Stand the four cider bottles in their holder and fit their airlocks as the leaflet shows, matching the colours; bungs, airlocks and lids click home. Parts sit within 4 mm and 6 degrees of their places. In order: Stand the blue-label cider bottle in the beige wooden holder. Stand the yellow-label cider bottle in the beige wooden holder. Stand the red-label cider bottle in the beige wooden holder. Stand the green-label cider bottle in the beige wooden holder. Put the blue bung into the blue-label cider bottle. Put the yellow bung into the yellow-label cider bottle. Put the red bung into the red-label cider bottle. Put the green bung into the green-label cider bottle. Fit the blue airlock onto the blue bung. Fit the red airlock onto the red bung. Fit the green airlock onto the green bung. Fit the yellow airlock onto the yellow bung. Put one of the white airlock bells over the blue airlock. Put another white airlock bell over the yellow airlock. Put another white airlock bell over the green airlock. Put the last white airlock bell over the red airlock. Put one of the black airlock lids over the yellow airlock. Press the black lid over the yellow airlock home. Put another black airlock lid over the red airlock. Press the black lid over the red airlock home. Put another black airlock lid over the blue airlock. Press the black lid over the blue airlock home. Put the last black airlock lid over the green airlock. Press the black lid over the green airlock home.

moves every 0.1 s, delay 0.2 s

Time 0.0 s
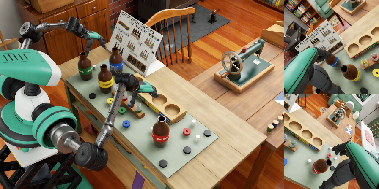C544 R493756505500600501576499565096t515488623i521606624m504606625r487607622l472604602e447748419 L430757601500600500425501434096t515512623i521394624m504394625r487393622l472396602e340741620

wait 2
Li501500500r500511501l500502501
Li502500500m501500500r500542494l502524507
Lm502500500r502564467l506554496
Li502500500r503553447l507562469
Lr502526452l504540454
Ll502514464
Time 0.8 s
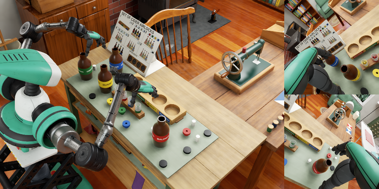C544 R493756505500600501576499565096t515488623i521606624m504606625r487607622l472604602e447748419 L430757601500600500425501434096t515512623i523395624m505394625r488435615l474420609e340741620

Lr500500493l501500484
Lr500500498l501500497
Ll501500498
Ri501500500r500489501l500498501 Lr500499499l500500498
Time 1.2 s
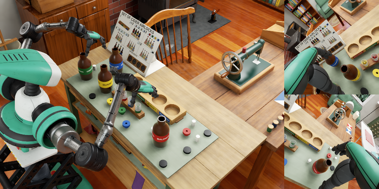C544 R493756505500600501576499565096t515488623i521606624m504606625r487607622l472604602e447748419 L430757601500600500425501434096t515512623i524395624m506394625r490460568l478462564e340741620

Ri502500500m501500500r500458494l502476507
Rm502500500r502436467l506446496 Ll500500498
Rm502500500r503447447l507438468
Ri501500500r502475452l504460454
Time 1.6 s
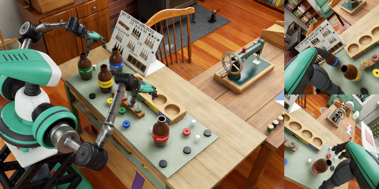C544 R493756505500600501576499565096t515488623i522605624m504606625r487580621l473591608e447748419 L430757601500600500425501434096t515512623i524395624m506394625r490460566l478461561e340741620

Rl502486464
Rr500500493
Rr500500498l501500497
R499497499l501500498 L499497499
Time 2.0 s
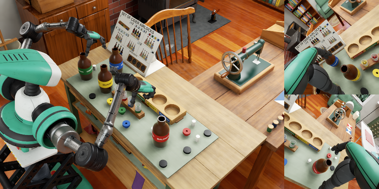C544 R493756505500600501576499565096t515488623i524605624m506606625r490540568l478538565e447748419 L430757601500600500425501434096t515512623i524395624m506394625r490460566l478461560e340741620

R499491499r500500499l501500498e497490498 L499491499e505502501
R498483499e494479497 L498483499e508500501
R498477499501500499500l500500498e492471496 L498477499501500499500e507494499
R498474499e491467497 L498474499e507491497
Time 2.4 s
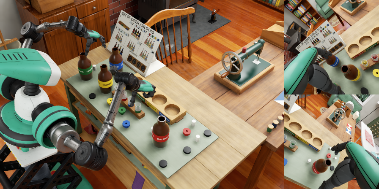C544 R493753505500600501576499565096t515488623i524605624m506606625r490540567l479538562e446746419 L429754601500600500425501434096t515512623i524395624m506394625r490460566l478461560e341742620

R499474499e492467498 L499474499e506488496
R500479500l500501499e494471498 L500479499e503487496
R501481500e495473498 L501481501e501486496
R500480500e495472498 L501481501e502486496
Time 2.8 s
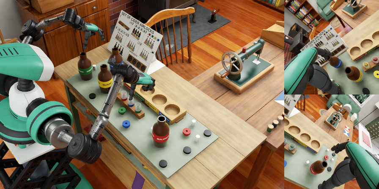C544 R492742504501600502576498565096t515488623i524605624m506606625r490540566l479538561e443733418 L429743600501600501425502434096t515512623i524395624m506394625r490460566l478461560e344738619

R500478500e494470499 L500479500e502485495
R500480500e495472499 L500480500e501485496
R500481500e496474499 L500480500e502486496
R501481500e496474499 L501481500e502486496
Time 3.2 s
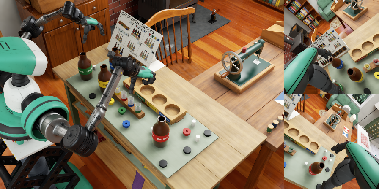C544 R493733504501600502576498565096t515488623i524605624m506606625r490540566l478539560e440720417 L429734600501600501425502434096t515512623i524395624m506394625r490460566l478461560e345731617

R501481501e497474500 L501482500e502487496
R501480501e497474501 L500481501499500500500e503487495
R500481501e497475500 L500481501e504489495
R500484501499500500500e498477500 L501485501e504491496
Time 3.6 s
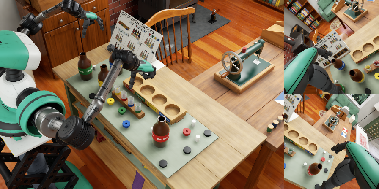C544 R493725504501600502576498565096t515488623i524605624m506606625r490540566l478539560e438709417 L429726600501600501425502434096t515512623i524395624m506394625r490460566l478461560e345725615

R501489500e499481499 L501489501e504494496
R501496500 L501496501500500501500e506502497
Le506506498
hold
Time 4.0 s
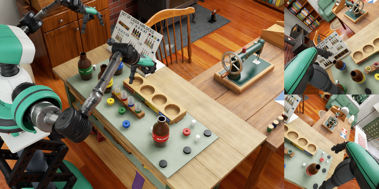C544 R493719505501600501576499565096t515488623i524605624m506606625r490540566l478539560e438699417 L429720601501600501425501434096t515512623i524395624m506394625r490460566l478461560e347721613

hold
hold
R499498500
B503497500
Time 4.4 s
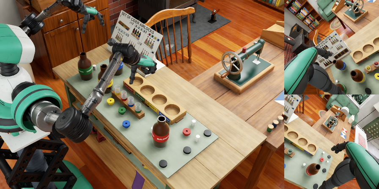C544 R493719505501600501576499565096t515488623i524605624m506606625r490540566l478539560e438698417 L430721601500600500425500434096t515512623i524395624m506394625r490460566l478461560e349723613

B509491500
B517484500
B525477500
B531471501
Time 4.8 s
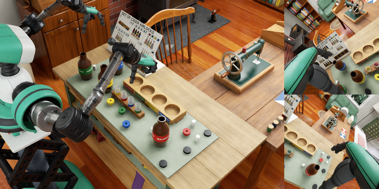C544 R495718505501600501576499565096t515488623i524605624m506606625r490540566l478539560e440698417 L431720601501600500425501434096t515512623i524395624m506394625r490460566l478461560e351723613

B534467501
B536466501
L499499499 B537466500
B536467500
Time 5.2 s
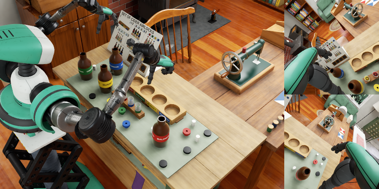C544 R515719504501600501576499565096t515488623i524605624m506606625r490540566l478539560e457698416 L451721600500600500425500434096t515512623i524395624m506394625r490460566l478461560e367723612

B533469500
B528473501
B522479501
B514486500
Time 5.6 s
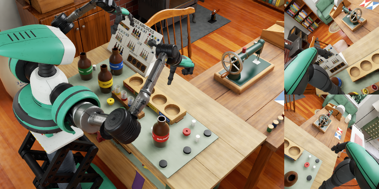C544 R536719504500600501576499566096t515488623i524605624m506606625r490540566l478539560e478698416 L472721599500600500425500434096t515512623i524395624m506394625r490460566l478461560e388723611

B507494500
hold
hold
R498498501500500500500
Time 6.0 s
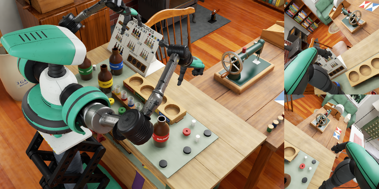C544 R544720503500600501575499566096t515488623i524605624m506606625r490540566l478539560e487698415 L479721599500600501425500434096t515512623i524395624m506394625r490460566l478461560e398723611

hold
R503501499
hold
hold
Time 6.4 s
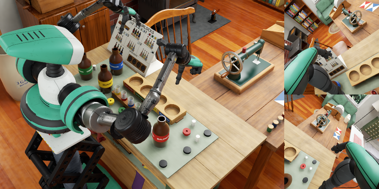C544 R542719504500600501575499566096t515488623i524605624m506606625r490540566l478539560e487698416 L478720599500600500425501434096t515512623i524395624m506394625r490460566l478461560e397723611

hold
R497504500t500504501i500493501m500496500 L497504504t500496501i500507501m500504500e493500503
R496510501500498500500t500510501i500487501m500490500 L495511509t500490501i500513501m500510500e482498507
R492520501500496500500t500511501i500486501m500488500 L490521518500501500500t500489501i500514501m500512500e470500511
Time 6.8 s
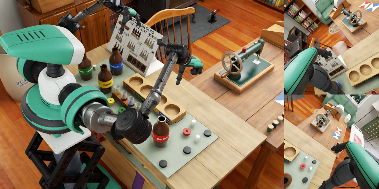C544 R542719504500600501575499566096t515488623i524605624m506606625r490540566l478539560e487698416 L478720599500600500425501434096t515512623i524395624m506394625r490460566l478461560e397723611

R488528501500495500500t500513500i500488500m500488500 L486528526t500487500i500512500m500512500e465508512
R485536501500493500500t500511500i500496500m500488500 L483535532500501500500t500489500i500504500m500512500e465518511
R483540502500490500500t500506500i500496500m500495500 L481539534500502500500t500494500i500504500m500505500e463522509
R483543502500488501500t500504500i500498500m500495500 L481541535500503500500t500496500i500502500m500505500e463522506
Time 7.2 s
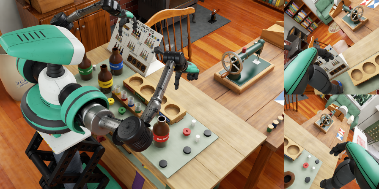C544 R539729504501600501571499570074t515502624i524589626m506593625r490540566l478539560e488705413 L474730608500600501424501435074t515498624i524411626m506407625r490460566l479461560e386724615

R483542502500487501500t500512500i500494500m500496500r500500499l500500499 L482540535t500489500i500506500m500504500r500500499l500499498e465523503
R482542502500487500500t500502500i500499500m500498500e511586512 L482540535500502500500t500498500i500501500m500502500r500500499l500499499
R482544502499487500500t500511500i500495500m500494500e500574512 L481541534500503500500t500488500i500506500m500506500l501500499
R482544501499487500500t500495500i500502500m500501500l501500500e490556507 L481540535500503500500t500504500i500498500m500499500r500500501
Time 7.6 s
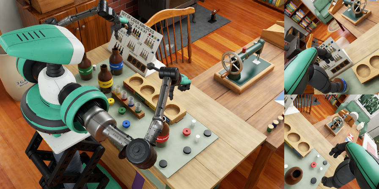C544 R531747505500600502558499582059t515511624i524585626m506586625r490540566l478539560e494731411 L466748623500600501422500437059t515489624i524415626m506415625r490460566l478461559e371733618

R482542502500488500500r500500501 L481539535500502500500
R482543501500490501500 L480541534500502500500
R483541501499491501500 L481540533
R485538501499494500500 L483538531
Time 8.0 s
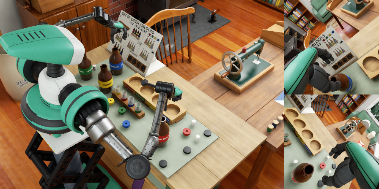C544 R524766506500600501542499591061t515509624i524585626m506585625r490540566l479539559e491758414 L458766638500600500420500440060t515490624i524415626m506415625r490460566l479461559e358740617

R487533501500497500500 L485534528
R491523501 L489525521
R495514500 L494516512
R498507500 L498507505
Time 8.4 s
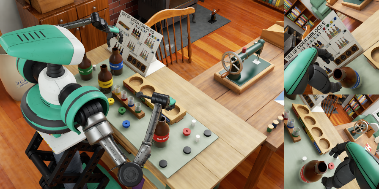C544 R518781506500600501535499594063t515508624i524586626m506586625r490540566l479539559e482769413 L451781650500600500419500441062t515492624i524414626m506414625r490460566l479461559e350743615

hold
hold
hold
L499500500500501500500
Lt500497500i500502500m500503500
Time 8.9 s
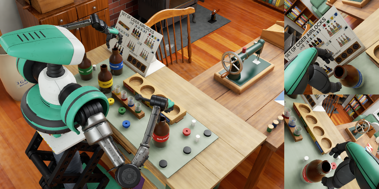C544 R517784506500600501535499594063t515508624i524586626m506586625r490540566l479539559e480771413 L450784653500600500419500441062t515492624i524414626m506414625r490460566l479461559e349744614

L501504500t500495500m500502500r500500499
L502509499t500486499i499506500m500507499r500500497l500499498
L502515499t500496500i500504500m500504500r500500499l500500501
L502519500t500497500i500505500m500505500r500500501l500500501
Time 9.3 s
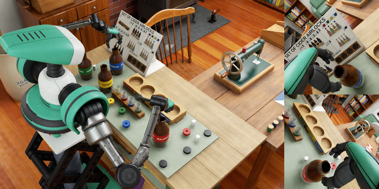C544 R517784507500600501535499594063t515508624i524586626m506586625r490540566l479539559e480770413 L450785653500600501419500442059t515490624i524415626m506416625r490460566l479461559e349744614

L501519500t500501500i500501499m501500500
L500517499t500491499i500504499m500504499r500500499l500500499
L500511500t500499500i500502500m500502500r500500501l501500500
L500507500t500497500i500504500m500504500r500500501l501500500
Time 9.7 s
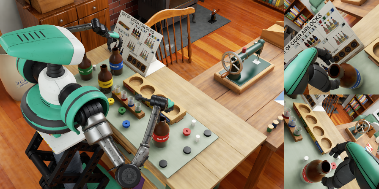C544 R517784507500600501535499593063t515508624i524586626m506586625r490540566l479539559e480770413 L450792652500600500419500442048t515484624i523421625m506421625r490460566l479461560e349746614

L500503500t500503501i500504501m500504501r500500501l500500501
L500502500i500504500m500504500
Lt500502500i500504500m500504500
Li500505500m500505500
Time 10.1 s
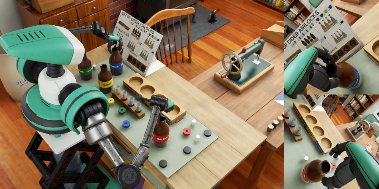C544 R517784506500600501535499594063t515508624i524586626m506586625r490540566l479539559e480770413 L451796652500600500419500442041t515480624i523424625m506424625r490460567l479461560e349747614

Li500505500
Lt500493499i500503499m500502499r500500499l500500499
Lt501481496i499507498m500507497r500500497l501500497
Lt502470492i499513496m500512495
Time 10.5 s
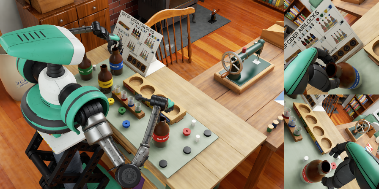C544 R517784507500600501535499593063t515508624i524586626m506586625r490540566l479539559e480770413 L451796653500600501419500442039t515482624i524428626m506429626r490460566l479461560e349747614

L499499499t503467489i498518495m499516494r500500497
L499496499t503470490m499517494r500500497l501500497
L500492498t504469490i498520495m499519494r500500497
L502485496t504468489r500500497e500493501
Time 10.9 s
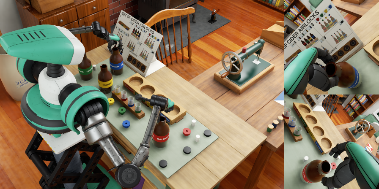C544 R517784507500600501535499593063t515508624i524586626m506586625r490540566l479539559e480770413 L451796653500600500419500442033t515476624i524428625m506428625r490460563l479461557e349747614

L506478493i498519495m500517494r500500497l500500498
L513472486500501499500
L520474477500503499500r500499497l500499498
L526472470500503499500
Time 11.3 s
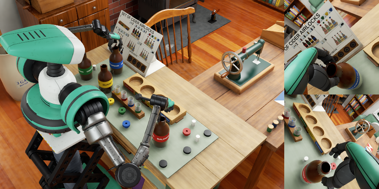C544 R517784507500600501535500594063t515508624i524586626m506586625r490540566l479539559e480770413 L452791651499600500419500442033t515478624i524429625m505430625r490460560l479461554e350745614

L531473465500504500500
L535477462501505500500t503466488r499499499l500499499
L536483459500506500500
L536486458500506500500e534501501
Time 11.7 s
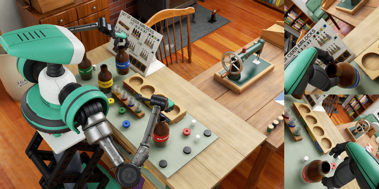C544 R517784507500600501535500593063t515508624i524586626m506586625r490540566l479539559e480770413 L464782638500600500416500446033t515478624i524429625m506430625r490459558l479460552e358746616

L536487457500506500500r500499499l500499499e535498500
L537488457500506499500
L537490457500507499500
L537492457500507500500
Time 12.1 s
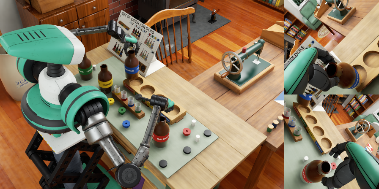C544 R517784507500600501535500594063t515508624i524586626m506586625r490540566l479539559e480770413 L480778620500600500411500454033t515478624i524429625m506430625r490458557l478459551e373747616

L537494457500507500500
L537495458500507499500
L537495458500507499500e540497484
L536496457500506499500e539495482
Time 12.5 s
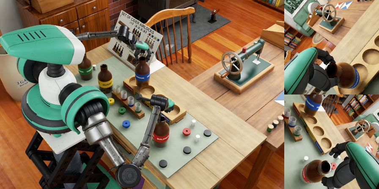C544 R517784507500600501535500593063t515508624i524586626m506586625r490540566l479539559e480770413 L496777602499600500407499464033t515478624i524429625m506430625r490458556l478458551e390748612

L536497457500506499500e538496479
L536498457500505499500e538497475
L536498458500504499500e538496472
L535499459500504499500e535495470
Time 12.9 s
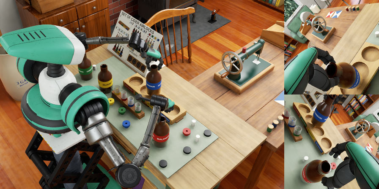C544 R517784507500600501535500593063t515508624i524586626m506586625r490540566l479539559e480770413 L512777585500600500404500472033t515478624i524429625m506430625r490458556l478458551e407747604

L533500461500504499500e533494468
L529500465e528493469
L524500470e524491472
L519500477e518487478
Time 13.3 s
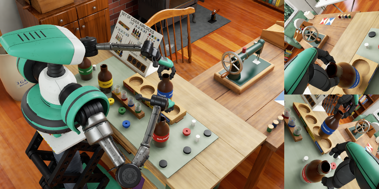C544 R518784507500600501535500593063t515508624i524586626m506586625r490540566l479539559e480770413 L528779568500600500402500478033t515478624i524429625m506430625r490458556l478458551e422745591

L515499483e514484483
L509499489e509487489
L505499494e505493493
L501497497e503496497
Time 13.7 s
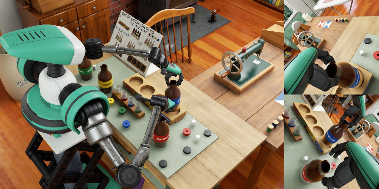C544 R518784507500600501535500593063t515508624i524586626m506586625r490540566l479539559e480770413 L536781558500600500402500478033t515478624i524429625m506430625r490458556l478458551e430740581

L499496499500500500500e501498499
Le500499500
hold
hold
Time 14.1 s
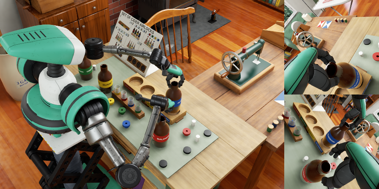C544 R518784507499600501535500594063t515508624i524586626m506586625r490540566l479539559e480770413 L537782558500600500403500478033t515478624i524429625m506430625r490458556l478458551e432739579

L499497499
L499499500e500494501
L499500500e500494501
L499499501e500495501
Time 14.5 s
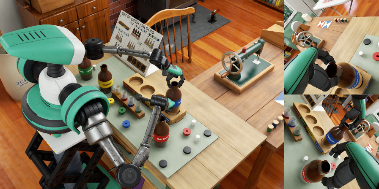C544 R518784507500600501535499594063t515508624i524586626m506586625r490540566l479539559e480770413 L537782557500600500402500478033t515478624i524429625m506430625r490458556l478458551e432739579

L499500501e501498500
L499502501
L499506499
L499510499
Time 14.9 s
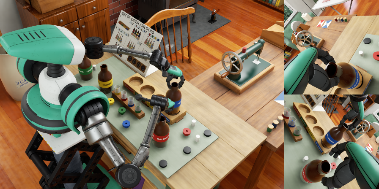C544 R518784507499600501535500593063t515508624i524586626m506586625r490540566l479539559e480770413 L537784558500600500403500478033t515478624i524429625m506430625r490458556l478458551e432738579

L499511499
L498510500
L498508499
L499504499
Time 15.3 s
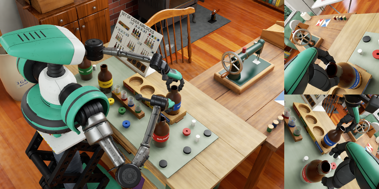C544 R518784507499600501535499593063t515508624i524586626m506586625r490540566l479539559e480770413 L537790558500600500402500478033t515478624i524429625m506430625r490458556l478458551e432741579

L499500499
hold
hold
hold
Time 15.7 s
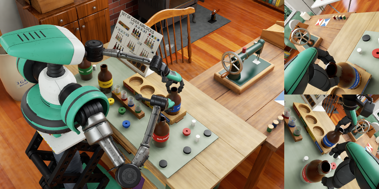C544 R517784507500600501535499594063t515508624i524586626m506586625r490540566l479539559e480770413 L537793558500600500402500478033t515478624i524429625m506430625r490458556l478458551e432742578

L499502500t501482496i498509498m500508497
L499501500t500501500i500501500m500501500
Li500499500m500499500
L499499500t500502500i500499500m500499500
L499495501t500501500i500498500m500498500
L498488501t500502500i500498500m500498500
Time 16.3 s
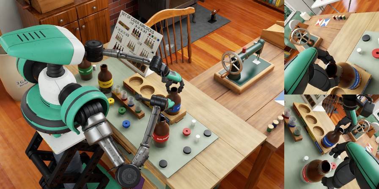C544 R517784506500600501535499593063t515508624i524586626m506586625r490540566l479539559e480770413 L537793558500600500402500478036t515480624i524428626m506428626r490458556l478458551e432742578

L493477504t500507500i500492500m500492500r500501504l500501503e496487511
L485470507t500512500i500488500m500488500e490484520
L471474516500499500500i499487499m501488499r500503504l501502506e478489534
L458482523i500494500m501493500r500501505e468494543
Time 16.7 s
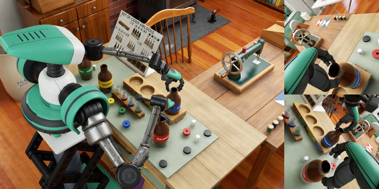C544 R517784506500600501535499594063t515508624i524586626m506586625r490540566l479539559e480770413 L536788558500600500402500478043t515482624i524423626m506425626r490458557l478459551e431740580

L450491527500499501500i500499500l500500503e461498544
L449496527500498501500i500502500r500499503l500500502e457501540
L449500527m500501500r500500502l500500502e456502535
L449502526500498501500r500500502e453502531
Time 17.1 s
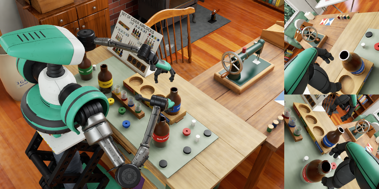C544 R517784507500600501535499594063t515508624i524586626m506586625r490540566l479539559e480770413 L520780567501600501403501477064t515492624i524413626m507413626r490460563l479460557e418737597

L449502526500498501500e451501527
L449503527499498501500e449501523
L449504527499498501500
L449503527500498501500
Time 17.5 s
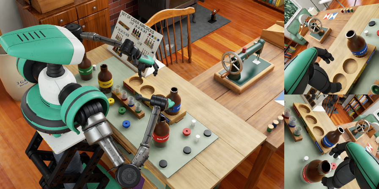C544 R517784506500600501535499593063t515508624i524586626m506586625r490540566l479539559e480770413 L499780578501600501404502474063t515493624i524414625m507414626r490460566l478460559e399737611

L449503527500498501500
L449503527
L449503527500499501500
L449503527500499501500e441493495
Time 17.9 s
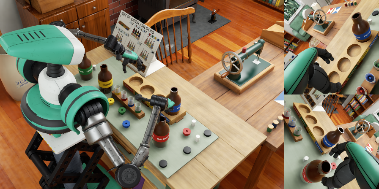C544 R517784507500600501535499594063t515508624i524586626m506586625r490540566l479539559e480770413 L477781589501600501404501471063t515493624i524414625m507414626r490460566l478460559e375738617

L449503526500498501500
L451502526
L455503524
L462502520
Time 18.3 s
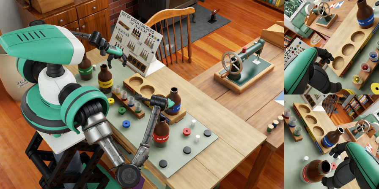C544 R517784507500600501535499594063t515508624i524586626m506586625r490540566l479539559e480770413 L455782600501600501405501469063t515493624i524414625m507414626r490460566l478460559e349736615

L473502514
L484502509
L493502504
L498501501
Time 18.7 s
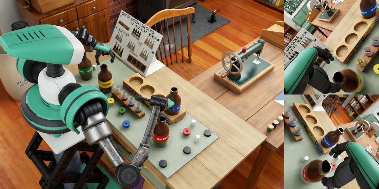C544 R517784506500600501535499594063t515508624i524586626m506586625r490540566l479539559e480770413 L439783609501600501405501468063t515493624i524414625m507414626r490460566l478460559e331733608

hold
hold
L500504500t500499500i500501500
L499509500t500491500i500504500m500504499r500500499
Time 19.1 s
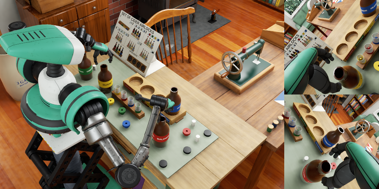C544 R517784507500600501535499593063t515508624i524586626m506586625r490540566l479539559e480770413 L437784610500600500405500468063t515493624i524414625m507414626r490460566l478460559e329733607

L499516500t500498500i500502500m500502500r500500501
L499519500t500495500i500505500m500505500
L500519500t500496500i500505500m500505500r500500501
L500517500t500496500i500505500m500505500
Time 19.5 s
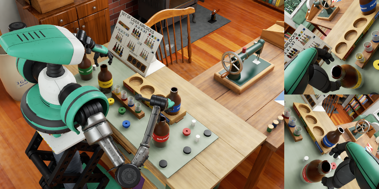C544 R517784506500600501535499594063t515508624i524586626m506586625r490540566l479539559e480770413 L437789610500600500405500468056t515488624i524417625m506417625r490460566l478460559e329733607

L500513500t500496500i500505500m500505500
L500507500t500496500i500505500m500505500
Li500505500m500505500
L500501500t500496500i500505500m500505500
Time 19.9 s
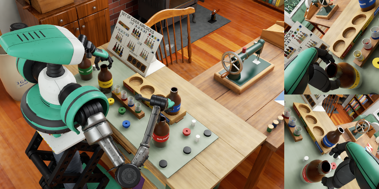C544 R517784507500600501535499593063t515508624i524586626m506586625r490540566l479539559e480770413 L437795610500600500405500468046t515484624i524423625m506423625r490460566l479460559e329735607

Lt500496500i500505500m500505500
Lt500496500i500501500m500505500
L499500500t500496500m500500499
Lt501491498i499506499m500505498r500500499
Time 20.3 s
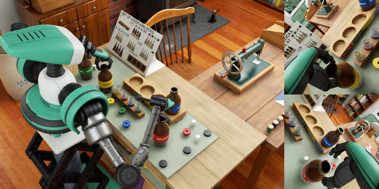C544 R517784506500600501535499593063t515508624i524586626m506586625r490540566l479539559e480770413 L437796610500600501405500468037t515480625i524427626m506427626r490460566l479460559e330735607

Lt502479494i498513497m499512496r500500497l500500498
L499497500t503468489i498520495m499519494
L500492500i498520494m499519493r500500497l501500497
L503485502t503468488i498520494m500519493r500500497
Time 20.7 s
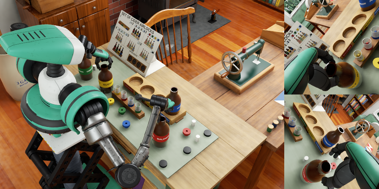C544 R517784507500600501535499593063t515508624i524586626m506586625r490540566l479539559e480770413 L437796610500600501405500468034t515476624i524427625m506428625r490460565l478460558e330735607

L509476504t503467488i497519495r500500497l501499498
L518470507500501499500t503466487r500500497l501499498
L527465508r500500497l500500498
L536465507500501500500l500500498e534500516
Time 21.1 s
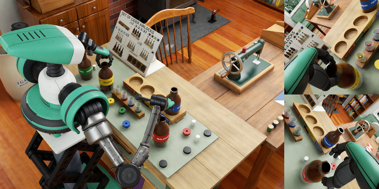C544 R517784507500600501535500594063t515508624i524586626m506586625r490540566l479539559e480770413 L438792611499600500405500468033t515477624i524429625m506429625r490460562l479460556e331735608

L545467503501502500500r500499497l500500498e545498518
L550474496e551498516
L552480489500502499500l500499498e554499512
L552484482500502499500e555498507
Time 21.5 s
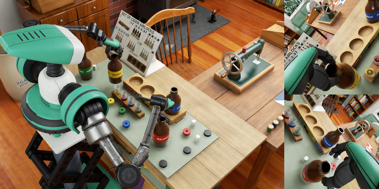C544 R517784507500600501535500593063t515508624i524586626m506586625r490540566l479539559e480770413 L455778614499600500404500471033t515477624i524429626m506429625r490460558l479460553e345735614

L551490477501502499500r499499499e555499503
L550493473501502499500e553499499
L548498470500502499500e552501495
L547499469500502499500t502467487r500498499l500499499e550501491
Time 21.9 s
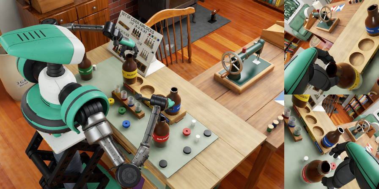C544 R517784507500600501535500593063t515508624i524586626m506586625r490540566l479539559e480770413 L478774606499600500404500474033t515477624i524429626m506429625r490459557l478459551e369734618

L546501467500502499500e549501487
L544503467501502499500e546501484
L542504467e546501480
L538503471e539501480
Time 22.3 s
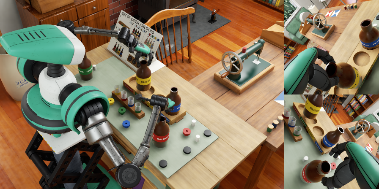C544 R517784507500600501535500593063t515508624i524586626m506586625r490540566l479539559e480770413 L498776593499600500403499477033t515477624i524429626m506429625r490457556l478458551e391735614

L533503475500501499500e533501480
L526502481e525501483
L520500485e520500485
L513500491e513501490
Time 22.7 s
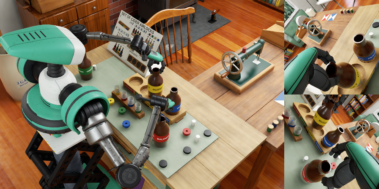C544 R518784507500600501535500593063t515508624i524586626m506586625r490540566l479539559e480770413 L513779583499600500402499478033t515477624i524429626m506429625r490457556l478458551e408736605

L507499495e508500494
L502498498e503500498
Le502499499
hold
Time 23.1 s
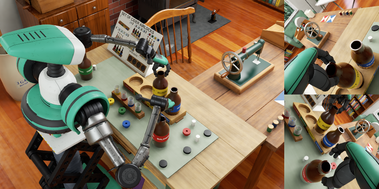C544 R518784507499600501535500593063t515508624i524586626m506586625r490540566l479539559e480770413 L520781578500600500402500478033t515477624i524429626m506429625r490457556l478458551e415737600

hold
hold
hold
L498494499
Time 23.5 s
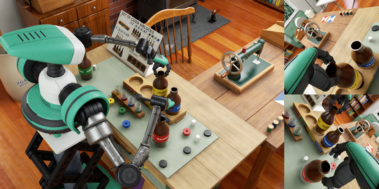C544 R517784507500600501535499594063t515508624i524586626m506586625r490540566l479539559e480770413 L520781578500600500402500478033t515477624i524429626m506429625r490457556l478458551e415737600

hold
hold
hold
R500503500t500503500i500498500m500497500 L499497499
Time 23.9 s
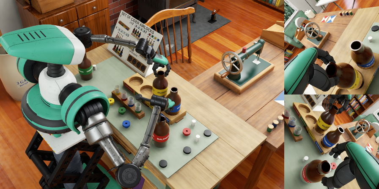C544 R517784507500600501535500593063t515508624i524586626m506586625r490540566l479539559e480770413 L519781578500600500402500478033t515477624i524429626m506429625r490457556l478458551e415737600

R501509500t500504500i500499500m500498500 L499499498
R501514500t501516499i500493500m500493499r500501498l500500498 L499501498
R500517500t500504500i500497500m500496500r500501500l500500501 L499502498
R499518499t500504500i500496500m500495500l500500501 L499502498
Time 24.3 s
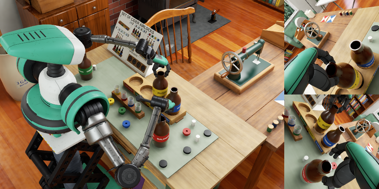C544 R518787507500600501536500593059t515511624i524585626m506584625r490540566l479539559e479771413 L520782578500600500402500478033t515477624i524429626m506429625r490457556l478458551e415737600

R499516499t499501500i500495499m500496500r500500501l500500501 L499503498
R499511499i500495500m500495500 L499506499
R499506500t500503500i500495500m500495500 L499510499
R499503500t500503500i500496500m500496500 L499511499
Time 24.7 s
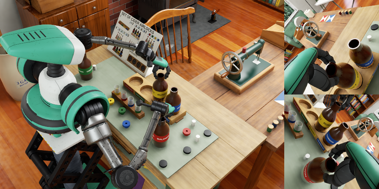C544 R518794507499600501535500594046t515517624i524578625m506578625r490541566l479539560e476773412 L520785578500600500402500478033t515477624i524429626m506429625r490457556l478458551e415739600

Rt500503500i500495500m500495500 L499511499
Rt500504500i500495500m500495500 L499507500e500501500
R499499499i500495500m500501500 L499504500
Rt500508498m500496498r500500499 L499500499
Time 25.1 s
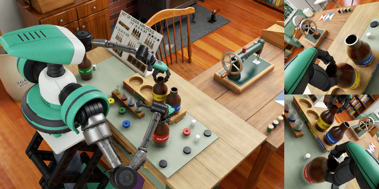C544 R518795507499600501535500593039t515520624i524574625m506574625r490540566l479539560e475774412 L520791578500600500402500478033t515477624i524429626m506429625r490457556l478458551e415742600

Rt502521494i499490497m500489496r500500497l500500497
Rt503532489i498483495m500482494l501500497
Rt503531489i498482495m500481494r500500497
Rt503531489i498481495r500500497l501501498
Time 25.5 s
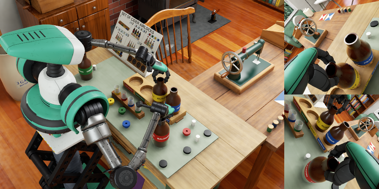C544 R518795507500600501536499593034t515524624i524572625m506574625r490540565l478539558e475774412 L519793577500600500402500478033t514477624i524430625m506430625r490457556l478458551e415742600

Rm500481494l501501498
Rr500500497l500500498 L500503500t502474492i498514496m500513496
R499497499i497482495r500500497l500500498 L500502500t501491498i499505499m500504499
R499493499 L500501499t501500500i500499500m500499500
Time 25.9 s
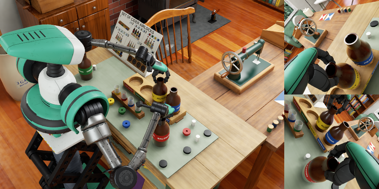C544 R518795507500600501536499593033t515524624i525571625m506573625r490540561l479540555e475774412 L519793578500600500402500478033t514478624i524430625m506430625r490457556l478458551e415742600

R500486500t504532488r500501497l500501498 Lt501500500i500498500m500498500
R500477502 L500499499t501500500i500497500m500497500
R497469506 L499495499t501500500i500496500m500497500
R493463512500499499500t504533488i497483495r500501498l500501498 L498489500t501504500i500494500m500494500r500501501l500501501
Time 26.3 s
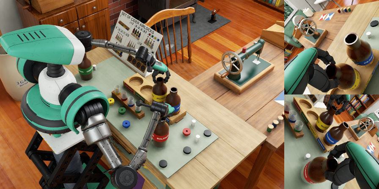C544 R518793507499600500536500593033t515523624i525571625m506572626r490541558l479540553e476773412 L520793578500600501402500478038t513482624i524429625m506429625r490457556l478458551e415742600

R487462522 L493478504500499500500t501509500i500490500m500490500r500501502l501503503
R483465530 L485470508500498500500t501513500i500488500m501488500r500502506l500501504
R481471535r499502499e533481524 L472474514500498500500t501508500r500501504l501502506e477487519
R479475538501499500500e529496536 L460482521500497500500r500503504e466490525
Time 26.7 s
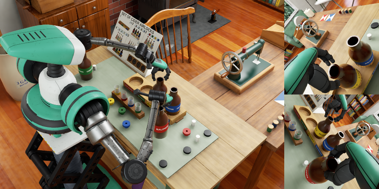C544 R515780514500600500535500594033t515523624i524571625m506572626r490542556l478542551e486767415 L518786578500600501403501477051t514487624i524421625m506420625r490458557l478460552e414740601

R478478542 L452490525500496501500t500499500i500499500m500499500r500502503l501501504e457495525
R478481545 L450495526500496501500t500499500r500501503e453498523
R479484547501499500500 L450498526499496501500r500500502l500500502
R479487547 L449501526499495501500r500500502
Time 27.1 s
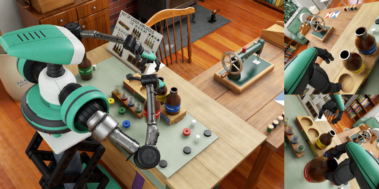C544 R506772530500600500534500594033t516523624i524571625m506572626r490543556l478542551e498764430 L501779587501600501404501473063t515493624i524414625m506414625r490461563l479461558e400736610

R479488547501499499500 L449501526500495501500r500500502
R480490547501499499500 L449502526500495501500r500499501
R481493547 L449503526500494501500r500499501e446497504
R482496547501499500500 L449503526500494500500e447497499
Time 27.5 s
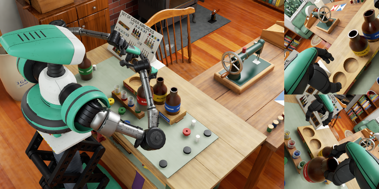C544 R497769550500600500533500595033t516523624i524571625m506572626r490543556l478542551e504767455 L481779598501600501406501466063t515492624i524414625m506414625r490461565l479461559e379736617

R484497547 L450503526500494500500e446496495
R485498548501499499500 L450503525499494501500
R486500548 L450502525499495501500
R488501548502499500500 L450502526500495501500
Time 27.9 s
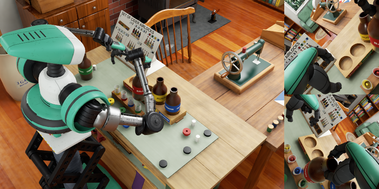C544 R490769571500600499531501595033t516523624i524571625m506572626r490543556l478542551e503767476 L459781609501600501409501458063t515492624i524414625m506414625r490460566l479461559e356735617

R490503548 L450502526500495501500
R491504548 L450501525500495500500
R493506547 L450501525500496500500
R494506545501499500500 L451501525500496501500
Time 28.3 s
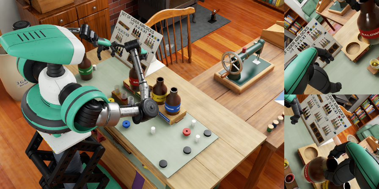C544 R486772592500600499530501595033t516523624i524571625m506572626r490543556l478542551e498764494 L438782621500600500413500451063t515492624i524414625m506414625r490460566l479461559e334733609

R496507539 L451501525500497501500
R499506533 L451501525500498500500e470494470
R500506526 L455501523e476497473
R500504520e492492510 L461500519500499500500e482498479
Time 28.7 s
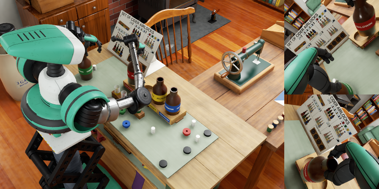C544 R483777610500600499529501596033t516523624i524571625m506572626r490543556l478542551e490759508 L417783632500600500415500447063t515492624i524414625m506414625r490460566l479461559e317730597

R501502512502500500500e499491505 L472501513e488498485
R501501506e502493501 L482502508
R502499502e502496500 L492501503
Re501498500 L497499500
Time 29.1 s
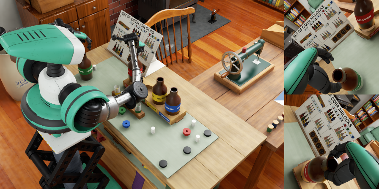C544 R483780618500600500529500596033t516523624i524571625m506572626r490543556l478542551e486756513 L403784639500600500416500446063t515492624i524414625m506414625r490460566l479461559e308729587

hold
hold
L500499499
hold
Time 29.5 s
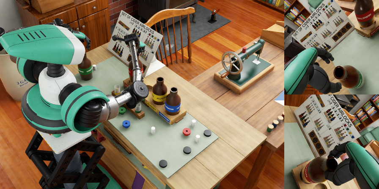C544 R484781619500600500530500596033t516523624i524571625m506572626r490543556l478542551e486755513 L401784640500600500416500446063t515492624i524414625m506414625r490460566l479461559e307728586

R499494498
hold
R499494498
hold
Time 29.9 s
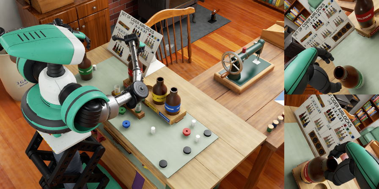C544 R484781619500600500530500596033t516523624i524571625m506572626r490543556l478542551e486755513 L401784640500600500416500446063t515492624i524414625m506414625r490460566l479461559e307729586

hold
hold
R499497499 L499504498t500499500
R500499499e503497498 L500509498t500491500i500504500m500504500r500500499l500500499
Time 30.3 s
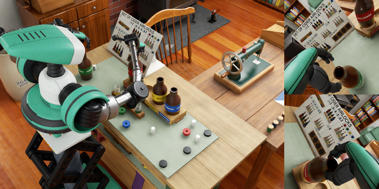C544 R484780618500600500530500596033t516523624i524571625m506572626r490543556l478542551e486755513 L401784640500600500416500446063t515492624i524414625m506414625r490460566l479461559e307729586

R500500498e504497498 L500515498t500497500i500502500m500502500r500500501l501500500
R500500498e502499498 L500518498t500495500i500505500m500505500
R500501498e501501498 L499519499t500496500i500505500m500505500r500500501l500500501
R500503498e500502498 L499517499t500496500i500505500m500507500
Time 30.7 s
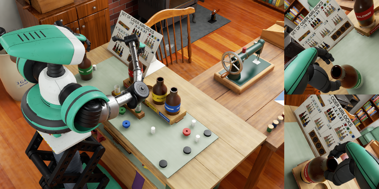C544 R484782618500600500530500596033t516523624i524571625m506572626r490543556l478542551e487755513 L402789640500600499416500446056t515487624i524417625m506417625r490460566l479461559e308729587

R499507499e500504498 L499512499t500496500i500505500
R499510499e499505498 L499505499t500497500i500505500m500505500
R500511499e499506498 L499502499t500497500i500505500m500505500
R500510499e499505498 Lt500496500i500505500m500505500
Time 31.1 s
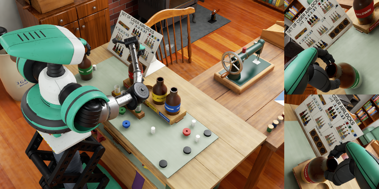C544 R484786618500600500530500596033t516523624i524571625m506572626r490543556l478542551e487756512 L402796640500600499416500446045t515483624i524423625m506423625r490460567l478461560e308729588

R499508498e499504498 L499500499t500496500i500505500m500505500
R499504499e500502498 Lt500496500i500502500m501500500
R499499499e500500499 Lt500499500i500500499m500499500
Lt501488498i499507499m500507498r500500498l501500499
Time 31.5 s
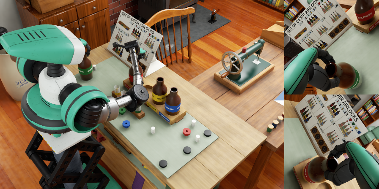C544 R484792618500600500530500596033t516523624i524571625m506572626r490543556l478542551e486759511 L402796640500600500416500446037t515480624i524427626m506427626r490460567l478461560e309729588

Lt502475493i498515497m499515495r500500497l501500497
Lt503467488i498520495m499519493
R499502499t503525492i498487497m500486494 Lr500500497
R499501499t501509498i499496499m500495498 L499496498t503467488i498520495m500519494r500500497l501500497
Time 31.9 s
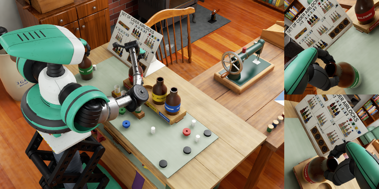C544 R484792618500600501530500596033t516523624i524571625m506572626r490543556l478542551e486759511 L402796640500600500416500446034t515476624i524427625m506428625r490460564l479461558e309728588

Rt500499500i500501500m500501500 L500493498t503468488
R500499499t500499500i500501500m500501500 L504487498r500500497
R500498499t500498500i500502500m500502500 L509480496t504467487r500500497l500500498
R500494498t500499500i500502500m500502500 L517475491501501500500
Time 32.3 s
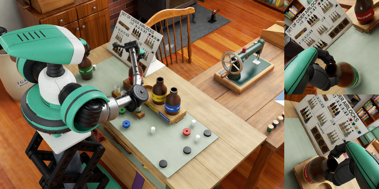C544 R484792618500600500530500596036t515521624i524572625m506573625r490543556l478542551e486759511 L401795639500600499416499446033t515477624i524428626m507428626r490460561l480461555e309728588

R500488497t501494500i500506500m500505500r500499501l500499501 L525474485
R499478492t500489500i500511500m500510500r500499502 L531470480500502500500r500499498l500499498
R498472484500498500500t500488500i500512500m500511500r500498506l501498505 L536470475
R496477468500497500500i499508500m500507500r500499504l501499504 L538473471500503499500
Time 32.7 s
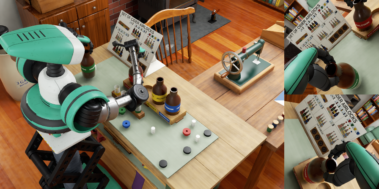C544 R484790618500600500530500596041t515519624i524575625m506576625r490543556l478542551e487759511 L408789636499600500416499446033t515477624i524428626m507429626r491460559l479461553e310729590

R494489453500496500500r500498507l501498504 L539476469500503499500r499499499l500499499
R492502446500494500500t500499500r500499505l501498503e523516458 L540477468500503500500
R492512446499493500500r500499505l501499503 L541478467501503500500
R492520448499493501500r500500502 L541481467501504500500r500498499l500499499
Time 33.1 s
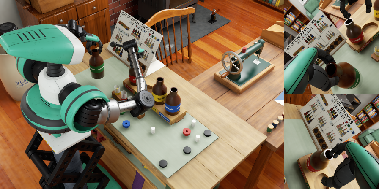C544 R481781603500600501525499597063t515508624i523586625m506586626r490540562l478539556e493760503 L426778624500600500413500450033t515477624i524428626m507429626r490459557l479459551e319730599

R492525450499493501500r500500501 L540483467500504500500
R493528451499492500500l500501501 L541484468500503499500e546500522
R493529452499492500500 L542485468500503499500e549497519
R493531453499492501500 L543487469500503500500e553498516
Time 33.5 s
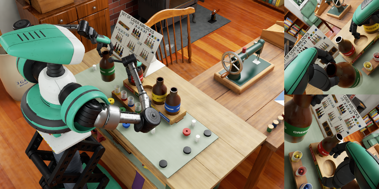C544 R478790582500600501515499599063t515508624i523586625m506586626r490540566l479538558e500768483 L443771610499600500411499455033t515477624i524428626m507429626r490457556l478458551e335732610

R493531453499492501500l500500501 L545490470500503500500e556500512
R493532454499493501500 L546493472500504499500e555499507
R493531455500494500500 L548495476500503499500e555498502
R493531455500495500500 L549498481500503499500e553499498
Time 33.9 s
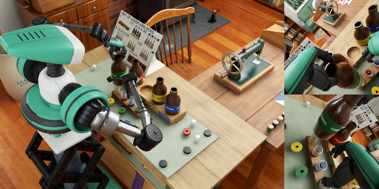C544 R476803562500600501503499600063t515508624i523586625m506586626r490540566l479539559e501772461 L462768597499600500409499459033t515477624i524428626m507429626r490457556l478458550e358732617

R493530455500495500500 L549503487e550501494
R493528459 L547508496501502499500e543504492
R494523466 L544510504501502499500e536504491
R495518476 L537513511e526506492
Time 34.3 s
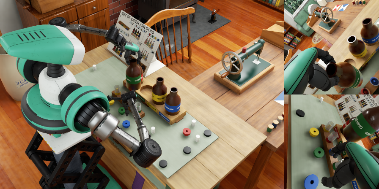C544 R473816543500600501496499600063t515508624i523586625m506586626r490540566l478539560e499770440 L484770590499600500407499462033t516477624i524428626m507429626r490457556l478458550e381732616

R497511485 L529513515e519506493
L519512516e512506495
R499501498 L512510514e507505497
L506506509e502504499
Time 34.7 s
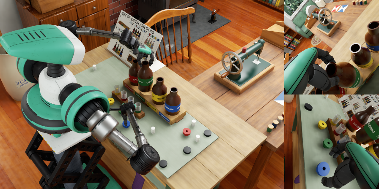C544 R472823534500600501496499600063t515508624i523586625m506586626r490540566l478539560e496766429 L499777595499600500407500464033t516477624i524428626m507429626r490457556l478458550e394735613

R499499499500499500500 L502502505e500502500
L500499502e500500500
Le500499500
hold
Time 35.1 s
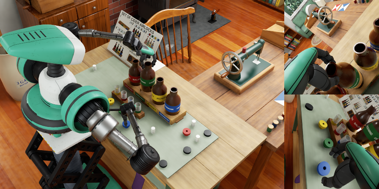C544 R472823534500600501495499600063t515508624i523586625m506586626r490540566l478539560e496766428 L502781598500600501407500464033t516477624i524428626m507429626r490457556l478458550e396737612

hold
hold
hold
R500500500
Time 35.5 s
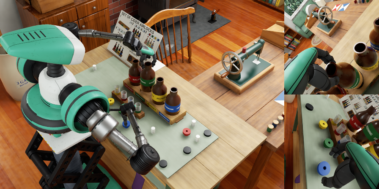C544 R472823534500600501495499600063t515508624i523586625m506586626r490540566l478539560e496766428 L502781599500600501407500464033t516477624i524428626m507429626r490457556l478458550e396737612

hold
hold
R499500499
hold
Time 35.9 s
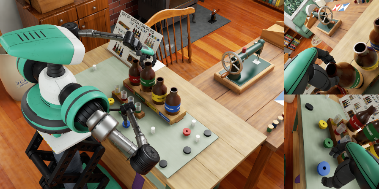C544 R472824535500600501495499600063t515508624i523586625m506586626r490540566l478539560e496766429 L502781599500600501407500464033t516477624i524428626m507429626r490457556l478458550e396737612

hold
R499503498t500504500i500498500m500498499 L499497499
R500507497t500514499i500493500m500494499r500501498l501500498 L498499498
R500511498t500505500i500495500m500495500r500500501l501500500 L498501498
R500513498t500509500i500495500m500495500r500500499l500500499 L499501499
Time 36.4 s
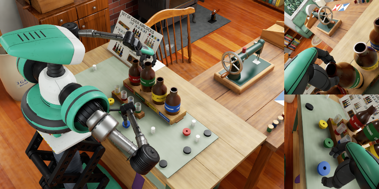C544 R472824534500600501495499600063t515508624i523586625m506585625r490540566l478539560e496766428 L502782599500600501407500464033t516477624i524428626m507429626r490457556l478458550e396737612

R499513499t500499500m500499500r500500501l500500501 L499501499
R499512499t500503500i500498500m500499500 L499502499
R499508499t501513498i500492499m500493499r500500499l500500499 L498506499
R499504500t500503500i500495500m500496500r500500501l501500500 L499510499
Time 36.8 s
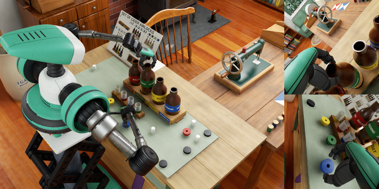C544 R472830534500600501495499600047t515518624i523580625m506580625r490540565l479539559e495768428 L501784598500600501407500464033t516477624i524428626m507429626r490457556l478458550e396738612

R499502500t500503500i500496500m500496500 L499512499
Rt500505500r500500501 L499511499
R499501499t501520495i499492498m500492498r500500497l500501498 L499507499
Rt503532490i499485497m500487496l500500497 L499504499
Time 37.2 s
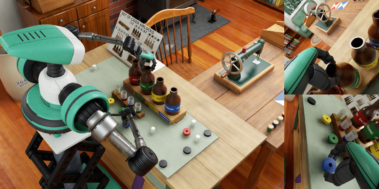C544 R472832534500600501495499600040t515521624i523575625m506576625r490540566l479539559e495769429 L501790598500600501407500464033t516477624i524428626m507429626r490457556l478458550e396741611

Rt503533488i499483496m500485495
Rt504533488i498481496m499483495r500500497l501500498 L499499500
Rr500500497l501501498
Rl501501498
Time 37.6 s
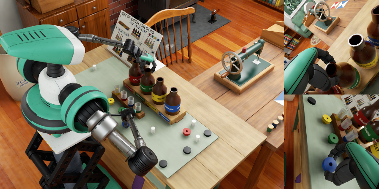C544 R472833534500600501495499600036t515524624i524575625m506575625r490540563l479539557e495769428 L501793598500600501407501464033t516477624i524428626m507429626r490457556l478458550e396742611

Rt504531489i498482496m500485495r500500497l500500498 L499502500t502474492i498515496m499514495
R500496499t503529490i499484496m500486496l500500498 Lt501491498i499505499m500505498
R501491500t503526492i499485497m501488497r500501497l500500498 L499501500t500501500i500499500m500499500
R506483503500501500500t502524493i499486497m500489497l500501498 L499500500t500501500i500499500m500499500
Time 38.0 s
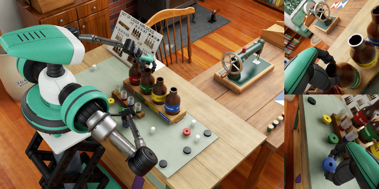C544 R472832534500600501495499600036t515524624i523575625m505574625r490540560l479540554e495769428 L501793598500600501407501464033t516477624i524428626m507429626r490457556l478458550e396742611

R512477505500502500500t502522494i499487498r500501498 L499499500t500502500i500498500m500499500
R518473507500504500500t502521494i499488498m500490497r500501498l500501499 L499495500t500502500i500498500m500498500e500494501
R524472508500504500500t502520495i499489498m500491498l500501499 L498489499t500506500i500495500m500495500r500501501l500501501
R527472509500505500500t502519495r499501499 L493479497500502500500t500510500i499490499m500490499r500503503l501503503
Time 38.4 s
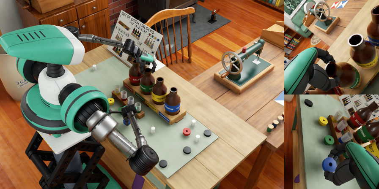C544 R474826535500600501496499600036t515524624i524575625m506575625r490541558l479541552e496766428 L501793598500600501407500464038t516479624i525426626m507426626r490457556l478458550e396742611

R528473509500506500500t502522494i498488498m500490497r499502499 L486472495501506500500r500502506l500501504
R526473509500506500500t503523493 L472477490502511500500t499506500m499495499r500501504l500501503
R526472509500506500500t503524493i498487498m500489497 L459489486503515500500t499502500i499500500m499499500r500500503l500500506
R526472510500507500500t503526492i499486497m500488496 L456501485504517499500i500502500r500500502e459498510
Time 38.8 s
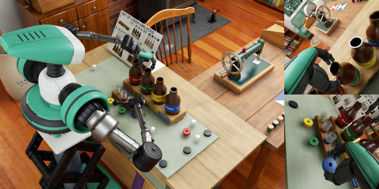C544 R485815538500600501504499600036t515523624i524575625m506575625r490542556l478542551e499762430 L498785597500600501406501467055t516487624i524417625m507418625r490460559l479460553e393739613

R526472510500507500500t503528491i499484496m500487496 L461509486504518499500m500501500
R527472510500507500500t502527491e508492511 L466515487504519500500r500500502
R528472509500507499500i498485497 L469518488504518501500r500500502
R527473509500507499500t502526492i498486497m499488497 L471520489503518500500r500500502
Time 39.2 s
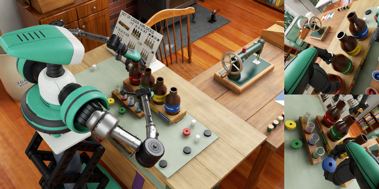C544 R496803542499600501514499599036t516524624i524575625m506574625r490543556l478542551e502760433 L481784591503600507401503490058t515489624i524417625m506417625r490460563l478461559e377738617

R526473509500507500500 L472521490503518500500r500500502
R527473510500507500500t503524493i499487497m500489497 L472522490504518500500r500500502
R528474510500506500500t503523494i499488498m500490497 L473523490504518500500
R529475511500505499500t502521494m500491497 L473526489504518500500
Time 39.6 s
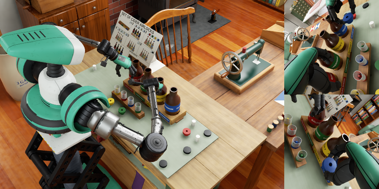C544 R508791546500600501524499597036t515523624i524574625m506574625r490543556l478542551e505757438 L469792587505599512402503518057t515489624i524417625m506417625r490460565l478460559e364740617

R530477511500505499500i498489498 L472529489504518500500
R532482512500504500500t502520495m500492498 L471534489503518500500
R533486512500503500500 L471539490503516499500
R531492511500502499500t502523493i499487497m500490497 L476539492502511499500e487505496
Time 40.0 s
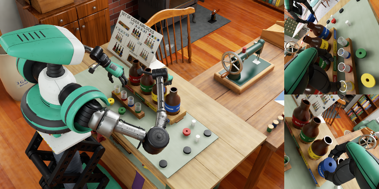C544 R520781551500600501532499595036t516523624i524575625m506574625r490543556l478542551e508755445 L457803582509598517410501543057t515489624i524417625m506417625r490460566l478460559e354742616

R527498510500501499500 L483536493501507500500
R519503507t502524493 L490527496
R512504504t502526492i499486497m500488497 L496518498
R505503501t502528491i499485497m500488496 L499508499
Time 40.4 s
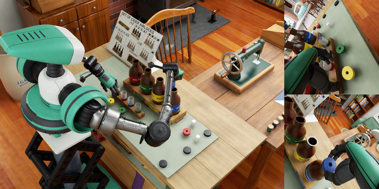C544 R533777555500600500535500594036t516523624i523575625m506574625r490543556l478542551e510755453 L447819579513598518419500559057t515489624i524417625m506417625r490460566l478460559e349745614

hold
Rt502527491
Rt502525492i498486497
Rt502524493m500489497
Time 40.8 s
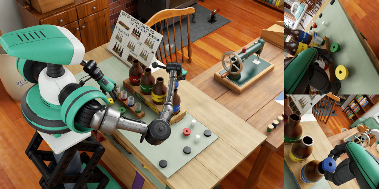C544 R537778556500600501535499594036t516524624i524575625m506574625r490543556l478542551e510755455 L446824578513598517419500559057t515489624i524417625m506417625r490460566l478460559e349746614

Rt502523493i498487497m500490497
L501500501
Rt502522494i499488498
L501500501
hold
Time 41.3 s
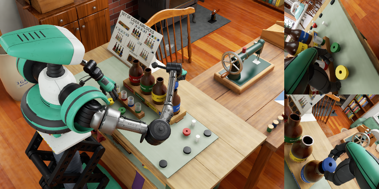C544 R537778556500600501535499594036t516523624i524575625m506574625r490543556l478542551e510755455 L446824578513598517419500559057t515489624i524417625m506417625r490460566l478460559e349746614

hold
Rt502521494m500491497
R500501500
R500504500
R500508500t502523493m500490497 L499501500
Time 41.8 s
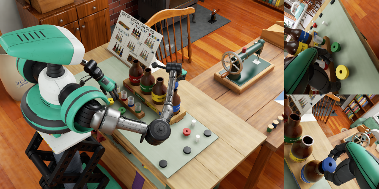C544 R537778556500600501535499594036t516523624i524575625m506574625r490543556l478542551e510755455 L447824578513598517419500559057t515489624i524417625m506417625r490460566l478460559e349746614

R500511500t502524493i498487497m500489497 L499502500
R500513500t504536486i497480495m499483494 L499502500
R500513499t505542482i497477494m499480493 L499502500
R500513499t505544480i498475493m499478492 L499503500
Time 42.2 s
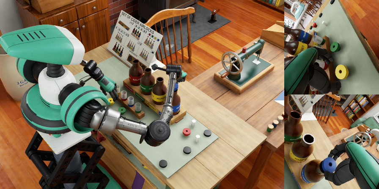C544 R537782557500600501535499594036t516524624i524575625m507574625r490543556l478542551e509756454 L446825579513598518419500559057t515489624i524417625m506417625r490460566l478460559e349747614

R500514500i498475493 L499503500
R500516500 L499503499
R500521500 L500504500
R500524500 L501506501t500496500i500502500m500501500
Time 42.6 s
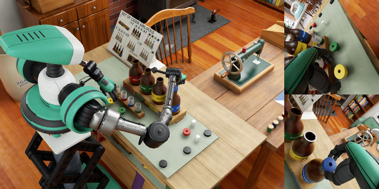C544 R537785556501600502535498594035t516524624i524574625m506573625r490543556l478542551e508758453 L446826579513598518419500559057t515489624i524417625m506417625r490460566l478460559e349747614

L502509501t501484499i499508500m500507499r500500498l501500499
R501517499t502524493i499488498m500489498 L502512501t500496500i500504500m500505500r499500500l501501501
R500506499t501500500i500501500m500500501 L502513502t501488499i500507500m500507499r500500499l501500500
R500500500m500501501e502495501 L501511501t500503501i500501501m500501501r500500501l500500501
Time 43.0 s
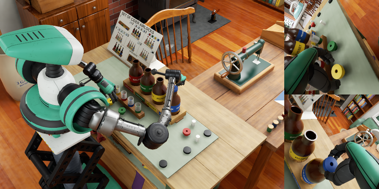C544 R537787557502600503535497594034t514524624i524573625m506572623r490543556l478542551e508759453 L445829578513598518419500559045t515481624i523421625m506420625r490460565l479460559e350748614

R500496500 L501506501t500495500i500503500m500502500
R500493499t500505500m501501501r500497510l501497509 L501502500t501484497i499508499m500508499r500500498l500500498
Rt501517497i499494499m500495499r500497509l501498507 L500501500t503465488i499519496m500518495r500500497
R499496500t503532490i498485497m500486496r500499505l501499504 Lt505457481i498523494m499522492
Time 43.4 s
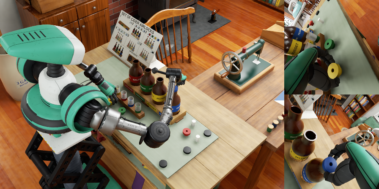C544 R537786556500600501535499594039t515521624i524575625m506574625r490543556l478542551e509757453 L446833579513598517419500559040t515479624i523424625m506424625r490460566l479461559e351750613

Rt505544480i497477494m499478491r500501498l500501498 Lt504459482r500500497l501500497
Rt504539484i498479495m500480493r500500497 Li497523494m499523492r500500497
Rt504534487i498481496m500483494r500500497l501500498 Lt503465486i498521495m500520493
Rt503528490i499485497m500487495r500501497l501501498 Lt502471490i498517496m500516495r500500497l500500498
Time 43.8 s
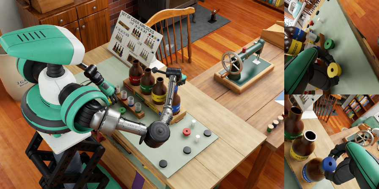C544 R537786556500600500535500594035t514525624i524575625m506574625r490541562l479540556e509757453 L446833579513598517419500559034t516475624i524426625m505425625r490460562l479461556e351750613

Rt502522493i499489498m500490497r500501497l500501498 Lt501479494i499512498m500512497l500500498
Rt502516496i499492499m500493498l500500498 Lt500485496i499509498m500509498r500499497l500499498
Rt502512497i499494499m500495498r500501497l500500498 L499501499t500489498i499506499m500507499l500499498
Rt501509498i499495499m500496499l500501498 Lt500492498i499505499m500505499r500499498
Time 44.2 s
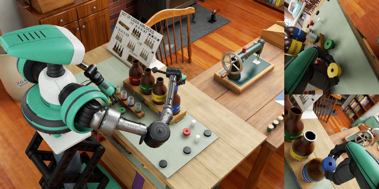C544 R537786556500600501535499594035t514524624i524575625m506574625r490541559l479541553e509757453 L446833579513598517419500559035t515476624i524426625m506425625r490460559l479460553e351750613

Rt501507499i499496500m500497499
Rt501509498i499494499m500495498 Lt502487497i499507499m500507498r499499499l500499499
Rt502516496i499491499m500492498 Lt502478495i499511498m500511497r499498499
Rt502515497i499492499 L499500500t504467489i499516496m500516495l500499500
R500497500t501505499i500498500m500498500 L499494500t504464487i498518496m500518494
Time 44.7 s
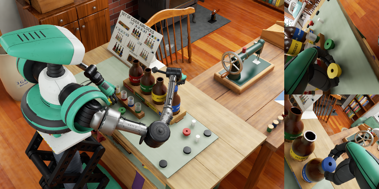C544 R537786556500600501535499594037t514523625i524576625m506574625r490542556l478542551e509757453 L446833578513598517419500559037t515478624i523427625m506426625r490459557l478459552e351750613

R499496500t500499500i500501500m500501500 L500486499500499500500t504466488
R499493500t500498500i500502500m500502500 L506473495500497500500t503469490i498516496m500516495l500500499
R501489499t500498500i500503500m500503500 L513462491500495500500t503474492i499514497m500514496r500499499
R510487496500501500500t500498500i500503500m500503500 L522456490501493500500t502480495i499510498m500511497
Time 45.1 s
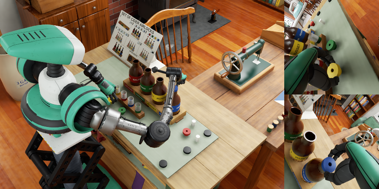C544 R537785557500600501535499594039t514522625i524576626m506575625r490542556l478542551e509757453 L446829578513598518419500558035t515477624i523427625m506426625r490458557l478458552e350749613

R520489492500503501500t500492500i500506500m500506500r500499502l500499502 L529455491501491500500t502485496i499507498m500508498
R527501484500505501500t500487500i500510500m500511500r500499504l501498503 L535455493500490500500t501489498i499505499m500506499e532492507
R528516478499506500500i500508500m500509500l501498506 L538457495500489500500t500491498i499504499m500505499
R523527473500507500500t501493500i500503500m500504500r500499506l500500504 L541460498500487500500t500490498i499505499
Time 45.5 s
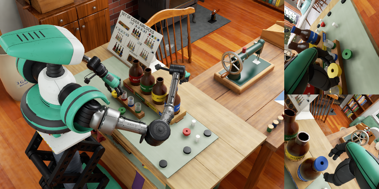C544 R542780554500600501537499593048t514517625i524581626m506580625r490542557l478541552e509755454 L456811574511597520413500549036t516478624i524427625m506426625r490457556l478458551e355747615

R517532472500508500500l500500503 L543462500500487500500t501483496i499508499m500508498r500500501l501500501
R512535472500508500500r500499505l500500502 L545464501500487499500t502475493i499512498m499512496
R508536473500508500500r500500502 L546467502500488499500t502472491i498514497m499514495
R506537473500508500500r500500502 L548471503500488500500t502473492r500500499
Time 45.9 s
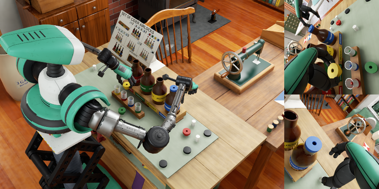C544 R552792543500600501547499588063t515508625i524586626m506586625r490540564l478540557e508756446 L474794574507598521405500532036t516478624i524427625m506426625r490457556l478458551e373744616

R505537472500508499500l500500501 L550474504500489500500t502475493i498513497m500513496e547488487
R503537472500507500500 L552478504500491499500t501476493i499512497e545488484
R502536473500506500500 L553482505501492499500t501478494i499511498m500511497l500500499e544490480
R501533476l501499501 L551489505501494499500t501480495i499510498m500510497e540494478
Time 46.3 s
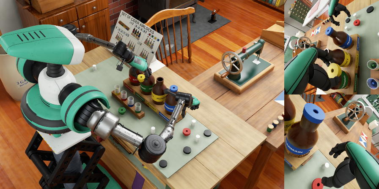C544 R554808531500600501557499582063t515508625i524586626m506586625r490540566l478540559e504758436 L495782575503598521401500515035t516477624i523427625m506426625r490457556l478458551e393740612

R501528480500502500500 L545494504t501481495i499509498e534496478
R500521486 L532501503t501482496m500509498e522499484
R499513492 L519504503t501483496i499508498m500508498
R499506497 L508505502
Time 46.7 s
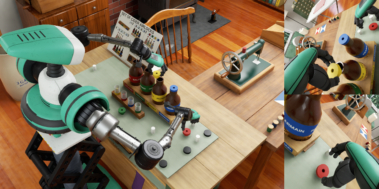C544 R555821522500600501561499579063t515508625i524586626m506586625r490540566l479539560e501758429 L515778577502598522400500508036t516478624i524427625m506426625r490457556l478458550e411737603

L502502502i499508499
Lt501480495i499509498m500510497
Lt501478494i499511498m500511497
hold
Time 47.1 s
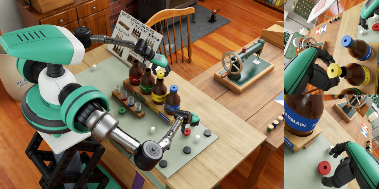C544 R555824521500600501561499579063t515508625i524586626m506586625r490540566l479539560e500759428 L519779578502597522400501508036t516478624i524427625m506426625r490457556l478458550e415737600

hold
Li499510498
R501499500 Lt501479495
hold
R500500500
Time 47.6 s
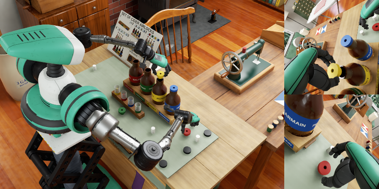C544 R555824521500600501561499579063t515508625i524586626m506586625r490540566l479539560e500759428 L519779578503597522400501508036t515477624i524427625m506426625r490457556l478458550e414737600

Lt501480495m500510497
hold
Rt500502500i499499500m500499500 L500501499t501482496i499509499m500509498
Rt500509500i499496500m500495500r500500498l500501498 L500504499
R500501500t500503500i499499500m500498500r499500500l500501500 L499508499
Rt500498500m500501500l500500501 L499511499t501483496i498508498
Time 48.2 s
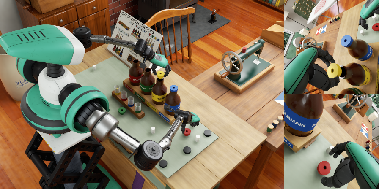C544 R555824521500600501561499579063t515508625i524586626m506586625r490540566l479539560e500759428 L519779578503597522400501508036t515478624i524427625m506426625r490457556l478458550e414737600

R499502499t500495500i500501500m500502500r500500501l500500501 L500512499t502472491i498514496m500514495r500500501l500500501
R499502499 L500512500t504458482i497522494m500521492
R499502499 L500513500t505455480i498523493m500522491
R500502500 L500514500m499523491
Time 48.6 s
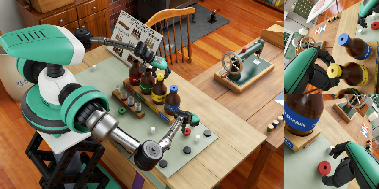C544 R555824521500600501561499579060t515509625i523585626m506585625r490540566l479539560e500759428 L518784577503597522400501508036t515478624i523427625m506426625r490457556l478458551e414739600

R500503500t500501500 L500515500m499523491r500500499
R500504500 L500520500
R501507500t500504500i500496500m500496500 L500522501
R502510500i500498500m500498500 L500521501
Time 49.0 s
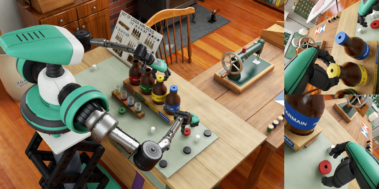C544 R555825520500600501561499579061t515509625i523585626m506585625r490540566l479539560e500759428 L518787577504597522400502508034t514477624i524428625m506427625r490457557l478458551e414741600

R502512501t501516498i500493499m500492498r500500498l500500498 L500514502t503475493i499511498m500512497
R502513501t500502500i500497500m500496500r499500500l500499500 L500506502t500499500i500499500m500500501
R502512501t500503500i500495500m500495500r500500501 L500500502t500501500i500498501m500499501
R501507501t500505499i500496500m500497500r500500501l501500500 L500495502i500499500
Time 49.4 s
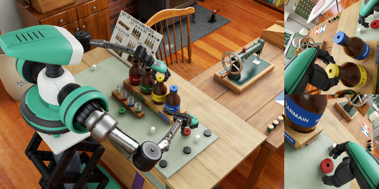C544 R554828520500600501561499579053t515514625i523581626m506581625r490540566l479539559e500760429 L519788577505597523400503508034t514477624i524430624m506427624r490457556l478458551e414742600

R500502501t501520496i500490499m500492498r500500497l501501498 L499493501
R500500500t500503500i500496500m500496500r500500499l501500500 Lt501495499m501501500r500503510l501503508
Rt500501500m500499500l500500501 Lt501483497i499507499m501506498r500502508l501502507
Rt501518496i499489498m500491498r500501500l500500499 L500498500t503471492i498514497m500513496r500501505l501501504
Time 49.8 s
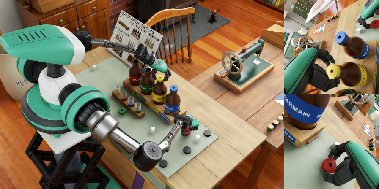C544 R555832520500600501561499579039t516522624i523576625m506576624r490540566l479539559e499762430 L519787577503597522400501508039t515480625i524427625m506425625r490457556l478458551e414741600

Rt503536487i498482495m500484494r500500497 Lt504461485i497521495m499521493r500499498l501499498
Rt505543482i498478494m500480493l501500497 Lt504463486i497520495m499520493
Rt505541482r500500497l501501498 Lt503467488i498517495m500517494r500500497
R499497500t505542482i497477494m499479493r500500497l501501498 Lt501483496i499509499m500508498r500500499
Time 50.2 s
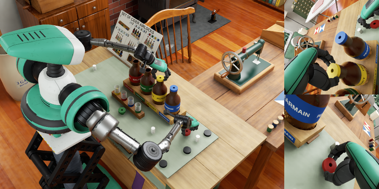C544 R555832520500600501561499579036t515523624i524574625m506574624r490541564l479539558e499762430 L518786577503597522400501508035t515477624i524428625m506426625r490459563l479460557e414741600

R499493500t504538484i497478494m499480493l500500498 L500497500t499500500i500499500m500499500r500500502l500500501
R497486500t503532488i497482495m500483495r500500497l500500498 L500494500t500501500m500499500r500500502
R493478501500499500500t502525493i498486497m501488497l500500498 L500490500t500501500i500498500m500498500e500492501
R487471502t502517496i499490498m501492498r500501497l500501498 L494484504500497500500t500501500i500498500m500498500l500500501
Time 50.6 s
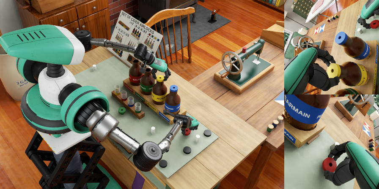C544 R555831520500600501561499579035t515524624i524574625m505574624r490540561l479540555e499761429 L518786577503597522400501508036t515478625i524427626m506426626r490459561l479460555e414741600

R481468504500498500500t501512498i499492499m500494499l500501498 L486479511499492500500t500502500i500497500m500497500
R477467505t501509498i499494499m500495499l500501498 L476480519499487499500t500509500i500492500m500492500r500500502l500500502
R476467507499498500500t501508498i499495499m500496499r500501499 L466489524499484498500t500512500i500489500m500490500
R475468509499497500500t501513497i499493499m500495499l500501499 L462498525498482498500m500493500
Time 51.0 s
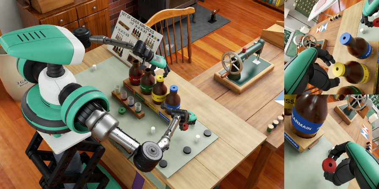C544 R551821521500600501560499580036t515523624i524574625m506574625r490541558l479541553e499756426 L517781578502597522400501505040t515479625i524425625m506424625r490459562l479460556e412738602

R474469512500497501500t502520495i499490498m500491498r499502499e503490499 L463503522498481499500r500500502l500500501
R474470514500497501500t503531490i498484496m500486495 L465506518499481499500i499499500e475501512
R474472515500497501500t503535487i498482495m500483494 L467509515499481499500l500501501e477501510
R473474518500497500500i498481495 L469510513498481499500r500501501
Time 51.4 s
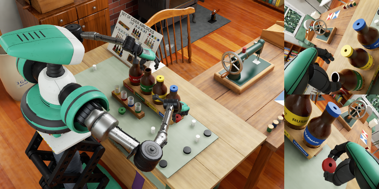C544 R539806525500600501557499582037t516522624i524574625m506574625r490542557l478542551e500752423 L501777589500598520403504478062t515491625i524414626m506414625r490459564l479460558e400738610

R473476520500497500500t503533488i498482496m500484495 L470511511498481499500
R474476522500497500500t503531490i497483496m500485496 L471510510499481499500
R474479524500497501500t502526492i497486497m500487496 L471511508499481499500
R474481527500496501500t502520495i498489498m500490498 L472512506498481499500
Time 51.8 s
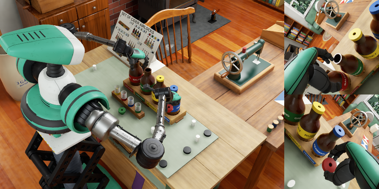C544 R527795532500600501553499584035t516523624i525573625m506573625r490543556l478542551e502752427 L488781595498599517413506451062t515492625i523414626m506414625r490460566l478461559e391739613

R476483529500496500500t501515497i498491499m500493498 L473512505498481499500
R477485530500497500500t501511498i499493499m501495499 L474512504499481498500
R477487532500497500500t500508499i499495499m501496499 L474514502499481498500e492505501
R478489533500496500500t500507499m501497499 L474515500499481499500
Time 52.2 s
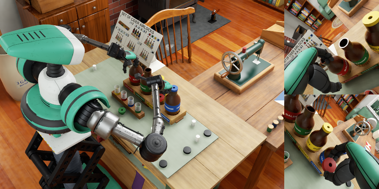C544 R517787543500600501549500587036t516523624i524574626m506574625r490543556l478542551e505757438 L475786597496599514430507429062t515492625i523414626m506414625r490460566l478461559e385742615

R479490534501496500500t501511498m500496499 L474515498498481499500
R480491535501497500500t501517496i498492498m500494498 L475515497498481499500
R481492536500497500500t502521494i498490498m500491497 L475516495499481499500
R481494537500497500500t502524494i498488498m500490497e499498540 L476517492499481499500
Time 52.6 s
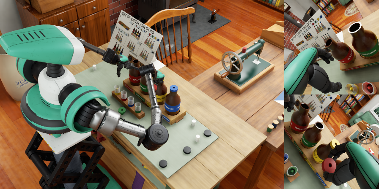C544 R507782557500600501544500590038t516521625i524573625m506574625r490543556l478542551e507761455 L464792597496599510453507412062t515492625i523414626m506414625r490460566l478461559e381746615

R482495537500497500500t502527492i498486497m500488496 L477519490498481499500
R484496537501497500500t502528492i498485497m500487496 L479520486498481498500e503511497
R485496538501497500500t502526492i498486497m500488496 L481521483498481498500e508506497
R485497538t502524493i498487497m500489497 L484522479499481499500e517496498
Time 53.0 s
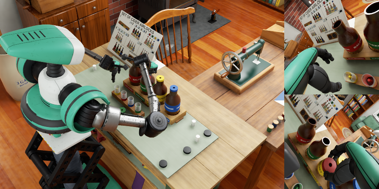C544 R500779571500600500541500591036t516523624i524574625m506573625r490543556l478542551e507761472 L455799595496600507476506403062t515492625i523414626m506414625r490460566l478461559e380751614

R486497538501498499500t501521494i498488497m500490497 L488523475498481499500e526490496
R486498538500498499500t501519495i499489498m500491498 L495524471498481499500e534492492
R487497539501498500500t501518496i499490498m500492498 L502524465498481498500e539500486
R487498539 L512522462499482498500e544507478
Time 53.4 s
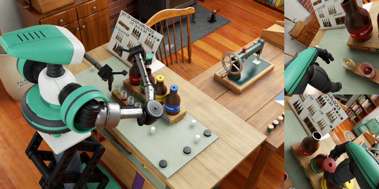C544 R493778590500600500537500593036t516523624i523574625m506573625r490543556l478542551e503759488 L447809586498600504508504400062t515492625i523414626m506414625r490460566l478461559e387751613

R488498539501499500500 L523521460499483499500e546512471
R489499537t501517496i498491498 L530518463498488499500e544509469
R490500532 L533514469499494499500e537505471
R492502525t501516496m501493498 L529509479e526503477
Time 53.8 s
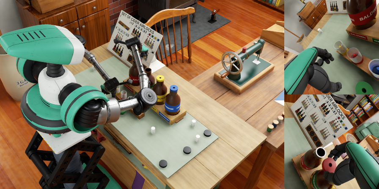C544 R487777606499600500535500594036t516522624i524574625m506574625r490543556l478542551e495755504 L452819570500600502534502406062t515492625i523414626m506414625r490460566l478461559e405753604

R495503516t501518496m501492498 L520505488
R498503507t501519495i499490498 L511503494
R499502502t501521494i499489498m500490497
hold
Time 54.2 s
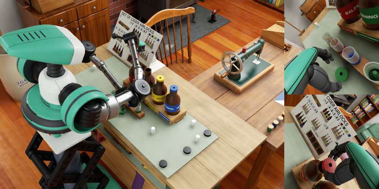C544 R484778617500600500535500594036t516522624i523574625m506574625r490543556l478542551e489751513 L464824560500600501539501408062t515492625i523414626m506414625r490460566l478461559e417755593

hold
R500499500
R501501500
R502504499 L500500500
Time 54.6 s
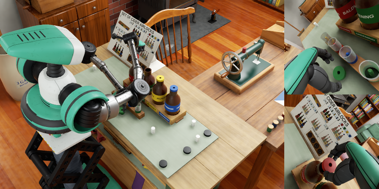C544 R484778618500600501535499594036t516523624i524574625m506574625r490543556l478542551e488752513 L465825560501600501539501408062t515492625i523414626m506414625r490460566l478461559e418755592

R502508498 L500501500
R501510499 L500502500
R501511499t502532489i498483496m500485495 L500502500t500498500i500501500m500502500
R500512500t504543481i497476493m500479492 L500502500t500490499i500505500m500505499r500499498l501500499
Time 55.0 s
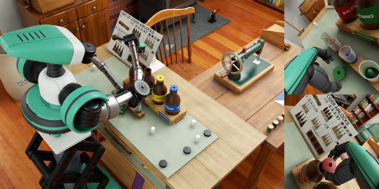C544 R484781618500600501535499594036t516523624i524574625m506574625r490543556l478542551e488753512 L465825560501600501539501408062t515492625i523414626m506414625r490460566l478461559e418755592

R499513500m500478492 L500502499t500497500i500502500m500502500r499500500l501500500
R499514500t504544480i497475493m500477491 L500502499t500502500i500499500m500499500
R500515499 L500503500t500505500i500498500r500500501l500500501
R500520500 L500503501
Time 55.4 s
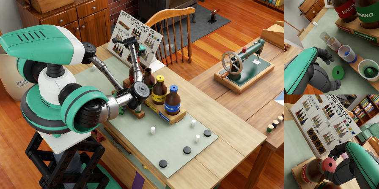C544 R484785618500600501535499594035t516523624i524573625m506573625r490543556l478542551e488755512 L465826560501600501539501408054t515486624i523417626m506418625r490460565l479461559e418756592

R500522500 L500505501t500499500m500501500
R501521500 L501509502t500487499i500506500m500507499r500500499l500500499
R501516500t502524493i498488497m499489497 L501512502t500497500i500502500m500502500r499500500l501500500
R501506500t501500500i500501500m500500501 L501512502t500497500i500505500m500504500l501500500
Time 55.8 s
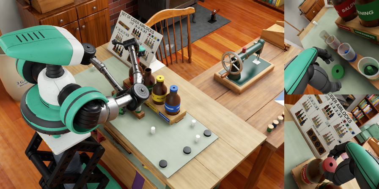C544 R484787618500600503535497594034t515523624i525572625m507573624r490543556l478542551e488756511 L464827559501600501539501408059t515490624i523416626m506416625r490460566l479461560e418757592

R501500500t501500500m500501501 L501510502t500499501i500505500m500504501l500500501
R501495500 L501506501t501488498i500506499m500506499r500500499l500500499
R500493500499500500500 L500502500t500499500i500502500m500501500r501500500l500500501
R499494499t500510499i498496500m500497500r500498509l501497508 L499501499t500497500i500505500m500505500l501500500
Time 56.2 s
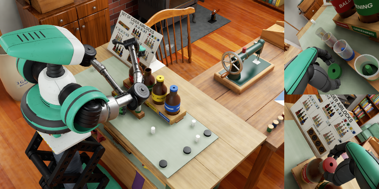C544 R484787618500600501535499594039t515521624i526574625m506574625r490543556l478542551e488756511 L465832560501600501539501408047t515484625i523422626m506422625r489460566l479461560e418759591

Rt501522495i497491498m500492498r500498507l501497506 Lt500495500i500504500m500504500
Rt502533489i497484496m499485495r500499503l501499503 L500500500t502475494i499512498m500512497r500500498l500500498
Rt503533489i497482496m499484495r500500497l501501498 Lt504460485i498519495m500518493r500500497l500500497
Rt503528491i498485496m500487495 Lt504457482i498522494m499520492
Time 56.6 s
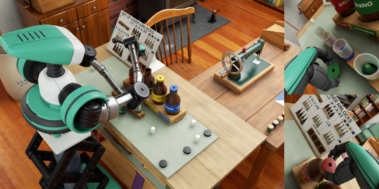C544 R484785618500600501535500594036t515523624i525574625m506574625r490541563l479539557e488755512 L465833560501600501539501408038t515479624i524426625m506426625r491460566l479461560e417759590

Rt502524493i498487497m500489496r500501497l500501498 Lt504459483i498524493m499521492r500500497l501499497
Rt502520495i498490498m500492498r500501497l500500498 Lt503463485i498522494m500520493r500500497
Rt501515497i498493499m500494499l500500498 Lt503468489i498518496m500516495l501499498
Rt501512497i499494499m500496499r500501498l500501498 L500499499t502475492i498514497m500512496r500500497l500500498
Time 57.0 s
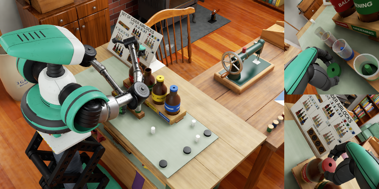C544 R484785618500600501535500594035t515523624i525573625m506573625r490541560l479540554e488755512 L465833560501600501539501408035t515476624i524426625m505427625r491460563l479461557e417759590

Rt501510498i499495499m500496499r500501498 Lt501483496i499510498m500509498l500500498
Rt501508498i499496499m500497499 Lt501488498i499507499m500506499r499500497l500500498
Rt501509498i499495499m500496499 Lt501491498i499506499m500505499l500499498
Rt501514497i499492499m500494498 Lt501493498i499504499m500504499r499499498
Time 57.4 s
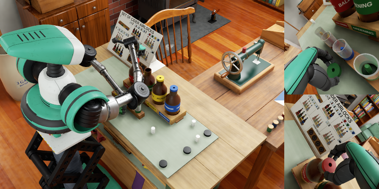C544 R484785618500600501535500594037t515522624i525574625m506574625r490542557l478542551e488755512 L465833560501600501539501408036t515477624i524426625m506427625r491460559l479460554e418759590

Rt501513497i499493499 Lt501494498m500503499l500499499
R501498500t500504500i500498500m500498500 Lt501488498i499506499m500505499r500498500
R500497500t500499500i500501500m500501500 Lt502478495i499511498m500509497l500500501
R500492500t500498500i500502500m500502500 L500496500t503465489i498518496m500516495
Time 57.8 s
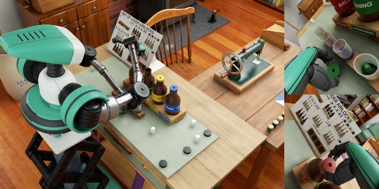C544 R484785618500600501535500594037t515522624i525574626m506574625r490543556l478542551e488755512 L465833560501600501539501408037t515479624i524426625m506427625r490459557l478459552e418759590

R501487498t500498500i500503500m500503500 L500490499500501500500t504459483i498522494m500520492l501500500
R508482489t500498500i500503500m500503500 L500481498500503500500t504462485i498521494m500519493r500499499l500499499
R517479478t500493500i499507500m500507500r500500503l500499501e519494483 L500474498500506500500t503467488i498519495m500516494r500499498e501485507
R525477468t500493500i499505500m500505500r500499504l501497503 L502469500500510500500t502472491i498515497m499514496e500479510
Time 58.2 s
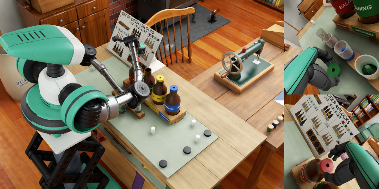C544 R485781617500600501535499594042t515520625i525576626m506576625r490543556l478542551e488754512 L465830559501600501538501407035t516477624i524426625m506427625r490458558l479459552e418758591

R528477461i499503500r500497504l501498505 L504467503500513500500t501479494i498512498m499510497l500500499e499478510
R529479457r500498505l500499503 L505469505500513501500t501485496i499509498m500508498e498478510
R528481456499499500500r500500504l500500502 L506472507500513501500t501489498i499507499m501506499
R527483454r500500504l500500502 L506475508500513500500t500492498i499506499m501504499
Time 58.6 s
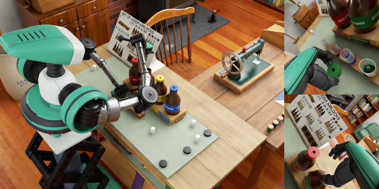C544 R495772603500600501535499594054t515513625i524581626m506582625r490541560l479539555e498752502 L466817560501600501523500403035t515477624i524426625m506427625r490457556l478458551e417751595

R526485452499499501500r500500502 L507476508500514500500t501490498i499506499m500505499e496475509
R524488451r500500502 L508478509500514500500t501485497i499508499m500506498e497468508
R522491449l501500502 L508479509500513500500t502478495i499511498m499510497e496465507
R520495448499499500500 L508480510500513500500t503471492i499515497m499513496e494468506
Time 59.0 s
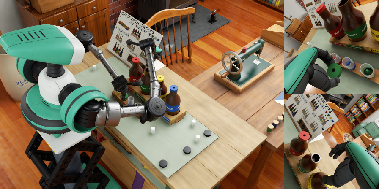C544 R507765583500600501534499594054t515512625i524581626m506582625r490540565l478539557e506753485 L469806563500600501503501400037t515479624i524426625m506427625r490457556l478458551e416741599

R518498447r500500501 L509481510500513500500e492474506
R514504446l500500501 L509483510500513500500t502474493
R510509446500499501500 L509483511500513500500t502478494i498512497m500511497
R503517448 L509483512500514500500t501482496i498510498m501508498
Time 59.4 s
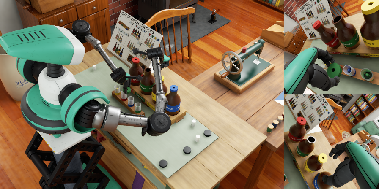C544 R515763561501600501533499594054t515512625i524581626m506582625r490541566l479539559e510754465 L473798567500600500484500401035t516477624i524426625m506427625r490457556l478458551e413728602

R496524452499499501500 L510483512500514500500t501486497i498508499m501507498
R486533462 L511484512500513499500t501488498i499507499m501506499
R477539473499499500500 L512484513500513499500t501489498m500505499
R470542488 L512485514500513500500i499506499
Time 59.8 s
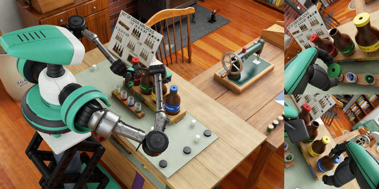C544 R515771540500600501532499595054t515512625i524581626m506582625r490540566l479539559e507754440 L477791572500600500464500407036t515478624i523426626m506427625r490457556l478458551e408723605

R467541502 L513485516500513500500t501490498m500504499
R465538515500499501500 L514486517500513500500t501491498
R465535523 L516486518500514499500
R466531530e498531534 L518487519500514499500t501487497i500507498m500505498
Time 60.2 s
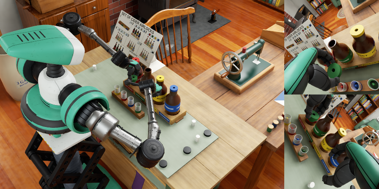C544 R502789537500600501531499595054t515512625i524581626m506582625r490540566l479539559e502756429 L482785579500600500447500415037t516479625i523426626m506427626r490457556l478458551e403720608

R467528535e497531540 L520487521500513500500t501482496i499509498m500508497
R469524540 L523488524500512500500t501478495i499512498m500510497
R472521542 L526491525500511499500t502473492i498514497m500512496
R476516540 L525495524500507499500t502472492i498515497m500513496
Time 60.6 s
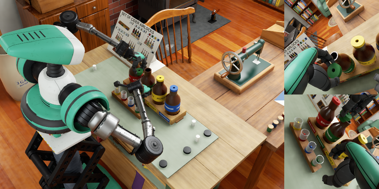C544 R488802550499600500531500595054t515512625i524581626m506582625r490540566l479539559e501769442 L490779587500600501431500428036t516478624i524427625m506428625r490457556l478458551e399719610

R481512535 L521499520t502474493i498514497m499512497
R487508526 L514503513t502477494i499513497m499510497
R493505516 L508504507t502479495i499511498m500509498
R497502506 L504502502t501484496i499508498m500507498
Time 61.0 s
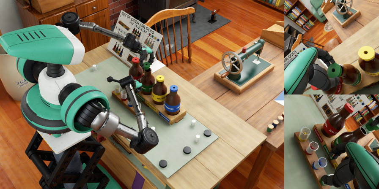C544 R479809566499600500530500595054t515512625i524581626m506582625r490540566l479539559e497778461 L500777597500600500425500434035t515478624i523427625m506428625r490457556l478458551e400721609

R499500501 Lt501487498i499507499m500505499
Lt501489498i499506499m500504499
Lt501490498
R500500500m501499500 L499501500
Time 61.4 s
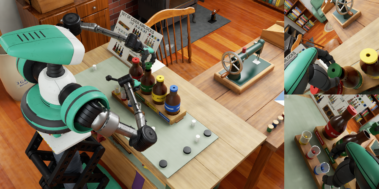C544 R477810569499600500531500595054t515512625i524581626m506582625r490540566l479539559e495780466 L502778598500600500425501434036t515478625i524426625m506427626r490457556l478458551e402722608

L499503501
R500501500 L499506502t501486497i499508499m500506498
R500502499 L499510502t501482496i499509498m500508497
R500503499t500501500 L500513501t502476494i499512498m500510497
R500503499i500499500 L500514500t503463487i498519495m500517494r500500501l501500501e503503499
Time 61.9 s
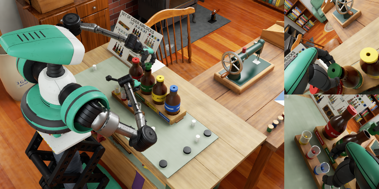C544 R477810569499600501531500595054t515512625i524581626m507581625r490540566l479539559e495780466 L501780598500600500425501434037t516479624i524426625m506427626r490457556l478458551e402722609

R500503499 L500513499t505455480i497524493m499521492
R500504499 L500512500
R500504500 L500514500t505455479i497525492m499522491r500500499
R500504500 L499518500l500500499
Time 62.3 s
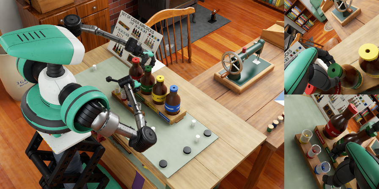C544 R478811569499600501531500595053t515513625i524581626m507581625r490540566l479539559e495780465 L501786598500600500425501434035t516477624i524427625m506428625r490457557l478458551e402724609

R501506501t500502500i500497500m500497500 L500522501
R502511501t500504500i500498500m500498500 L500523501
R502516501t501517498i499492499m499492499r500500498l500500498 L499519500t504465487i498518496m501516495
R502519501t500504500i500496500m500496500r500499500l501500500 L499509500t502487497i499506499m500505499
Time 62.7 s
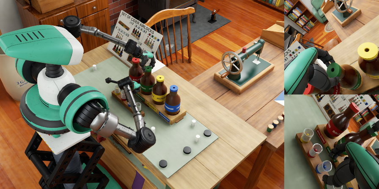C544 R477813568500600501531499595052t515513625i524580626m507580625r490540566l479539559e495781464 L502787598502600501425503434034t515477624i523427625m505429624r490457556l478458551e402726609

R501518501t500504500i500495500m500495500l500500501 L499501500t501500500i500499500m500499501
R501513501t500502500i500498500r500500501l500500501 L500496500i500499500m500499501
R501507500t501516496i499492498m500493498r500501498l500500498 L500492500
R500503500t500503500i500496500m500496500r500501500l501500500 L499492499t500494499m502499500r500502510l501503509
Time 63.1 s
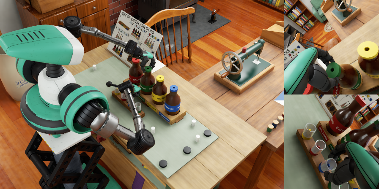C544 R477820568500600500531500595038t515522624i524574625m506574625r490540566l479539559e493783463 L501788598501600501425502434036t515479624i523427625m505429624r490457556l478458551e402726609

Rt500497500i500501500m500496500 L499495499t502480496i499507499m501506498r500502508l501503507
Rt501512497i500494499m500494498r499500500l500500501 Lt503467490i499515497m500513496r500501505l501501504
Rt503531489i499486496m499487495r500500497l500500498 Lt505457482i498523494m499521492r500500497l500499498
Rt504535487i498484496m499487495 Lt505459483i498522494r500500497
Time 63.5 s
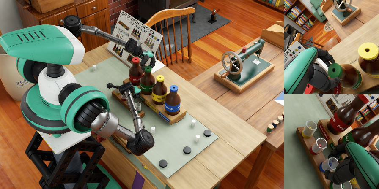C544 R478822569500600501531500595031t515525624i523571625m506571625r490540566l479539559e493783463 L501786598500600501425501434037t515478624i524425625m506427625r490459563l479461557e402725609

Rt503529490i498486497m499488496r500500497l501501497 Lt504463486i498519495m500517494r500500497l500500498
R500499500t503529489i498485496m500486495r500500497l501501497 Lt503474492i498513497m501512496l500500499
R500495500 L501498500t501491498i499504499m500504499r500499500l501500500
R500488500t502527490m500487496r500500497l500500498 L501497500t500501500i500499500m499500500r500500501l500500501e501495499
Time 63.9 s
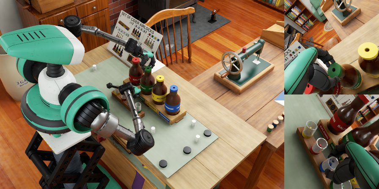C544 R478822569499600501531500595027t516529624i523570625m506570624r490540563l479539557e493783463 L501786598500600500425501434034t515477624i524426625m505429624r490459560l479460555e402725609

R501476500t502525491i498486496m500488496r500500497l500500498 L501493500t500501500i500499500m499499500
R504466499t502523492i498487497l500500498e510488505 L498488500t500501500i500498500m500498500
R513459497500501500500t502522492i499488497m500489496r500501497l500501498 L489482504500502500500t501500500i500497500m500497500
R524458495500502500500t501521493i499489497m500490497l500501498 L478480510500504500500t501506500i500494500m501494500r500500502l500500501
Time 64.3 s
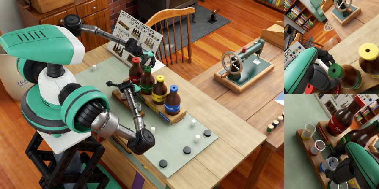C544 R478817569499600501531500595027t515528624i524570625m506570625r490540560l479540554e494782463 L501785598500600500425501434039t514480625i524425625m504428625r490459561l478460555e402724609

R531459494500503500500t501520494 L466483515500505500500t500508500i500494500m501493500l500500502
R534461494500503500500t501519494m500491497r500501499l500501499 L456488516500507500500t500507500i500496500r500500504l501501503
R536462493499503500500i498490498 L451497513500508501500r500500502e446499514
R537463493499504500500t502519494r499501499 L451505507500509501500r500500502l500500502e446503510
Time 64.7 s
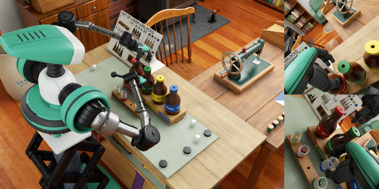C544 R487800567500600501533499594027t515528624i524570625m506570625r490541557l478541552e499775463 L493777602501600501422501437048t515484624i524420625m505422625r490459562l478460556e392721613

R538464492500504500500t502521493i498489498m499490497r499501499 L457518496500510501500m501499500r500500502l500500501e455510506
R538464493500504499500t502523492i498487497m499489496 L465528485499510501500l500500501e466512503
R539466492500504499500 L476536476499509501500e481513502
R540468492500503500500r500501500 L486539471500509500500e496514501
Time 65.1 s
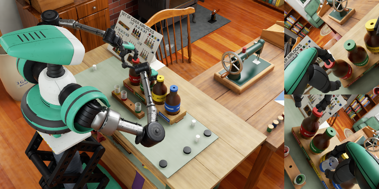C544 R502784564499600501538499592027t515528624i524571625m506570625r490542556l478542551e504768462 L473779605501600501415501448053t515488624i524419625m506419625r491459565l478461559e370723617

R543471491500503500500 L494541468500508500500
R545474491500503500500 L498539468500506500500
R542485491t503524491i499486496m500488496 L500537470500504501500
R536492493t503528489i499484495m500486495 L502531475500503500500
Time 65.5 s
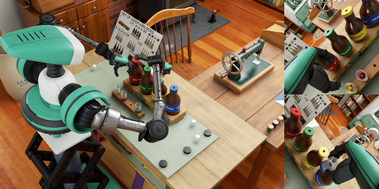C544 R519770560500600501543499591027t515528624i523571625m505570625r490543556l478542551e508760462 L466795593501600501408501460054t515488624i524419625m507419625r491459566l479461559e367729618

R526500495t503531487i498483495m500485494 L502522483
R516503497t503532487i498482495m500484494 L501514490
R507503498 L500506495
Rt503530488i498484495m500485495 L500502498
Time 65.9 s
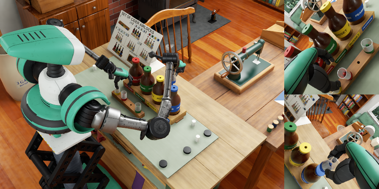C544 R535766557499600501544500590026t515529624i524570625m505570625r490543556l478542551e509757461 L466809583500600501407501464054t515488624i524419625m507419625r491459566l479461559e374736617

R499500500t503527490i498485496m500487496
Rt502524492i498487497m500489497
Rt502521493i498489497m500490497
Rt502519494m501491497
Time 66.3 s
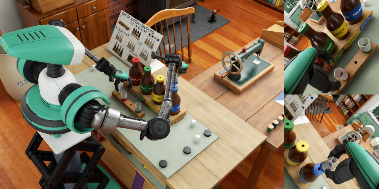C544 R537767557500600501544499590026t515528624i524570625m506570625r490543556l478542551e509757461 L467810581501600501407501464054t515488624i524419625m507419625r491459566l479461559e375737617

R500501500t502516495i499491498m501492497
R500505499 L499500500
R500508499t502521493i499489497m500490496 L499501500
R500509500t502526490i498486496m499488495 L499502500
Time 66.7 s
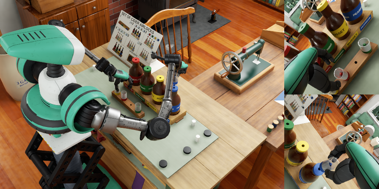C544 R537767557500600501544499590027t515528624i523570625m506570625r490543556l478542551e509757461 L467810581501600501407501464054t515488624i524419625m507419625r491459566l479461559e375737617

R500511500t503530488i498483495m499485494 L500502500
R500513500t503533486i497482495m499484494 L500502500e502497500
R500512500t504538481i497479493m500481492 L500503500t500499500i500501500m500501500
R500511500t504540481i497478493 L500503500
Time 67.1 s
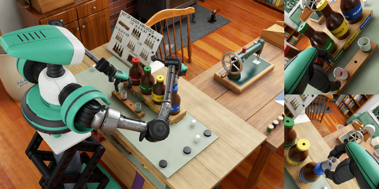C544 R537771557500600501544499590027t516528624i524570625m506570625r490543556l478542551e509759460 L466811581501600501407501464054t515488624i524419625m507419625r491459566l479461559e375737617

R499512499t505541479i497476492m499479491 L499504500
R499513500 L499503500
R500515500 L499503500
R500521500 L500504500
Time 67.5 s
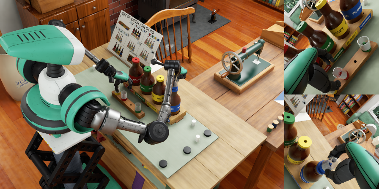C544 R537776557500600501544499590026t515529624i524570625m507569624r490543556l478542551e508761458 L466813581501600501407501464052t515487625i524419625m507420625r491459566l479461559e375737617

R501523500 L501508501t500495500i500505500m500504500
R501523500 L502513501t501489499m500505500r500500499l500500499
R501517500t504536485i499481495m501483495 L503517501t500499500i500502500m500501500r499500500l501500500
R501509500t504531488i499484496m501485496e501498499 L503519502t500497500i500504500m500504500
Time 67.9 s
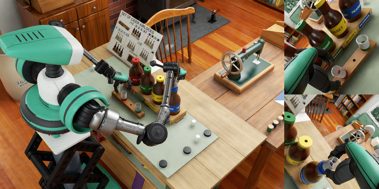C544 R536777557502600503544497590026t515529623i522569625m504569624r490543556l478542551e507762457 L465814581501600501407501464051t515486625i524420625m507420625r491459566l479461559e375738617

R501502500t503528490i499485497m501487497 L502516501t500491498i499506499m500505499r500500499l500500499
R501498500t502524492i499487497m501488497 L502510501t500499500i500502500m500501500r500500501l500500501
R500496500t501520494i499490498m501491498 L501505500t500497500i500504500m500504500
Rt500516496i499493498m500494498 L500502500t500499501m500503501r500500501l500500501
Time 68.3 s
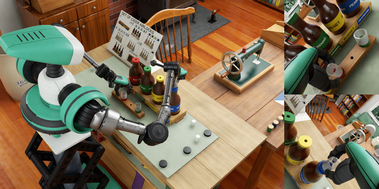C544 R537777557501600502544498590026t516528624i524569625m505568624r490543556l478542551e508760457 L466822581501600501407501464039t515480624i524426625m506425625r490459566l479461559e377742617

Rt500512497i499495499m500496499 Li500504500
Rt500510498i499497499m500497499 Lt500496500i500504500m500504500
Ri499496499m500496499 Lt501489497i500505499m500505498r500500499l500500499
Rt500516495i499493498m500493498 Lt503472491i499513497m499512496r500500497l501500497
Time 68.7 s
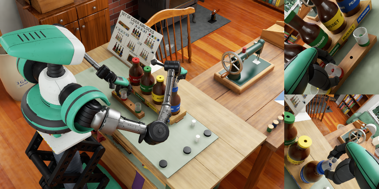C544 R537776557500600501544499590028t516526624i524569625m506569625r490543556l478542551e508760458 L466823581501600501407501464032t515476624i524430625m506429625r490459566l479461560e377743616

Rt501523493i499489498m500490497 Lt505458481i497520493m499519492
Rt501512497i499495499m500495499 L499497500t505459481i497521493m499520492r500500497
R500497500t500499500i500501500m500501500 L499493500t505459481i497523492m499522491r500500497l501499497
R499494500t500498500 L499484500t505461482m499521491
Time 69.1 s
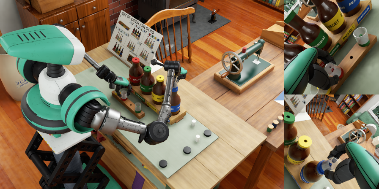C544 R537776557500600501544499590027t516527624i524570625m506569625r490543556l478542551e508760458 L466823581501600501407501464026t515473624i524431625m506431625r490460564l479461558e377742616

R499490500t500498500i500502500m500502500 L500474500t504465485i497520494m500518493r500500497e497485502
R497483500t500498500i500502500m500502500 L501466503t503472489i498515496m501514495r500500497l500500498e496479502
R493474502t500497500i500503500m500503500 L504462508t501479493i498511497m501510497l500500498
R481476504t500491500i500508500m500508500r500498503l501498502 L506460514t501486496i499508498m501507498r500499497l500500498
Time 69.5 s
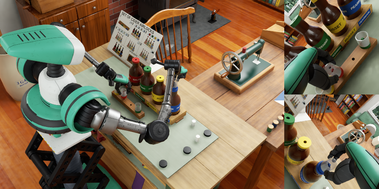C544 R537774557500600501544499590032t516524624i524571625m506571625r490543556l478542551e508759458 L466817582501600501407501464026t515473624i524432625m505432625r490460561l479460555e376739617

R464490506t499489500i500510500m500511500r500497504l501497503 L508460517t500490498i499506499m500505499l500499498
R455508506500499500500i500507500m500507500r500498506l500498505 L509460520t500493499i499504499m500504499r500499498
R455522503500498500500l500499504 L510461521t501493499m500503499r499499498
R459531500r500500503 L511462522t501488497i499506499m500505498l500499499e497484499
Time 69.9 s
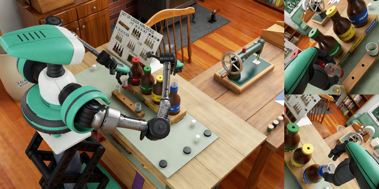C544 R528766558500600501544499590046t516517625i524578625m506578625r490541558l479540553e509757461 L469800587501600501407501464028t515474624i524431625m506431625r490459558l479460552e372731618

R463537498500499500500r500500502l501500502 L511463522t502482495i499508498m500508497r499498499e500483498
R466540498500498501500r500500502l501500502 L512464523t502479494i499510498m500509497
R467541497r500500502 L512464525t503476493i498512497m500511496
R468542497r500500502l500500502 L512467526t503476492
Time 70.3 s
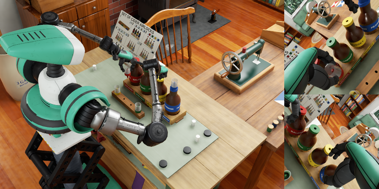C544 R511778559501600501542499591054t515512624i524581625m506581625r490540563l478539557e506764458 L473784596501600501407501464028t515474624i524431625m506431625r490458556l478459551e370724617

R469542497500499500500r500500502 L513469529i498513496m500512496
R472540497 L514476530t502478493m500511496
R475536497500499500500 L515487529
R481529498 L512498524t502479494i498512497e510499499
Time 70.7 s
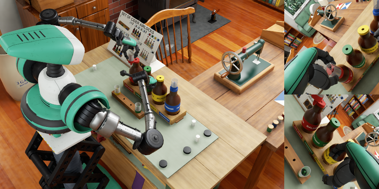C544 R497796558500600501540499591054t515512624i524581625m506581625r490540565l478539559e501772454 L478770607500600501407501464027t515473624i524431625m506431625r490457556l478458551e372720617

R488520499 L508504516t502480494i498511497m499510497e507499499
R494510499 L503504509t502481495i498510498
R497504499 L501502503t502482495m500509497
Lt502483496i499509498
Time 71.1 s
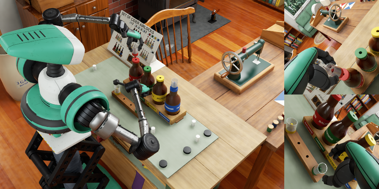C544 R489809557500600501540499592054t515512624i524581625m506581625r490541566l478539559e497777452 L483767618500600501407500464027t515474624i524432625m506431625r490457556l478458551e376719616

Lt502484496m500507498
Lt502486497i499508498
L500502499t502488497i499507498m500505498
R501500500 L500505498t502489497i499506498
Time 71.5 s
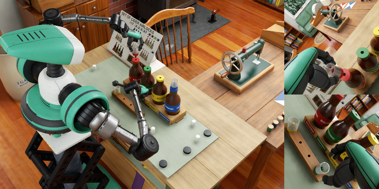C544 R488810557500600501540499592054t515512624i524581625m506581625r490541566l478539559e497777452 L484768618500600501407501464027t515474624i524432626m506431625r490457556l478458551e376719616

R501501499i500499500 L501508498t502490498m500504499
R500502499 L501510498t501488497m500505499
L500511499t502481495i498510498m500508498
R500502500 L500512499t502474492i498513497m500512496
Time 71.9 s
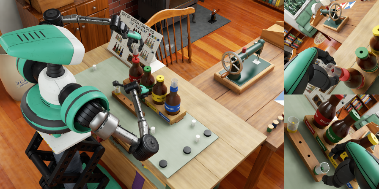C544 R488810557500600501540499592054t515512624i524581625m506581625r490541566l478539559e497777451 L484770618500600501407501464028t515475624i524432625m506431625r490457556l478458551e376720616

R500503499t500501500 L500513500t504463485i497519494m499517493
R500504499 L500512500t505457480i497523492m499521491
R500503499 L500511500t506456478i497524491m499522490
R500503500 L500513500
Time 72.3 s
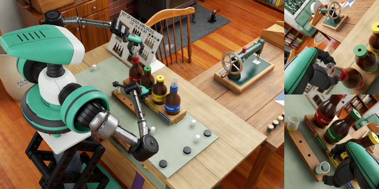C544 R488811557500600501540499592054t515512624i524581625m506581625r490541566l478539559e497778451 L484775618500600501407501464027t515474624i524432625m506432625r490457556l478458551e376722617

R500503500m500499500 L500515499i497524491
R500504500 L500520500499500501500
R501508500t500505500i500495500m500495500 L500522500
R502513501t501511499i499495499m500495499r500500499l501500499 L500522499
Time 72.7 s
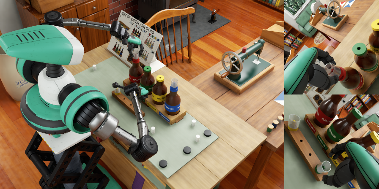C544 R488812556500600501540499592053t515513625i524581625m506581625r490541566l478539559e496778451 L484778618502600501407502464025t515473624i524433625m505432625r490457556l478458551e376724617

R503517502t500502500i500498500m501498500r500499500l501500500 L500517499t503476492i499511497m500511496
R502519502t500503500i500496500m501496500e499501498 L499509500t500499500i500500501m500500501e501498500
R502516501t500509499i500494500m500495500r500500499l500500499e499501498 L499503500t500499500i500499501m500499501
R501509501t500501500i500498500m500499500r500501500l500500501 L500498499t500499500
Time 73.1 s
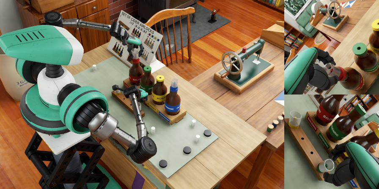C544 R488817556500600501540499592041t515520624i523576625m506576625r490540565l479539559e495779450 L484778618502600501407503464026t514474624i523433625m505433624r490457556l478458551e376724617

R500505500t500504500i500495500m500495500 L500494499
Rt500502500i500496500r500500501l500500501 Lt501495500i500502500m502500500r501503510l501503509
Rt500503500 Lt502486497i500507498m502505498r501503508l501502507
Ri500499500m500499500 Lt502477493i499512496m501510496r500501504l500501504
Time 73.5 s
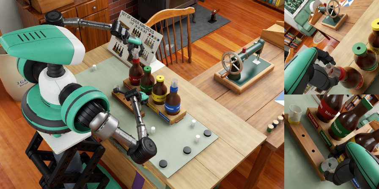C544 R489822557500600501540499592036t515523624i524573625m506574625r490541566l479539560e495780449 L484778618500600500407500464030t514476624i523431626m504431625r490457556l478458551e377723617

Rt502519495i499491498m499492497r500500498l500501498 Lt503475492i499514496m500513495r500500497l500499498
Rt504535487i498482495m499484494r500500497l501500497 Lt502478493i498511497m500511496r500500497
Rt505542480i497477492m499480491 Lr500500497l501499498
Rt504539481r500500497l501501497 Lt502480494r500500497l501499498
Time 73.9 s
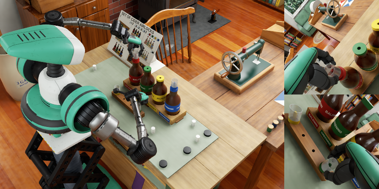C544 R488822556500600501540499592030t515525624i524570625m506570625r490540566l478539560e495780449 L484777618500600500407500464027t515474624i524432625m506431625r490459562l478460556e376723617

Rt504539482i497476492m500480492r500500497l501501497 Lt502485496i499508498m500508497r500500498
Rt503536484i497477492m500481492 Lt500495499i500503499m500503499r500500501l500501500
Rt503531487i497481494m500484494r500500497l500500498 L500496499t500501500i500499500m500499500l500501501
Rt502524492i496485496m499488496l500500498 L500492499t500501500
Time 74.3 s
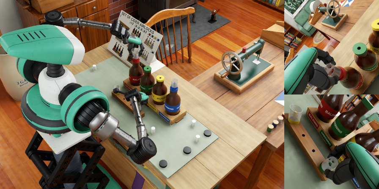C544 R488822556500600501540499592026t516528624i525569625m506568624r490540562l479540556e495780449 L484777618500600500407500464027t515474624i524432625m506431625r490459559l479459554e376723617

Rt502516496i497490498m500492498r500501497l500500498 L499487498t500501500i500498500m500498500l500500501
Rt501511497i498492498m500494498r500501497l500501498 L497478497t500501500i500497500m500498500
Rt501508498i499493499m501496499 L493471493t500506500i500494500m500495500r500500501l500500501
R499495500t501507499i499495499m500497500r499501498l500501499 L482475482t500511500i500489500m500489499r500500502l500500502
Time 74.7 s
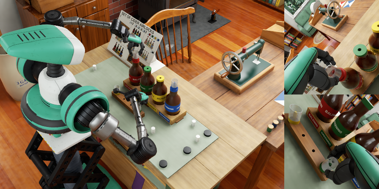C544 R488822556500600501540499592027t515527624i524569625m506569625r490540559l479540553e495780449 L484774617501600500407501464031t514476625i524431625m506429625r490459560l479460555e376722617

R499487500t501509498i499494499m500496499r499502499 L472486471500501500500m500491500r500500504e477493500
R500475501t502517496i498490498m500493498r499501500 L468505467t501507500m500495500r500500504e475497500
R501465503t502521494i498488497m500491497r500501500 L469521470500501501500r500500502l500500502
R504458510 L474535476500502501500r500500502
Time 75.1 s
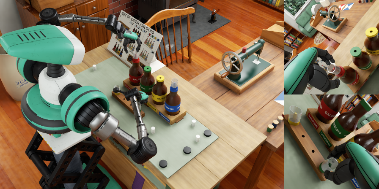C544 R488820556500600501540499592029t515525624i524569626m506569625r490542556l478541552e495779449 L477765610501600500407501464050t514485625i524421625m506419625r490460562l478460557e370719616

R506455518499499500500m500491497 L478542482
R508455524499498500500t502518495r500501499 L481546486l501500501
R509456527500498500500t501517495i499489497m500492497l500501499 L483547489499501500500l501501501
R509457529t501517496m500493498 L485548491499502500500
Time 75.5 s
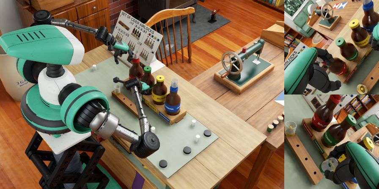C544 R490803560500600501539499592028t515526624i524569626m506568625r490542557l478541552e499776456 L466777599501600501406501466054t515488625i524419625m506418625r490460566l478460558e361723617

R509457529500499500500t501516496i499490498 L485547492e494514500
R510458530500498500500 L487543493
R511460531i498491498 L490537495
R511462533501499500500t501514497i498492498m500494498e502474536 L493527497
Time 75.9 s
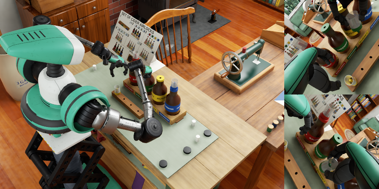C544 R493785572500600500537500593028t515526624i524568626m506568625r490543556l478542551e502770472 L459798595500600500405500468054t515488625i524419625m506418625r490460566l479461559e358730617

R511465535501499500500t501512497i498493498m500495498 L496516498
R511476535t501510498m500496499 L498507499
R511488533i499494498
R509499524t501512497i499493498
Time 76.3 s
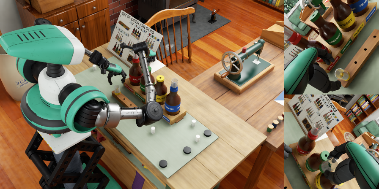C544 R497770584500600500535500594028t515525624i524568626m506568625r490543556l478542551e502759488 L456809594500600500405500468054t515488625i524419625m506418625r490460566l479461559e358735617

R505504514t501514497i499492498m500495498
R503505506501500499500t502516496i499491498m500493498
Rt502518495i499490497m500492497
hold
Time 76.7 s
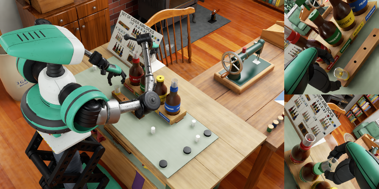C544 R501766597499600500535500594028t515525624i524568625m506568625r490543556l478542551e500755497 L456811594500600500405500468054t515488625i524419625m506418625r490460566l479461559e358735617

hold
R500503500t501519495i498489498
R500506500t502521494i498489497m500491497
R499508499i498488497
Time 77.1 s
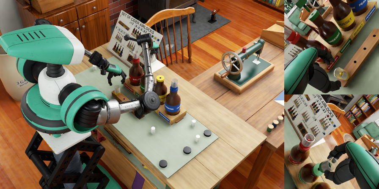C544 R502767597500600501535499594028t515525624i524568625m506568625r490543556l478542551e500755497 L456810593500600500405500468054t515488625i524419625m506418625r490460566l479461559e358735617

R499509499t502520494i498489497m500492497
R500512500t501519495
R500513500t502523493i498487497m500491497l500499501
R500512500t504536486i498480494m500484494r500500501
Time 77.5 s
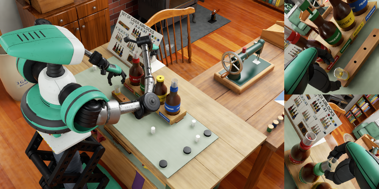C544 R502770597500600501535499594027t515526624i524568625m506568625r490543556l478542551e499757496 L456810594500600500405500468054t515488625i524419625m506418625r490460566l479461559e358735617

R500511500t505544479i497476491m499480491
R500512499
R500514499t505544478i496475491m499479491r500500499
R500517499l501501499
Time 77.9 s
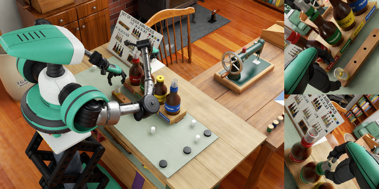C544 R502775597500600501535499594026t515526624i524568626m506567625r490543556l478541551e499759495 L456810594500600500405500468054t515488625i524419625m506418625r490460566l479461559e358735617

R500522500
R500522500
R500520500497500501500t505534486i498482494m500483494
R501512500t502512497i499494499m500494499
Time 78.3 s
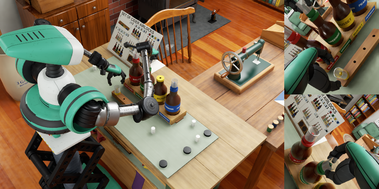C544 R502777597501600503535497594026t514527624i524568625m506567625r490543556l478542551e499761494 L456810593501600500405501468054t515488625i524419625m506418625r490460566l479461559e358735617

R501505500t501500500i500501500m500500501
R500499500m500501500
R500495499t500501500
R500495499t501504500i499498500m500499500r500497510l501497509
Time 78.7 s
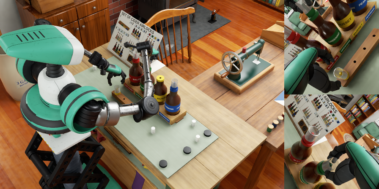C544 R502777597500600502535498594028t514525624i524568626m506567625r490543556l478542551e499761495 L456810593500600500405500468054t515488625i524419625m506418625r490460566l479461559e358735617

R499496500t502514497i499493498m500494498r500497509l501497508
Rt503527492i498486496m500488496r500499505l500498504
Rt504536486i498481494m499483493r500501498l500501498
Rt503526492i498487497m499488496r500500498l500500498 L499501500t500498500i500502500m500502500
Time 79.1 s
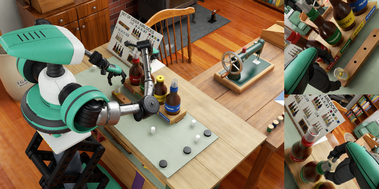C544 R502776597500600501535500594030t514524624i524570626m506569625r490541560l479540555e499760495 L456810594500600500405500468054t515488625i524419625m506418625r490460566l479461559e358735617

R500497500t501508498i499496499m500496499r500499501l501500501 L499505500t500490499i499505500m500505499r500500499
R500496500t500499500i499501500m501501500r500500502l500500502 L498510500t500498500i500502500m500502500r499500500
R500495500t500498500i500501500m501502500r500500502l500500502 L498516499t500498500i500502500m500501500
R500492500t500501500i500499500m500499500 L499521499t501487498i500508499m500507499r500500498l500499499
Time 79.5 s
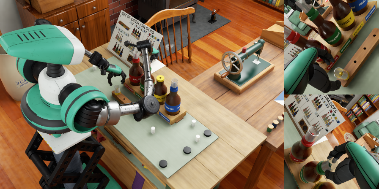C544 R502776597500600501535500594027t514526624i524568626m505568625r490540562l479539556e499760495 L456811594500600500405500468050t515486624i524421625m506420625r490460566l479461559e358735617

R500489499t500501500i500500499m500500499 L500521499t500499500i500502500m500502500r500500501l500500501
R500486499t501499500i500503500m500502500 L500519500t500496500i500505500m500504500r500500501
R500484500t501492500i500509500m500510500r500500501 L500513500t499500500i500501500r500500501l500500501
R500484500t501496499i500504500m500504500l500500501 L500507500t501486497i499507499m500507499r500500498l500500498
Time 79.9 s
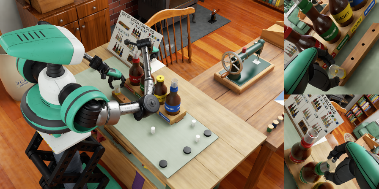C544 R502773597500600501535499594031t514523625i524570626m506569625r490540564l479539558e499758496 L455819594500600500405500468034t516476624i523427625m506426624r490460565l479461559e359739617

R500487500t500493500i500506500m500507500r500500501 L500503499t500498500i500503500m500503500r500500499l500500499
R499491499t500491500i500508500m500508500r500500501 Lt500503501i500499501m500504501
Rt500489500i500511500m500511500 Lt500494499i500503499m500503499
R500499500r500500501l501500501 Lt502475492i499512497m500510496r500500498l501499498
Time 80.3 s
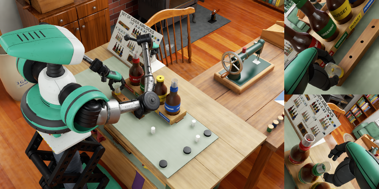C544 R502766597500600501535499594042t515518624i524576625m506576625r490540565l478539559e499755498 L456823594500600500405500468030t515474623i523429625m506429624r490460565l478461559e360741617

Lt504462485i498519494m499516493r500500497
Lt503472490i498514496m499513495l501499497
Lt503472490i498516496m499515495r500500497l501500498
Rt500497501i498503501m500495499 Lm500515495r500500497l500500498
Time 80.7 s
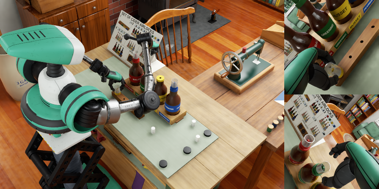C544 R502766597500600501535499594063t515508624i524586625m506586625r490540566l479539559e499755498 L456823593500600500405500468027t515472623i524430625m506430624r490460564l479460557e360741617

Rt500492501i496509501m499479490 Ll500500498
Rt500485500i493515499m499464472 Lr500500497l500500498
Rt500484498i493515497m500464460
Rm502478461 Lt504471489r500499497l500499498
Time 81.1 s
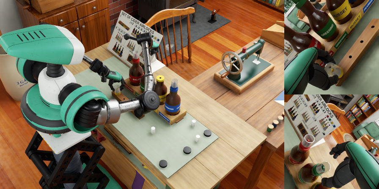C544 R502766597500600501535499594066t515504625i522590626m506579623r490540566l479539560e499755498 L456823593500600500405500468027t515473624i524431625m506431624r490460560l479460555e360741617

hold
Rm500499490
Rm500500496 Lr500499499l500499498
hold
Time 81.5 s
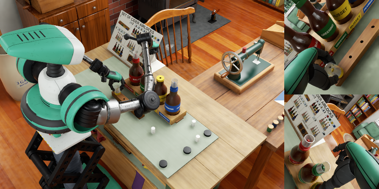C544 R502766597500600501535499594070t515489623i516605623m506544578r490540566l479539560e499755498 L456823593500600500405500468027t515472624i524431625m506431624r490459558l478459552e360741617

Lt503473490i498515496m500513495r500499499
Lt503475491i498514496m500512496r499499499
Lt503476491
Lt503476492i498513496r499499499
hold
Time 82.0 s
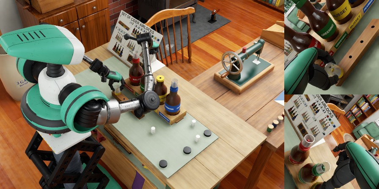C544 R502766597500600501535499594071t515488623i515605623m506544574r490540566l479539560e499755498 L456823593500600500405500468027t515473624i524430625m506431624r490458556l478458551e360741617

hold
hold
Lt503474491i498514497
hold
Lt503472490i498515496m500513495
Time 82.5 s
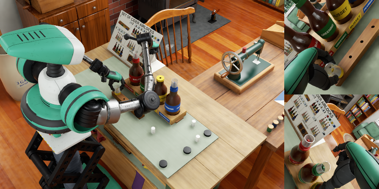C544 R502766597500600501535499594071t515488623i515605623m506544574r490540566l479539560e499755498 L456823593500600500405500468027t515473624i523431625m506431625r489457556l478458550e360741617

hold
Lt503474491m500513496
hold
hold
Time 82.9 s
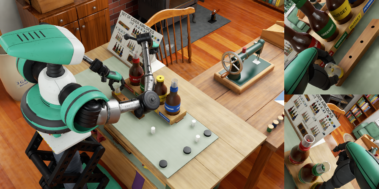C544 R502766597500600501535499594071t515488623i515605623m506544574r490540566l479539560e499755498 L456823593500600500405500468027t515473624i523431625m506431625r489457556l478458550e360741617

Lt503475491i499514496m500512496
hold
Lt503476492i499513496m500511496
hold
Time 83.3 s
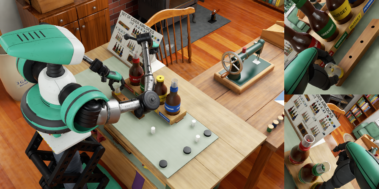C544 R502766597500600501535499594071t515488623i515605623m506544574r490540566l479539560e499755498 L456823593500600500405500468027t515473624i523431625m506431625r489457556l478458550e360741617

Lt503477493i498512497
R501499498t500509501i499489502 L500499500
R504497495t500514501i499484502 L499495500
R509495489t501516501i500482502 L499488500e498491501
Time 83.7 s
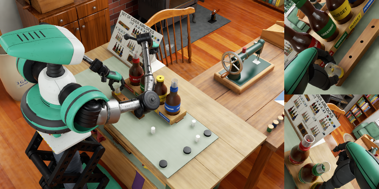C544 R502766597500600501535499594071t515488623i515605623m506544574r490540566l479539560e499755498 L456823593500600500405500468027t515473624i524431625m507431625r489457556l478458550e360741617

R517493480500501500500t500513500i500487500e510498483 L500479500
R524491472500502500500t500513500i500488500e513498476 L502472499t503479493i498511497m499510497
R530489466500503500500t500508500i500493500 L507466496500501500500
R533490462500503500500t501516499i501487499m500500499r500500499l500500499 L512465494
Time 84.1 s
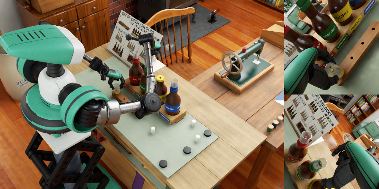C544 R506764593500600501535499594046t515505624i515586626m506544574r490540566l479539560e502755494 L455819594500600500405500468027t515473624i524431625m507431625r489457556l478458550e359738617

R535491461500503500500t500502500i500498500m500500501r499500500l500499500 L518465492500502500500t504475491i498513496m500512495
R536495461500503501500t500503500i500498500m500500501 L522467491t504473490i498515496m500513495
R537499461499504500500m500500501r500500501 L524469490500501501500t504471489i498517495m500515494
R537505462499504500500 L526471489500502500500t503469489
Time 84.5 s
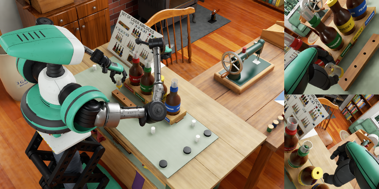C544 R519760577500600501539499592025t516519624i515574625m506544574r490540565l479539559e507755481 L460804591501600500405501470027t515473624i524431625m506431625r489457556l478458550e361733617

R537511464500504500500l500501500 L527472489500502500500t503470489m499515495e526485499
R536518466500504500500 L527473490500502500500t503471489m499514495e528484497
R534524468500505500500 L529473490t503474491i498514496m499512496
R532531471499505500500 L529474490500502500500t502478493i498512497m500510497
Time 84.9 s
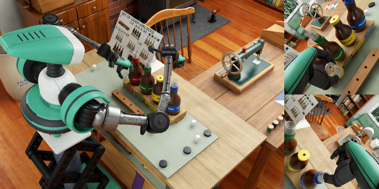C544 R535762561500600501545499589028t515517624i515576625m506544575r490540566l479539560e509756467 L471792587500600500404500472027t516473624i524431625m506431625r489457556l478458550e372727617

R529535475500504500500 L530474491t502481494i498511497m500509497
R526539478500504500500 L531476492500502499500t502483495i498510498m500508498
R524543481500504500500e494508481 L531477492500502499500t501484496
R522545483500504499500 L532478492500502500500t502481495i499511498m500509497
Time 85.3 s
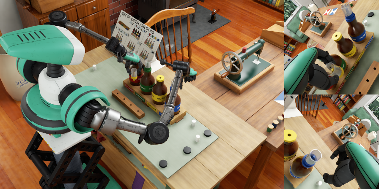C544 R549774549500600501550499586028t515517624i515576625m506544575r490540566l479539560e508760456 L483780583500600500403500474027t516473624i524431625m506431625r489457556l478458550e384722615

R520546485500503499500 L534480493t502478493i499513497m500511496
R518548487500503500500 L535483494500501499500t502478493i499512497m500510496
R516549489 L537485495500501499500t502480494i498511497m500509497e530493483
R513548491500502500500 L536489496t502481495m500508498
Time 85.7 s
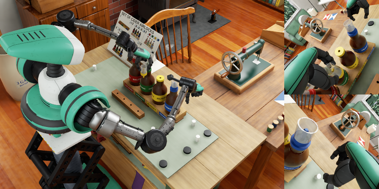C544 R559793541500600501555499584028t515517624i515576625m506544575r490540566l479539560e505764449 L497771580500600500403500477027t516474624i524431625m506431625r489457556l478458550e396719610

R511544493 L533494497t502482495i498510498
R508537495 L527500498
R504525498 L519503499m500508497
R502514499500500499500 L510504500t501484496i499509498m500507498
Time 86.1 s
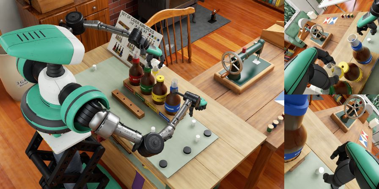C544 R565813537499600501557499582028t515517624i515576625m506544575r490540566l479539560e502769449 L513767578500600500403500478027t515474624i523431625m506431625r489457556l478458550e409717603

R500506500 Lt501486497i499508498m500506498
L500500500t501487497
Lt501487497i499507498m500505498
Lt501488497
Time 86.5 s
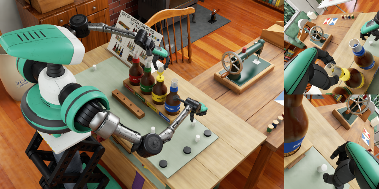C544 R567821537500600501557499582028t515517624i515576625m506544575r490540566l479539560e501771450 L518768578500600500403500478028t515474624i523431626m506431626r489457556l478458550e413719600

L500501500
L501504500t501486496m500506498
L501507500t501481495i499510498m500508498
L501508500t502479494i499511497m500509497
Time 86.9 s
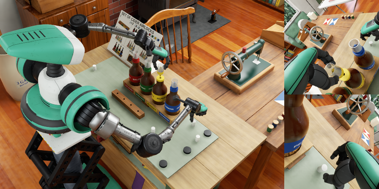C544 R567821537500600501557499582028t515517624i515576625m506544575r490540566l479539560e501771450 L518768578500600500403501478028t515474624i523431625m506431625r489457556l478458550e413719600

L500509501t502477493i499512497m500510497
L500511500t503478494
L500513500t503471490i498515496m500514495r500500501l500500501
L500512500t506459480i497522492m499520491
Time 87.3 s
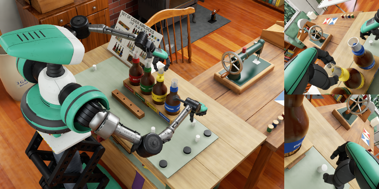C544 R567821537500600501557499582028t515517624i515576625m506544575r490540566l479539560e501771450 L519771578500600500403501478027t515474624i524431625m506431625r489457556l478458550e414721600

L500511500t506457479i497523492m499521491
L499513500t506456478i497524491m499522490r500499500
L500515500i496525491
L500519500e503505499
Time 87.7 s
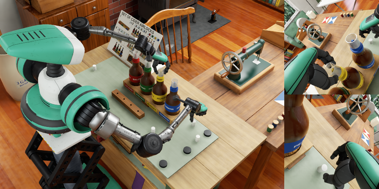C544 R567821537500600501557499582028t515517624i515576625m506544575r490540566l479539560e501771450 L519777578500600500403500478026t515472624i524431625m506431625r490457557l478458551e414723600

L500523500i496523492r500500499
L500523501
L500519501t504469489i498515496m500514495
L500511501t501492499i499503500m500503500r500500501
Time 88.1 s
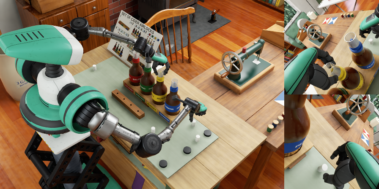C544 R566821536501600501557499582028t515517624i515576625m506544575r490540566l479539560e501771450 L519778578503600501403503478026t514473624i523432625m506432624r490457556l478458551e414723600

L500504501t500499500i500499500m500499501
L500498501t500499500
L500495500
L499495500i500499500m500499500r500501502l500501502
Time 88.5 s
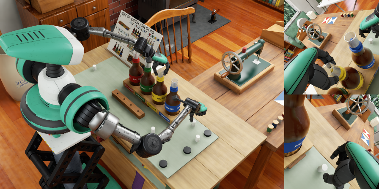C544 R566821537500600501557499582028t515517624i515576625m506544575r490540566l479539560e501771450 L519778578501600500403501478028t514475625i524432625m506432625r490457557l478458551e414724600

Lt501487497i499504499m500504499r500503508l501503507
L500497500t502477494i499509498m500509497r500502505l501502505
Lt503468489i498516496m500515495r500500501l501500501
R500501500 Lt502478493i499511497m500510496r500500498l501500498
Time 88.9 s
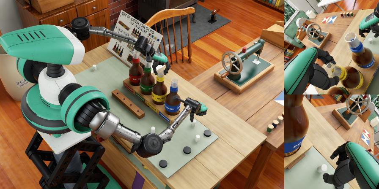C544 R567821537500600501557499582028t515517624i515576625m506544575r490540566l479539560e501771450 L519777578500600500403501478030t515475625i524430625m506430625r490458559l478460554e414723600

R499504500t500505500i500495500m500500498r500500498l500500499 Lt500496499i499502499m500502499l500500498
R499508499t500503500i500497500m500500499r500500499l500499500 L500497500t500501500i500499500m500499500
R499512499t500505500i500495500 L500494500t500501500i500498500m500498500l499500500
R499513499t500504500i500495500m500500501r500500501 L500491500i500499500m500499500
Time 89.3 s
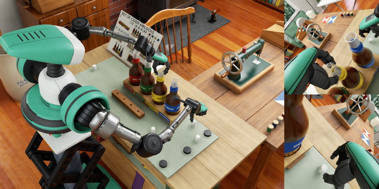C544 R567822537500600501557499582027t515518624i515575625m506544574r490540566l479539560e501772450 L519777578500600500403500477028t515474625i524431625m506431625r490459561l479460555e414723600

R500513499 L499488500t500500499i500499500m500499500
R500512499t500504500i500495500l501501500 L500486500t500503500i500496500m500496500
R500508500t500504500 L500484500t500511499i500490500m500491500r500500502l501500502
R500504501i500495500 L500485499t500506500i500496500m500496500e500490498
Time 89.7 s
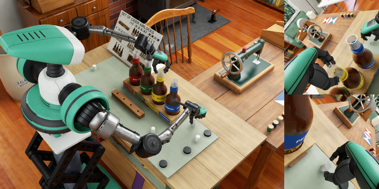C544 R566827536500600501557499582019t515523624i515570625m506543574r490540566l478538560e500773451 L519774578501600500403501478032t515476625i524429625m506430625r490460561l477461555e414722600

Rt500504500i500495500 L499488500t500508500i500493500m500493500l501501502
R499501500t499504500i500495500 L499492500t500509500i500490500m500490500r500500502l501500502
Rt499504500i500494500 Li500490500r500500502
Rt499504500i500496500 L500499500i500494500r500500502l501500502
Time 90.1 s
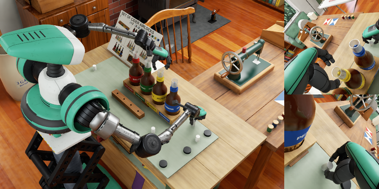C544 R567830537500600501557499582012t516527624i515565626m506544574r490540566l479539560e500774451 L519767578501600500403501478046t515484624i524423625m506423625r490460563l478461557e414718600

Rt501503499i501495498m500500499r500500499l500500499 Lr500500502
R500500499t501504499m500500497r500500497l500500498
Rl500500497 Ll500500501
Ri500497499m500500497r500500497
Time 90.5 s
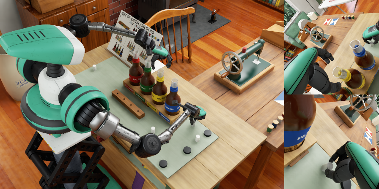C544 R566830537500600501557499582009t515529625i515562626m506544574r490540566l479539560e499774451 L519767578501600500403501477064t515492624i524413625m507413625r490460565l479461559e414718600

Rm500500497r500500497l500500498 Lt500501500i499499500m500502500
Lt500506501i497493501m499516494
Lt500513500i494486500m498534478
Lt500517499i493484499m499539462
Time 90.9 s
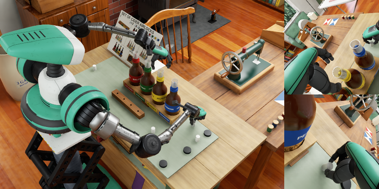C544 R566830536500600501557499582009t515528624i515562625m506544570r490540562l479540556e499774451 L519767578501600500403501478064t515493624i523413625m506414625r490460566l479461560e414718600

Lt500514498i494489498m501527460
hold
hold
Lm500501494
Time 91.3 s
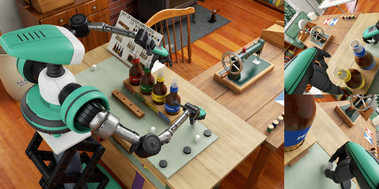C544 R566830536500600501557499582009t515528624i515562625m506544569r490540561l479539556e499774451 L519767578501600500403501478070t515511623i516395624m506456584r490460566l479461560e414718600

Lt501495501i500501500m500500495
R500495500 L500498496500501500500t501489502i500506502
R500489500 L501497490t500486501i500511501
R497477502 L498500480t500487500i500515501
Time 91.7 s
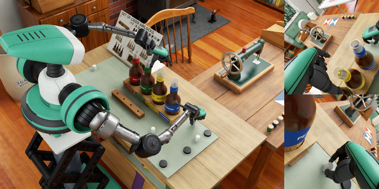C544 R566830536500600501557499582009t515528624i515562625m506544569r490540561l479539556e499774451 L519767578500600500403501478068t515510624i515396624m506457575r490460566l479461560e414718600

R493465505 L494506470500501500500t500490500i500512500
R490455507500499500500 L490516463500502500500t500489500i500510500
R487449509 L487527460501503500500i500512500
R486446510500499501500e509484498 L487535461500504500500t500494500i500511500e507508496
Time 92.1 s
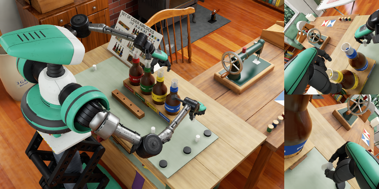C544 R565821537500600501557499582009t515528624i515562625m506544569r490540561l479539556e501772449 L518767570501600500402501479047t515495624i515410625m506457574r490460566l479461560e415718598

R486445510500498501500 L488539464500504500500t500496500i500504500e509510494
R485446510 L489541466500504500500i500503500e509514494
R485446510500499500500 L490542466500504500500t500497500e511518492
R485446511500499500500 L492543467499504500500t500497500e513520489
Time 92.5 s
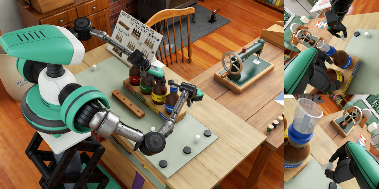C544 R558796542500600501555499583009t515528624i515562625m506544569r490540561l479539556e504766448 L512783552501600501401501485032t515487625i515422626m506457574r490460566l479461560e418721597

R484447512500498500500 L493544468500504500500i500504500l500500499
R481448514 L495544468500503500500t500500499i500501500l501500500
R477451516 L497544469500503500500t500499500
R473463519500499501500 L499541471
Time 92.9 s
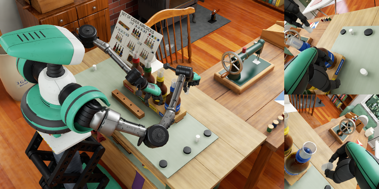C544 R552773546501600501554499584009t515528624i515562625m506544569r490540561l479539556e508760453 L509802538501600501400501491028t515484625i515425626m506457574r490460566l479461559e423729592

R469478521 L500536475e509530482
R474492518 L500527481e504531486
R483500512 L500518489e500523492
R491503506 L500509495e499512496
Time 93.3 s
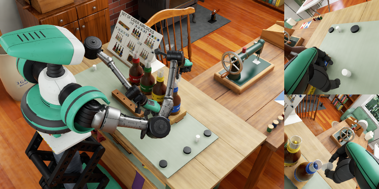C544 R540759554500600501553499585009t515528624i515562625m506544569r490540561l479539556e510755462 L509819526500600501400500493027t515483625i515424626m506457574r490460566l479461560e428742584

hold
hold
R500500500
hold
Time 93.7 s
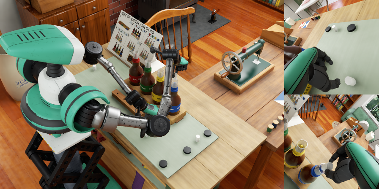C544 R536760557500600501553499585009t515528624i515562625m506544569r490540561l479539556e509756464 L509823524500600501400500493027t515483625i515424626m506457574r490460566l479461560e428748582

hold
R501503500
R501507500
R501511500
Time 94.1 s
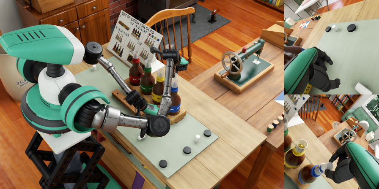C544 R536760557500600501553499585009t515528624i515562625m506544569r490540561l479539556e509756464 L509823524501600501400501493027t515483625i515424626m506457574r490460566l479461560e428748582

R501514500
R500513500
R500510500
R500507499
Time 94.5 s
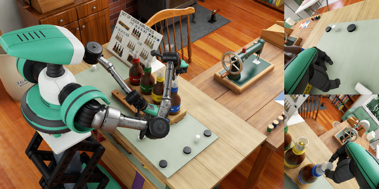C544 R537766557500600501553499585009t515528624i515562625m506544569r490540561l479539556e509758463 L509822524501600501400501493027t515483625i515424626m506457574r490460566l479461560e428748582

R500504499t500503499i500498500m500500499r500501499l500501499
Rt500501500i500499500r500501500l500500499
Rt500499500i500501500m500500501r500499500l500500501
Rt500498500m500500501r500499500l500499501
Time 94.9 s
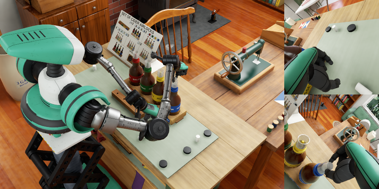C544 R537768557500600501553499585010t515529624i515562625m507544569r490541561l479540555e508759462 L509822524501600501400501493027t515483625i515424626m506457574r490460566l479461560e428748582

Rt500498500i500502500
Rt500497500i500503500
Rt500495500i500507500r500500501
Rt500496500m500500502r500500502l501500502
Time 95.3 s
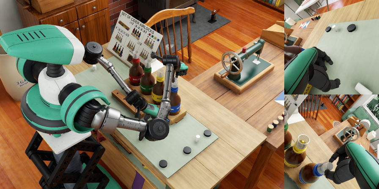C544 R537768557500600501553499585012t515526624i515563625m507544570r490540561l478539556e508759462 L509822524501600501400501493027t515483625i515424626m506457574r490460566l479461560e428748582

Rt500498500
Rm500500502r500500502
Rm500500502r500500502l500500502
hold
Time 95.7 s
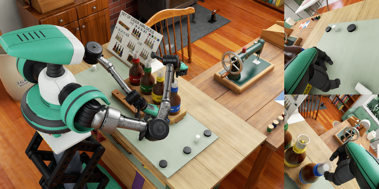C544 R537768557500600501553499585019t515523624i515570625m507544571r491540563l479539558e508759462 L509822524501600501400501493027t515483625i515424626m506457574r490460566l479461560e428748582

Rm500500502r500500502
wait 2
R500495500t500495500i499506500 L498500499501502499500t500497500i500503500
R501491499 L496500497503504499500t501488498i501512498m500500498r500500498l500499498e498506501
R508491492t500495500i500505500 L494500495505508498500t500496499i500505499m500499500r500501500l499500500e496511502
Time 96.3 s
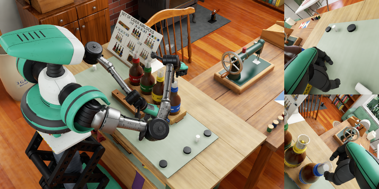C544 R537768557500600501553499585020t515523624i515570625m507544574r491540565l479539559e508759462 L509822524501600501400501493027t515483625i515424626m506457574r490460566l479461560e428748582

R516496483500501500500 L491501493507511496500t499501500i499498500r500500501e494513503
R521507476500502500500 L490501493510513495500l500500501e495510503
R522519473500502500500 L491501493511514494500m500500501
R520527473500502500500 L491501493511515495500
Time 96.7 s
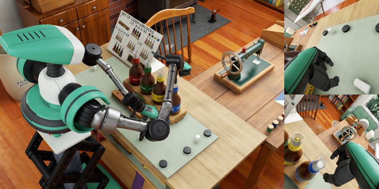C544 R542766552500600501554499584028t515518624i515576625m507544574r491540566l479539559e509758460 L506823522506599509400505506021t515478624i515428625m506456574r490460566l478461559e427751583

R519530474500503500500 L492500494511515495500e498501502
R517532475500503499500 L492501494511515495500e495507503
R515533475500503499500 L491501495511515494500
R515534475500503500500 L492501495511515494500
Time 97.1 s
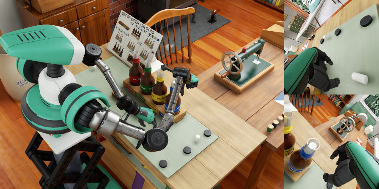C544 R550777541500600501557499582028t515517624i515576625m507544574r491540566l479539559e507760449 L503823520517596523405510529024t515480624i515426625m506456574r490460566l479461560e426752584

R515534475499504500500 L492501495510515495500
R514534476500504500500 L492501495511515495500
R514534476500503500500 L492502496511515495500
R514534476500503500500 L491501494511515494500e497502503
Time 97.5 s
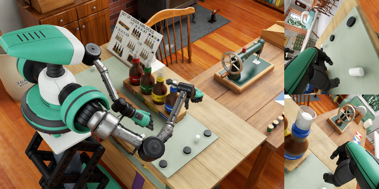C544 R557792530500600501561499579028t515517624i515576625m507544574r491540566l479539559e503762439 L500823518531589533415511551024t515480624i515426625m506456574r490460566l479461560e425752585

R513534476 L491501495511515494500e495507504
R513534475500502500500e494499487 L490502495511515495500e493510505
R513533476500502500500 L490502495510514495500e493509504
R513530478 L490502494509513495500e493508504
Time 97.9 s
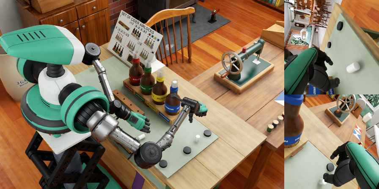C544 R563807520500600501564499577028t515517624i515576625m507544574r491540566l479539559e500763432 L497823516546580538429507570024t515480624i515426625m506456574r490460566l479461560e424753586

R511526481 L490502494509512496500e493509504
R507519487 L490502494506508497500e493511502
R504512493 L491502495e494510501
R501505497 L494501496500501500500e497506500
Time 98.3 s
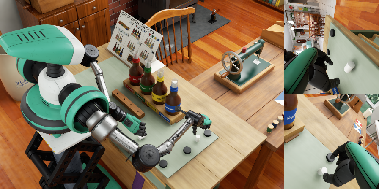C544 R568819511500600501565499576028t515517624i515576625m507544574r491540566l479539559e498764429 L493824514558571539444501583024t515480624i515426625m506456574r490460566l479461560e421756587

hold
hold
L500500500500500500500
R500500500t500502500i500498500 L500501500
R500503500t500506500i500496500 L499505500
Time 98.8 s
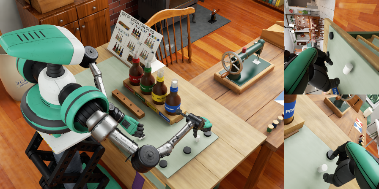C544 R569821510500600501565499576028t515517624i515576625m507544574r491540566l479539559e497764428 L491824512559571538446500584024t515480624i515426625m506456574r490460566l479461560e420759588

R500506500t500504500i500498500 L499510500t500499500i500501500
R500511499t500502500i500499500 L499515500t501494499i501505499m500500499r500500498l500500499e494515497
R500513499t500504499i500495499m500500499r499501499l500500499 L500518500t500497500i500502500m500501500r500500499l501500500e490522496
R499514499t500502500i500498500m500500501r499500501l500500501 L500519500t500498500i500502500m500501500e491520496
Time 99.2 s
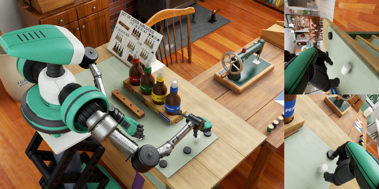C544 R569823510500600501565499576022t515521624i515573625m507544574r491540566l479539559e497765429 L491827512559571538445500584024t515480624i515426625m506456574r490460566l479461560e419761587

R499512500t500504500i500496500 L499518500t500498500i500503500m500500498r500500499l500500499
R500508500t500503500i500497500r500500501l500500501 L499512500i500504500m500499500r500500501l500500501
R500503500t500504500i500496500 L500507500t500497500m500499500r500501500l500500499
R500501500t500504500i500496500 Lt500500501i500501500m500500502r500500501l500500501
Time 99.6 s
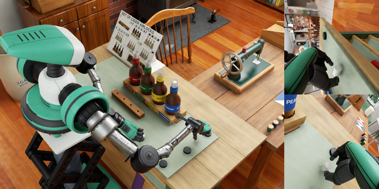C544 R569828510500600501565499576018t515524624i515571625m507544574r490540566l478539560e496767430 L491835512559571538446500584019t515477624i515429625m506457574r490460565l479461559e416768586

R500501500t500504500i500496500 L500501500t500497500i500504500
Rt500504500i500496500 Lt500496500
Rt500504500i500496500 Lt500495500i500504500
Rt500504500i500496500 Lt500496500i500504500
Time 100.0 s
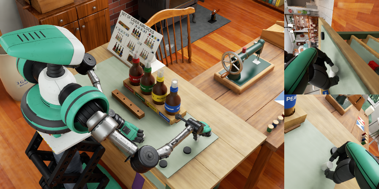C544 R569830510500600501565499576011t515529624i515566625m507544575r490540566l478539560e496768430 L491837512560571538446500584015t515475625i516432625m506457574r490460566l478461559e416769585

Rt500502499i500497499m500500499r500500499l501500499 Lt500496500i500504500
Rt500503499i500496499m500500497r500500497l501500497 Lt500496500i500504500
Rt500505499i501494499 Lt500498499i500502499m500500499
Rt500506499m500500497r500500497 Lt500496499i500504499m500500497r500500498l501500498
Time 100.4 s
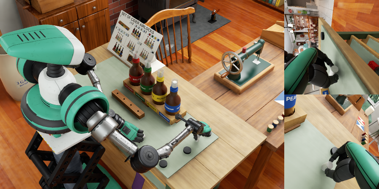C544 R569830510500600501565499576009t515530625i515564626m507544575r490540566l478539560e496768430 L491837512559571538446500584009t515470625i516436626m506457574r490460566l478461560e416769585

Rm500500497r500501498l500501498 Lt500494498i500506498r500500497
Lt500494499m500500497l501500497
R500499500 Li501505499m500500497r500500497
R500495500 L499495500
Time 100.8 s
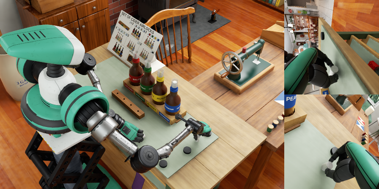C544 R569830510500600501565499576008t515530625i516563626m507544571r490540563l479539557e496768430 L491837512559571538446500584008t515470624i515437625m506457573r490460565l479461559e416769585

R499490501 L499489500m500500498r500499498l500499498
R495483504m500500499r500501499l500500499 L500485500498499502500
R491476507 L501484501495497504500
R485470511500499500500 L501488501491496506500
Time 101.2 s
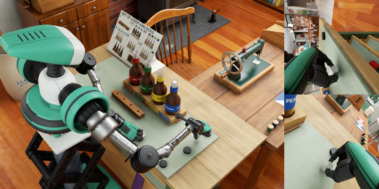C544 R569828510500600501565499576008t515530625i516563626m507544570r490541562l479540556e496767430 L491834512560571538446500584007t515469625i516437626m506457569r490460562l479461556e416768586

R480468514500498500500 L502494501488495508500
R477467516500498500500 L502496501486494510500e498495505
R477467516500498500500 L502497502486493511500e498494505
R477467516500497500500 L502498502486493510500
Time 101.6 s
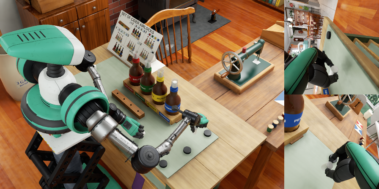C544 R563816514500600501564499577008t515530625i516563626m507544569r490542561l478540555e497763427 L491830512551580532441505581007t515469625i516437626m506456569r490459561l479460555e415766588

R477468516500497501500 L502499502486494510500
R477467516500497501500 L501499502486494510500
R476468517500497501500 L502498503486493510500
R476468517500497500500 L502499502486493510500e499495505
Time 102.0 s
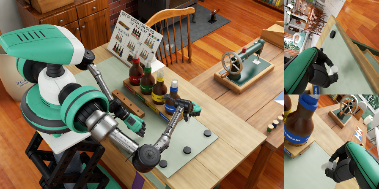C544 R553802521501600501561498579008t515530625i516563626m507544569r490542561l478540555e498760426 L491830513535592519432511572007t515469625i516437626m506456569r490459561l479460555e414764590

R477468517500497500500 L502499502485494510500
R478468518500497500500 L502499503486494510500
R478469520500497501500 L502499503486494510500
R478470522500497501500 L502500503486494510500
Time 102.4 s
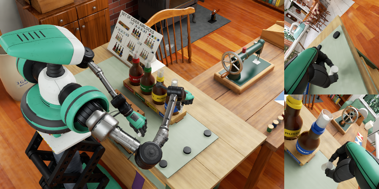C544 R543788528501600501558498582008t515530625i516563626m507544569r490542561l478540555e500759429 L491830513520598501423515563007t515469625i516437626m506456569r490459561l479460555e414763592

R478471523500497500500 L502500503486494511500
R479472525500497500500 L501500503486494511500
R480473527500497500500 L501500502486493510500
R482475530500497500500 L501500502486493510500
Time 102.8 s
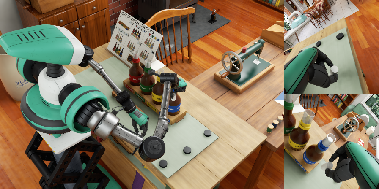C544 R535777536500600501555499584008t515530625i516563626m507544569r490542561l478540555e504760438 L492830513507598484417515553007t515469625i516437626m506456569r490459561l479460555e413761593

R483478533 L502500503486494510500e500499501
R485482536500498500500 L502501503486494510500
R487485538500498500500 L502501503486493510500
R489488539 L501501503485493510500
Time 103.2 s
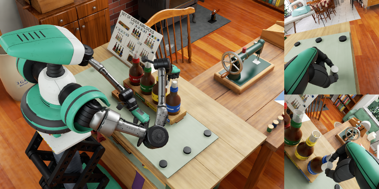C544 R525765549500600501551499586008t515530625i516563626m507544569r490542561l478540555e508759454 L492830514494592462409511541007t515469625i516437626m506456569r490459561l479460555e413761594

R490491540500499500500t501505499 L500501503486494510500
R493496538 L500501502487495509500
R495499533 L501501501489495508500
R497502523 L501501501492496506500
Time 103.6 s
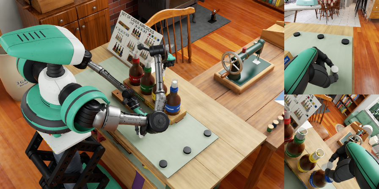C544 R521760564500600501549499587008t515530625i516563626m507544569r490542561l478540555e508757472 L492830514486582445405505531007t515469625i516437626m506456569r490459561l479460555e409767593

R499502514 L501501501495498503500
R499503506 L500501500498499502500
hold
hold
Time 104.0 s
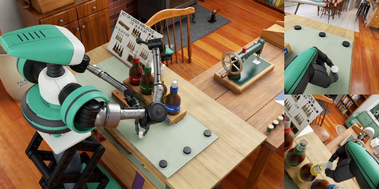C544 R519760577500600500549500587008t515530625i516563626m507544569r490542561l478540555e507755482 L493830514482571432403499525007t515469625i516437626m506456569r490459561l479460555e407772591

hold
L500500500
L500503500
L500505500
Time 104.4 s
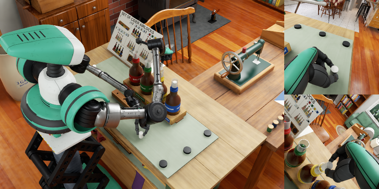C544 R519761577500600501549499587008t515530625i516563626m507544569r490542561l478540555e506755482 L492830514482571432403498524007t515469625i516437626m506456569r490459561l479460555e407772591

L500506500
L500505500
L500504500
L500503500e501499500
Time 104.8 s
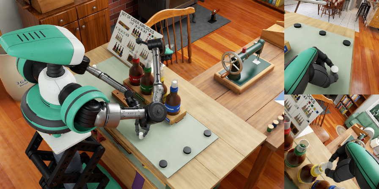C544 R519761577500600501549499587008t515530625i516563626m507544569r490542561l478540555e506755482 L493832514482571432403499525007t515469625i516437626m506456569r490459561l479460555e407773590

L500503500
L500503500
R500499500 L499504500
L499503500
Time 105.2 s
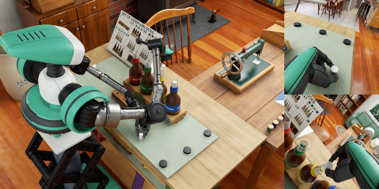C544 R519761577500600501549499587008t515530625i516563626m507544569r490542561l478540555e506755482 L493834514482571432403499524007t515469625i516437626m506456569r490459561l479460555e407773590

L500499500
hold
hold
hold
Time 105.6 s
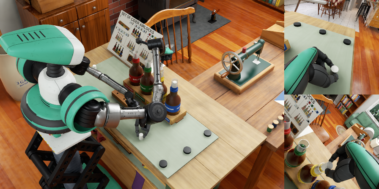C544 R519760577500600501549499587008t515530625i516563626m507544569r490542561l478540555e506755482 L493834514482571432403499525007t515469625i516437626m506456569r490459561l479460555e407774589

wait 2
R500503500 Lt501496499i500504499
R501507499 L500499500t500499500i500501500
R501512499 Lt500501500i500499500
R500514500 L500498500t500501500i500499500
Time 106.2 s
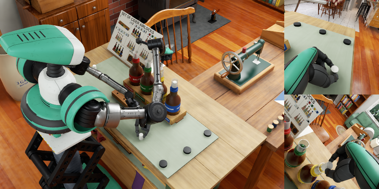C544 R519761577500600501549499587008t515530625i516563626m507544569r490542561l478540555e506756482 L493834514482571432403499524007t515469625i516437626m506456569r490459561l479460555e407774590

R499513500 Lt500502500i500498500
R499510500 L499497500t500503500i500497500
R500507500 L499494500t500506500i500494500m500500501r500500501l500500501
R500503500t501504499i500496499 L500490499t500510500i500490500m500500502r500500502l500500502
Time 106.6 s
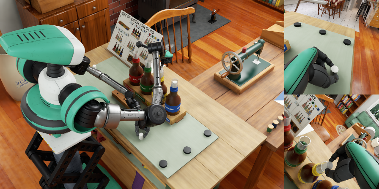C544 R519766577500600501549499587008t515530625i516563626m507544569r490542561l478540555e506758480 L493834514482571432403499524010t515471625i516435626m506456569r490459561l479460555e407773590

Rt500501500i500499500 L500486499504499499500t500509500i500491500l500501503
Rt500499500i500501500 L500485498510498498500m500500502r500500502
R500500499t500499500i500501500 L499488498514497497500m500500503r500500502l500501502
Rt500498500i500502500 L498492497517497497500i499499500m500500503r500500502
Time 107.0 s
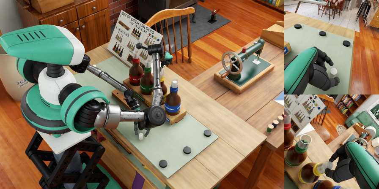C544 R519768577500600501549499587009t516530625i515563626m507544569r490542561l478540555e506759480 L493830514483572433403499524023t515480625i516426626m506457570r490459563l479460557e408770592

Rt500497500i500503500 L498494496518497497500l500500501
Rt500495500i500506500m500500501r500500501l500500501 L499495496519496497500r500501501
Rt500495500m500500502r500500502l500500502 L499496497519496497500m500500501
Rr500498503 L500495498519496497500r500500501
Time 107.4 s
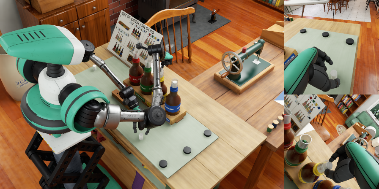C544 R519768577500600501549499587012t515528625i516566626m507544569r490542561l478540555e506759480 L492826514489587451402498519027t515482625i515424626m506457574r490459565l478461559e416754595

Rm499500502r500499503l500500502 L500495497519496497500
Ri500500499m499500504r500499503 L500495497519496496500
Rm500500502l500500501 L500495496517497496500
Rm500500502l501500501 L499496496515497497500
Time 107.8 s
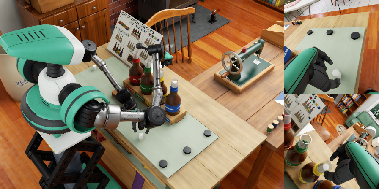C544 R519768577500600501549499587019t515523625i515571626m507544571r490540564l478540557e506759480 L492825514495597477401498513027t515482625i515424626m506457574r490460566l478461559e420752592

Rm500500501 L499496497511498499500
L500496499506499499500
Rl500499501
L499499500501500500500
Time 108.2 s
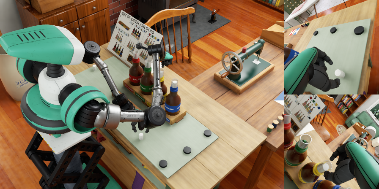C544 R519768577500600501549499587019t515523625i516570625m506544573r490540566l479540558e506759480 L492823513500600498400500508027t515482625i515424626m506457574r490460566l478461559e425750586

hold
hold
R500496500t500497499i500503500 L497500504
R499491499t500494499i500506500 L494500511500499500500
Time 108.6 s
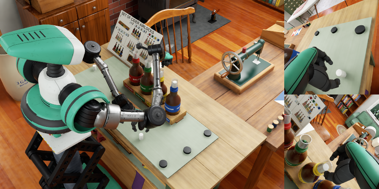C544 R519768577500600501549499587019t515523625i516571625m506544574r490540566l478539559e506759480 L492823513501600500400501508027t515482625i515424626m506457574r490460566l478461559e425750586

R496487492500499500500t500495500 L488500523500498500500e487494518
R493486484500498500500i499503500 L482500533500497500500e480492526
R490491475500497500500 L477499541500497500500e472492532
R487500468500496500500 L475500546500496500500e466493534
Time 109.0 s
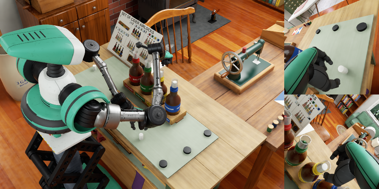C544 R519765576500600501548499588026t515519624i516575625m506544574r490540566l478539559e506758479 L490823518501600500400501507027t515482625i515424626m506457574r490460566l478461559e423749590

R487508466500495500500 L474500548500495500500e462492532
R487515467499494501500 L474501548500495501500e460492529
R488519469499494501500 L473500548500494501500e458491526
R488522471499494500500 L473500549500494501500e456491522
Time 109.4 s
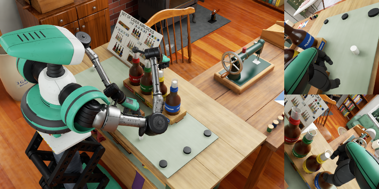C544 R514765564501600501543498590028t515518625i515576625m506544574r490540566l478539559e507761468 L480823537501600500400501500027t515482625i515424626m506457574r490460566l478461559e408746604

R488524473500493500500 L474500549500493500500e454490519
R489526474500493501500 L474500548500493500500
R490528475499492501500 L473500548500493501500
R490527476500492500500 L473500548500493501500
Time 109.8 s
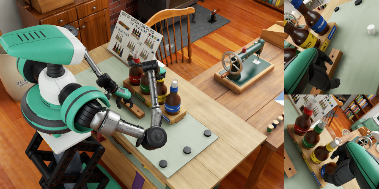C544 R509774551501600501535499594028t515518625i515576625m506544574r490540566l478539559e505765452 L468823558501600500400501491027t515482625i515424626m506457574r490460566l478461559e389742614

R490528477500493500500 L474500549500492501500e454491504
R490528476500493500500 L474499549501492500500e456489501
R490529477500493501500 L474499548501493500500e456490498
R491529477499493500500 L473500548500493500500e456492495
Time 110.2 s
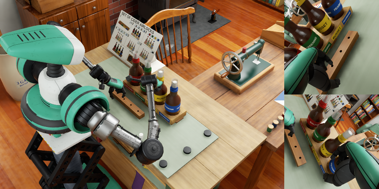C544 R505786541501600501524499597028t515518625i515576625m506544574r490540566l478539559e501765436 L457823579500600500402500480027t515482625i515424626m506457574r490460566l478461559e368738617

R491529477499494500500 L474500549500493501500e460494493
R490529477500494500500 L474500549500493501500e461500490
R491529478500495500500 L474499548500493500500
R491529478500496500500 L473500548500494500500
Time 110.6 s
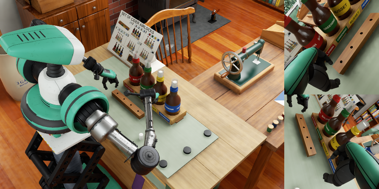C544 R501799531500600500514500599028t515518625i515576625m506544574r490540566l478539559e496760423 L445822599501600500405500470027t515482625i515424626m506457574r490460566l478461559e350735615

R490529477500496501500 L473500548500494500500
R490528477500497501500 L474499549500495500500
R491525479 L474499549500495500500
R493522482 L474500549500496500500
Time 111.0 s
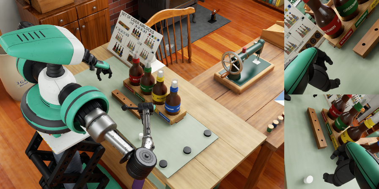C544 R496811521500600501508499600028t515518625i515576625m506544574r490540566l478539559e493750414 L434822620501600499408500461027t515482625i515424626m506457574r490460566l478461559e336735610

R495515487 L474500548501497501500
R497509492 L474500548501498501500
R499504497 L477500543
R500502499 L480501537500499500500
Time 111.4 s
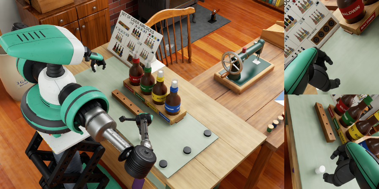C544 R493821514500600501506499600028t515518625i515576625m506544574r490540566l478539559e492742410 L423822641500600499410500456027t515482625i515424626m506457574r490460566l478461559e330735607

L486501526
L491501516
L496500507
L499500502
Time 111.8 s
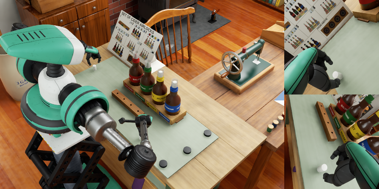C544 R493822513500600501506499600028t515518625i515576625m506544574r490540566l478539559e492742410 L414823656500600499411500454027t515482625i515424626m506457574r490460566l478461559e330735607

hold
hold
R499503500t500502500i500498500
R499507500t500505499i500496500m500500499
R500511499t500503500i500498500m500499500
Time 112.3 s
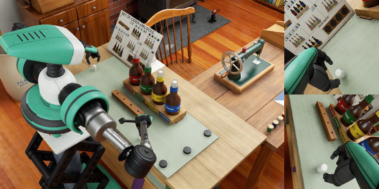C544 R493822513500600501506499600028t515518625i515576625m506544574r490540566l478539559e492742410 L413823658500600500411500454027t515482625i515424626m506457574r490460566l478461559e330735607

R500513500t500505500i500496500
R500513500i500496500m500500501
R499512500t500504500i500496500
R500508500t500504500i500496500
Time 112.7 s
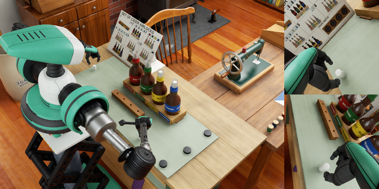C544 R493826513500600501507499600022t515521624i515573625m506543574r490540566l478539559e492746411 L413823658500600500411500454027t515482625i515424626m506457574r490460566l478461559e330735607

R500504500t500504500i500496500
R500502500t500504500i500496500
Rt500504500i500496500
Rt500504500i500496500
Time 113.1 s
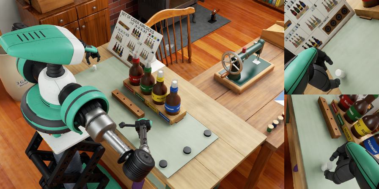C544 R493830513500600501506499600015t515526624i515569625m506543574r490540566l478539559e491749411 L413823658500600500411500454027t515482625i515424626m506457574r490460566l478461559e330735607

Rt499504500i500496500
Rt499504500i500495500
Rt500502499i500498499
Rt501504499i501496499m500500498r500500498l501500499
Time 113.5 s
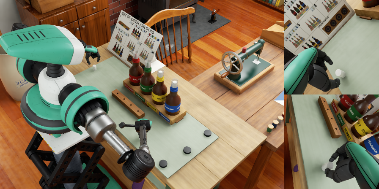C544 R493830513500600501507499600009t515530625i515565626m506543574r490540566l478539559e491749411 L413823658500600500411500454027t515482625i515424626m506457574r490460566l478461559e330735607

R500495500m500500497r500500497l501500497
R501488501t501506499i501495499
R502478510i500495499m500500497r500500497
R502471520500501500500m500500497r500501498l500501498
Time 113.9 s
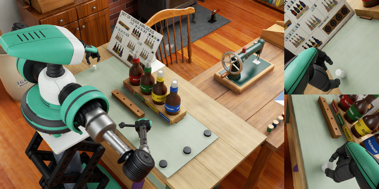C544 R493829513500600501507499600008t515531625i516564625m506544573r490540564l479539558e491749411 L413823658500600500411500454027t515482625i515424626m506457574r490460566l478461559e330735607

R503467530500502500500
R504465537500502500500
R504464540500502500500
R504464540500503500500
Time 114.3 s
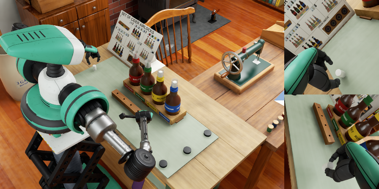C544 R494818521500600501508499600008t515531625i515564625m506544569r490541561l479540555e492753413 L413823658500600500411500454027t515482625i515424626m506457574r490460566l478461559e330735607

R504464540500504500500
R504463539500504499500
R504462539500504499500
R504463538500504500500
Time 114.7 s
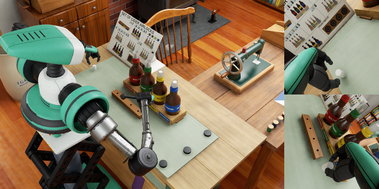C544 R496803537499600500512500599008t515531625i515564625m506544569r490541561l479540555e495769430 L413823658500600500411500454027t515482625i515424626m506457574r490460566l478461559e330735607

R504463538501504500500
R504462538501504500500
R504462538500503500500
R504463539500503499500
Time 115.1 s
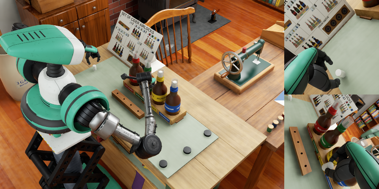C544 R497787554500600501518499598008t515531625i515564625m506544569r490541561l479540555e500773452 L413823658500600500411500454027t515482625i515424626m506457574r490460566l478461559e330735607

R504464540500503499500
R504466541501503500500
R505469543501503500500
R505474544
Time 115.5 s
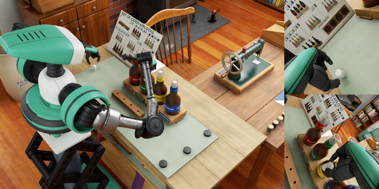C544 R499771571500600500522500597008t515531625i515564625m506544569r490541561l479540555e503767475 L413823658500600500411500454027t515482625i515424626m506457574r490460566l478461559e330735607

R504483543
R504492538501501499500
R504500527
R503504516
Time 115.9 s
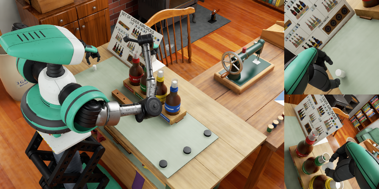C544 R501760589500600500525500597008t515531625i515564625m506544569r490541561l479540555e501757494 L413823658500600500411500454027t515482625i515424626m506457574r490460566l478461559e330735607

R502504507
hold
hold
hold
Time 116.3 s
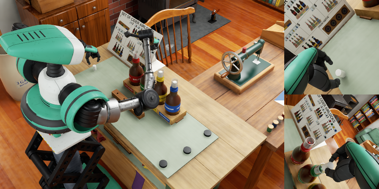C544 R502760598500600501526499597008t515531625i515564625m506544569r490541561l479540555e498754500 L413823658500600500411500454027t515482625i515424626m506457574r490460566l478461559e330735607

R499503499 L500503500t500498500i500502500
R499507499 L500506500t500494499i501506499m500500498r500500498l501500499
R500511499 L500510500t500497500i500504500m500499500r499500500l501500501
R500513499 L500513500t500497499i500503499m499500500
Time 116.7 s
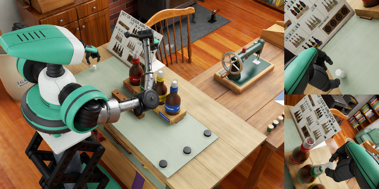C544 R502761597500600501526499597008t515531625i515564625m506544569r490541561l479540555e498754499 L413824658500600500411500454027t515482625i515424626m506457574r490460566l478461559e330735607

R500513500 L499513500t500497499i500504499m500500499r500500499l500500499
R500511500 L499511500t500496500i500505500m500500501r501500500l500501500
R500507500 L500508500i500503500l500501500
Rt500504499i500496499m500500499r500500499 L500505499t500497501i500502501m500500501r500500501l500500501
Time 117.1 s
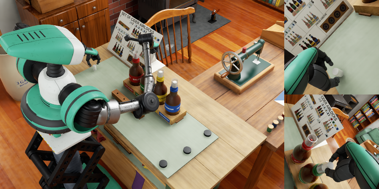C544 R502766597500600501526499597008t515531625i515564625m506544569r490541561l479540555e498757498 L413828658500600499411500454020t515478624i515429625m506456574r490460566l479461559e332736609

R499501499t500501500i500499500m500500499r500500499 Lt500496500i500504500
Rt500499500i500501500m500500501r500500501 L500501500t500496500
Rt500499500i500501500m500500501r500500501 Lt500495500i500505500
Rt500498500i500502500 Lt500496500i500505500
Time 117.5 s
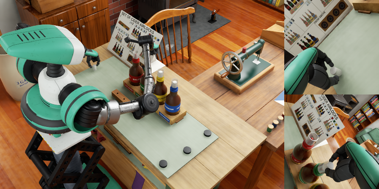C544 R502768597500600501526499597008t515531625i515564626m506544568r490541561l479540555e498758497 L413831658500600500411500454014t515474625i515432626m506457574r490460566l479461559e333736609

Rt500497500i500503500 Lt500496500i500505500
Rt500494500i500506500l500500501 Lt500498499i500503499
R500499500t500494500i500505500m500500502r500500502l500500502 Lt500496499i500504499m500500498r500500498l500500498
Ri500503500l500499503 Lt500493498i501506498m500500497r500500497
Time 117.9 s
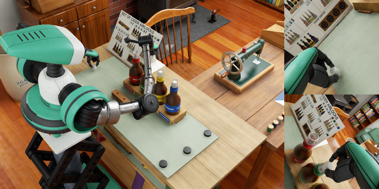C544 R501768597500600501526499597011t515529625i515566626m506544569r491541562l479540555e498758497 L413831659500600500411500454009t515470625i515436626m506457574r490460566l479461560e334736609

Rm500500502 Lm500500497l501500497
Rm500500502r499500502l500499502 Lm500500497r500500497
Rm500500502
Rm500500502r500500502l500500501 Lt501494499m500500497r500499498l500499498
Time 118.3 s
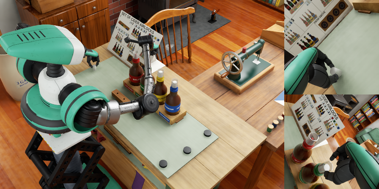C544 R501768597500600501526499597019t515523625i515571626m507544571r491541564l479539558e498758497 L413831659500600500411500454008t515470624i515437625m506456572r490460564l478461558e334736609

R500500499m500500502
R500500492
R500500484e507502487
R500501482
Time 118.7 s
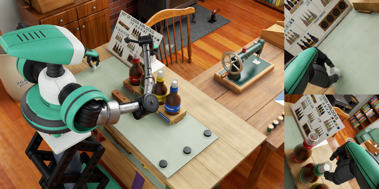C544 R501768597501600501526499597019t515523625i515571626m507543574r490541566l478539559e498758497 L413831659500600500411500454008t515470625i515437625m507456568r490459561l479460555e334736609

R500503485
R500505492499500501500
R500506498
R500505500
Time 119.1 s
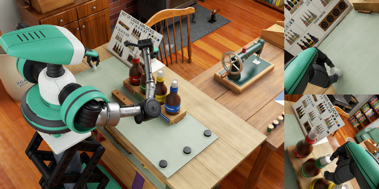C544 R501769590501600501526499597019t515523625i515571626m507543574r490541566l478539559e500760492 L413831658500600500411500454008t515470625i515437625m507456568r490459561l479460555e334736609

R500503500
R499502502
R497501504
R496500505
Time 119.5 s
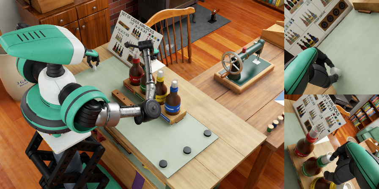C544 R502771590500600500526500597019t515523625i515571626m507543574r490541566l478539559e500761491 L413831659500600500411500454008t515470625i515437625m507456568r490459561l479460555e334736609

R497499505
R499498503
R500496501
R500494499
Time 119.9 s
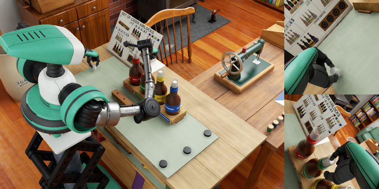C544 R500771592500600500526500597019t515523625i515571626m507543574r490541566l478539559e500761493 L413831659500600500411500454008t515470625i515437625m507456568r490459561l479460555e334736609

R500494500
R502495505
R503496510
R503497511
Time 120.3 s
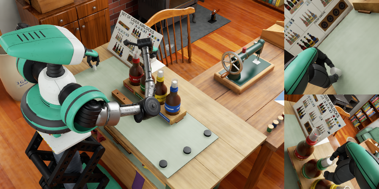C544 R500769593500600500526500597019t515523625i515571626m507543574r490541566l478539559e500760493 L413831658500600500411500454008t515470625i515437625m507456568r490459561l479460555e334736609

R502499510
R501500506
R500500502
hold
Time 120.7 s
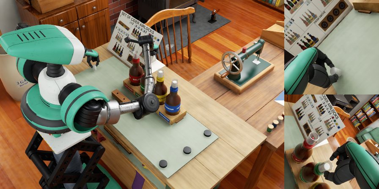C544 R501768597500600500526500597019t515523625i515571626m507543574r490541566l478539559e499758497 L413831659500600500411500454008t515470625i515437625m507456568r490459561l479460555e334736609

hold
R500493499t500498500i500501500 L500495500
R501487496t500493500i500507500 L501489499
R501486481501501500500t500487500i500512500 L506481496
R502491463500502500500t500487500i500513500 L511475493500501500500t502494499i500505499
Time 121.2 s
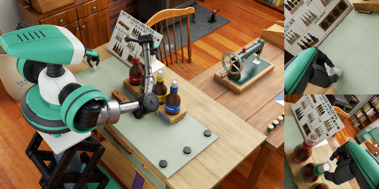C544 R501766597500600500526500597020t515522625i515571626m507543574r490541566l478539559e498757498 L413830658500600499411500454008t515470625i515437625m507456568r490459561l479460555e333736609

R505499451500504500500 L519470489
R507507446500505500500 L525469485500501500500
R508515445499505500500 L528470484500501500500
R509519446499505501500 L528470484500501500500
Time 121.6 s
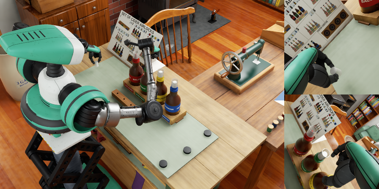C544 R503764581500600502530498595040t515509625i515585626m507543574r490541566l478539559e502760488 L419819655500600500411500455008t516470625i515437626m507456568r490459561l479460555e331735608

R509523447499506501500 L528470485500502500500
R510525448499506500500 L528470485
R510526450499506500500 L527470484500501500500
R510528450499507501500e492498439 L527469484500502500500e513490506
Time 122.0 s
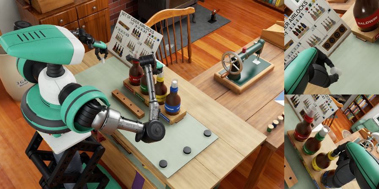C544 R506773559500600502538498593041t515508625i515585626m507543574r490541566l478539559e504767465 L431807648500600500410500457008t516469625i515437626m507456568r490459561l479460555e333733609

R510529451499507501500 L526469485
R510530452499507500500 L526468485500502500500
R510531453500507500500 L526469485
R509530454500507500500 L525469486500502500500
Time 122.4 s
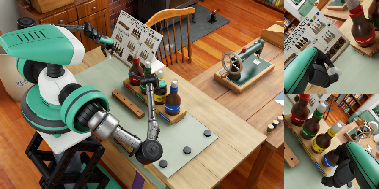C544 R511785538500600501547499588041t515508625i515585626m507543574r490541566l478539559e501767439 L443793642500600500409500459008t516469625i515437626m507456568r490459561l479460555e339730612

R508526459499506500500 L522473487
R507523465499505500500 L519477489t500494499
R506522469500504500500 L519479490500501500500
R505524466500504500500e500408497 L522476489
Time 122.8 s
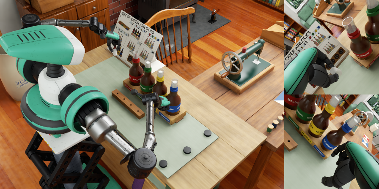C544 R515797520500600501555499583041t515508625i515585626m507543574r490541566l478539559e494752415 L453781636500600500408500461008t516469625i515437626m507456568r490459561l479460555e346726614

R506527459499505500500e494430502 L525474486500501500500
R509529453500506500500 L527472484500501500500e525484502
R508530451500505501500 L529473483500501500500e527483501
R507530451500504500500 L532476481500501499500e531484500
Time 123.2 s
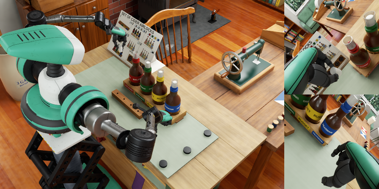C544 R518808504501600501561499579041t515508625i515585626m507543574r490541566l478539559e493719411 L462771631500600500407500462008t516469625i515437626m507456568r490459561l479460555e354722616

R505530452500503500500 L533481481
R503527454 L531487482
R502524458 L528494484
R501518470 L521500488
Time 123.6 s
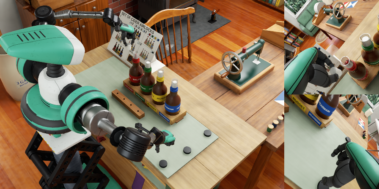C544 R520819486501600502565498576041t515508625i515585626m507543574r490541566l478539559e487712408 L474762624500600500407500463008t516469625i515437626m507456568r490459561l479460555e366715616

R500513481 L512503493t499494498
R499507491 L505503498
hold
hold
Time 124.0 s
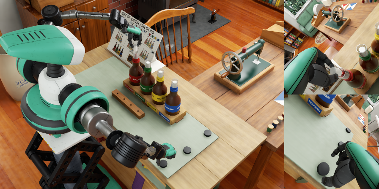C544 R521828472500600501565499576041t515508625i515585626m507543574r490541566l478539559e483715404 L484761619500600500407500463008t515469625i515437626m507456568r490459561l479460555e375714615

hold
R501503499t500501500i500499500 L500503499
R501506499t500502500i500498500m500500499 L501507499
R501510499t500504500i500497500m500500497r500500498l501500498 L501512499
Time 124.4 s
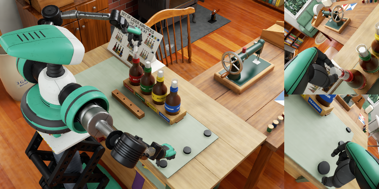C544 R521828472500600501565499576041t515508625i515585626m507543574r490541566l478539559e483715404 L484762619501600500407501463007t514469624i515437626m507456568r490459561l479460555e376714615

R500513500i500497500m499500500r500500501l501500501 L500514500
R499514500i500496500m500500501r500500501 L500513500
R500512500t500503500i500496500m500500502 L500510500
R500508500i500496500 L500507500t502495499
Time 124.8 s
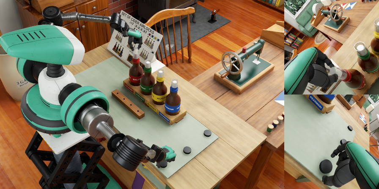C544 R521833472500600501565499576036t515512625i515582626m506543573r490540565l479539559e484719404 L484767619501600500407501463007t514469624i515437626m507456568r490459561l479460555e376716615

R500504500t500503500i500495500 L499504500t501496499i500504499
R500501500t500504500i500495500 Lt500499500i500501500
R500501499i499494500 Lt499500500i500499500
Rt500504500i499494500 Lt499501500i500499500
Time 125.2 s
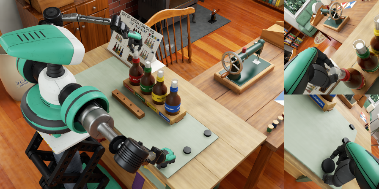C544 R521836472500600501565499576031t515514625i515577626m506543574r490541566l479539560e485722404 L484770619501600500407501463008t515469625i515436626m507456568r490459561l479460555e376717616

Rt500505500i500494500 Lt500502500i500498500
Ri500493500 Lt500503500i500498500
Rt500503499i500495499r500500499l500500499 Lt500506500i500495500m500500501r500500501l500500501
Rt501505499i501494499m500500497r500500497l500500498 Li500494500m500500502r500500502l500500502
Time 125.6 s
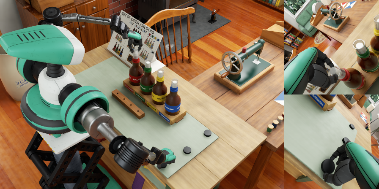C544 R521836472500600501565499576025t515518625i515572626m506543574r490541566l479539560e485723404 L484770619501600500407501463011t514471625i515435626m507456568r490459561l479460555e376717616

Rl500500497 Lt501504500i500496500m500501503l500501503
Ri501496499m500500497r500500497 Lm500501504r500500502
Rt500505499m500500497r500500497l500500498 Lr500500502l500501502
R500499501t500507499i500494499l500501498 L500499500l500500502
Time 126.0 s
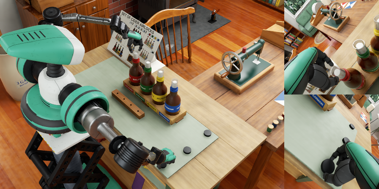C544 R521836472500600501565499576024t515518625i515570626m506544572r490541564l479539558e485722404 L484770619501600500407501463018t514477625i515429626m507457570r490459563l478460557e376717616

R500494501t501511498i501490497m500500497r499500497l500501498 L500495500t500506500i500494500m500499502r500500502e500495499
R499487503t501514498i502487497m500500497r499500497l500501498 L499490499t500512500i500489500
R500479513i502487497m500500497l500501498 L490485496500501500500t500514500i500487500r500501501
R500474524t501515497i501487497m500500497r500501497l500501498 L479486492500502501500i500491499
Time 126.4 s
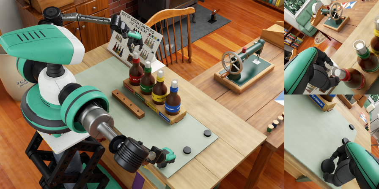C544 R521834472500600501565499576023t515519624i515570625m507544569r490541561l479540555e485722404 L484768619501600500407501463023t515479625i515426626m507457573r490459565l478461559e376716616

R500468535500498500500m500500497l500501498 L468492489500503500500
R499466542500497500500r500501498l500501498 L461502487500503500500
R499466545500497500500 L459511486499504501500
R500465545500498500500t501513498i502486497m500501498r500501499l500500499e511496512 L460515486499504501500
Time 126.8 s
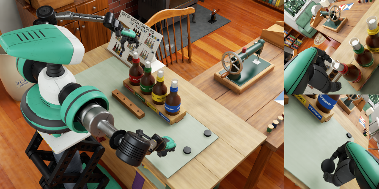C544 R521823483500600501564499577023t515519624i514570625m507544565r490541558l478541553e486716406 L474764615501600501406501466040t515491625i515415625m507456574r490460566l478461559e368715616

R501465545500497500500 L462520487500505501500e463511495
R501466543500497500500 L464523488500505500500e465511493
R501472534501497500500 L473519491499504500500
R501479524 L482515494499503501500
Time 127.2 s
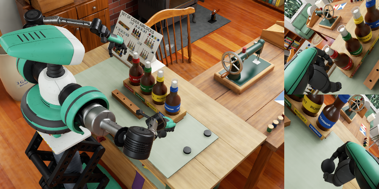C544 R521808502500600500560500580023t515519624i514569625m507545563r490542557l478542551e491715411 L457771609500600501404501472041t515492625i515415625m507456574r490460566l478461559e352720615

R501484520501499500500 L486515495500502501500
R502485519501499500500 L488514495500502500500
R502483520501499500500e495586502 L486515496500502500500
R502479525500498500500e498588519 L483521495500503500500
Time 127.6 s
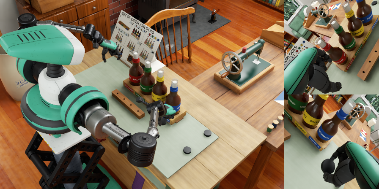C544 R521799513500600500558499581023t515519624i514569625m507545563r490542557l478542551e494725412 L449778606501600500403501476041t515492625i515415625m507456574r490460566l478461559e342724613

R499474533500497500500e507567537 L481526494500504500500
R499471539500497500500 L479531494500505500500
R499469544500497500500 L478536494500505500500
R500467546500497499500 L478539493499505501500
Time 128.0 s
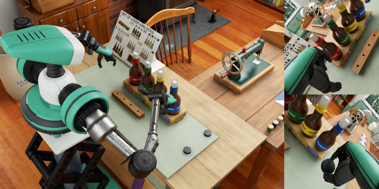C544 R521790524500600501556499583023t515519624i514569625m507545563r490542557l478542551e494758418 L442788604501600500402501481041t515492625i515415625m507456574r490460566l478461559e335729610

R499466546500496499500 L478539492500505500500
R499468547 L478538491500504500500
R499469547500498500500 L478538490500503500500
R498472548501498500500 L478537489500503500500
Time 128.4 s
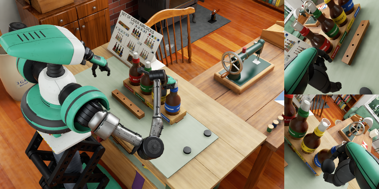C544 R521776544500600500551500586023t515519624i514569625m507545563r490542557l478542551e502767443 L433804601501600500401501488041t515492625i515415625m507456574r490460566l478461559e328733606

R498475550501498499500 L476536489500503500500
R497482548 L477533489
R496488543 L479529490
R497495532 L485521492
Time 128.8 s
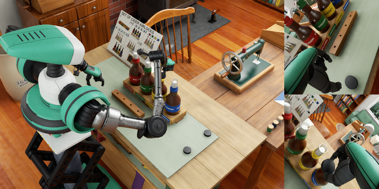C544 R521766562500600500549500587023t515519624i514569625m507545563r490542557l478542551e506763468 L424818596500600500400500492041t515492625i515415625m507456574r490460566l478461559e323736603

R498500520 L491514494
R500502510t500514497r500501499 L495507496
hold
hold
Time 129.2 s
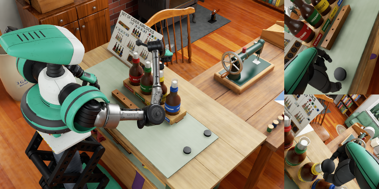C544 R519763576500600500549500587023t515519624i514569625m507545563r490542557l478542551e505759482 L418828593501600500400501493041t515492625i515415625m507456574r490460566l478461559e321737601

hold
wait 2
L501500501
hold
L500500501
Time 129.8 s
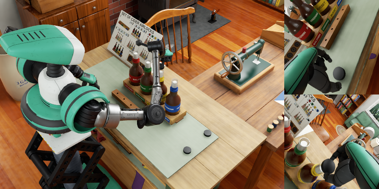C544 R519763577500600501549499587023t514519624i514569625m507545563r490543556l478542551e505759483 L417829593500600500400500493041t515492625i515415625m507456574r490460566l478461559e321737601

hold
hold
R500503501
R501507502
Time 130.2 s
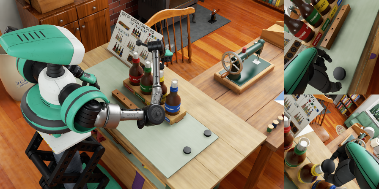C544 R519763577500600501549499587023t514519624i514569625m507545563r490543556l478542551e505759482 L417829593500600500400500493041t515492625i515415625m507456574r490460566l478461559e321737601

R501511501
R501512500
R500511500
R499508500
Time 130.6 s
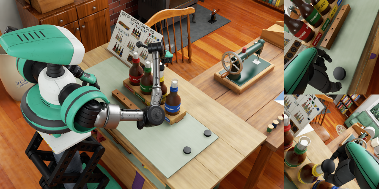C544 R520767578500600501549499587023t514519624i514569625m507545563r490543556l478542551e504761482 L417829593500600500400500493041t515492625i515415625m507456574r490460566l478461559e321737601

R499506500
R500505500
hold
hold
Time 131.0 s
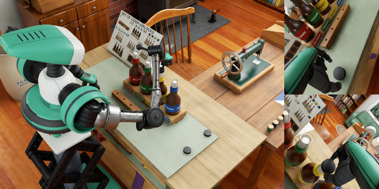C544 R520770578500600501549499587023t514519624i514570625m507545563r490543556l478542551e504763481 L417829593500600500400500493041t515492625i515415625m507456574r490460566l478461559e321737601

hold
R500500500t501507499i501493499
R500501500t501500500i500499500
R500500500t500499500i500501500
Rt500498500i500502500 L500500500
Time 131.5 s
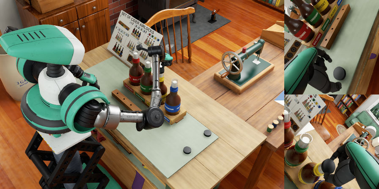C544 R520771578500600501549499587023t514519624i514570625m507545563r490543556l478542551e504763481 L417829593500600500400500493041t515492625i515415625m507456574r490460566l478461559e321737601

R500498500t500498500i500502500 L500501500
R500497500t500497500i500502500
R500493500t500496500i500503500
R499491500t501504500i501496500m500499512r500497510l501498508
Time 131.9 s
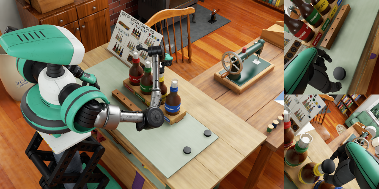C544 R520771578500600501549499587027t514517624i514572626m507545563r490543556l478542551e504763481 L417829593500600500400500493041t515492625i515415625m507456574r490460566l478461559e321737601

R499491499t501511500i501494500 L500501500
R499494499t501513500l501498507
R499497499t500512500i500494500 L500501500
R499500499t500499500i500498500 L500501499i500501500
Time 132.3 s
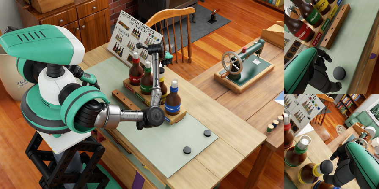C544 R519768578500600501549499587024t515518624i515571626m507543571r490540563l478540557e504762482 L417829593500600500400500493041t515492625i515415625m507456574r490460566l478461559e321737601

Rt500502499i500492498m500500499r500500499l500500499 L499501499t500499499
R500499500t500501500i500497500m499500500r500500501l500500501 L499501500
R500499500 L500501500t500499500
R500501500t500503501r500500501l500500501 L500501500
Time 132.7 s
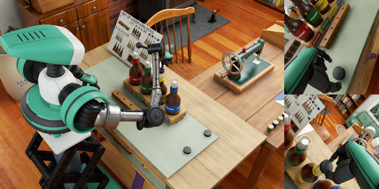C544 R519767577500600501549499587014t515526624i515566626m507544574r490540566l479539559e504761482 L417830593500600500400500493041t515492625i515415625m507456574r490460566l478461559e322737602

R500507500t500501500i500497499 L500501500
R500511500t500507499i501492498m500500498r500500498l501500498 L500502500
R500515499t500502500i500501500m501500500r500500499l501500500
R500520499i500501500 L500502500t500498500i500503500
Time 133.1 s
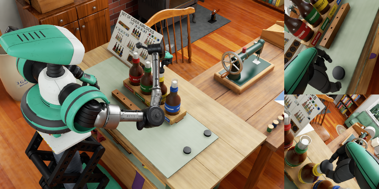C544 R519768577501600501549499587010t515529625i515563625m506543574r490540566l478539560e504762481 L417830593500600500400500493039t515491625i515416625m507456574r490460566l478461559e322737602

R500520500m500500501r500500501 L500506500
Rt501499500i500504501 L501510501t500494500i500508500m500500498r500500498l501500499
R501511500i500504501 L502511502t500497500i500504500m499500500r499500500l501500500
R501503500t501498500i500505501 L503511502t500497500i500504500
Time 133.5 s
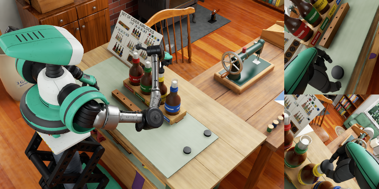C544 R519768577502600504549496587009t514529625i515563625m507544574r490540566l479539560e504763481 L416832593501600500400501493037t515489625i515418625m507456574r490460566l478461559e323737602

R501498501 L502508501t500497500m500500501r500500501
R500495501i499506501 L500504500t500499500i500502500
R499495500i499504501 L499501500t500495499i500507499m500500499r500500499l500500499
R499496499i500499500 Lt500496500i500504500m500500501r500500501l500501500
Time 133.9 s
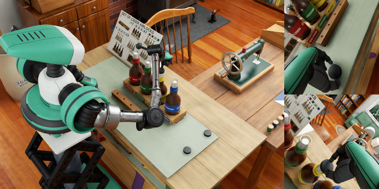C544 R519768577501600501549498587012t515528624i516565625m506544574r490540566l479539560e504762481 L417836593500600500400500493031t515486625i515423625m506457574r490460566l479461559e326738604

L500500500t500495500i500504500l500500501
Lt500501500i500498500m500500501r500500501l500500501
Lt500496500i500504500m500500499r500500499l500500499
Lt501492499i501509499m500500497r500500497l501500497
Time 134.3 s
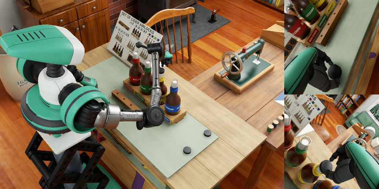C544 R519766577500600501549499587013t515527624i515567626m506544574r490540566l479539560e504761482 L417837593500600500400500493025t515482624i515427625m506457574r490460566l479461559e326738605

Lt501487498i501513498
Lm500500497r500500497l501499497
Lt501486497i501513497m500500497r500500497l501500497
Lm500500497r500500497
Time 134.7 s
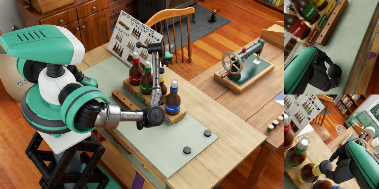C544 R519767577500600501549499587013t515527624i515567626m506543574r490540566l479539560e504761482 L417837593500600500400500493023t515480624i515428625m506457572r490460564l479461558e326738605

Lm500500497r500500497l500500498
Rt500498500i500501500 Lm500500497r500500497l500500498
R500495499t500492500i500507500 L500495500
R502490497t500487500i500512500 L501489500t500487498m500500497r500499497l500499498
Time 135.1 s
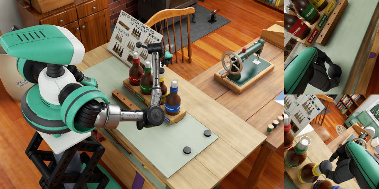C544 R519767577500600501549499587013t515527624i515567626m506543574r490540566l479539560e504761482 L417837593500600500400500493022t515479624i515428625m506457569r490460561l479461555e326738605

R510486488500501500500t500483500i499517500 L507480502
R521488476500503500500 L514472504500499500500
R529495467500504500500 L522465506500498500500m500499498r499499499l500499499
R534503462500505501500 L527461508500498500500
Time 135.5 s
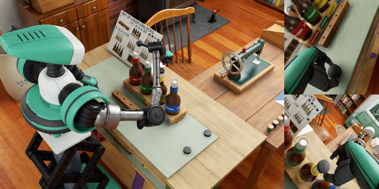C544 R521763575500600501549499587030t515516625i515578626m506543574r490540566l479539560e505760481 L418832594501600500400501493022t515480624i515428625m506457565r490460557l479460552e324737603

R536511461500506501500 L529459509500497500500
R535519462499507500500 L529459509500497500500m500499499r500498499l500499499
R534525465499508500500 L528459509500497500500
R533529468500508500500 L528459509500496500500
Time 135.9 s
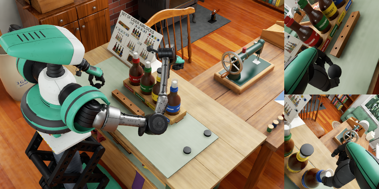C544 R534764560500600501556499583041t515509625i515585626m506543574r490540566l479539560e507761469 L429816597501600500401501489022t515480624i515428625m506456563r490459557l478459551e327736605

R532533470500509499500 L528459510500496500500
R531535472500509499500 L528459510500496500500
R530537474500509500500 L528460510500496500500
R530539475500508500500 L529461510500496500500
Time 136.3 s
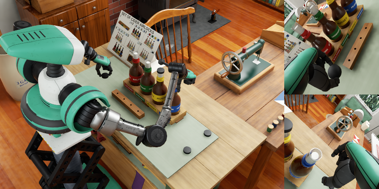C544 R549776546500600501565499576041t515508625i515585626m506543574r490540566l479539560e506765456 L441799601501600500401501484023t515480624i515428625m506455563r490457556l478458551e334732610

R530540476500508500500 L531461511500497500500
R529541478500508500500 L532462512500497500500
R528542480500507499500 L533465513500497500500
R528542480500507499500 L535467514500497500500e534481504
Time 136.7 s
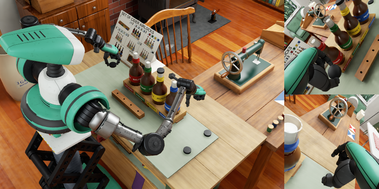C544 R562792535500600501574499567041t515508625i515585626m506543574r490540566l479539560e503768448 L453782605500600500402500478023t515480624i515428625m506455563r490457556l478458551e345728614

R528542481500506500500e497504500 L537471515500497500500e536483503
R527542482500504500500 L539476517e537488502
R525539485500503499500 L538485517501499499500e537492500
R521535487 L534493516501499499500
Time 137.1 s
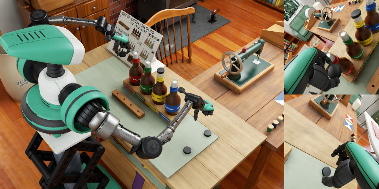C544 R573808528500600501580499560041t515508625i515585626m506543574r490540566l479539560e501771447 L466769611500600500403500475023t515480624i515428625m506455563r490457556l478458551e360721616

R515526492 L524500512
R509514495 L515502508
R503506498 L506503504
hold
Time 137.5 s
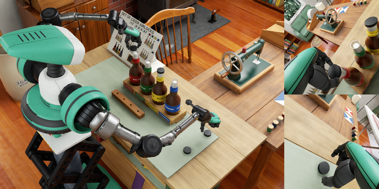C544 R584825521500600501582499557041t515508625i515585626m506543574r490540566l479539560e500773450 L482764618500600500404500473023t515480624i515428625m506455563r490457556l478458551e374719616

hold
hold
hold
hold
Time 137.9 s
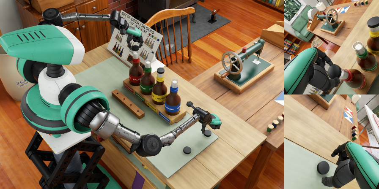C544 R584827521500600501582499557041t515508625i515585626m506543574r490540566l479539560e500773451 L484764619500600500404500473023t515480624i515428625m506455563r490457556l478458551e376719616

L501503499
L501507499t499487497
R500500500 L501510499
L501512499
L501511499
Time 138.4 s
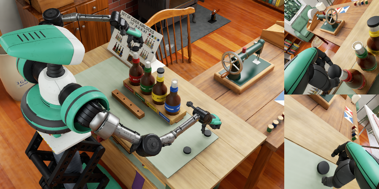C544 R584827521501600501582499557041t515508625i515585626m506543574r490540566l479539560e500773451 L484766619500600501404501473023t515480624i515428625m506455563r490457556l478458551e376719616

L500508500
L500506500
L500505500
hold
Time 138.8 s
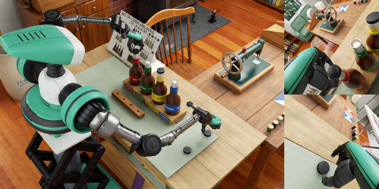C544 R585827521500600501582499557041t515508625i515585626m506543574r490540566l479539560e500773451 L485770619500600500404500473023t513480624i515428625m506455563r490457556l478458551e376721616

Lt502487498
hold
hold
L500500500t501493499i501507499
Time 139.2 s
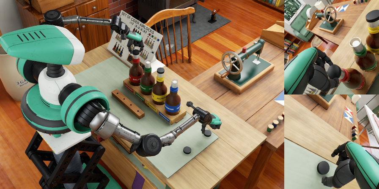C544 R584827521501600501582499557041t515508625i515585626m506543574r490540566l479539560e500773451 L485772619500600500404500473023t513480624i515429625m506455563r490457556l478458551e376722616

L499501500t499500500i500500501
R500500500 Lt499501500i500499500
L500500500t499502500i500499500
R500501500 L500498500t500502500i500498500
L500496500t500503500i500497500
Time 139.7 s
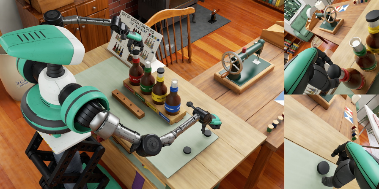C544 R584827521500600501582499557041t515508625i515585626m506543574r490540566l479539560e500773451 L484772619500600501404501473025t514481624i515427626m506455563r490457556l478458551e376722617

L500494500
R499500499i500499500 L500492500t502496500i501504500m500502512r500503510l501503509
R499501499 L499492500t502489500i501511500
R500501500t500501500 L498494500t501487500i500512500m500501510
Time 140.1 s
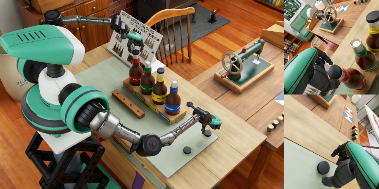C544 R585827521500600501582499557041t515508625i515585626m506543574r490540566l479539560e500773451 L485770619500600501404501473029t513484624i515424625m506455563r490457556l478458551e376721616

R500501500t500501500 Lt501498500i500502500
R500501500t500499500i500501500 L500500500t501494499i501506499m500499499r500499499l500500499
Rt500504500i501496500r500500499l500500499 L500500500t500498500i500502500m500499500r500500501l500500501
R500501500t500499500i500501500r500501500 Ll500500501
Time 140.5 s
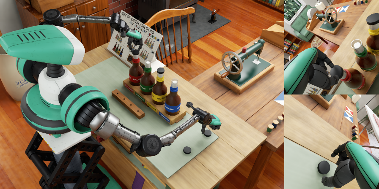C544 R584828521500600501582499557040t515509624i515584626m506543574r490540566l479539560e500773451 L484768619500600501404501473012t515473624i515435626m506457574r490460566l479461559e376721616

R500501500t500505500i500496500r500500499 Lt499501500i499500500m500500501r500500501l500500501
R500501500t500499500i500502500r500500501 L500501500t500495499i500506498m500500499r500500499l500500499
R500501500 L500506500t500498500i500501500m500501500r500499500l500500499
R500501500i500502500 L500511499t500497499i500504499r500500499e500500500
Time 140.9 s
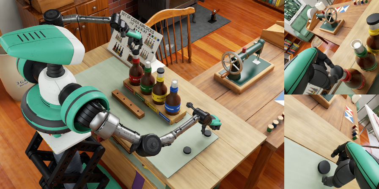C544 R584829521500600501582499557039t515510625i515584626m506543574r490540566l479539559e500773452 L484768619500600501404501473010t515471624i515436626m506456574r490460566l479461560e376721616

R500502500t500499500 L499515499t501494499i501506499m500500498r500500498l501499498
R500503500t500502500i500498500 L499520500t501489497i501510497m500500497r500500497
R500507501r500500499 L500520501m500500497r500500497l501499497
R501511502t500507500i500494500m500500498r500500498l500500499 L501519502i501505498m500500498
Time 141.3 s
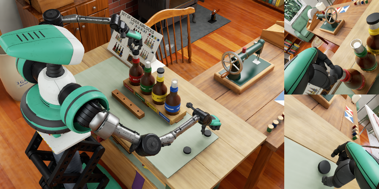C544 R584829521501600501582499557039t515510625i515584626m506543574r490540566l479539559e500773452 L484769618502600501404502473005t514469623i516440624m507457574r490460565l479461559e376720616

R503514502t500503500i500497500m500500501r500500499l500500501 L503511503t502498500i500498500m500500499l500500499
R503514502t500504500i500496500m500500501l500500501 L503502503t501506503i498490503m500500502r500500502l500500502
R502510502t500499500i500499500m500500501r500500501l500500501 L502497502t501511503i498486503l500501503
R501505501t500504499i500494499m500500499r499500500l500500499 L501495501500500500500t500510503i498488503
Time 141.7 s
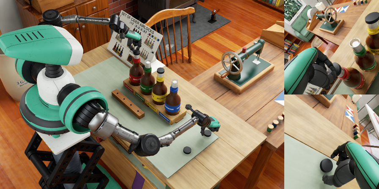C544 R584832520501600501582499557032t515514625i515580626m506544573r490540565l479539559e499774453 L483770618501600501404501473000t514462621i517448622m507456570r490460562l479460556e376721616

R500501499t500501500i500498500m500500499r500500501l501500500 L499494499i499491501m500500502r500500502
Rt500504500i500495500m500500501l501500500 Lt500503501i500497501l500500501
Rt500504500i500496500m500500501 Li500499500
R500500500i500494500
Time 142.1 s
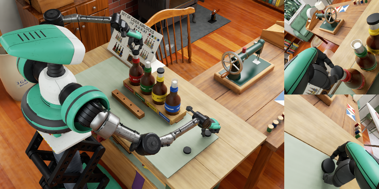C544 R585835521500600501582499557028t515517624i515576625m506543574r490540566l479539559e499775454 L484768619500600500404500473012t515473625i515435625m507457573r490460565l479461559e376720616

Rt500504500i500494500
Rt500501500i500498500
Rt500507499i501493498m500500498r500500498l500500499
Rt500512498i501489497m500500497r500500497l500500497
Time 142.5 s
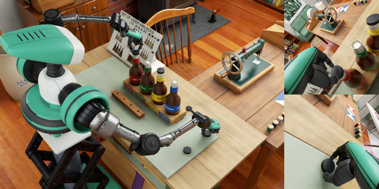C544 R585835521501600501582499557024t515519624i515573626m506543574r490540566l479539560e499775454 L484768619500600500404500473013t515473625i515434625m507457574r490460566l479461560e376720616

Rt501513497i502488497m500500497
Rt501514498i501488498m500500497r500500497l501500497
Rm500500497r500500497l501500497
Rt501513498m500500497
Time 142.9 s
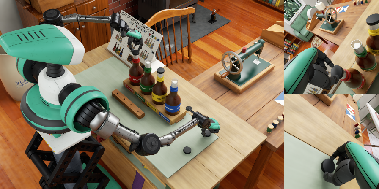C544 R584835521501600501582499557022t515520624i515571625m506543572r490540564l479539557e499775454 L484768618500600500404500473013t515473625i515434625m507457574r490460566l479461560e376720616

Ri501487497m500500497r500500497l500500498
Rm500500497r500500497l500500498
hold
Rm500500497r500501498l500501498
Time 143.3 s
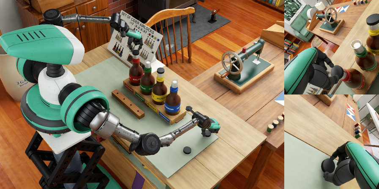C544 R584835521500600501582499557022t515521624i515572625m506543568r491540561l480539554e499775454 L484768618500600500404500473013t515473625i515434625m507457574r490460566l479461560e376720616

hold
hold
Rm500501498r499501499l500501499
hold
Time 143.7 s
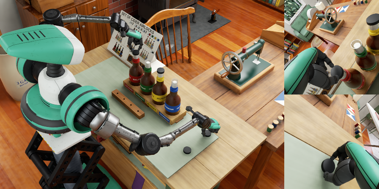C544 R584835521500600501582499557022t515521624i514571625m506544565r491540558l479540552e499775454 L484768619500600500404500473013t515473625i515434625m507457574r490460566l479461560e376720616

hold
Rm500501499r500501499l500501499
R500499500 L500499500t500502500i500498500
R499494500 L500497500t500507500i500492500
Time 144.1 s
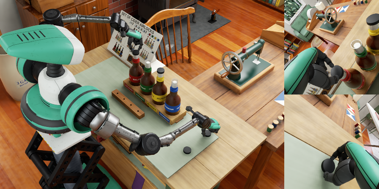C544 R584835521500600501582499557022t515521624i514571625m506544563r490541557l479541551e499775454 L484768619500600500404500473013t515473625i515434625m507457574r490460566l479461560e376720616

R498486501500499500500r500502499 L499493500t500513500i500487500
R493475505500498500500 L494489497t500515500i500484500
R486465511500497500500 L487487494500499500500
R479457515500496500500 L479490491500498500500
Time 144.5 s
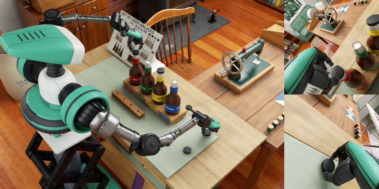C544 R584833521500600501582499557023t515521624i514571625m506545562r490542556l478542551e499774453 L484767619500600500404500473022t515479625i515427625m507457574r490460566l479461560e376720616

R476453517500495500500 L474494488500497500500e476496500
R476452518500495501500 L472496487500497500500e475495499
R476451519500494501500 L472497487500497500500e475500499
R476452519500493501500 L472499487499497501500e474504499
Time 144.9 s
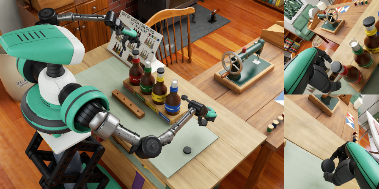C544 R576816527501600501579498562023t515521624i514571625m506545562r490543556l478542551e500772448 L476763615500600500405501470038t515490625i515416625m507457574r490460566l479461560e368719617

R476451520500492500500 L472498487499496501500e475503498
R475452520500492501500 L472498487500497500500e475503497
R475452519500493501500t499513497i502487497 L472499487500498500500e475504496
R474452519500494500500 L475500488500498501500e478503496
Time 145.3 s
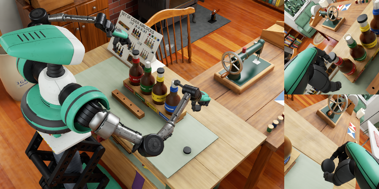C544 R566795535501600501572499569023t515521624i514571625m506545562r490543556l478542551e503768448 L464762609501600500406501465039t515490625i515416625m507457574r490460566l479461560e357719616

R473455520500494500500 L479501490
R471457523500494501500 L486501493
R469462525500495501500 L491501496
R467473525t502513498 L496501498
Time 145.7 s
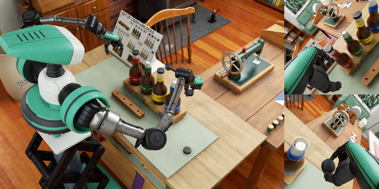C544 R554775543501600501565499576023t514520624i515571625m506545562r490543556l478542551e506763454 L454762604501600501407501463039t515490625i515416625m507457574r490460566l479461560e348721614

R468484524500499500500
R475494518
R485500511
R493502505
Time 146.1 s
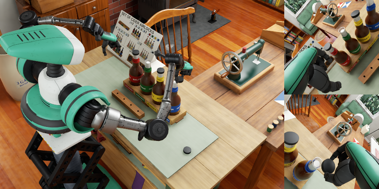C544 R541763553501600501561499579023t514520624i515571625m506545562r490543556l478542551e508761464 L451762603500600500407500463039t515490625i515416625m507457574r490460566l479461560e346721614

hold
hold
hold
R501503501
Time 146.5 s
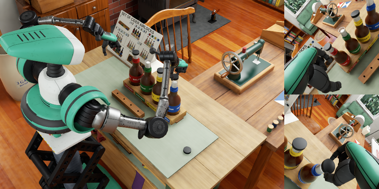C544 R537763556500600501561499579023t514520624i515571625m506545562r490543556l478542551e507761466 L451762603500600500407500463039t515490625i515416625m507457574r490460566l479461560e346721614

R502507501
R502510501
R501511500
R500510499
R500508499
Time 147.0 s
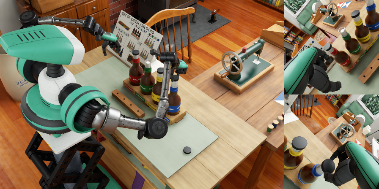C544 R537766557500600501561499579023t514520624i515571625m506545562r490543556l478542551e507762466 L451762603500600500407500463039t515490625i515416625m507457574r490460566l479461560e346721614

R500506500
R500504500e501499497
R500502500
hold
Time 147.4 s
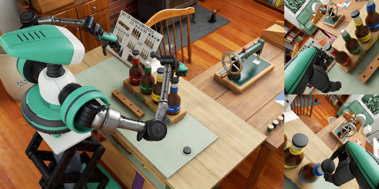C544 R537770557500600501561499579023t514520624i515571625m506545562r490543556l478542551e506764464 L451762603500600500407500463039t515490625i515416625m507457574r490460566l479461560e346721614

hold
hold
hold
hold
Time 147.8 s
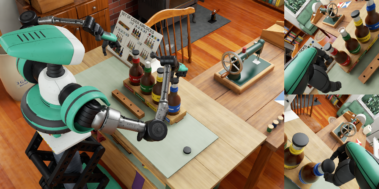C544 R537770557500600501561499579023t514520624i515571625m506545562r490543556l478542551e507763464 L451762603500600500407500463039t515490625i515416625m507457574r490460566l479461560e346721614

hold
hold
hold
R500501500t501509499i501492499
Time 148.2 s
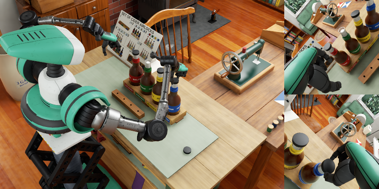C544 R537770557500600501561499579023t514520624i515571625m506545562r490543556l478542551e507763464 L451762603500600500407500463039t515490625i515416625m507457574r490460566l479461560e346721614

Rt500502500i500498500
Rt500499500i500501500
R500500500t500499500i500501500
R500499500t500498500i500502500
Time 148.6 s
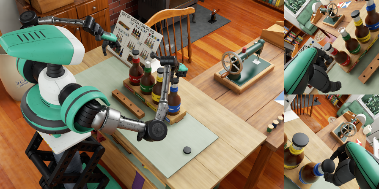C544 R537770557500600501561499579025t514519625i515572625m506545562r490543556l478542551e507763464 L451762603500600500407500463039t515490625i515416625m507457574r490460566l479461560e346721614

R500497500t500497500i500502500
R500494500t500496500i500504500
R500492500t501504500i501497500m500498512r500497510l501497509
R499493500t501511500i501490500
R498495499t501514500i501488500
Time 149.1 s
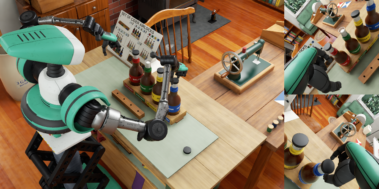C544 R537769557500600501561499579029t514516625i515575625m506545562r490543556l478542551e507763464 L451762603500600500407500463039t515490625i515416625m507457574r490460566l479461560e346721614

Rt500503500i500498500
Rt500507498i500493498m500501499r500500499l500501499
Rt500503500i500498500m500501500r500500501l500501500
R500499500t500504499i500496499
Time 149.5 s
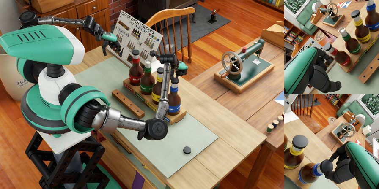C544 R537767556500600501561499579012t515527625i516566626m506543574r490540565l479539559e507762465 L451762603500600500407500463039t515490625i515416625m507457574r490460566l479461560e346721614

Rt500506499i500494499m500500498r500500499l500500499
R500501500t500499500i500501500m500500501r500500501l500500501
R500506500t500502500i500498500m500499500r500500499l500499500
R500511500t500498501i500503501m500500502r500500501l500500501
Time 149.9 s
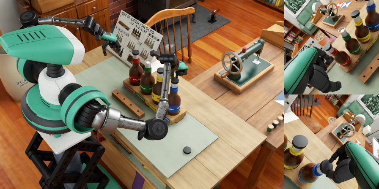C544 R537767556500600501561499579007t515531624i516562624m506544573r490540566l479539559e507762465 L451762603500600500407500463039t515490625i515416625m507457574r490460566l479461560e346721614

R499515499t500501500i500499500
R500520499t501507499i501494499m500500498r500500498l500501498
R501521500t501510497i501489497m500500497r500500497l501500497
R501520501m500500498r500500498l501500498
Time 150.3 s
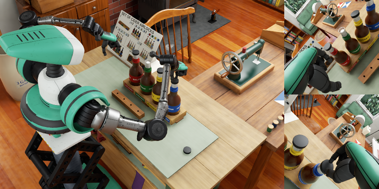C544 R537768556501600502561498579006t515532624i516562625m506544574r490540566l479539559e507763464 L451762603500600500407501463039t515490625i515416625m507457574r490460566l479461560e346721614

R502513501t501506499i501493498l501500500 L503501502
R503503502t500497502i499506502m500500502r500500502l500500502
R503498503t500490503i498513503
R502495502t500491502i499511502m500500502r500500502l500500502
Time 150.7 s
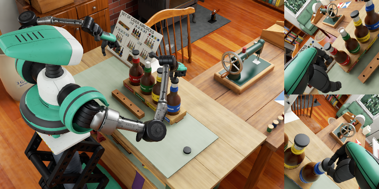C544 R536769556501600502561498579000t515538621i517553622m507544572r490540563l479539557e507763464 L450762602501600500407501463039t515490625i515416625m507457574r490460566l479461560e346721614

R500495500t500492501i499509501
Rt500497500
Ri500501500
hold
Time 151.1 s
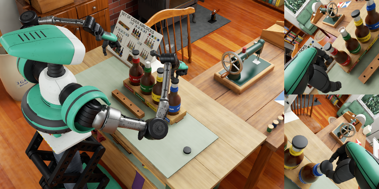C544 R537767557500600501561499579012t515528624i515565625m507544574r490540566l479539559e507762465 L452762603500600500407500463039t515490625i515416625m507457574r490460566l479461560e346722614

hold
hold
hold
R501493499t500497500i500503500
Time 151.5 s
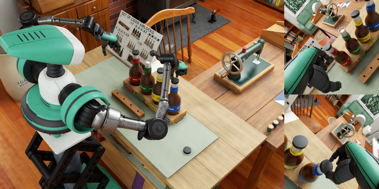C544 R537767557500600501561499579013t515527624i516566625m507544574r490540566l479539560e507762465 L451762603500600500407500463039t515490625i515416625m507457574r490460566l479461560e346721614

R503489496t500492500i500509500
R510494485t500486500i500514500
R517505473500501500500t500484500i499516500
R519519464
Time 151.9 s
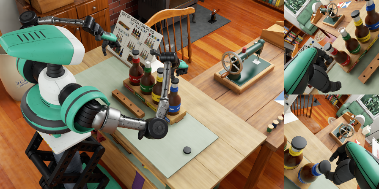C544 R537765556500600501561499579017t515524624i516569625m507544574r490540566l479539560e507761465 L451762603500600500407500463039t515490625i515416625m507457574r490460566l479461560e346721614

R517530460500502500500
R514537459i500502500
R510540461500502500500
R508541462500502500500
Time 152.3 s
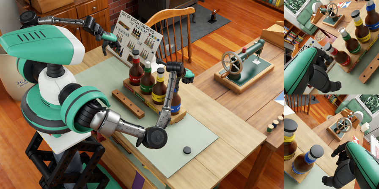C544 R545772542500600501563499578040t515509624i515585625m507544574r490540566l479539560e506763451 L451762603500600500407500463039t515490625i515416625m507457574r490460566l479461560e346721614

R507541463499503500500
R507542462
R506542462500502500500e484488462
R505542462500502500500
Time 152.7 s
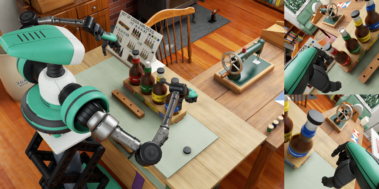C544 R549789526501600501565499576041t515508624i515585625m507544574r490540566l479539560e499765433 L451762603500600500407500463039t515490625i515416625m507457574r490460566l479461560e346722614

R505541463500502500500
R505542463500502501500
R505541463500502500500
R504538466
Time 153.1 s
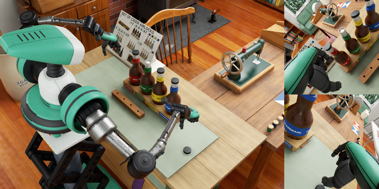C544 R551807510501600501567499574041t515508624i515585625m507544574r490540566l479539560e492759418 L451762603500600500407500463039t515490625i515416625m507457574r490460566l479461560e346721614

R503533471
R502524479
R501515488
R500507495
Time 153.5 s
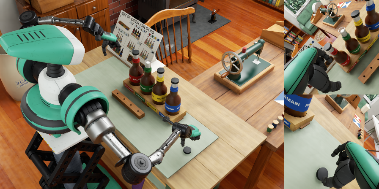C544 R553823496501600501569499573041t515508624i515585625m507544574r490540566l479539560e489754411 L451762603500600500407500463039t515490625i515416625m507457574r490460566l479461560e346721614

hold
hold
hold
R500502500t500501500i500499500
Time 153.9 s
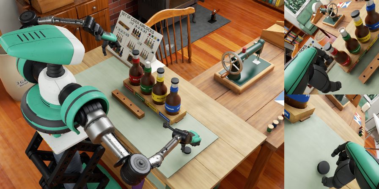C544 R554827493501600501569499573041t515508624i515585625m507544574r490540566l479539560e488754410 L451762603500600500407500463039t515490625i515416625m507457574r490460566l479461560e346721614

R500506500t500504500i500497500
R501511500i500496500
R501513500t500508500i500492500m500500498r500500498l500500498
R500513500t500504500i500496500m499500500r499500500l500499500
R499512500i500497500
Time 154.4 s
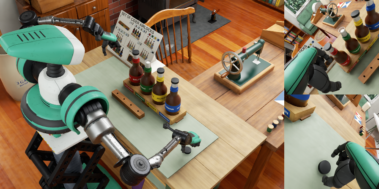C544 R554830493501600501569499573037t515511624i515583625m507544574r490540566l479539560e487757411 L451762603500600500407500463039t515490625i515416625m507457574r490460566l479461560e346721614

R499508500t501507500i501493500m500500499r500500499l500500499
Rt500503500i500495500m500500501r500500501l500500501
R500501500t500504500i500495500
R500501500t500503500i500495500l500500501
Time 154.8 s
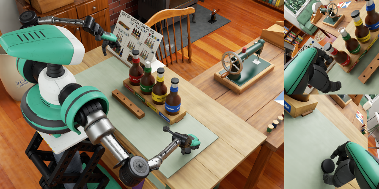C544 R554835493500600501569499573031t515515624i515578625m506544574r490540566l479539559e486760412 L451762603500600500407500463039t515490625i515416625m507457574r490460566l479461560e346721614

hold
Rt500501500i500498500
Rt500506499i500494499m500500498r500500498l501500498
Rt500512498i501489498m500500497r500500497l501500497
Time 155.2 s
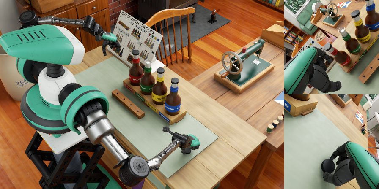C544 R554835493501600501569499573024t515519624i515572626m506543574r490540566l478539560e486761412 L451762603500600500407500463039t515490625i515416625m507457574r490460566l479461560e346721614

R500499500i501488497
R500494500t501514498i502487497m500500497r500500497l501501497
R498488503m500500497r500500497
R492480511500499500500m500500497l501501498
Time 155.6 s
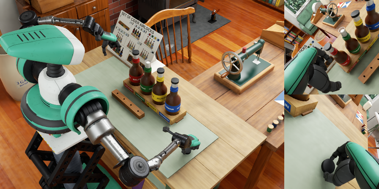C544 R554835493501600501569499573022t515520624i515571625m506544572r490540563l479539557e486761412 L451762603500600500407500463039t515490625i515416625m507457574r490460566l479461560e346721614

R485473520t501512498i501488498m500500497r500500497l500500498
R478469528500498500500t500506499i500494499m500500497l500500498
R474469532500497500500t499494502i498507503m500500506r500500505l500499505
R482479522t499497502i499504502
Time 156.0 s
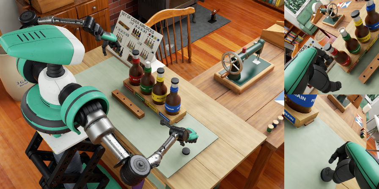C544 R550827497501600501568499573004t516533622i517559623m506543568r490540561l479540555e487757411 L451762603500600500407500463039t515490625i515416625m507457574r490460566l479461560e346721614

Rt499499502i499503502
Rt500504501i500497501
Rt500505500i500497500
Rt500505500i500495500
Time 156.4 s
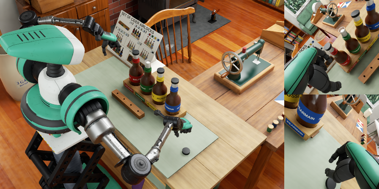C544 R543819506501600501566499575006t515531624i516562625m506543574r490540566l479539559e488758412 L451762603500600500407500463039t515490625i515416625m507457574r490460566l479461560e346721614

Rt499505500i500494500
hold
Rt500505500i501495500
Rt500501500
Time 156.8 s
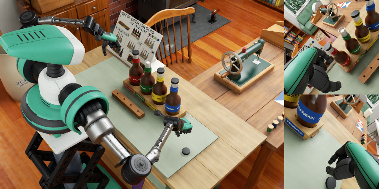C544 R543819506501600501566499575000t515537625i516557626m506543574r490540566l479539559e488758412 L451762603500600500407500463039t515490625i515416625m507457574r490460566l479461560e346721614

R500499500t500493500i499507500
Rt500486500i498514500
R500497500t500482500i498519500
R500497500t500481500i499519500
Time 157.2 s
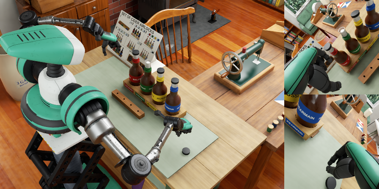C544 R543819506501600501566499575000t515536625i516557626m506543574r490540566l479539559e488758412 L451762603500600500407500463039t515490625i515416625m507457574r490460566l479461560e346721614

R501496498t500481500i500519500
R503495494500501500500t500486500i500514500
R506498490
R507503488500502500500
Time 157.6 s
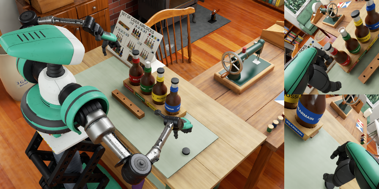C544 R544818505501600501566499575033t515514625i515580626m506544574r490540566l479539559e488757412 L451762603500600500407500463039t515490625i515416625m507457574r490460566l479461560e346721614

R508506487500503500500
R508509488500503500500
R508510488500503500500
R507510488500503500500
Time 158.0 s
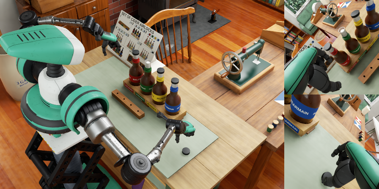C544 R547819500501600501569499573041t515508625i515585626m506544574r490540566l479539559e488753410 L451762603500600500407500463039t515490625i515416625m507457574r490460566l479461560e346721614

R506510488
R507510488500502500500
R506509489
R505509491500501500500
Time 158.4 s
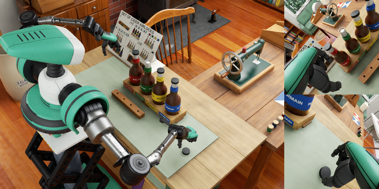C544 R550824495500600501571499570041t515508625i515585626m506544574r490540566l479539559e487753409 L451762603500600500407500463039t515490625i515416625m507457574r490460566l479461560e346721614

R504507493
R503504496
R501502498
hold
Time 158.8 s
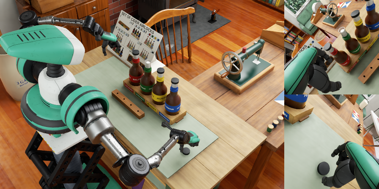C544 R552827491500600501572499569041t515508625i515585626m506544574r490540566l479539559e487753409 L451762603500600500407500463039t515490625i515416625m507457574r490460566l479461560e346721614

hold
R500503500i500501500
R500506500t500504500i500497500
R500510500
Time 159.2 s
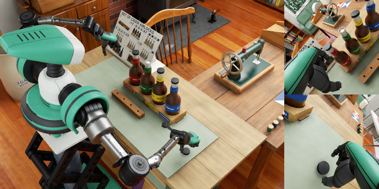C544 R552828491500600501572499569041t515508625i515585626m506544574r490540566l479539559e487753409 L451762603500600500407500463039t515490625i515416625m507457574r490460566l479461560e346721614

R499513499
R499513499t500503500i500497500
R499512500t500503500i500497500
R500508500i500496500
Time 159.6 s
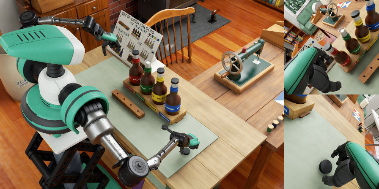C544 R552832491500600501572499569036t515512625i515583626m506544574r490540566l479539559e486757409 L451762603500600500407500463039t515490625i515416625m507457574r490460566l479461560e346721614

R500504500t500503500i500495500
R500502500t500503500i500494500
Rt500504500i500494500
Rt501504500i500493500
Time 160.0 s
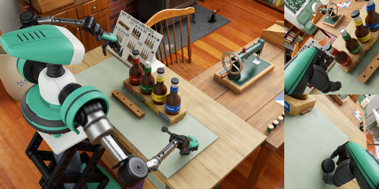C544 R552835491500600501572499569031t514515625i515578626m506544574r490540566l479539559e485760410 L451762603500600500407500463039t515490625i515416625m507457574r490460566l479461560e346721614

R500500500t501505500i500493500
Rt500505500i500492500
Rt500503499i500495499
R500499500t500508498i501490497m500500498r500500498l500500498
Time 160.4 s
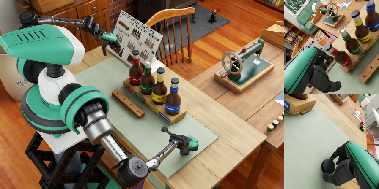C544 R552836491500600501572499569024t515518625i515572626m506543574r490540566l479539559e485760410 L451762603500600500407500463039t515490625i515416625m507457574r490460566l479461560e346721614

R499494500t501514497i502486496m500500497r500500497
R497488503t501515497m500500497l501500497
R490480511t501515497m500500497r500500497l501501497
R481474519500498500500m500500497r500500497
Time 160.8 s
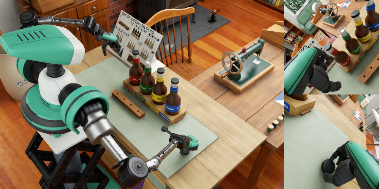C544 R552835491500600501572499569023t515518624i515569625m506544572r490540564l479539558e485759410 L451762603500600500407500463039t515490625i515416625m507457574r490460566l479461560e346721614

R474470526499497500500t501514498m500500497l500500498
R470467531500497500500m500500497r500500497l500500498
R469466534500496501500
R470466534500495501500m500500497r500501497l500501498
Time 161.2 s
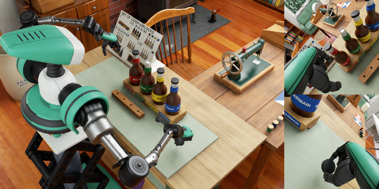C544 R545825498501600501571499571023t515519624i515570625m506544569r490540561l479540555e486756409 L451762603500600500407500463039t515490625i515416625m507457574r490460566l479461560e346721614

R471466535500495500500
R471467535500495500500m500500497l500501498
R472467537500495501500
R473467538500495501500m500501498r500501499l500501499
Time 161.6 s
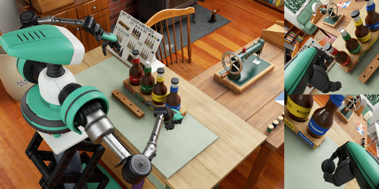C544 R530808515501600501565499576023t515519624i515570625m506544565r490541558l479540553e489758413 L451762603500600500407500463039t515490625i515416625m507457574r490460566l479461560e346721614

R474467539501494500500
R476467539501494500500
R477467540500494501500r499501499
R478468542500494501500
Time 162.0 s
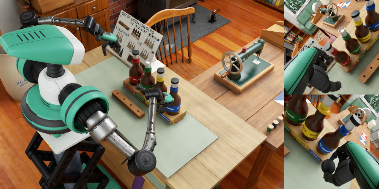C544 R519794531500600501559499581023t515519624i515570625m506545563r490542557l478541551e494768426 L451762603500600500407500463039t515490625i515416625m507457574r490460566l479461560e346721614

R480469544500494500500
R481470545500495500500
R483471546501496500500
R485473547501496500500
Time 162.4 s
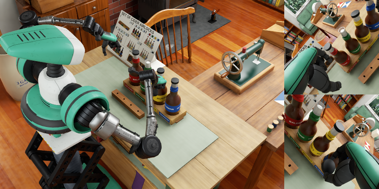C544 R509781549500600500552500585023t515519624i515570625m506545563r490542556l478542551e500773449 L451762603500600500407500463039t515490625i515416625m507457574r490460566l479461560e346721614

R487475548501496500500
R490476550500496500500
R493479552500497500500
R495483552501498500500
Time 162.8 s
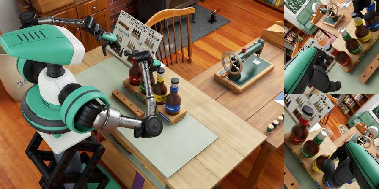C544 R503770569499600501547500588023t515519624i515570625m506545563r490542556l478542551e502769474 L451762603500600500407500463039t515490625i515416625m507457574r490460566l479461560e346721614

R497488548
R500493542e494478530
R502499529501500499500e498481517
R503502517e500489508
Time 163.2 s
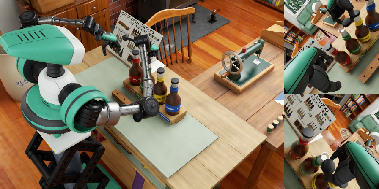C544 R501763591499600500544500590023t515519624i515570625m506545563r490542556l478542551e499761495 L451762603500600500407500463039t515490625i515416625m507457574r490460566l479461560e346721614

R503503507e500496502
hold
hold
hold
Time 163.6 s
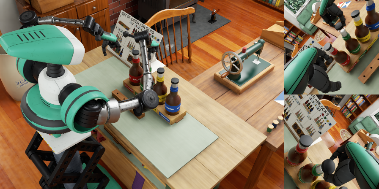C544 R502764597500600500544500590023t515519624i515570625m506545563r490542556l478542551e498755500 L451762603500600500407500463039t515490625i515416625m507457574r490460566l479461560e346721614

R501503500
R502506501
R502510501
R501511500
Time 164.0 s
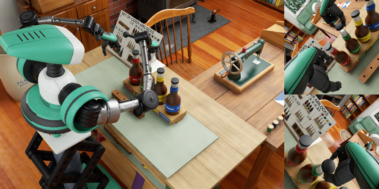C544 R502764597500600501544499590023t515519624i515570625m506545563r490542556l478542551e498755499 L451762603500600500407500463039t515490625i515416625m507457574r490460566l479461560e346721614

R500511500
R500508500
R500506500
R499505500
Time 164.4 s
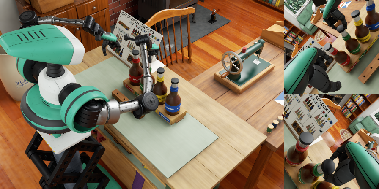C544 R503769598500600501544499590023t515519624i515570625m506545563r490542556l478542551e498757499 L451762603500600500407500463039t515490625i515416625m507457574r490460566l479461560e346721614

hold
hold
Rt502514497r500501499
hold
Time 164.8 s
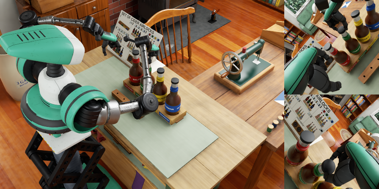C544 R502771598500600501544499590023t515519624i515570625m506545563r490542556l478542551e498758498 L451762603500600500407500463039t515490625i515416625m507457574r490460566l479461560e346721614

Rt502511498i501490498r500501500
R500501500t500504500i500497500r500499500
Rt499499500i500501500
Rt499498500i500501500
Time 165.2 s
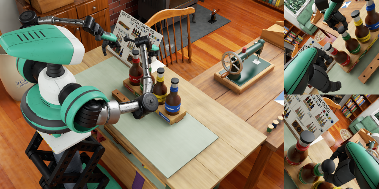C544 R502771598500600501544499590023t515519624i515570625m506545563r490543556l478542551e498758498 L451762603500600500407500463039t515490625i515416625m507457574r490460566l479461560e346721614

R500499500t500498500i501502500
R500498500t500498500i500502500
R500496499t500496500i500506500m500500502r500500502l500499501
R500494499t501498500m500499506r500500504l500500503
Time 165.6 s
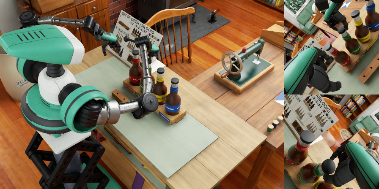C544 R502771598500600501544499590027t514517624i515572626m506545563r490542556l478542551e497758498 L451762603500600500407500463039t515490625i515416625m507457574r490460566l479461560e346721614

R500492500t501505500i500495500m500499511r500498510l501498508
R499492499t500511500i500487500
R499494498t500513500r500499506
Rt500511500i500493499
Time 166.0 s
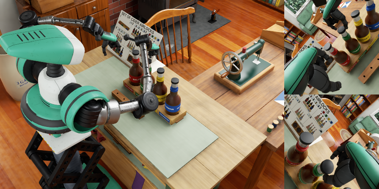C544 R502768598500600501544499590027t515517624i515574626m506543571r490540563l478540556e498758499 L451762603500600500407500463039t515490625i515416625m507457574r490460566l479461560e346721614

Rt500502500i500495499
Rt500505499i501491498m500500498r500500498l500500499
R500499500t500502500i500499500m500500501r500501500l500499500
Rt500504499i500498499m499500500r500500499l500499500
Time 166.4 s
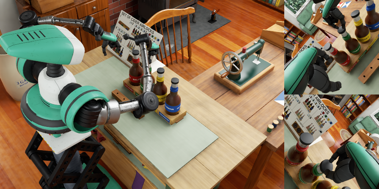C544 R502767597500600501544499590011t515528624i515564625m506543574r490540566l479539559e498757499 L451762603500600500407500463039t515490625i515416625m507457574r490460566l479461560e346721614

R500501500t500500501i499505501m500500501r500500501l500500501
R500506499t500500501
R500511499
R500515499t500501500
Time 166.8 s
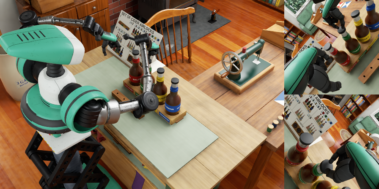C544 R502768597500600501544499590007t515530624i516561625m506544574r490540566l478539560e498757499 L451762603500600500407500463039t515490625i515416625m507457574r490460566l479461560e346721614

R500520500
R500521500t500501499
Rt501498499i500505501
R500512501t501497499i500506501
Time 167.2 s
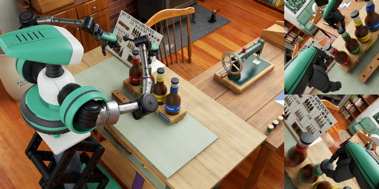C544 R502768597501600503544496590008t514530625i515562625m506544574r490540566l478539560e498758498 L451762602500600500407501463039t515490625i515416625m507457574r490460566l479461560e346721614

R500503501t501497500i499507502
R500498501i499508502
R500495501i499508502
R500495500
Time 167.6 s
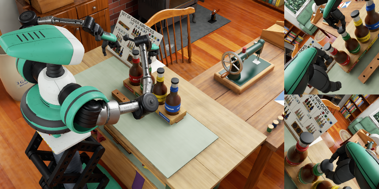C544 R502768597500600502544498590011t515527624i515564625m506544574r490540566l478539560e498758498 L451762603500600500407500463039t515490625i515416625m507457574r490460566l479461560e346721614

Rt500501500i500499499
Ri500497499
Ri500497499
R500499500t500497500i500502500
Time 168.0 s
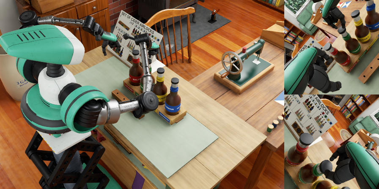C544 R502767597500600501544499590014t515527624i515569626m506544574r490540566l478539560e498757499 L451762603500600500407500463039t515490625i515416625m507457574r490460566l479461560e346721614

R500495499t500491500i500508500
R500490496t500485500i500514500
R502487484t500485500i500515500
R504488470500501500500i500510500
R506492458
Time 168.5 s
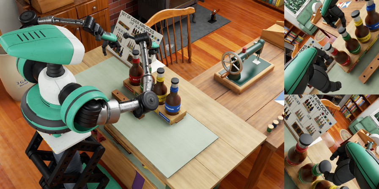C544 R502765597500600501544499590024t515520624i515574626m506544574r490540566l478539560e498756499 L451762603500600500407500463039t515490625i515416625m507457574r490460566l479461560e346721614

R506495451500502500500
R507497448499502501500e514508459
R507498448499502501500
R507499449499502500500
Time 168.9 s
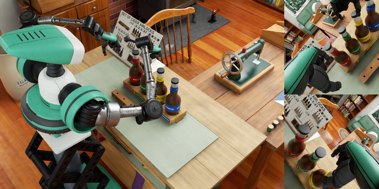C544 R504761583500600502545498589039t515510624i515584626m506544574r490540566l478539560e503759487 L451762603500600500407500463039t515490625i515416625m507457574r490460566l479461560e346721614

R506498448499502500500
R506499448499502501500
R506500449499502501500
R506500453
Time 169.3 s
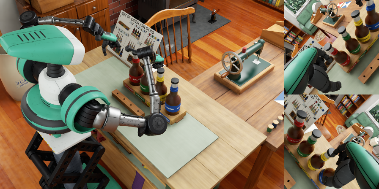C544 R507760559501600502549498587039t515510624i515584626m506544574r490540566l478539560e507762468 L451762603500600500407500463039t515490625i515416625m507457574r490460566l479461560e346722614

R505501460
R504502472
R502502483
R501501492
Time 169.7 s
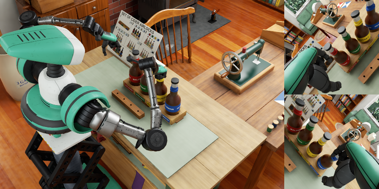C544 R510760539500600501550499587039t515510624i515584626m506544574r490540566l478539560e506763449 L451762603500600500407500463039t515490625i515416625m507457574r490460566l479461560e346722614

hold
hold
hold
hold
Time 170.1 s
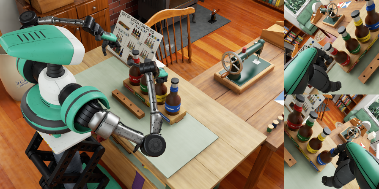C544 R510761534500600501550499587039t515510624i515584626m506544574r490540566l478539560e505762444 L451762603500600500407500463039t515490625i515416625m507457574r490460566l479461560e346722614

hold
hold
hold
hold
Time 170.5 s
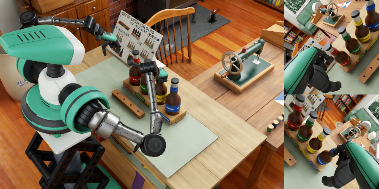C544 R510761534500600501550499587039t515510624i515584626m506544574r490540566l478539560e505762444 L451762603500600500407500463039t515490625i515416625m507457574r490460566l479461560e346722614

hold
hold
hold
hold
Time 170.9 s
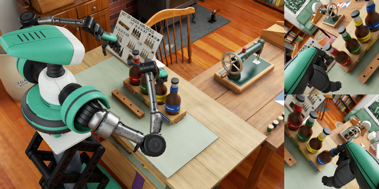C544 R510761534500600501550499587039t515510624i515584626m506544574r490540566l478539560e505762444 L451762603500600500407500463039t515490625i515416625m507457574r490460566l479461560e346722614

done
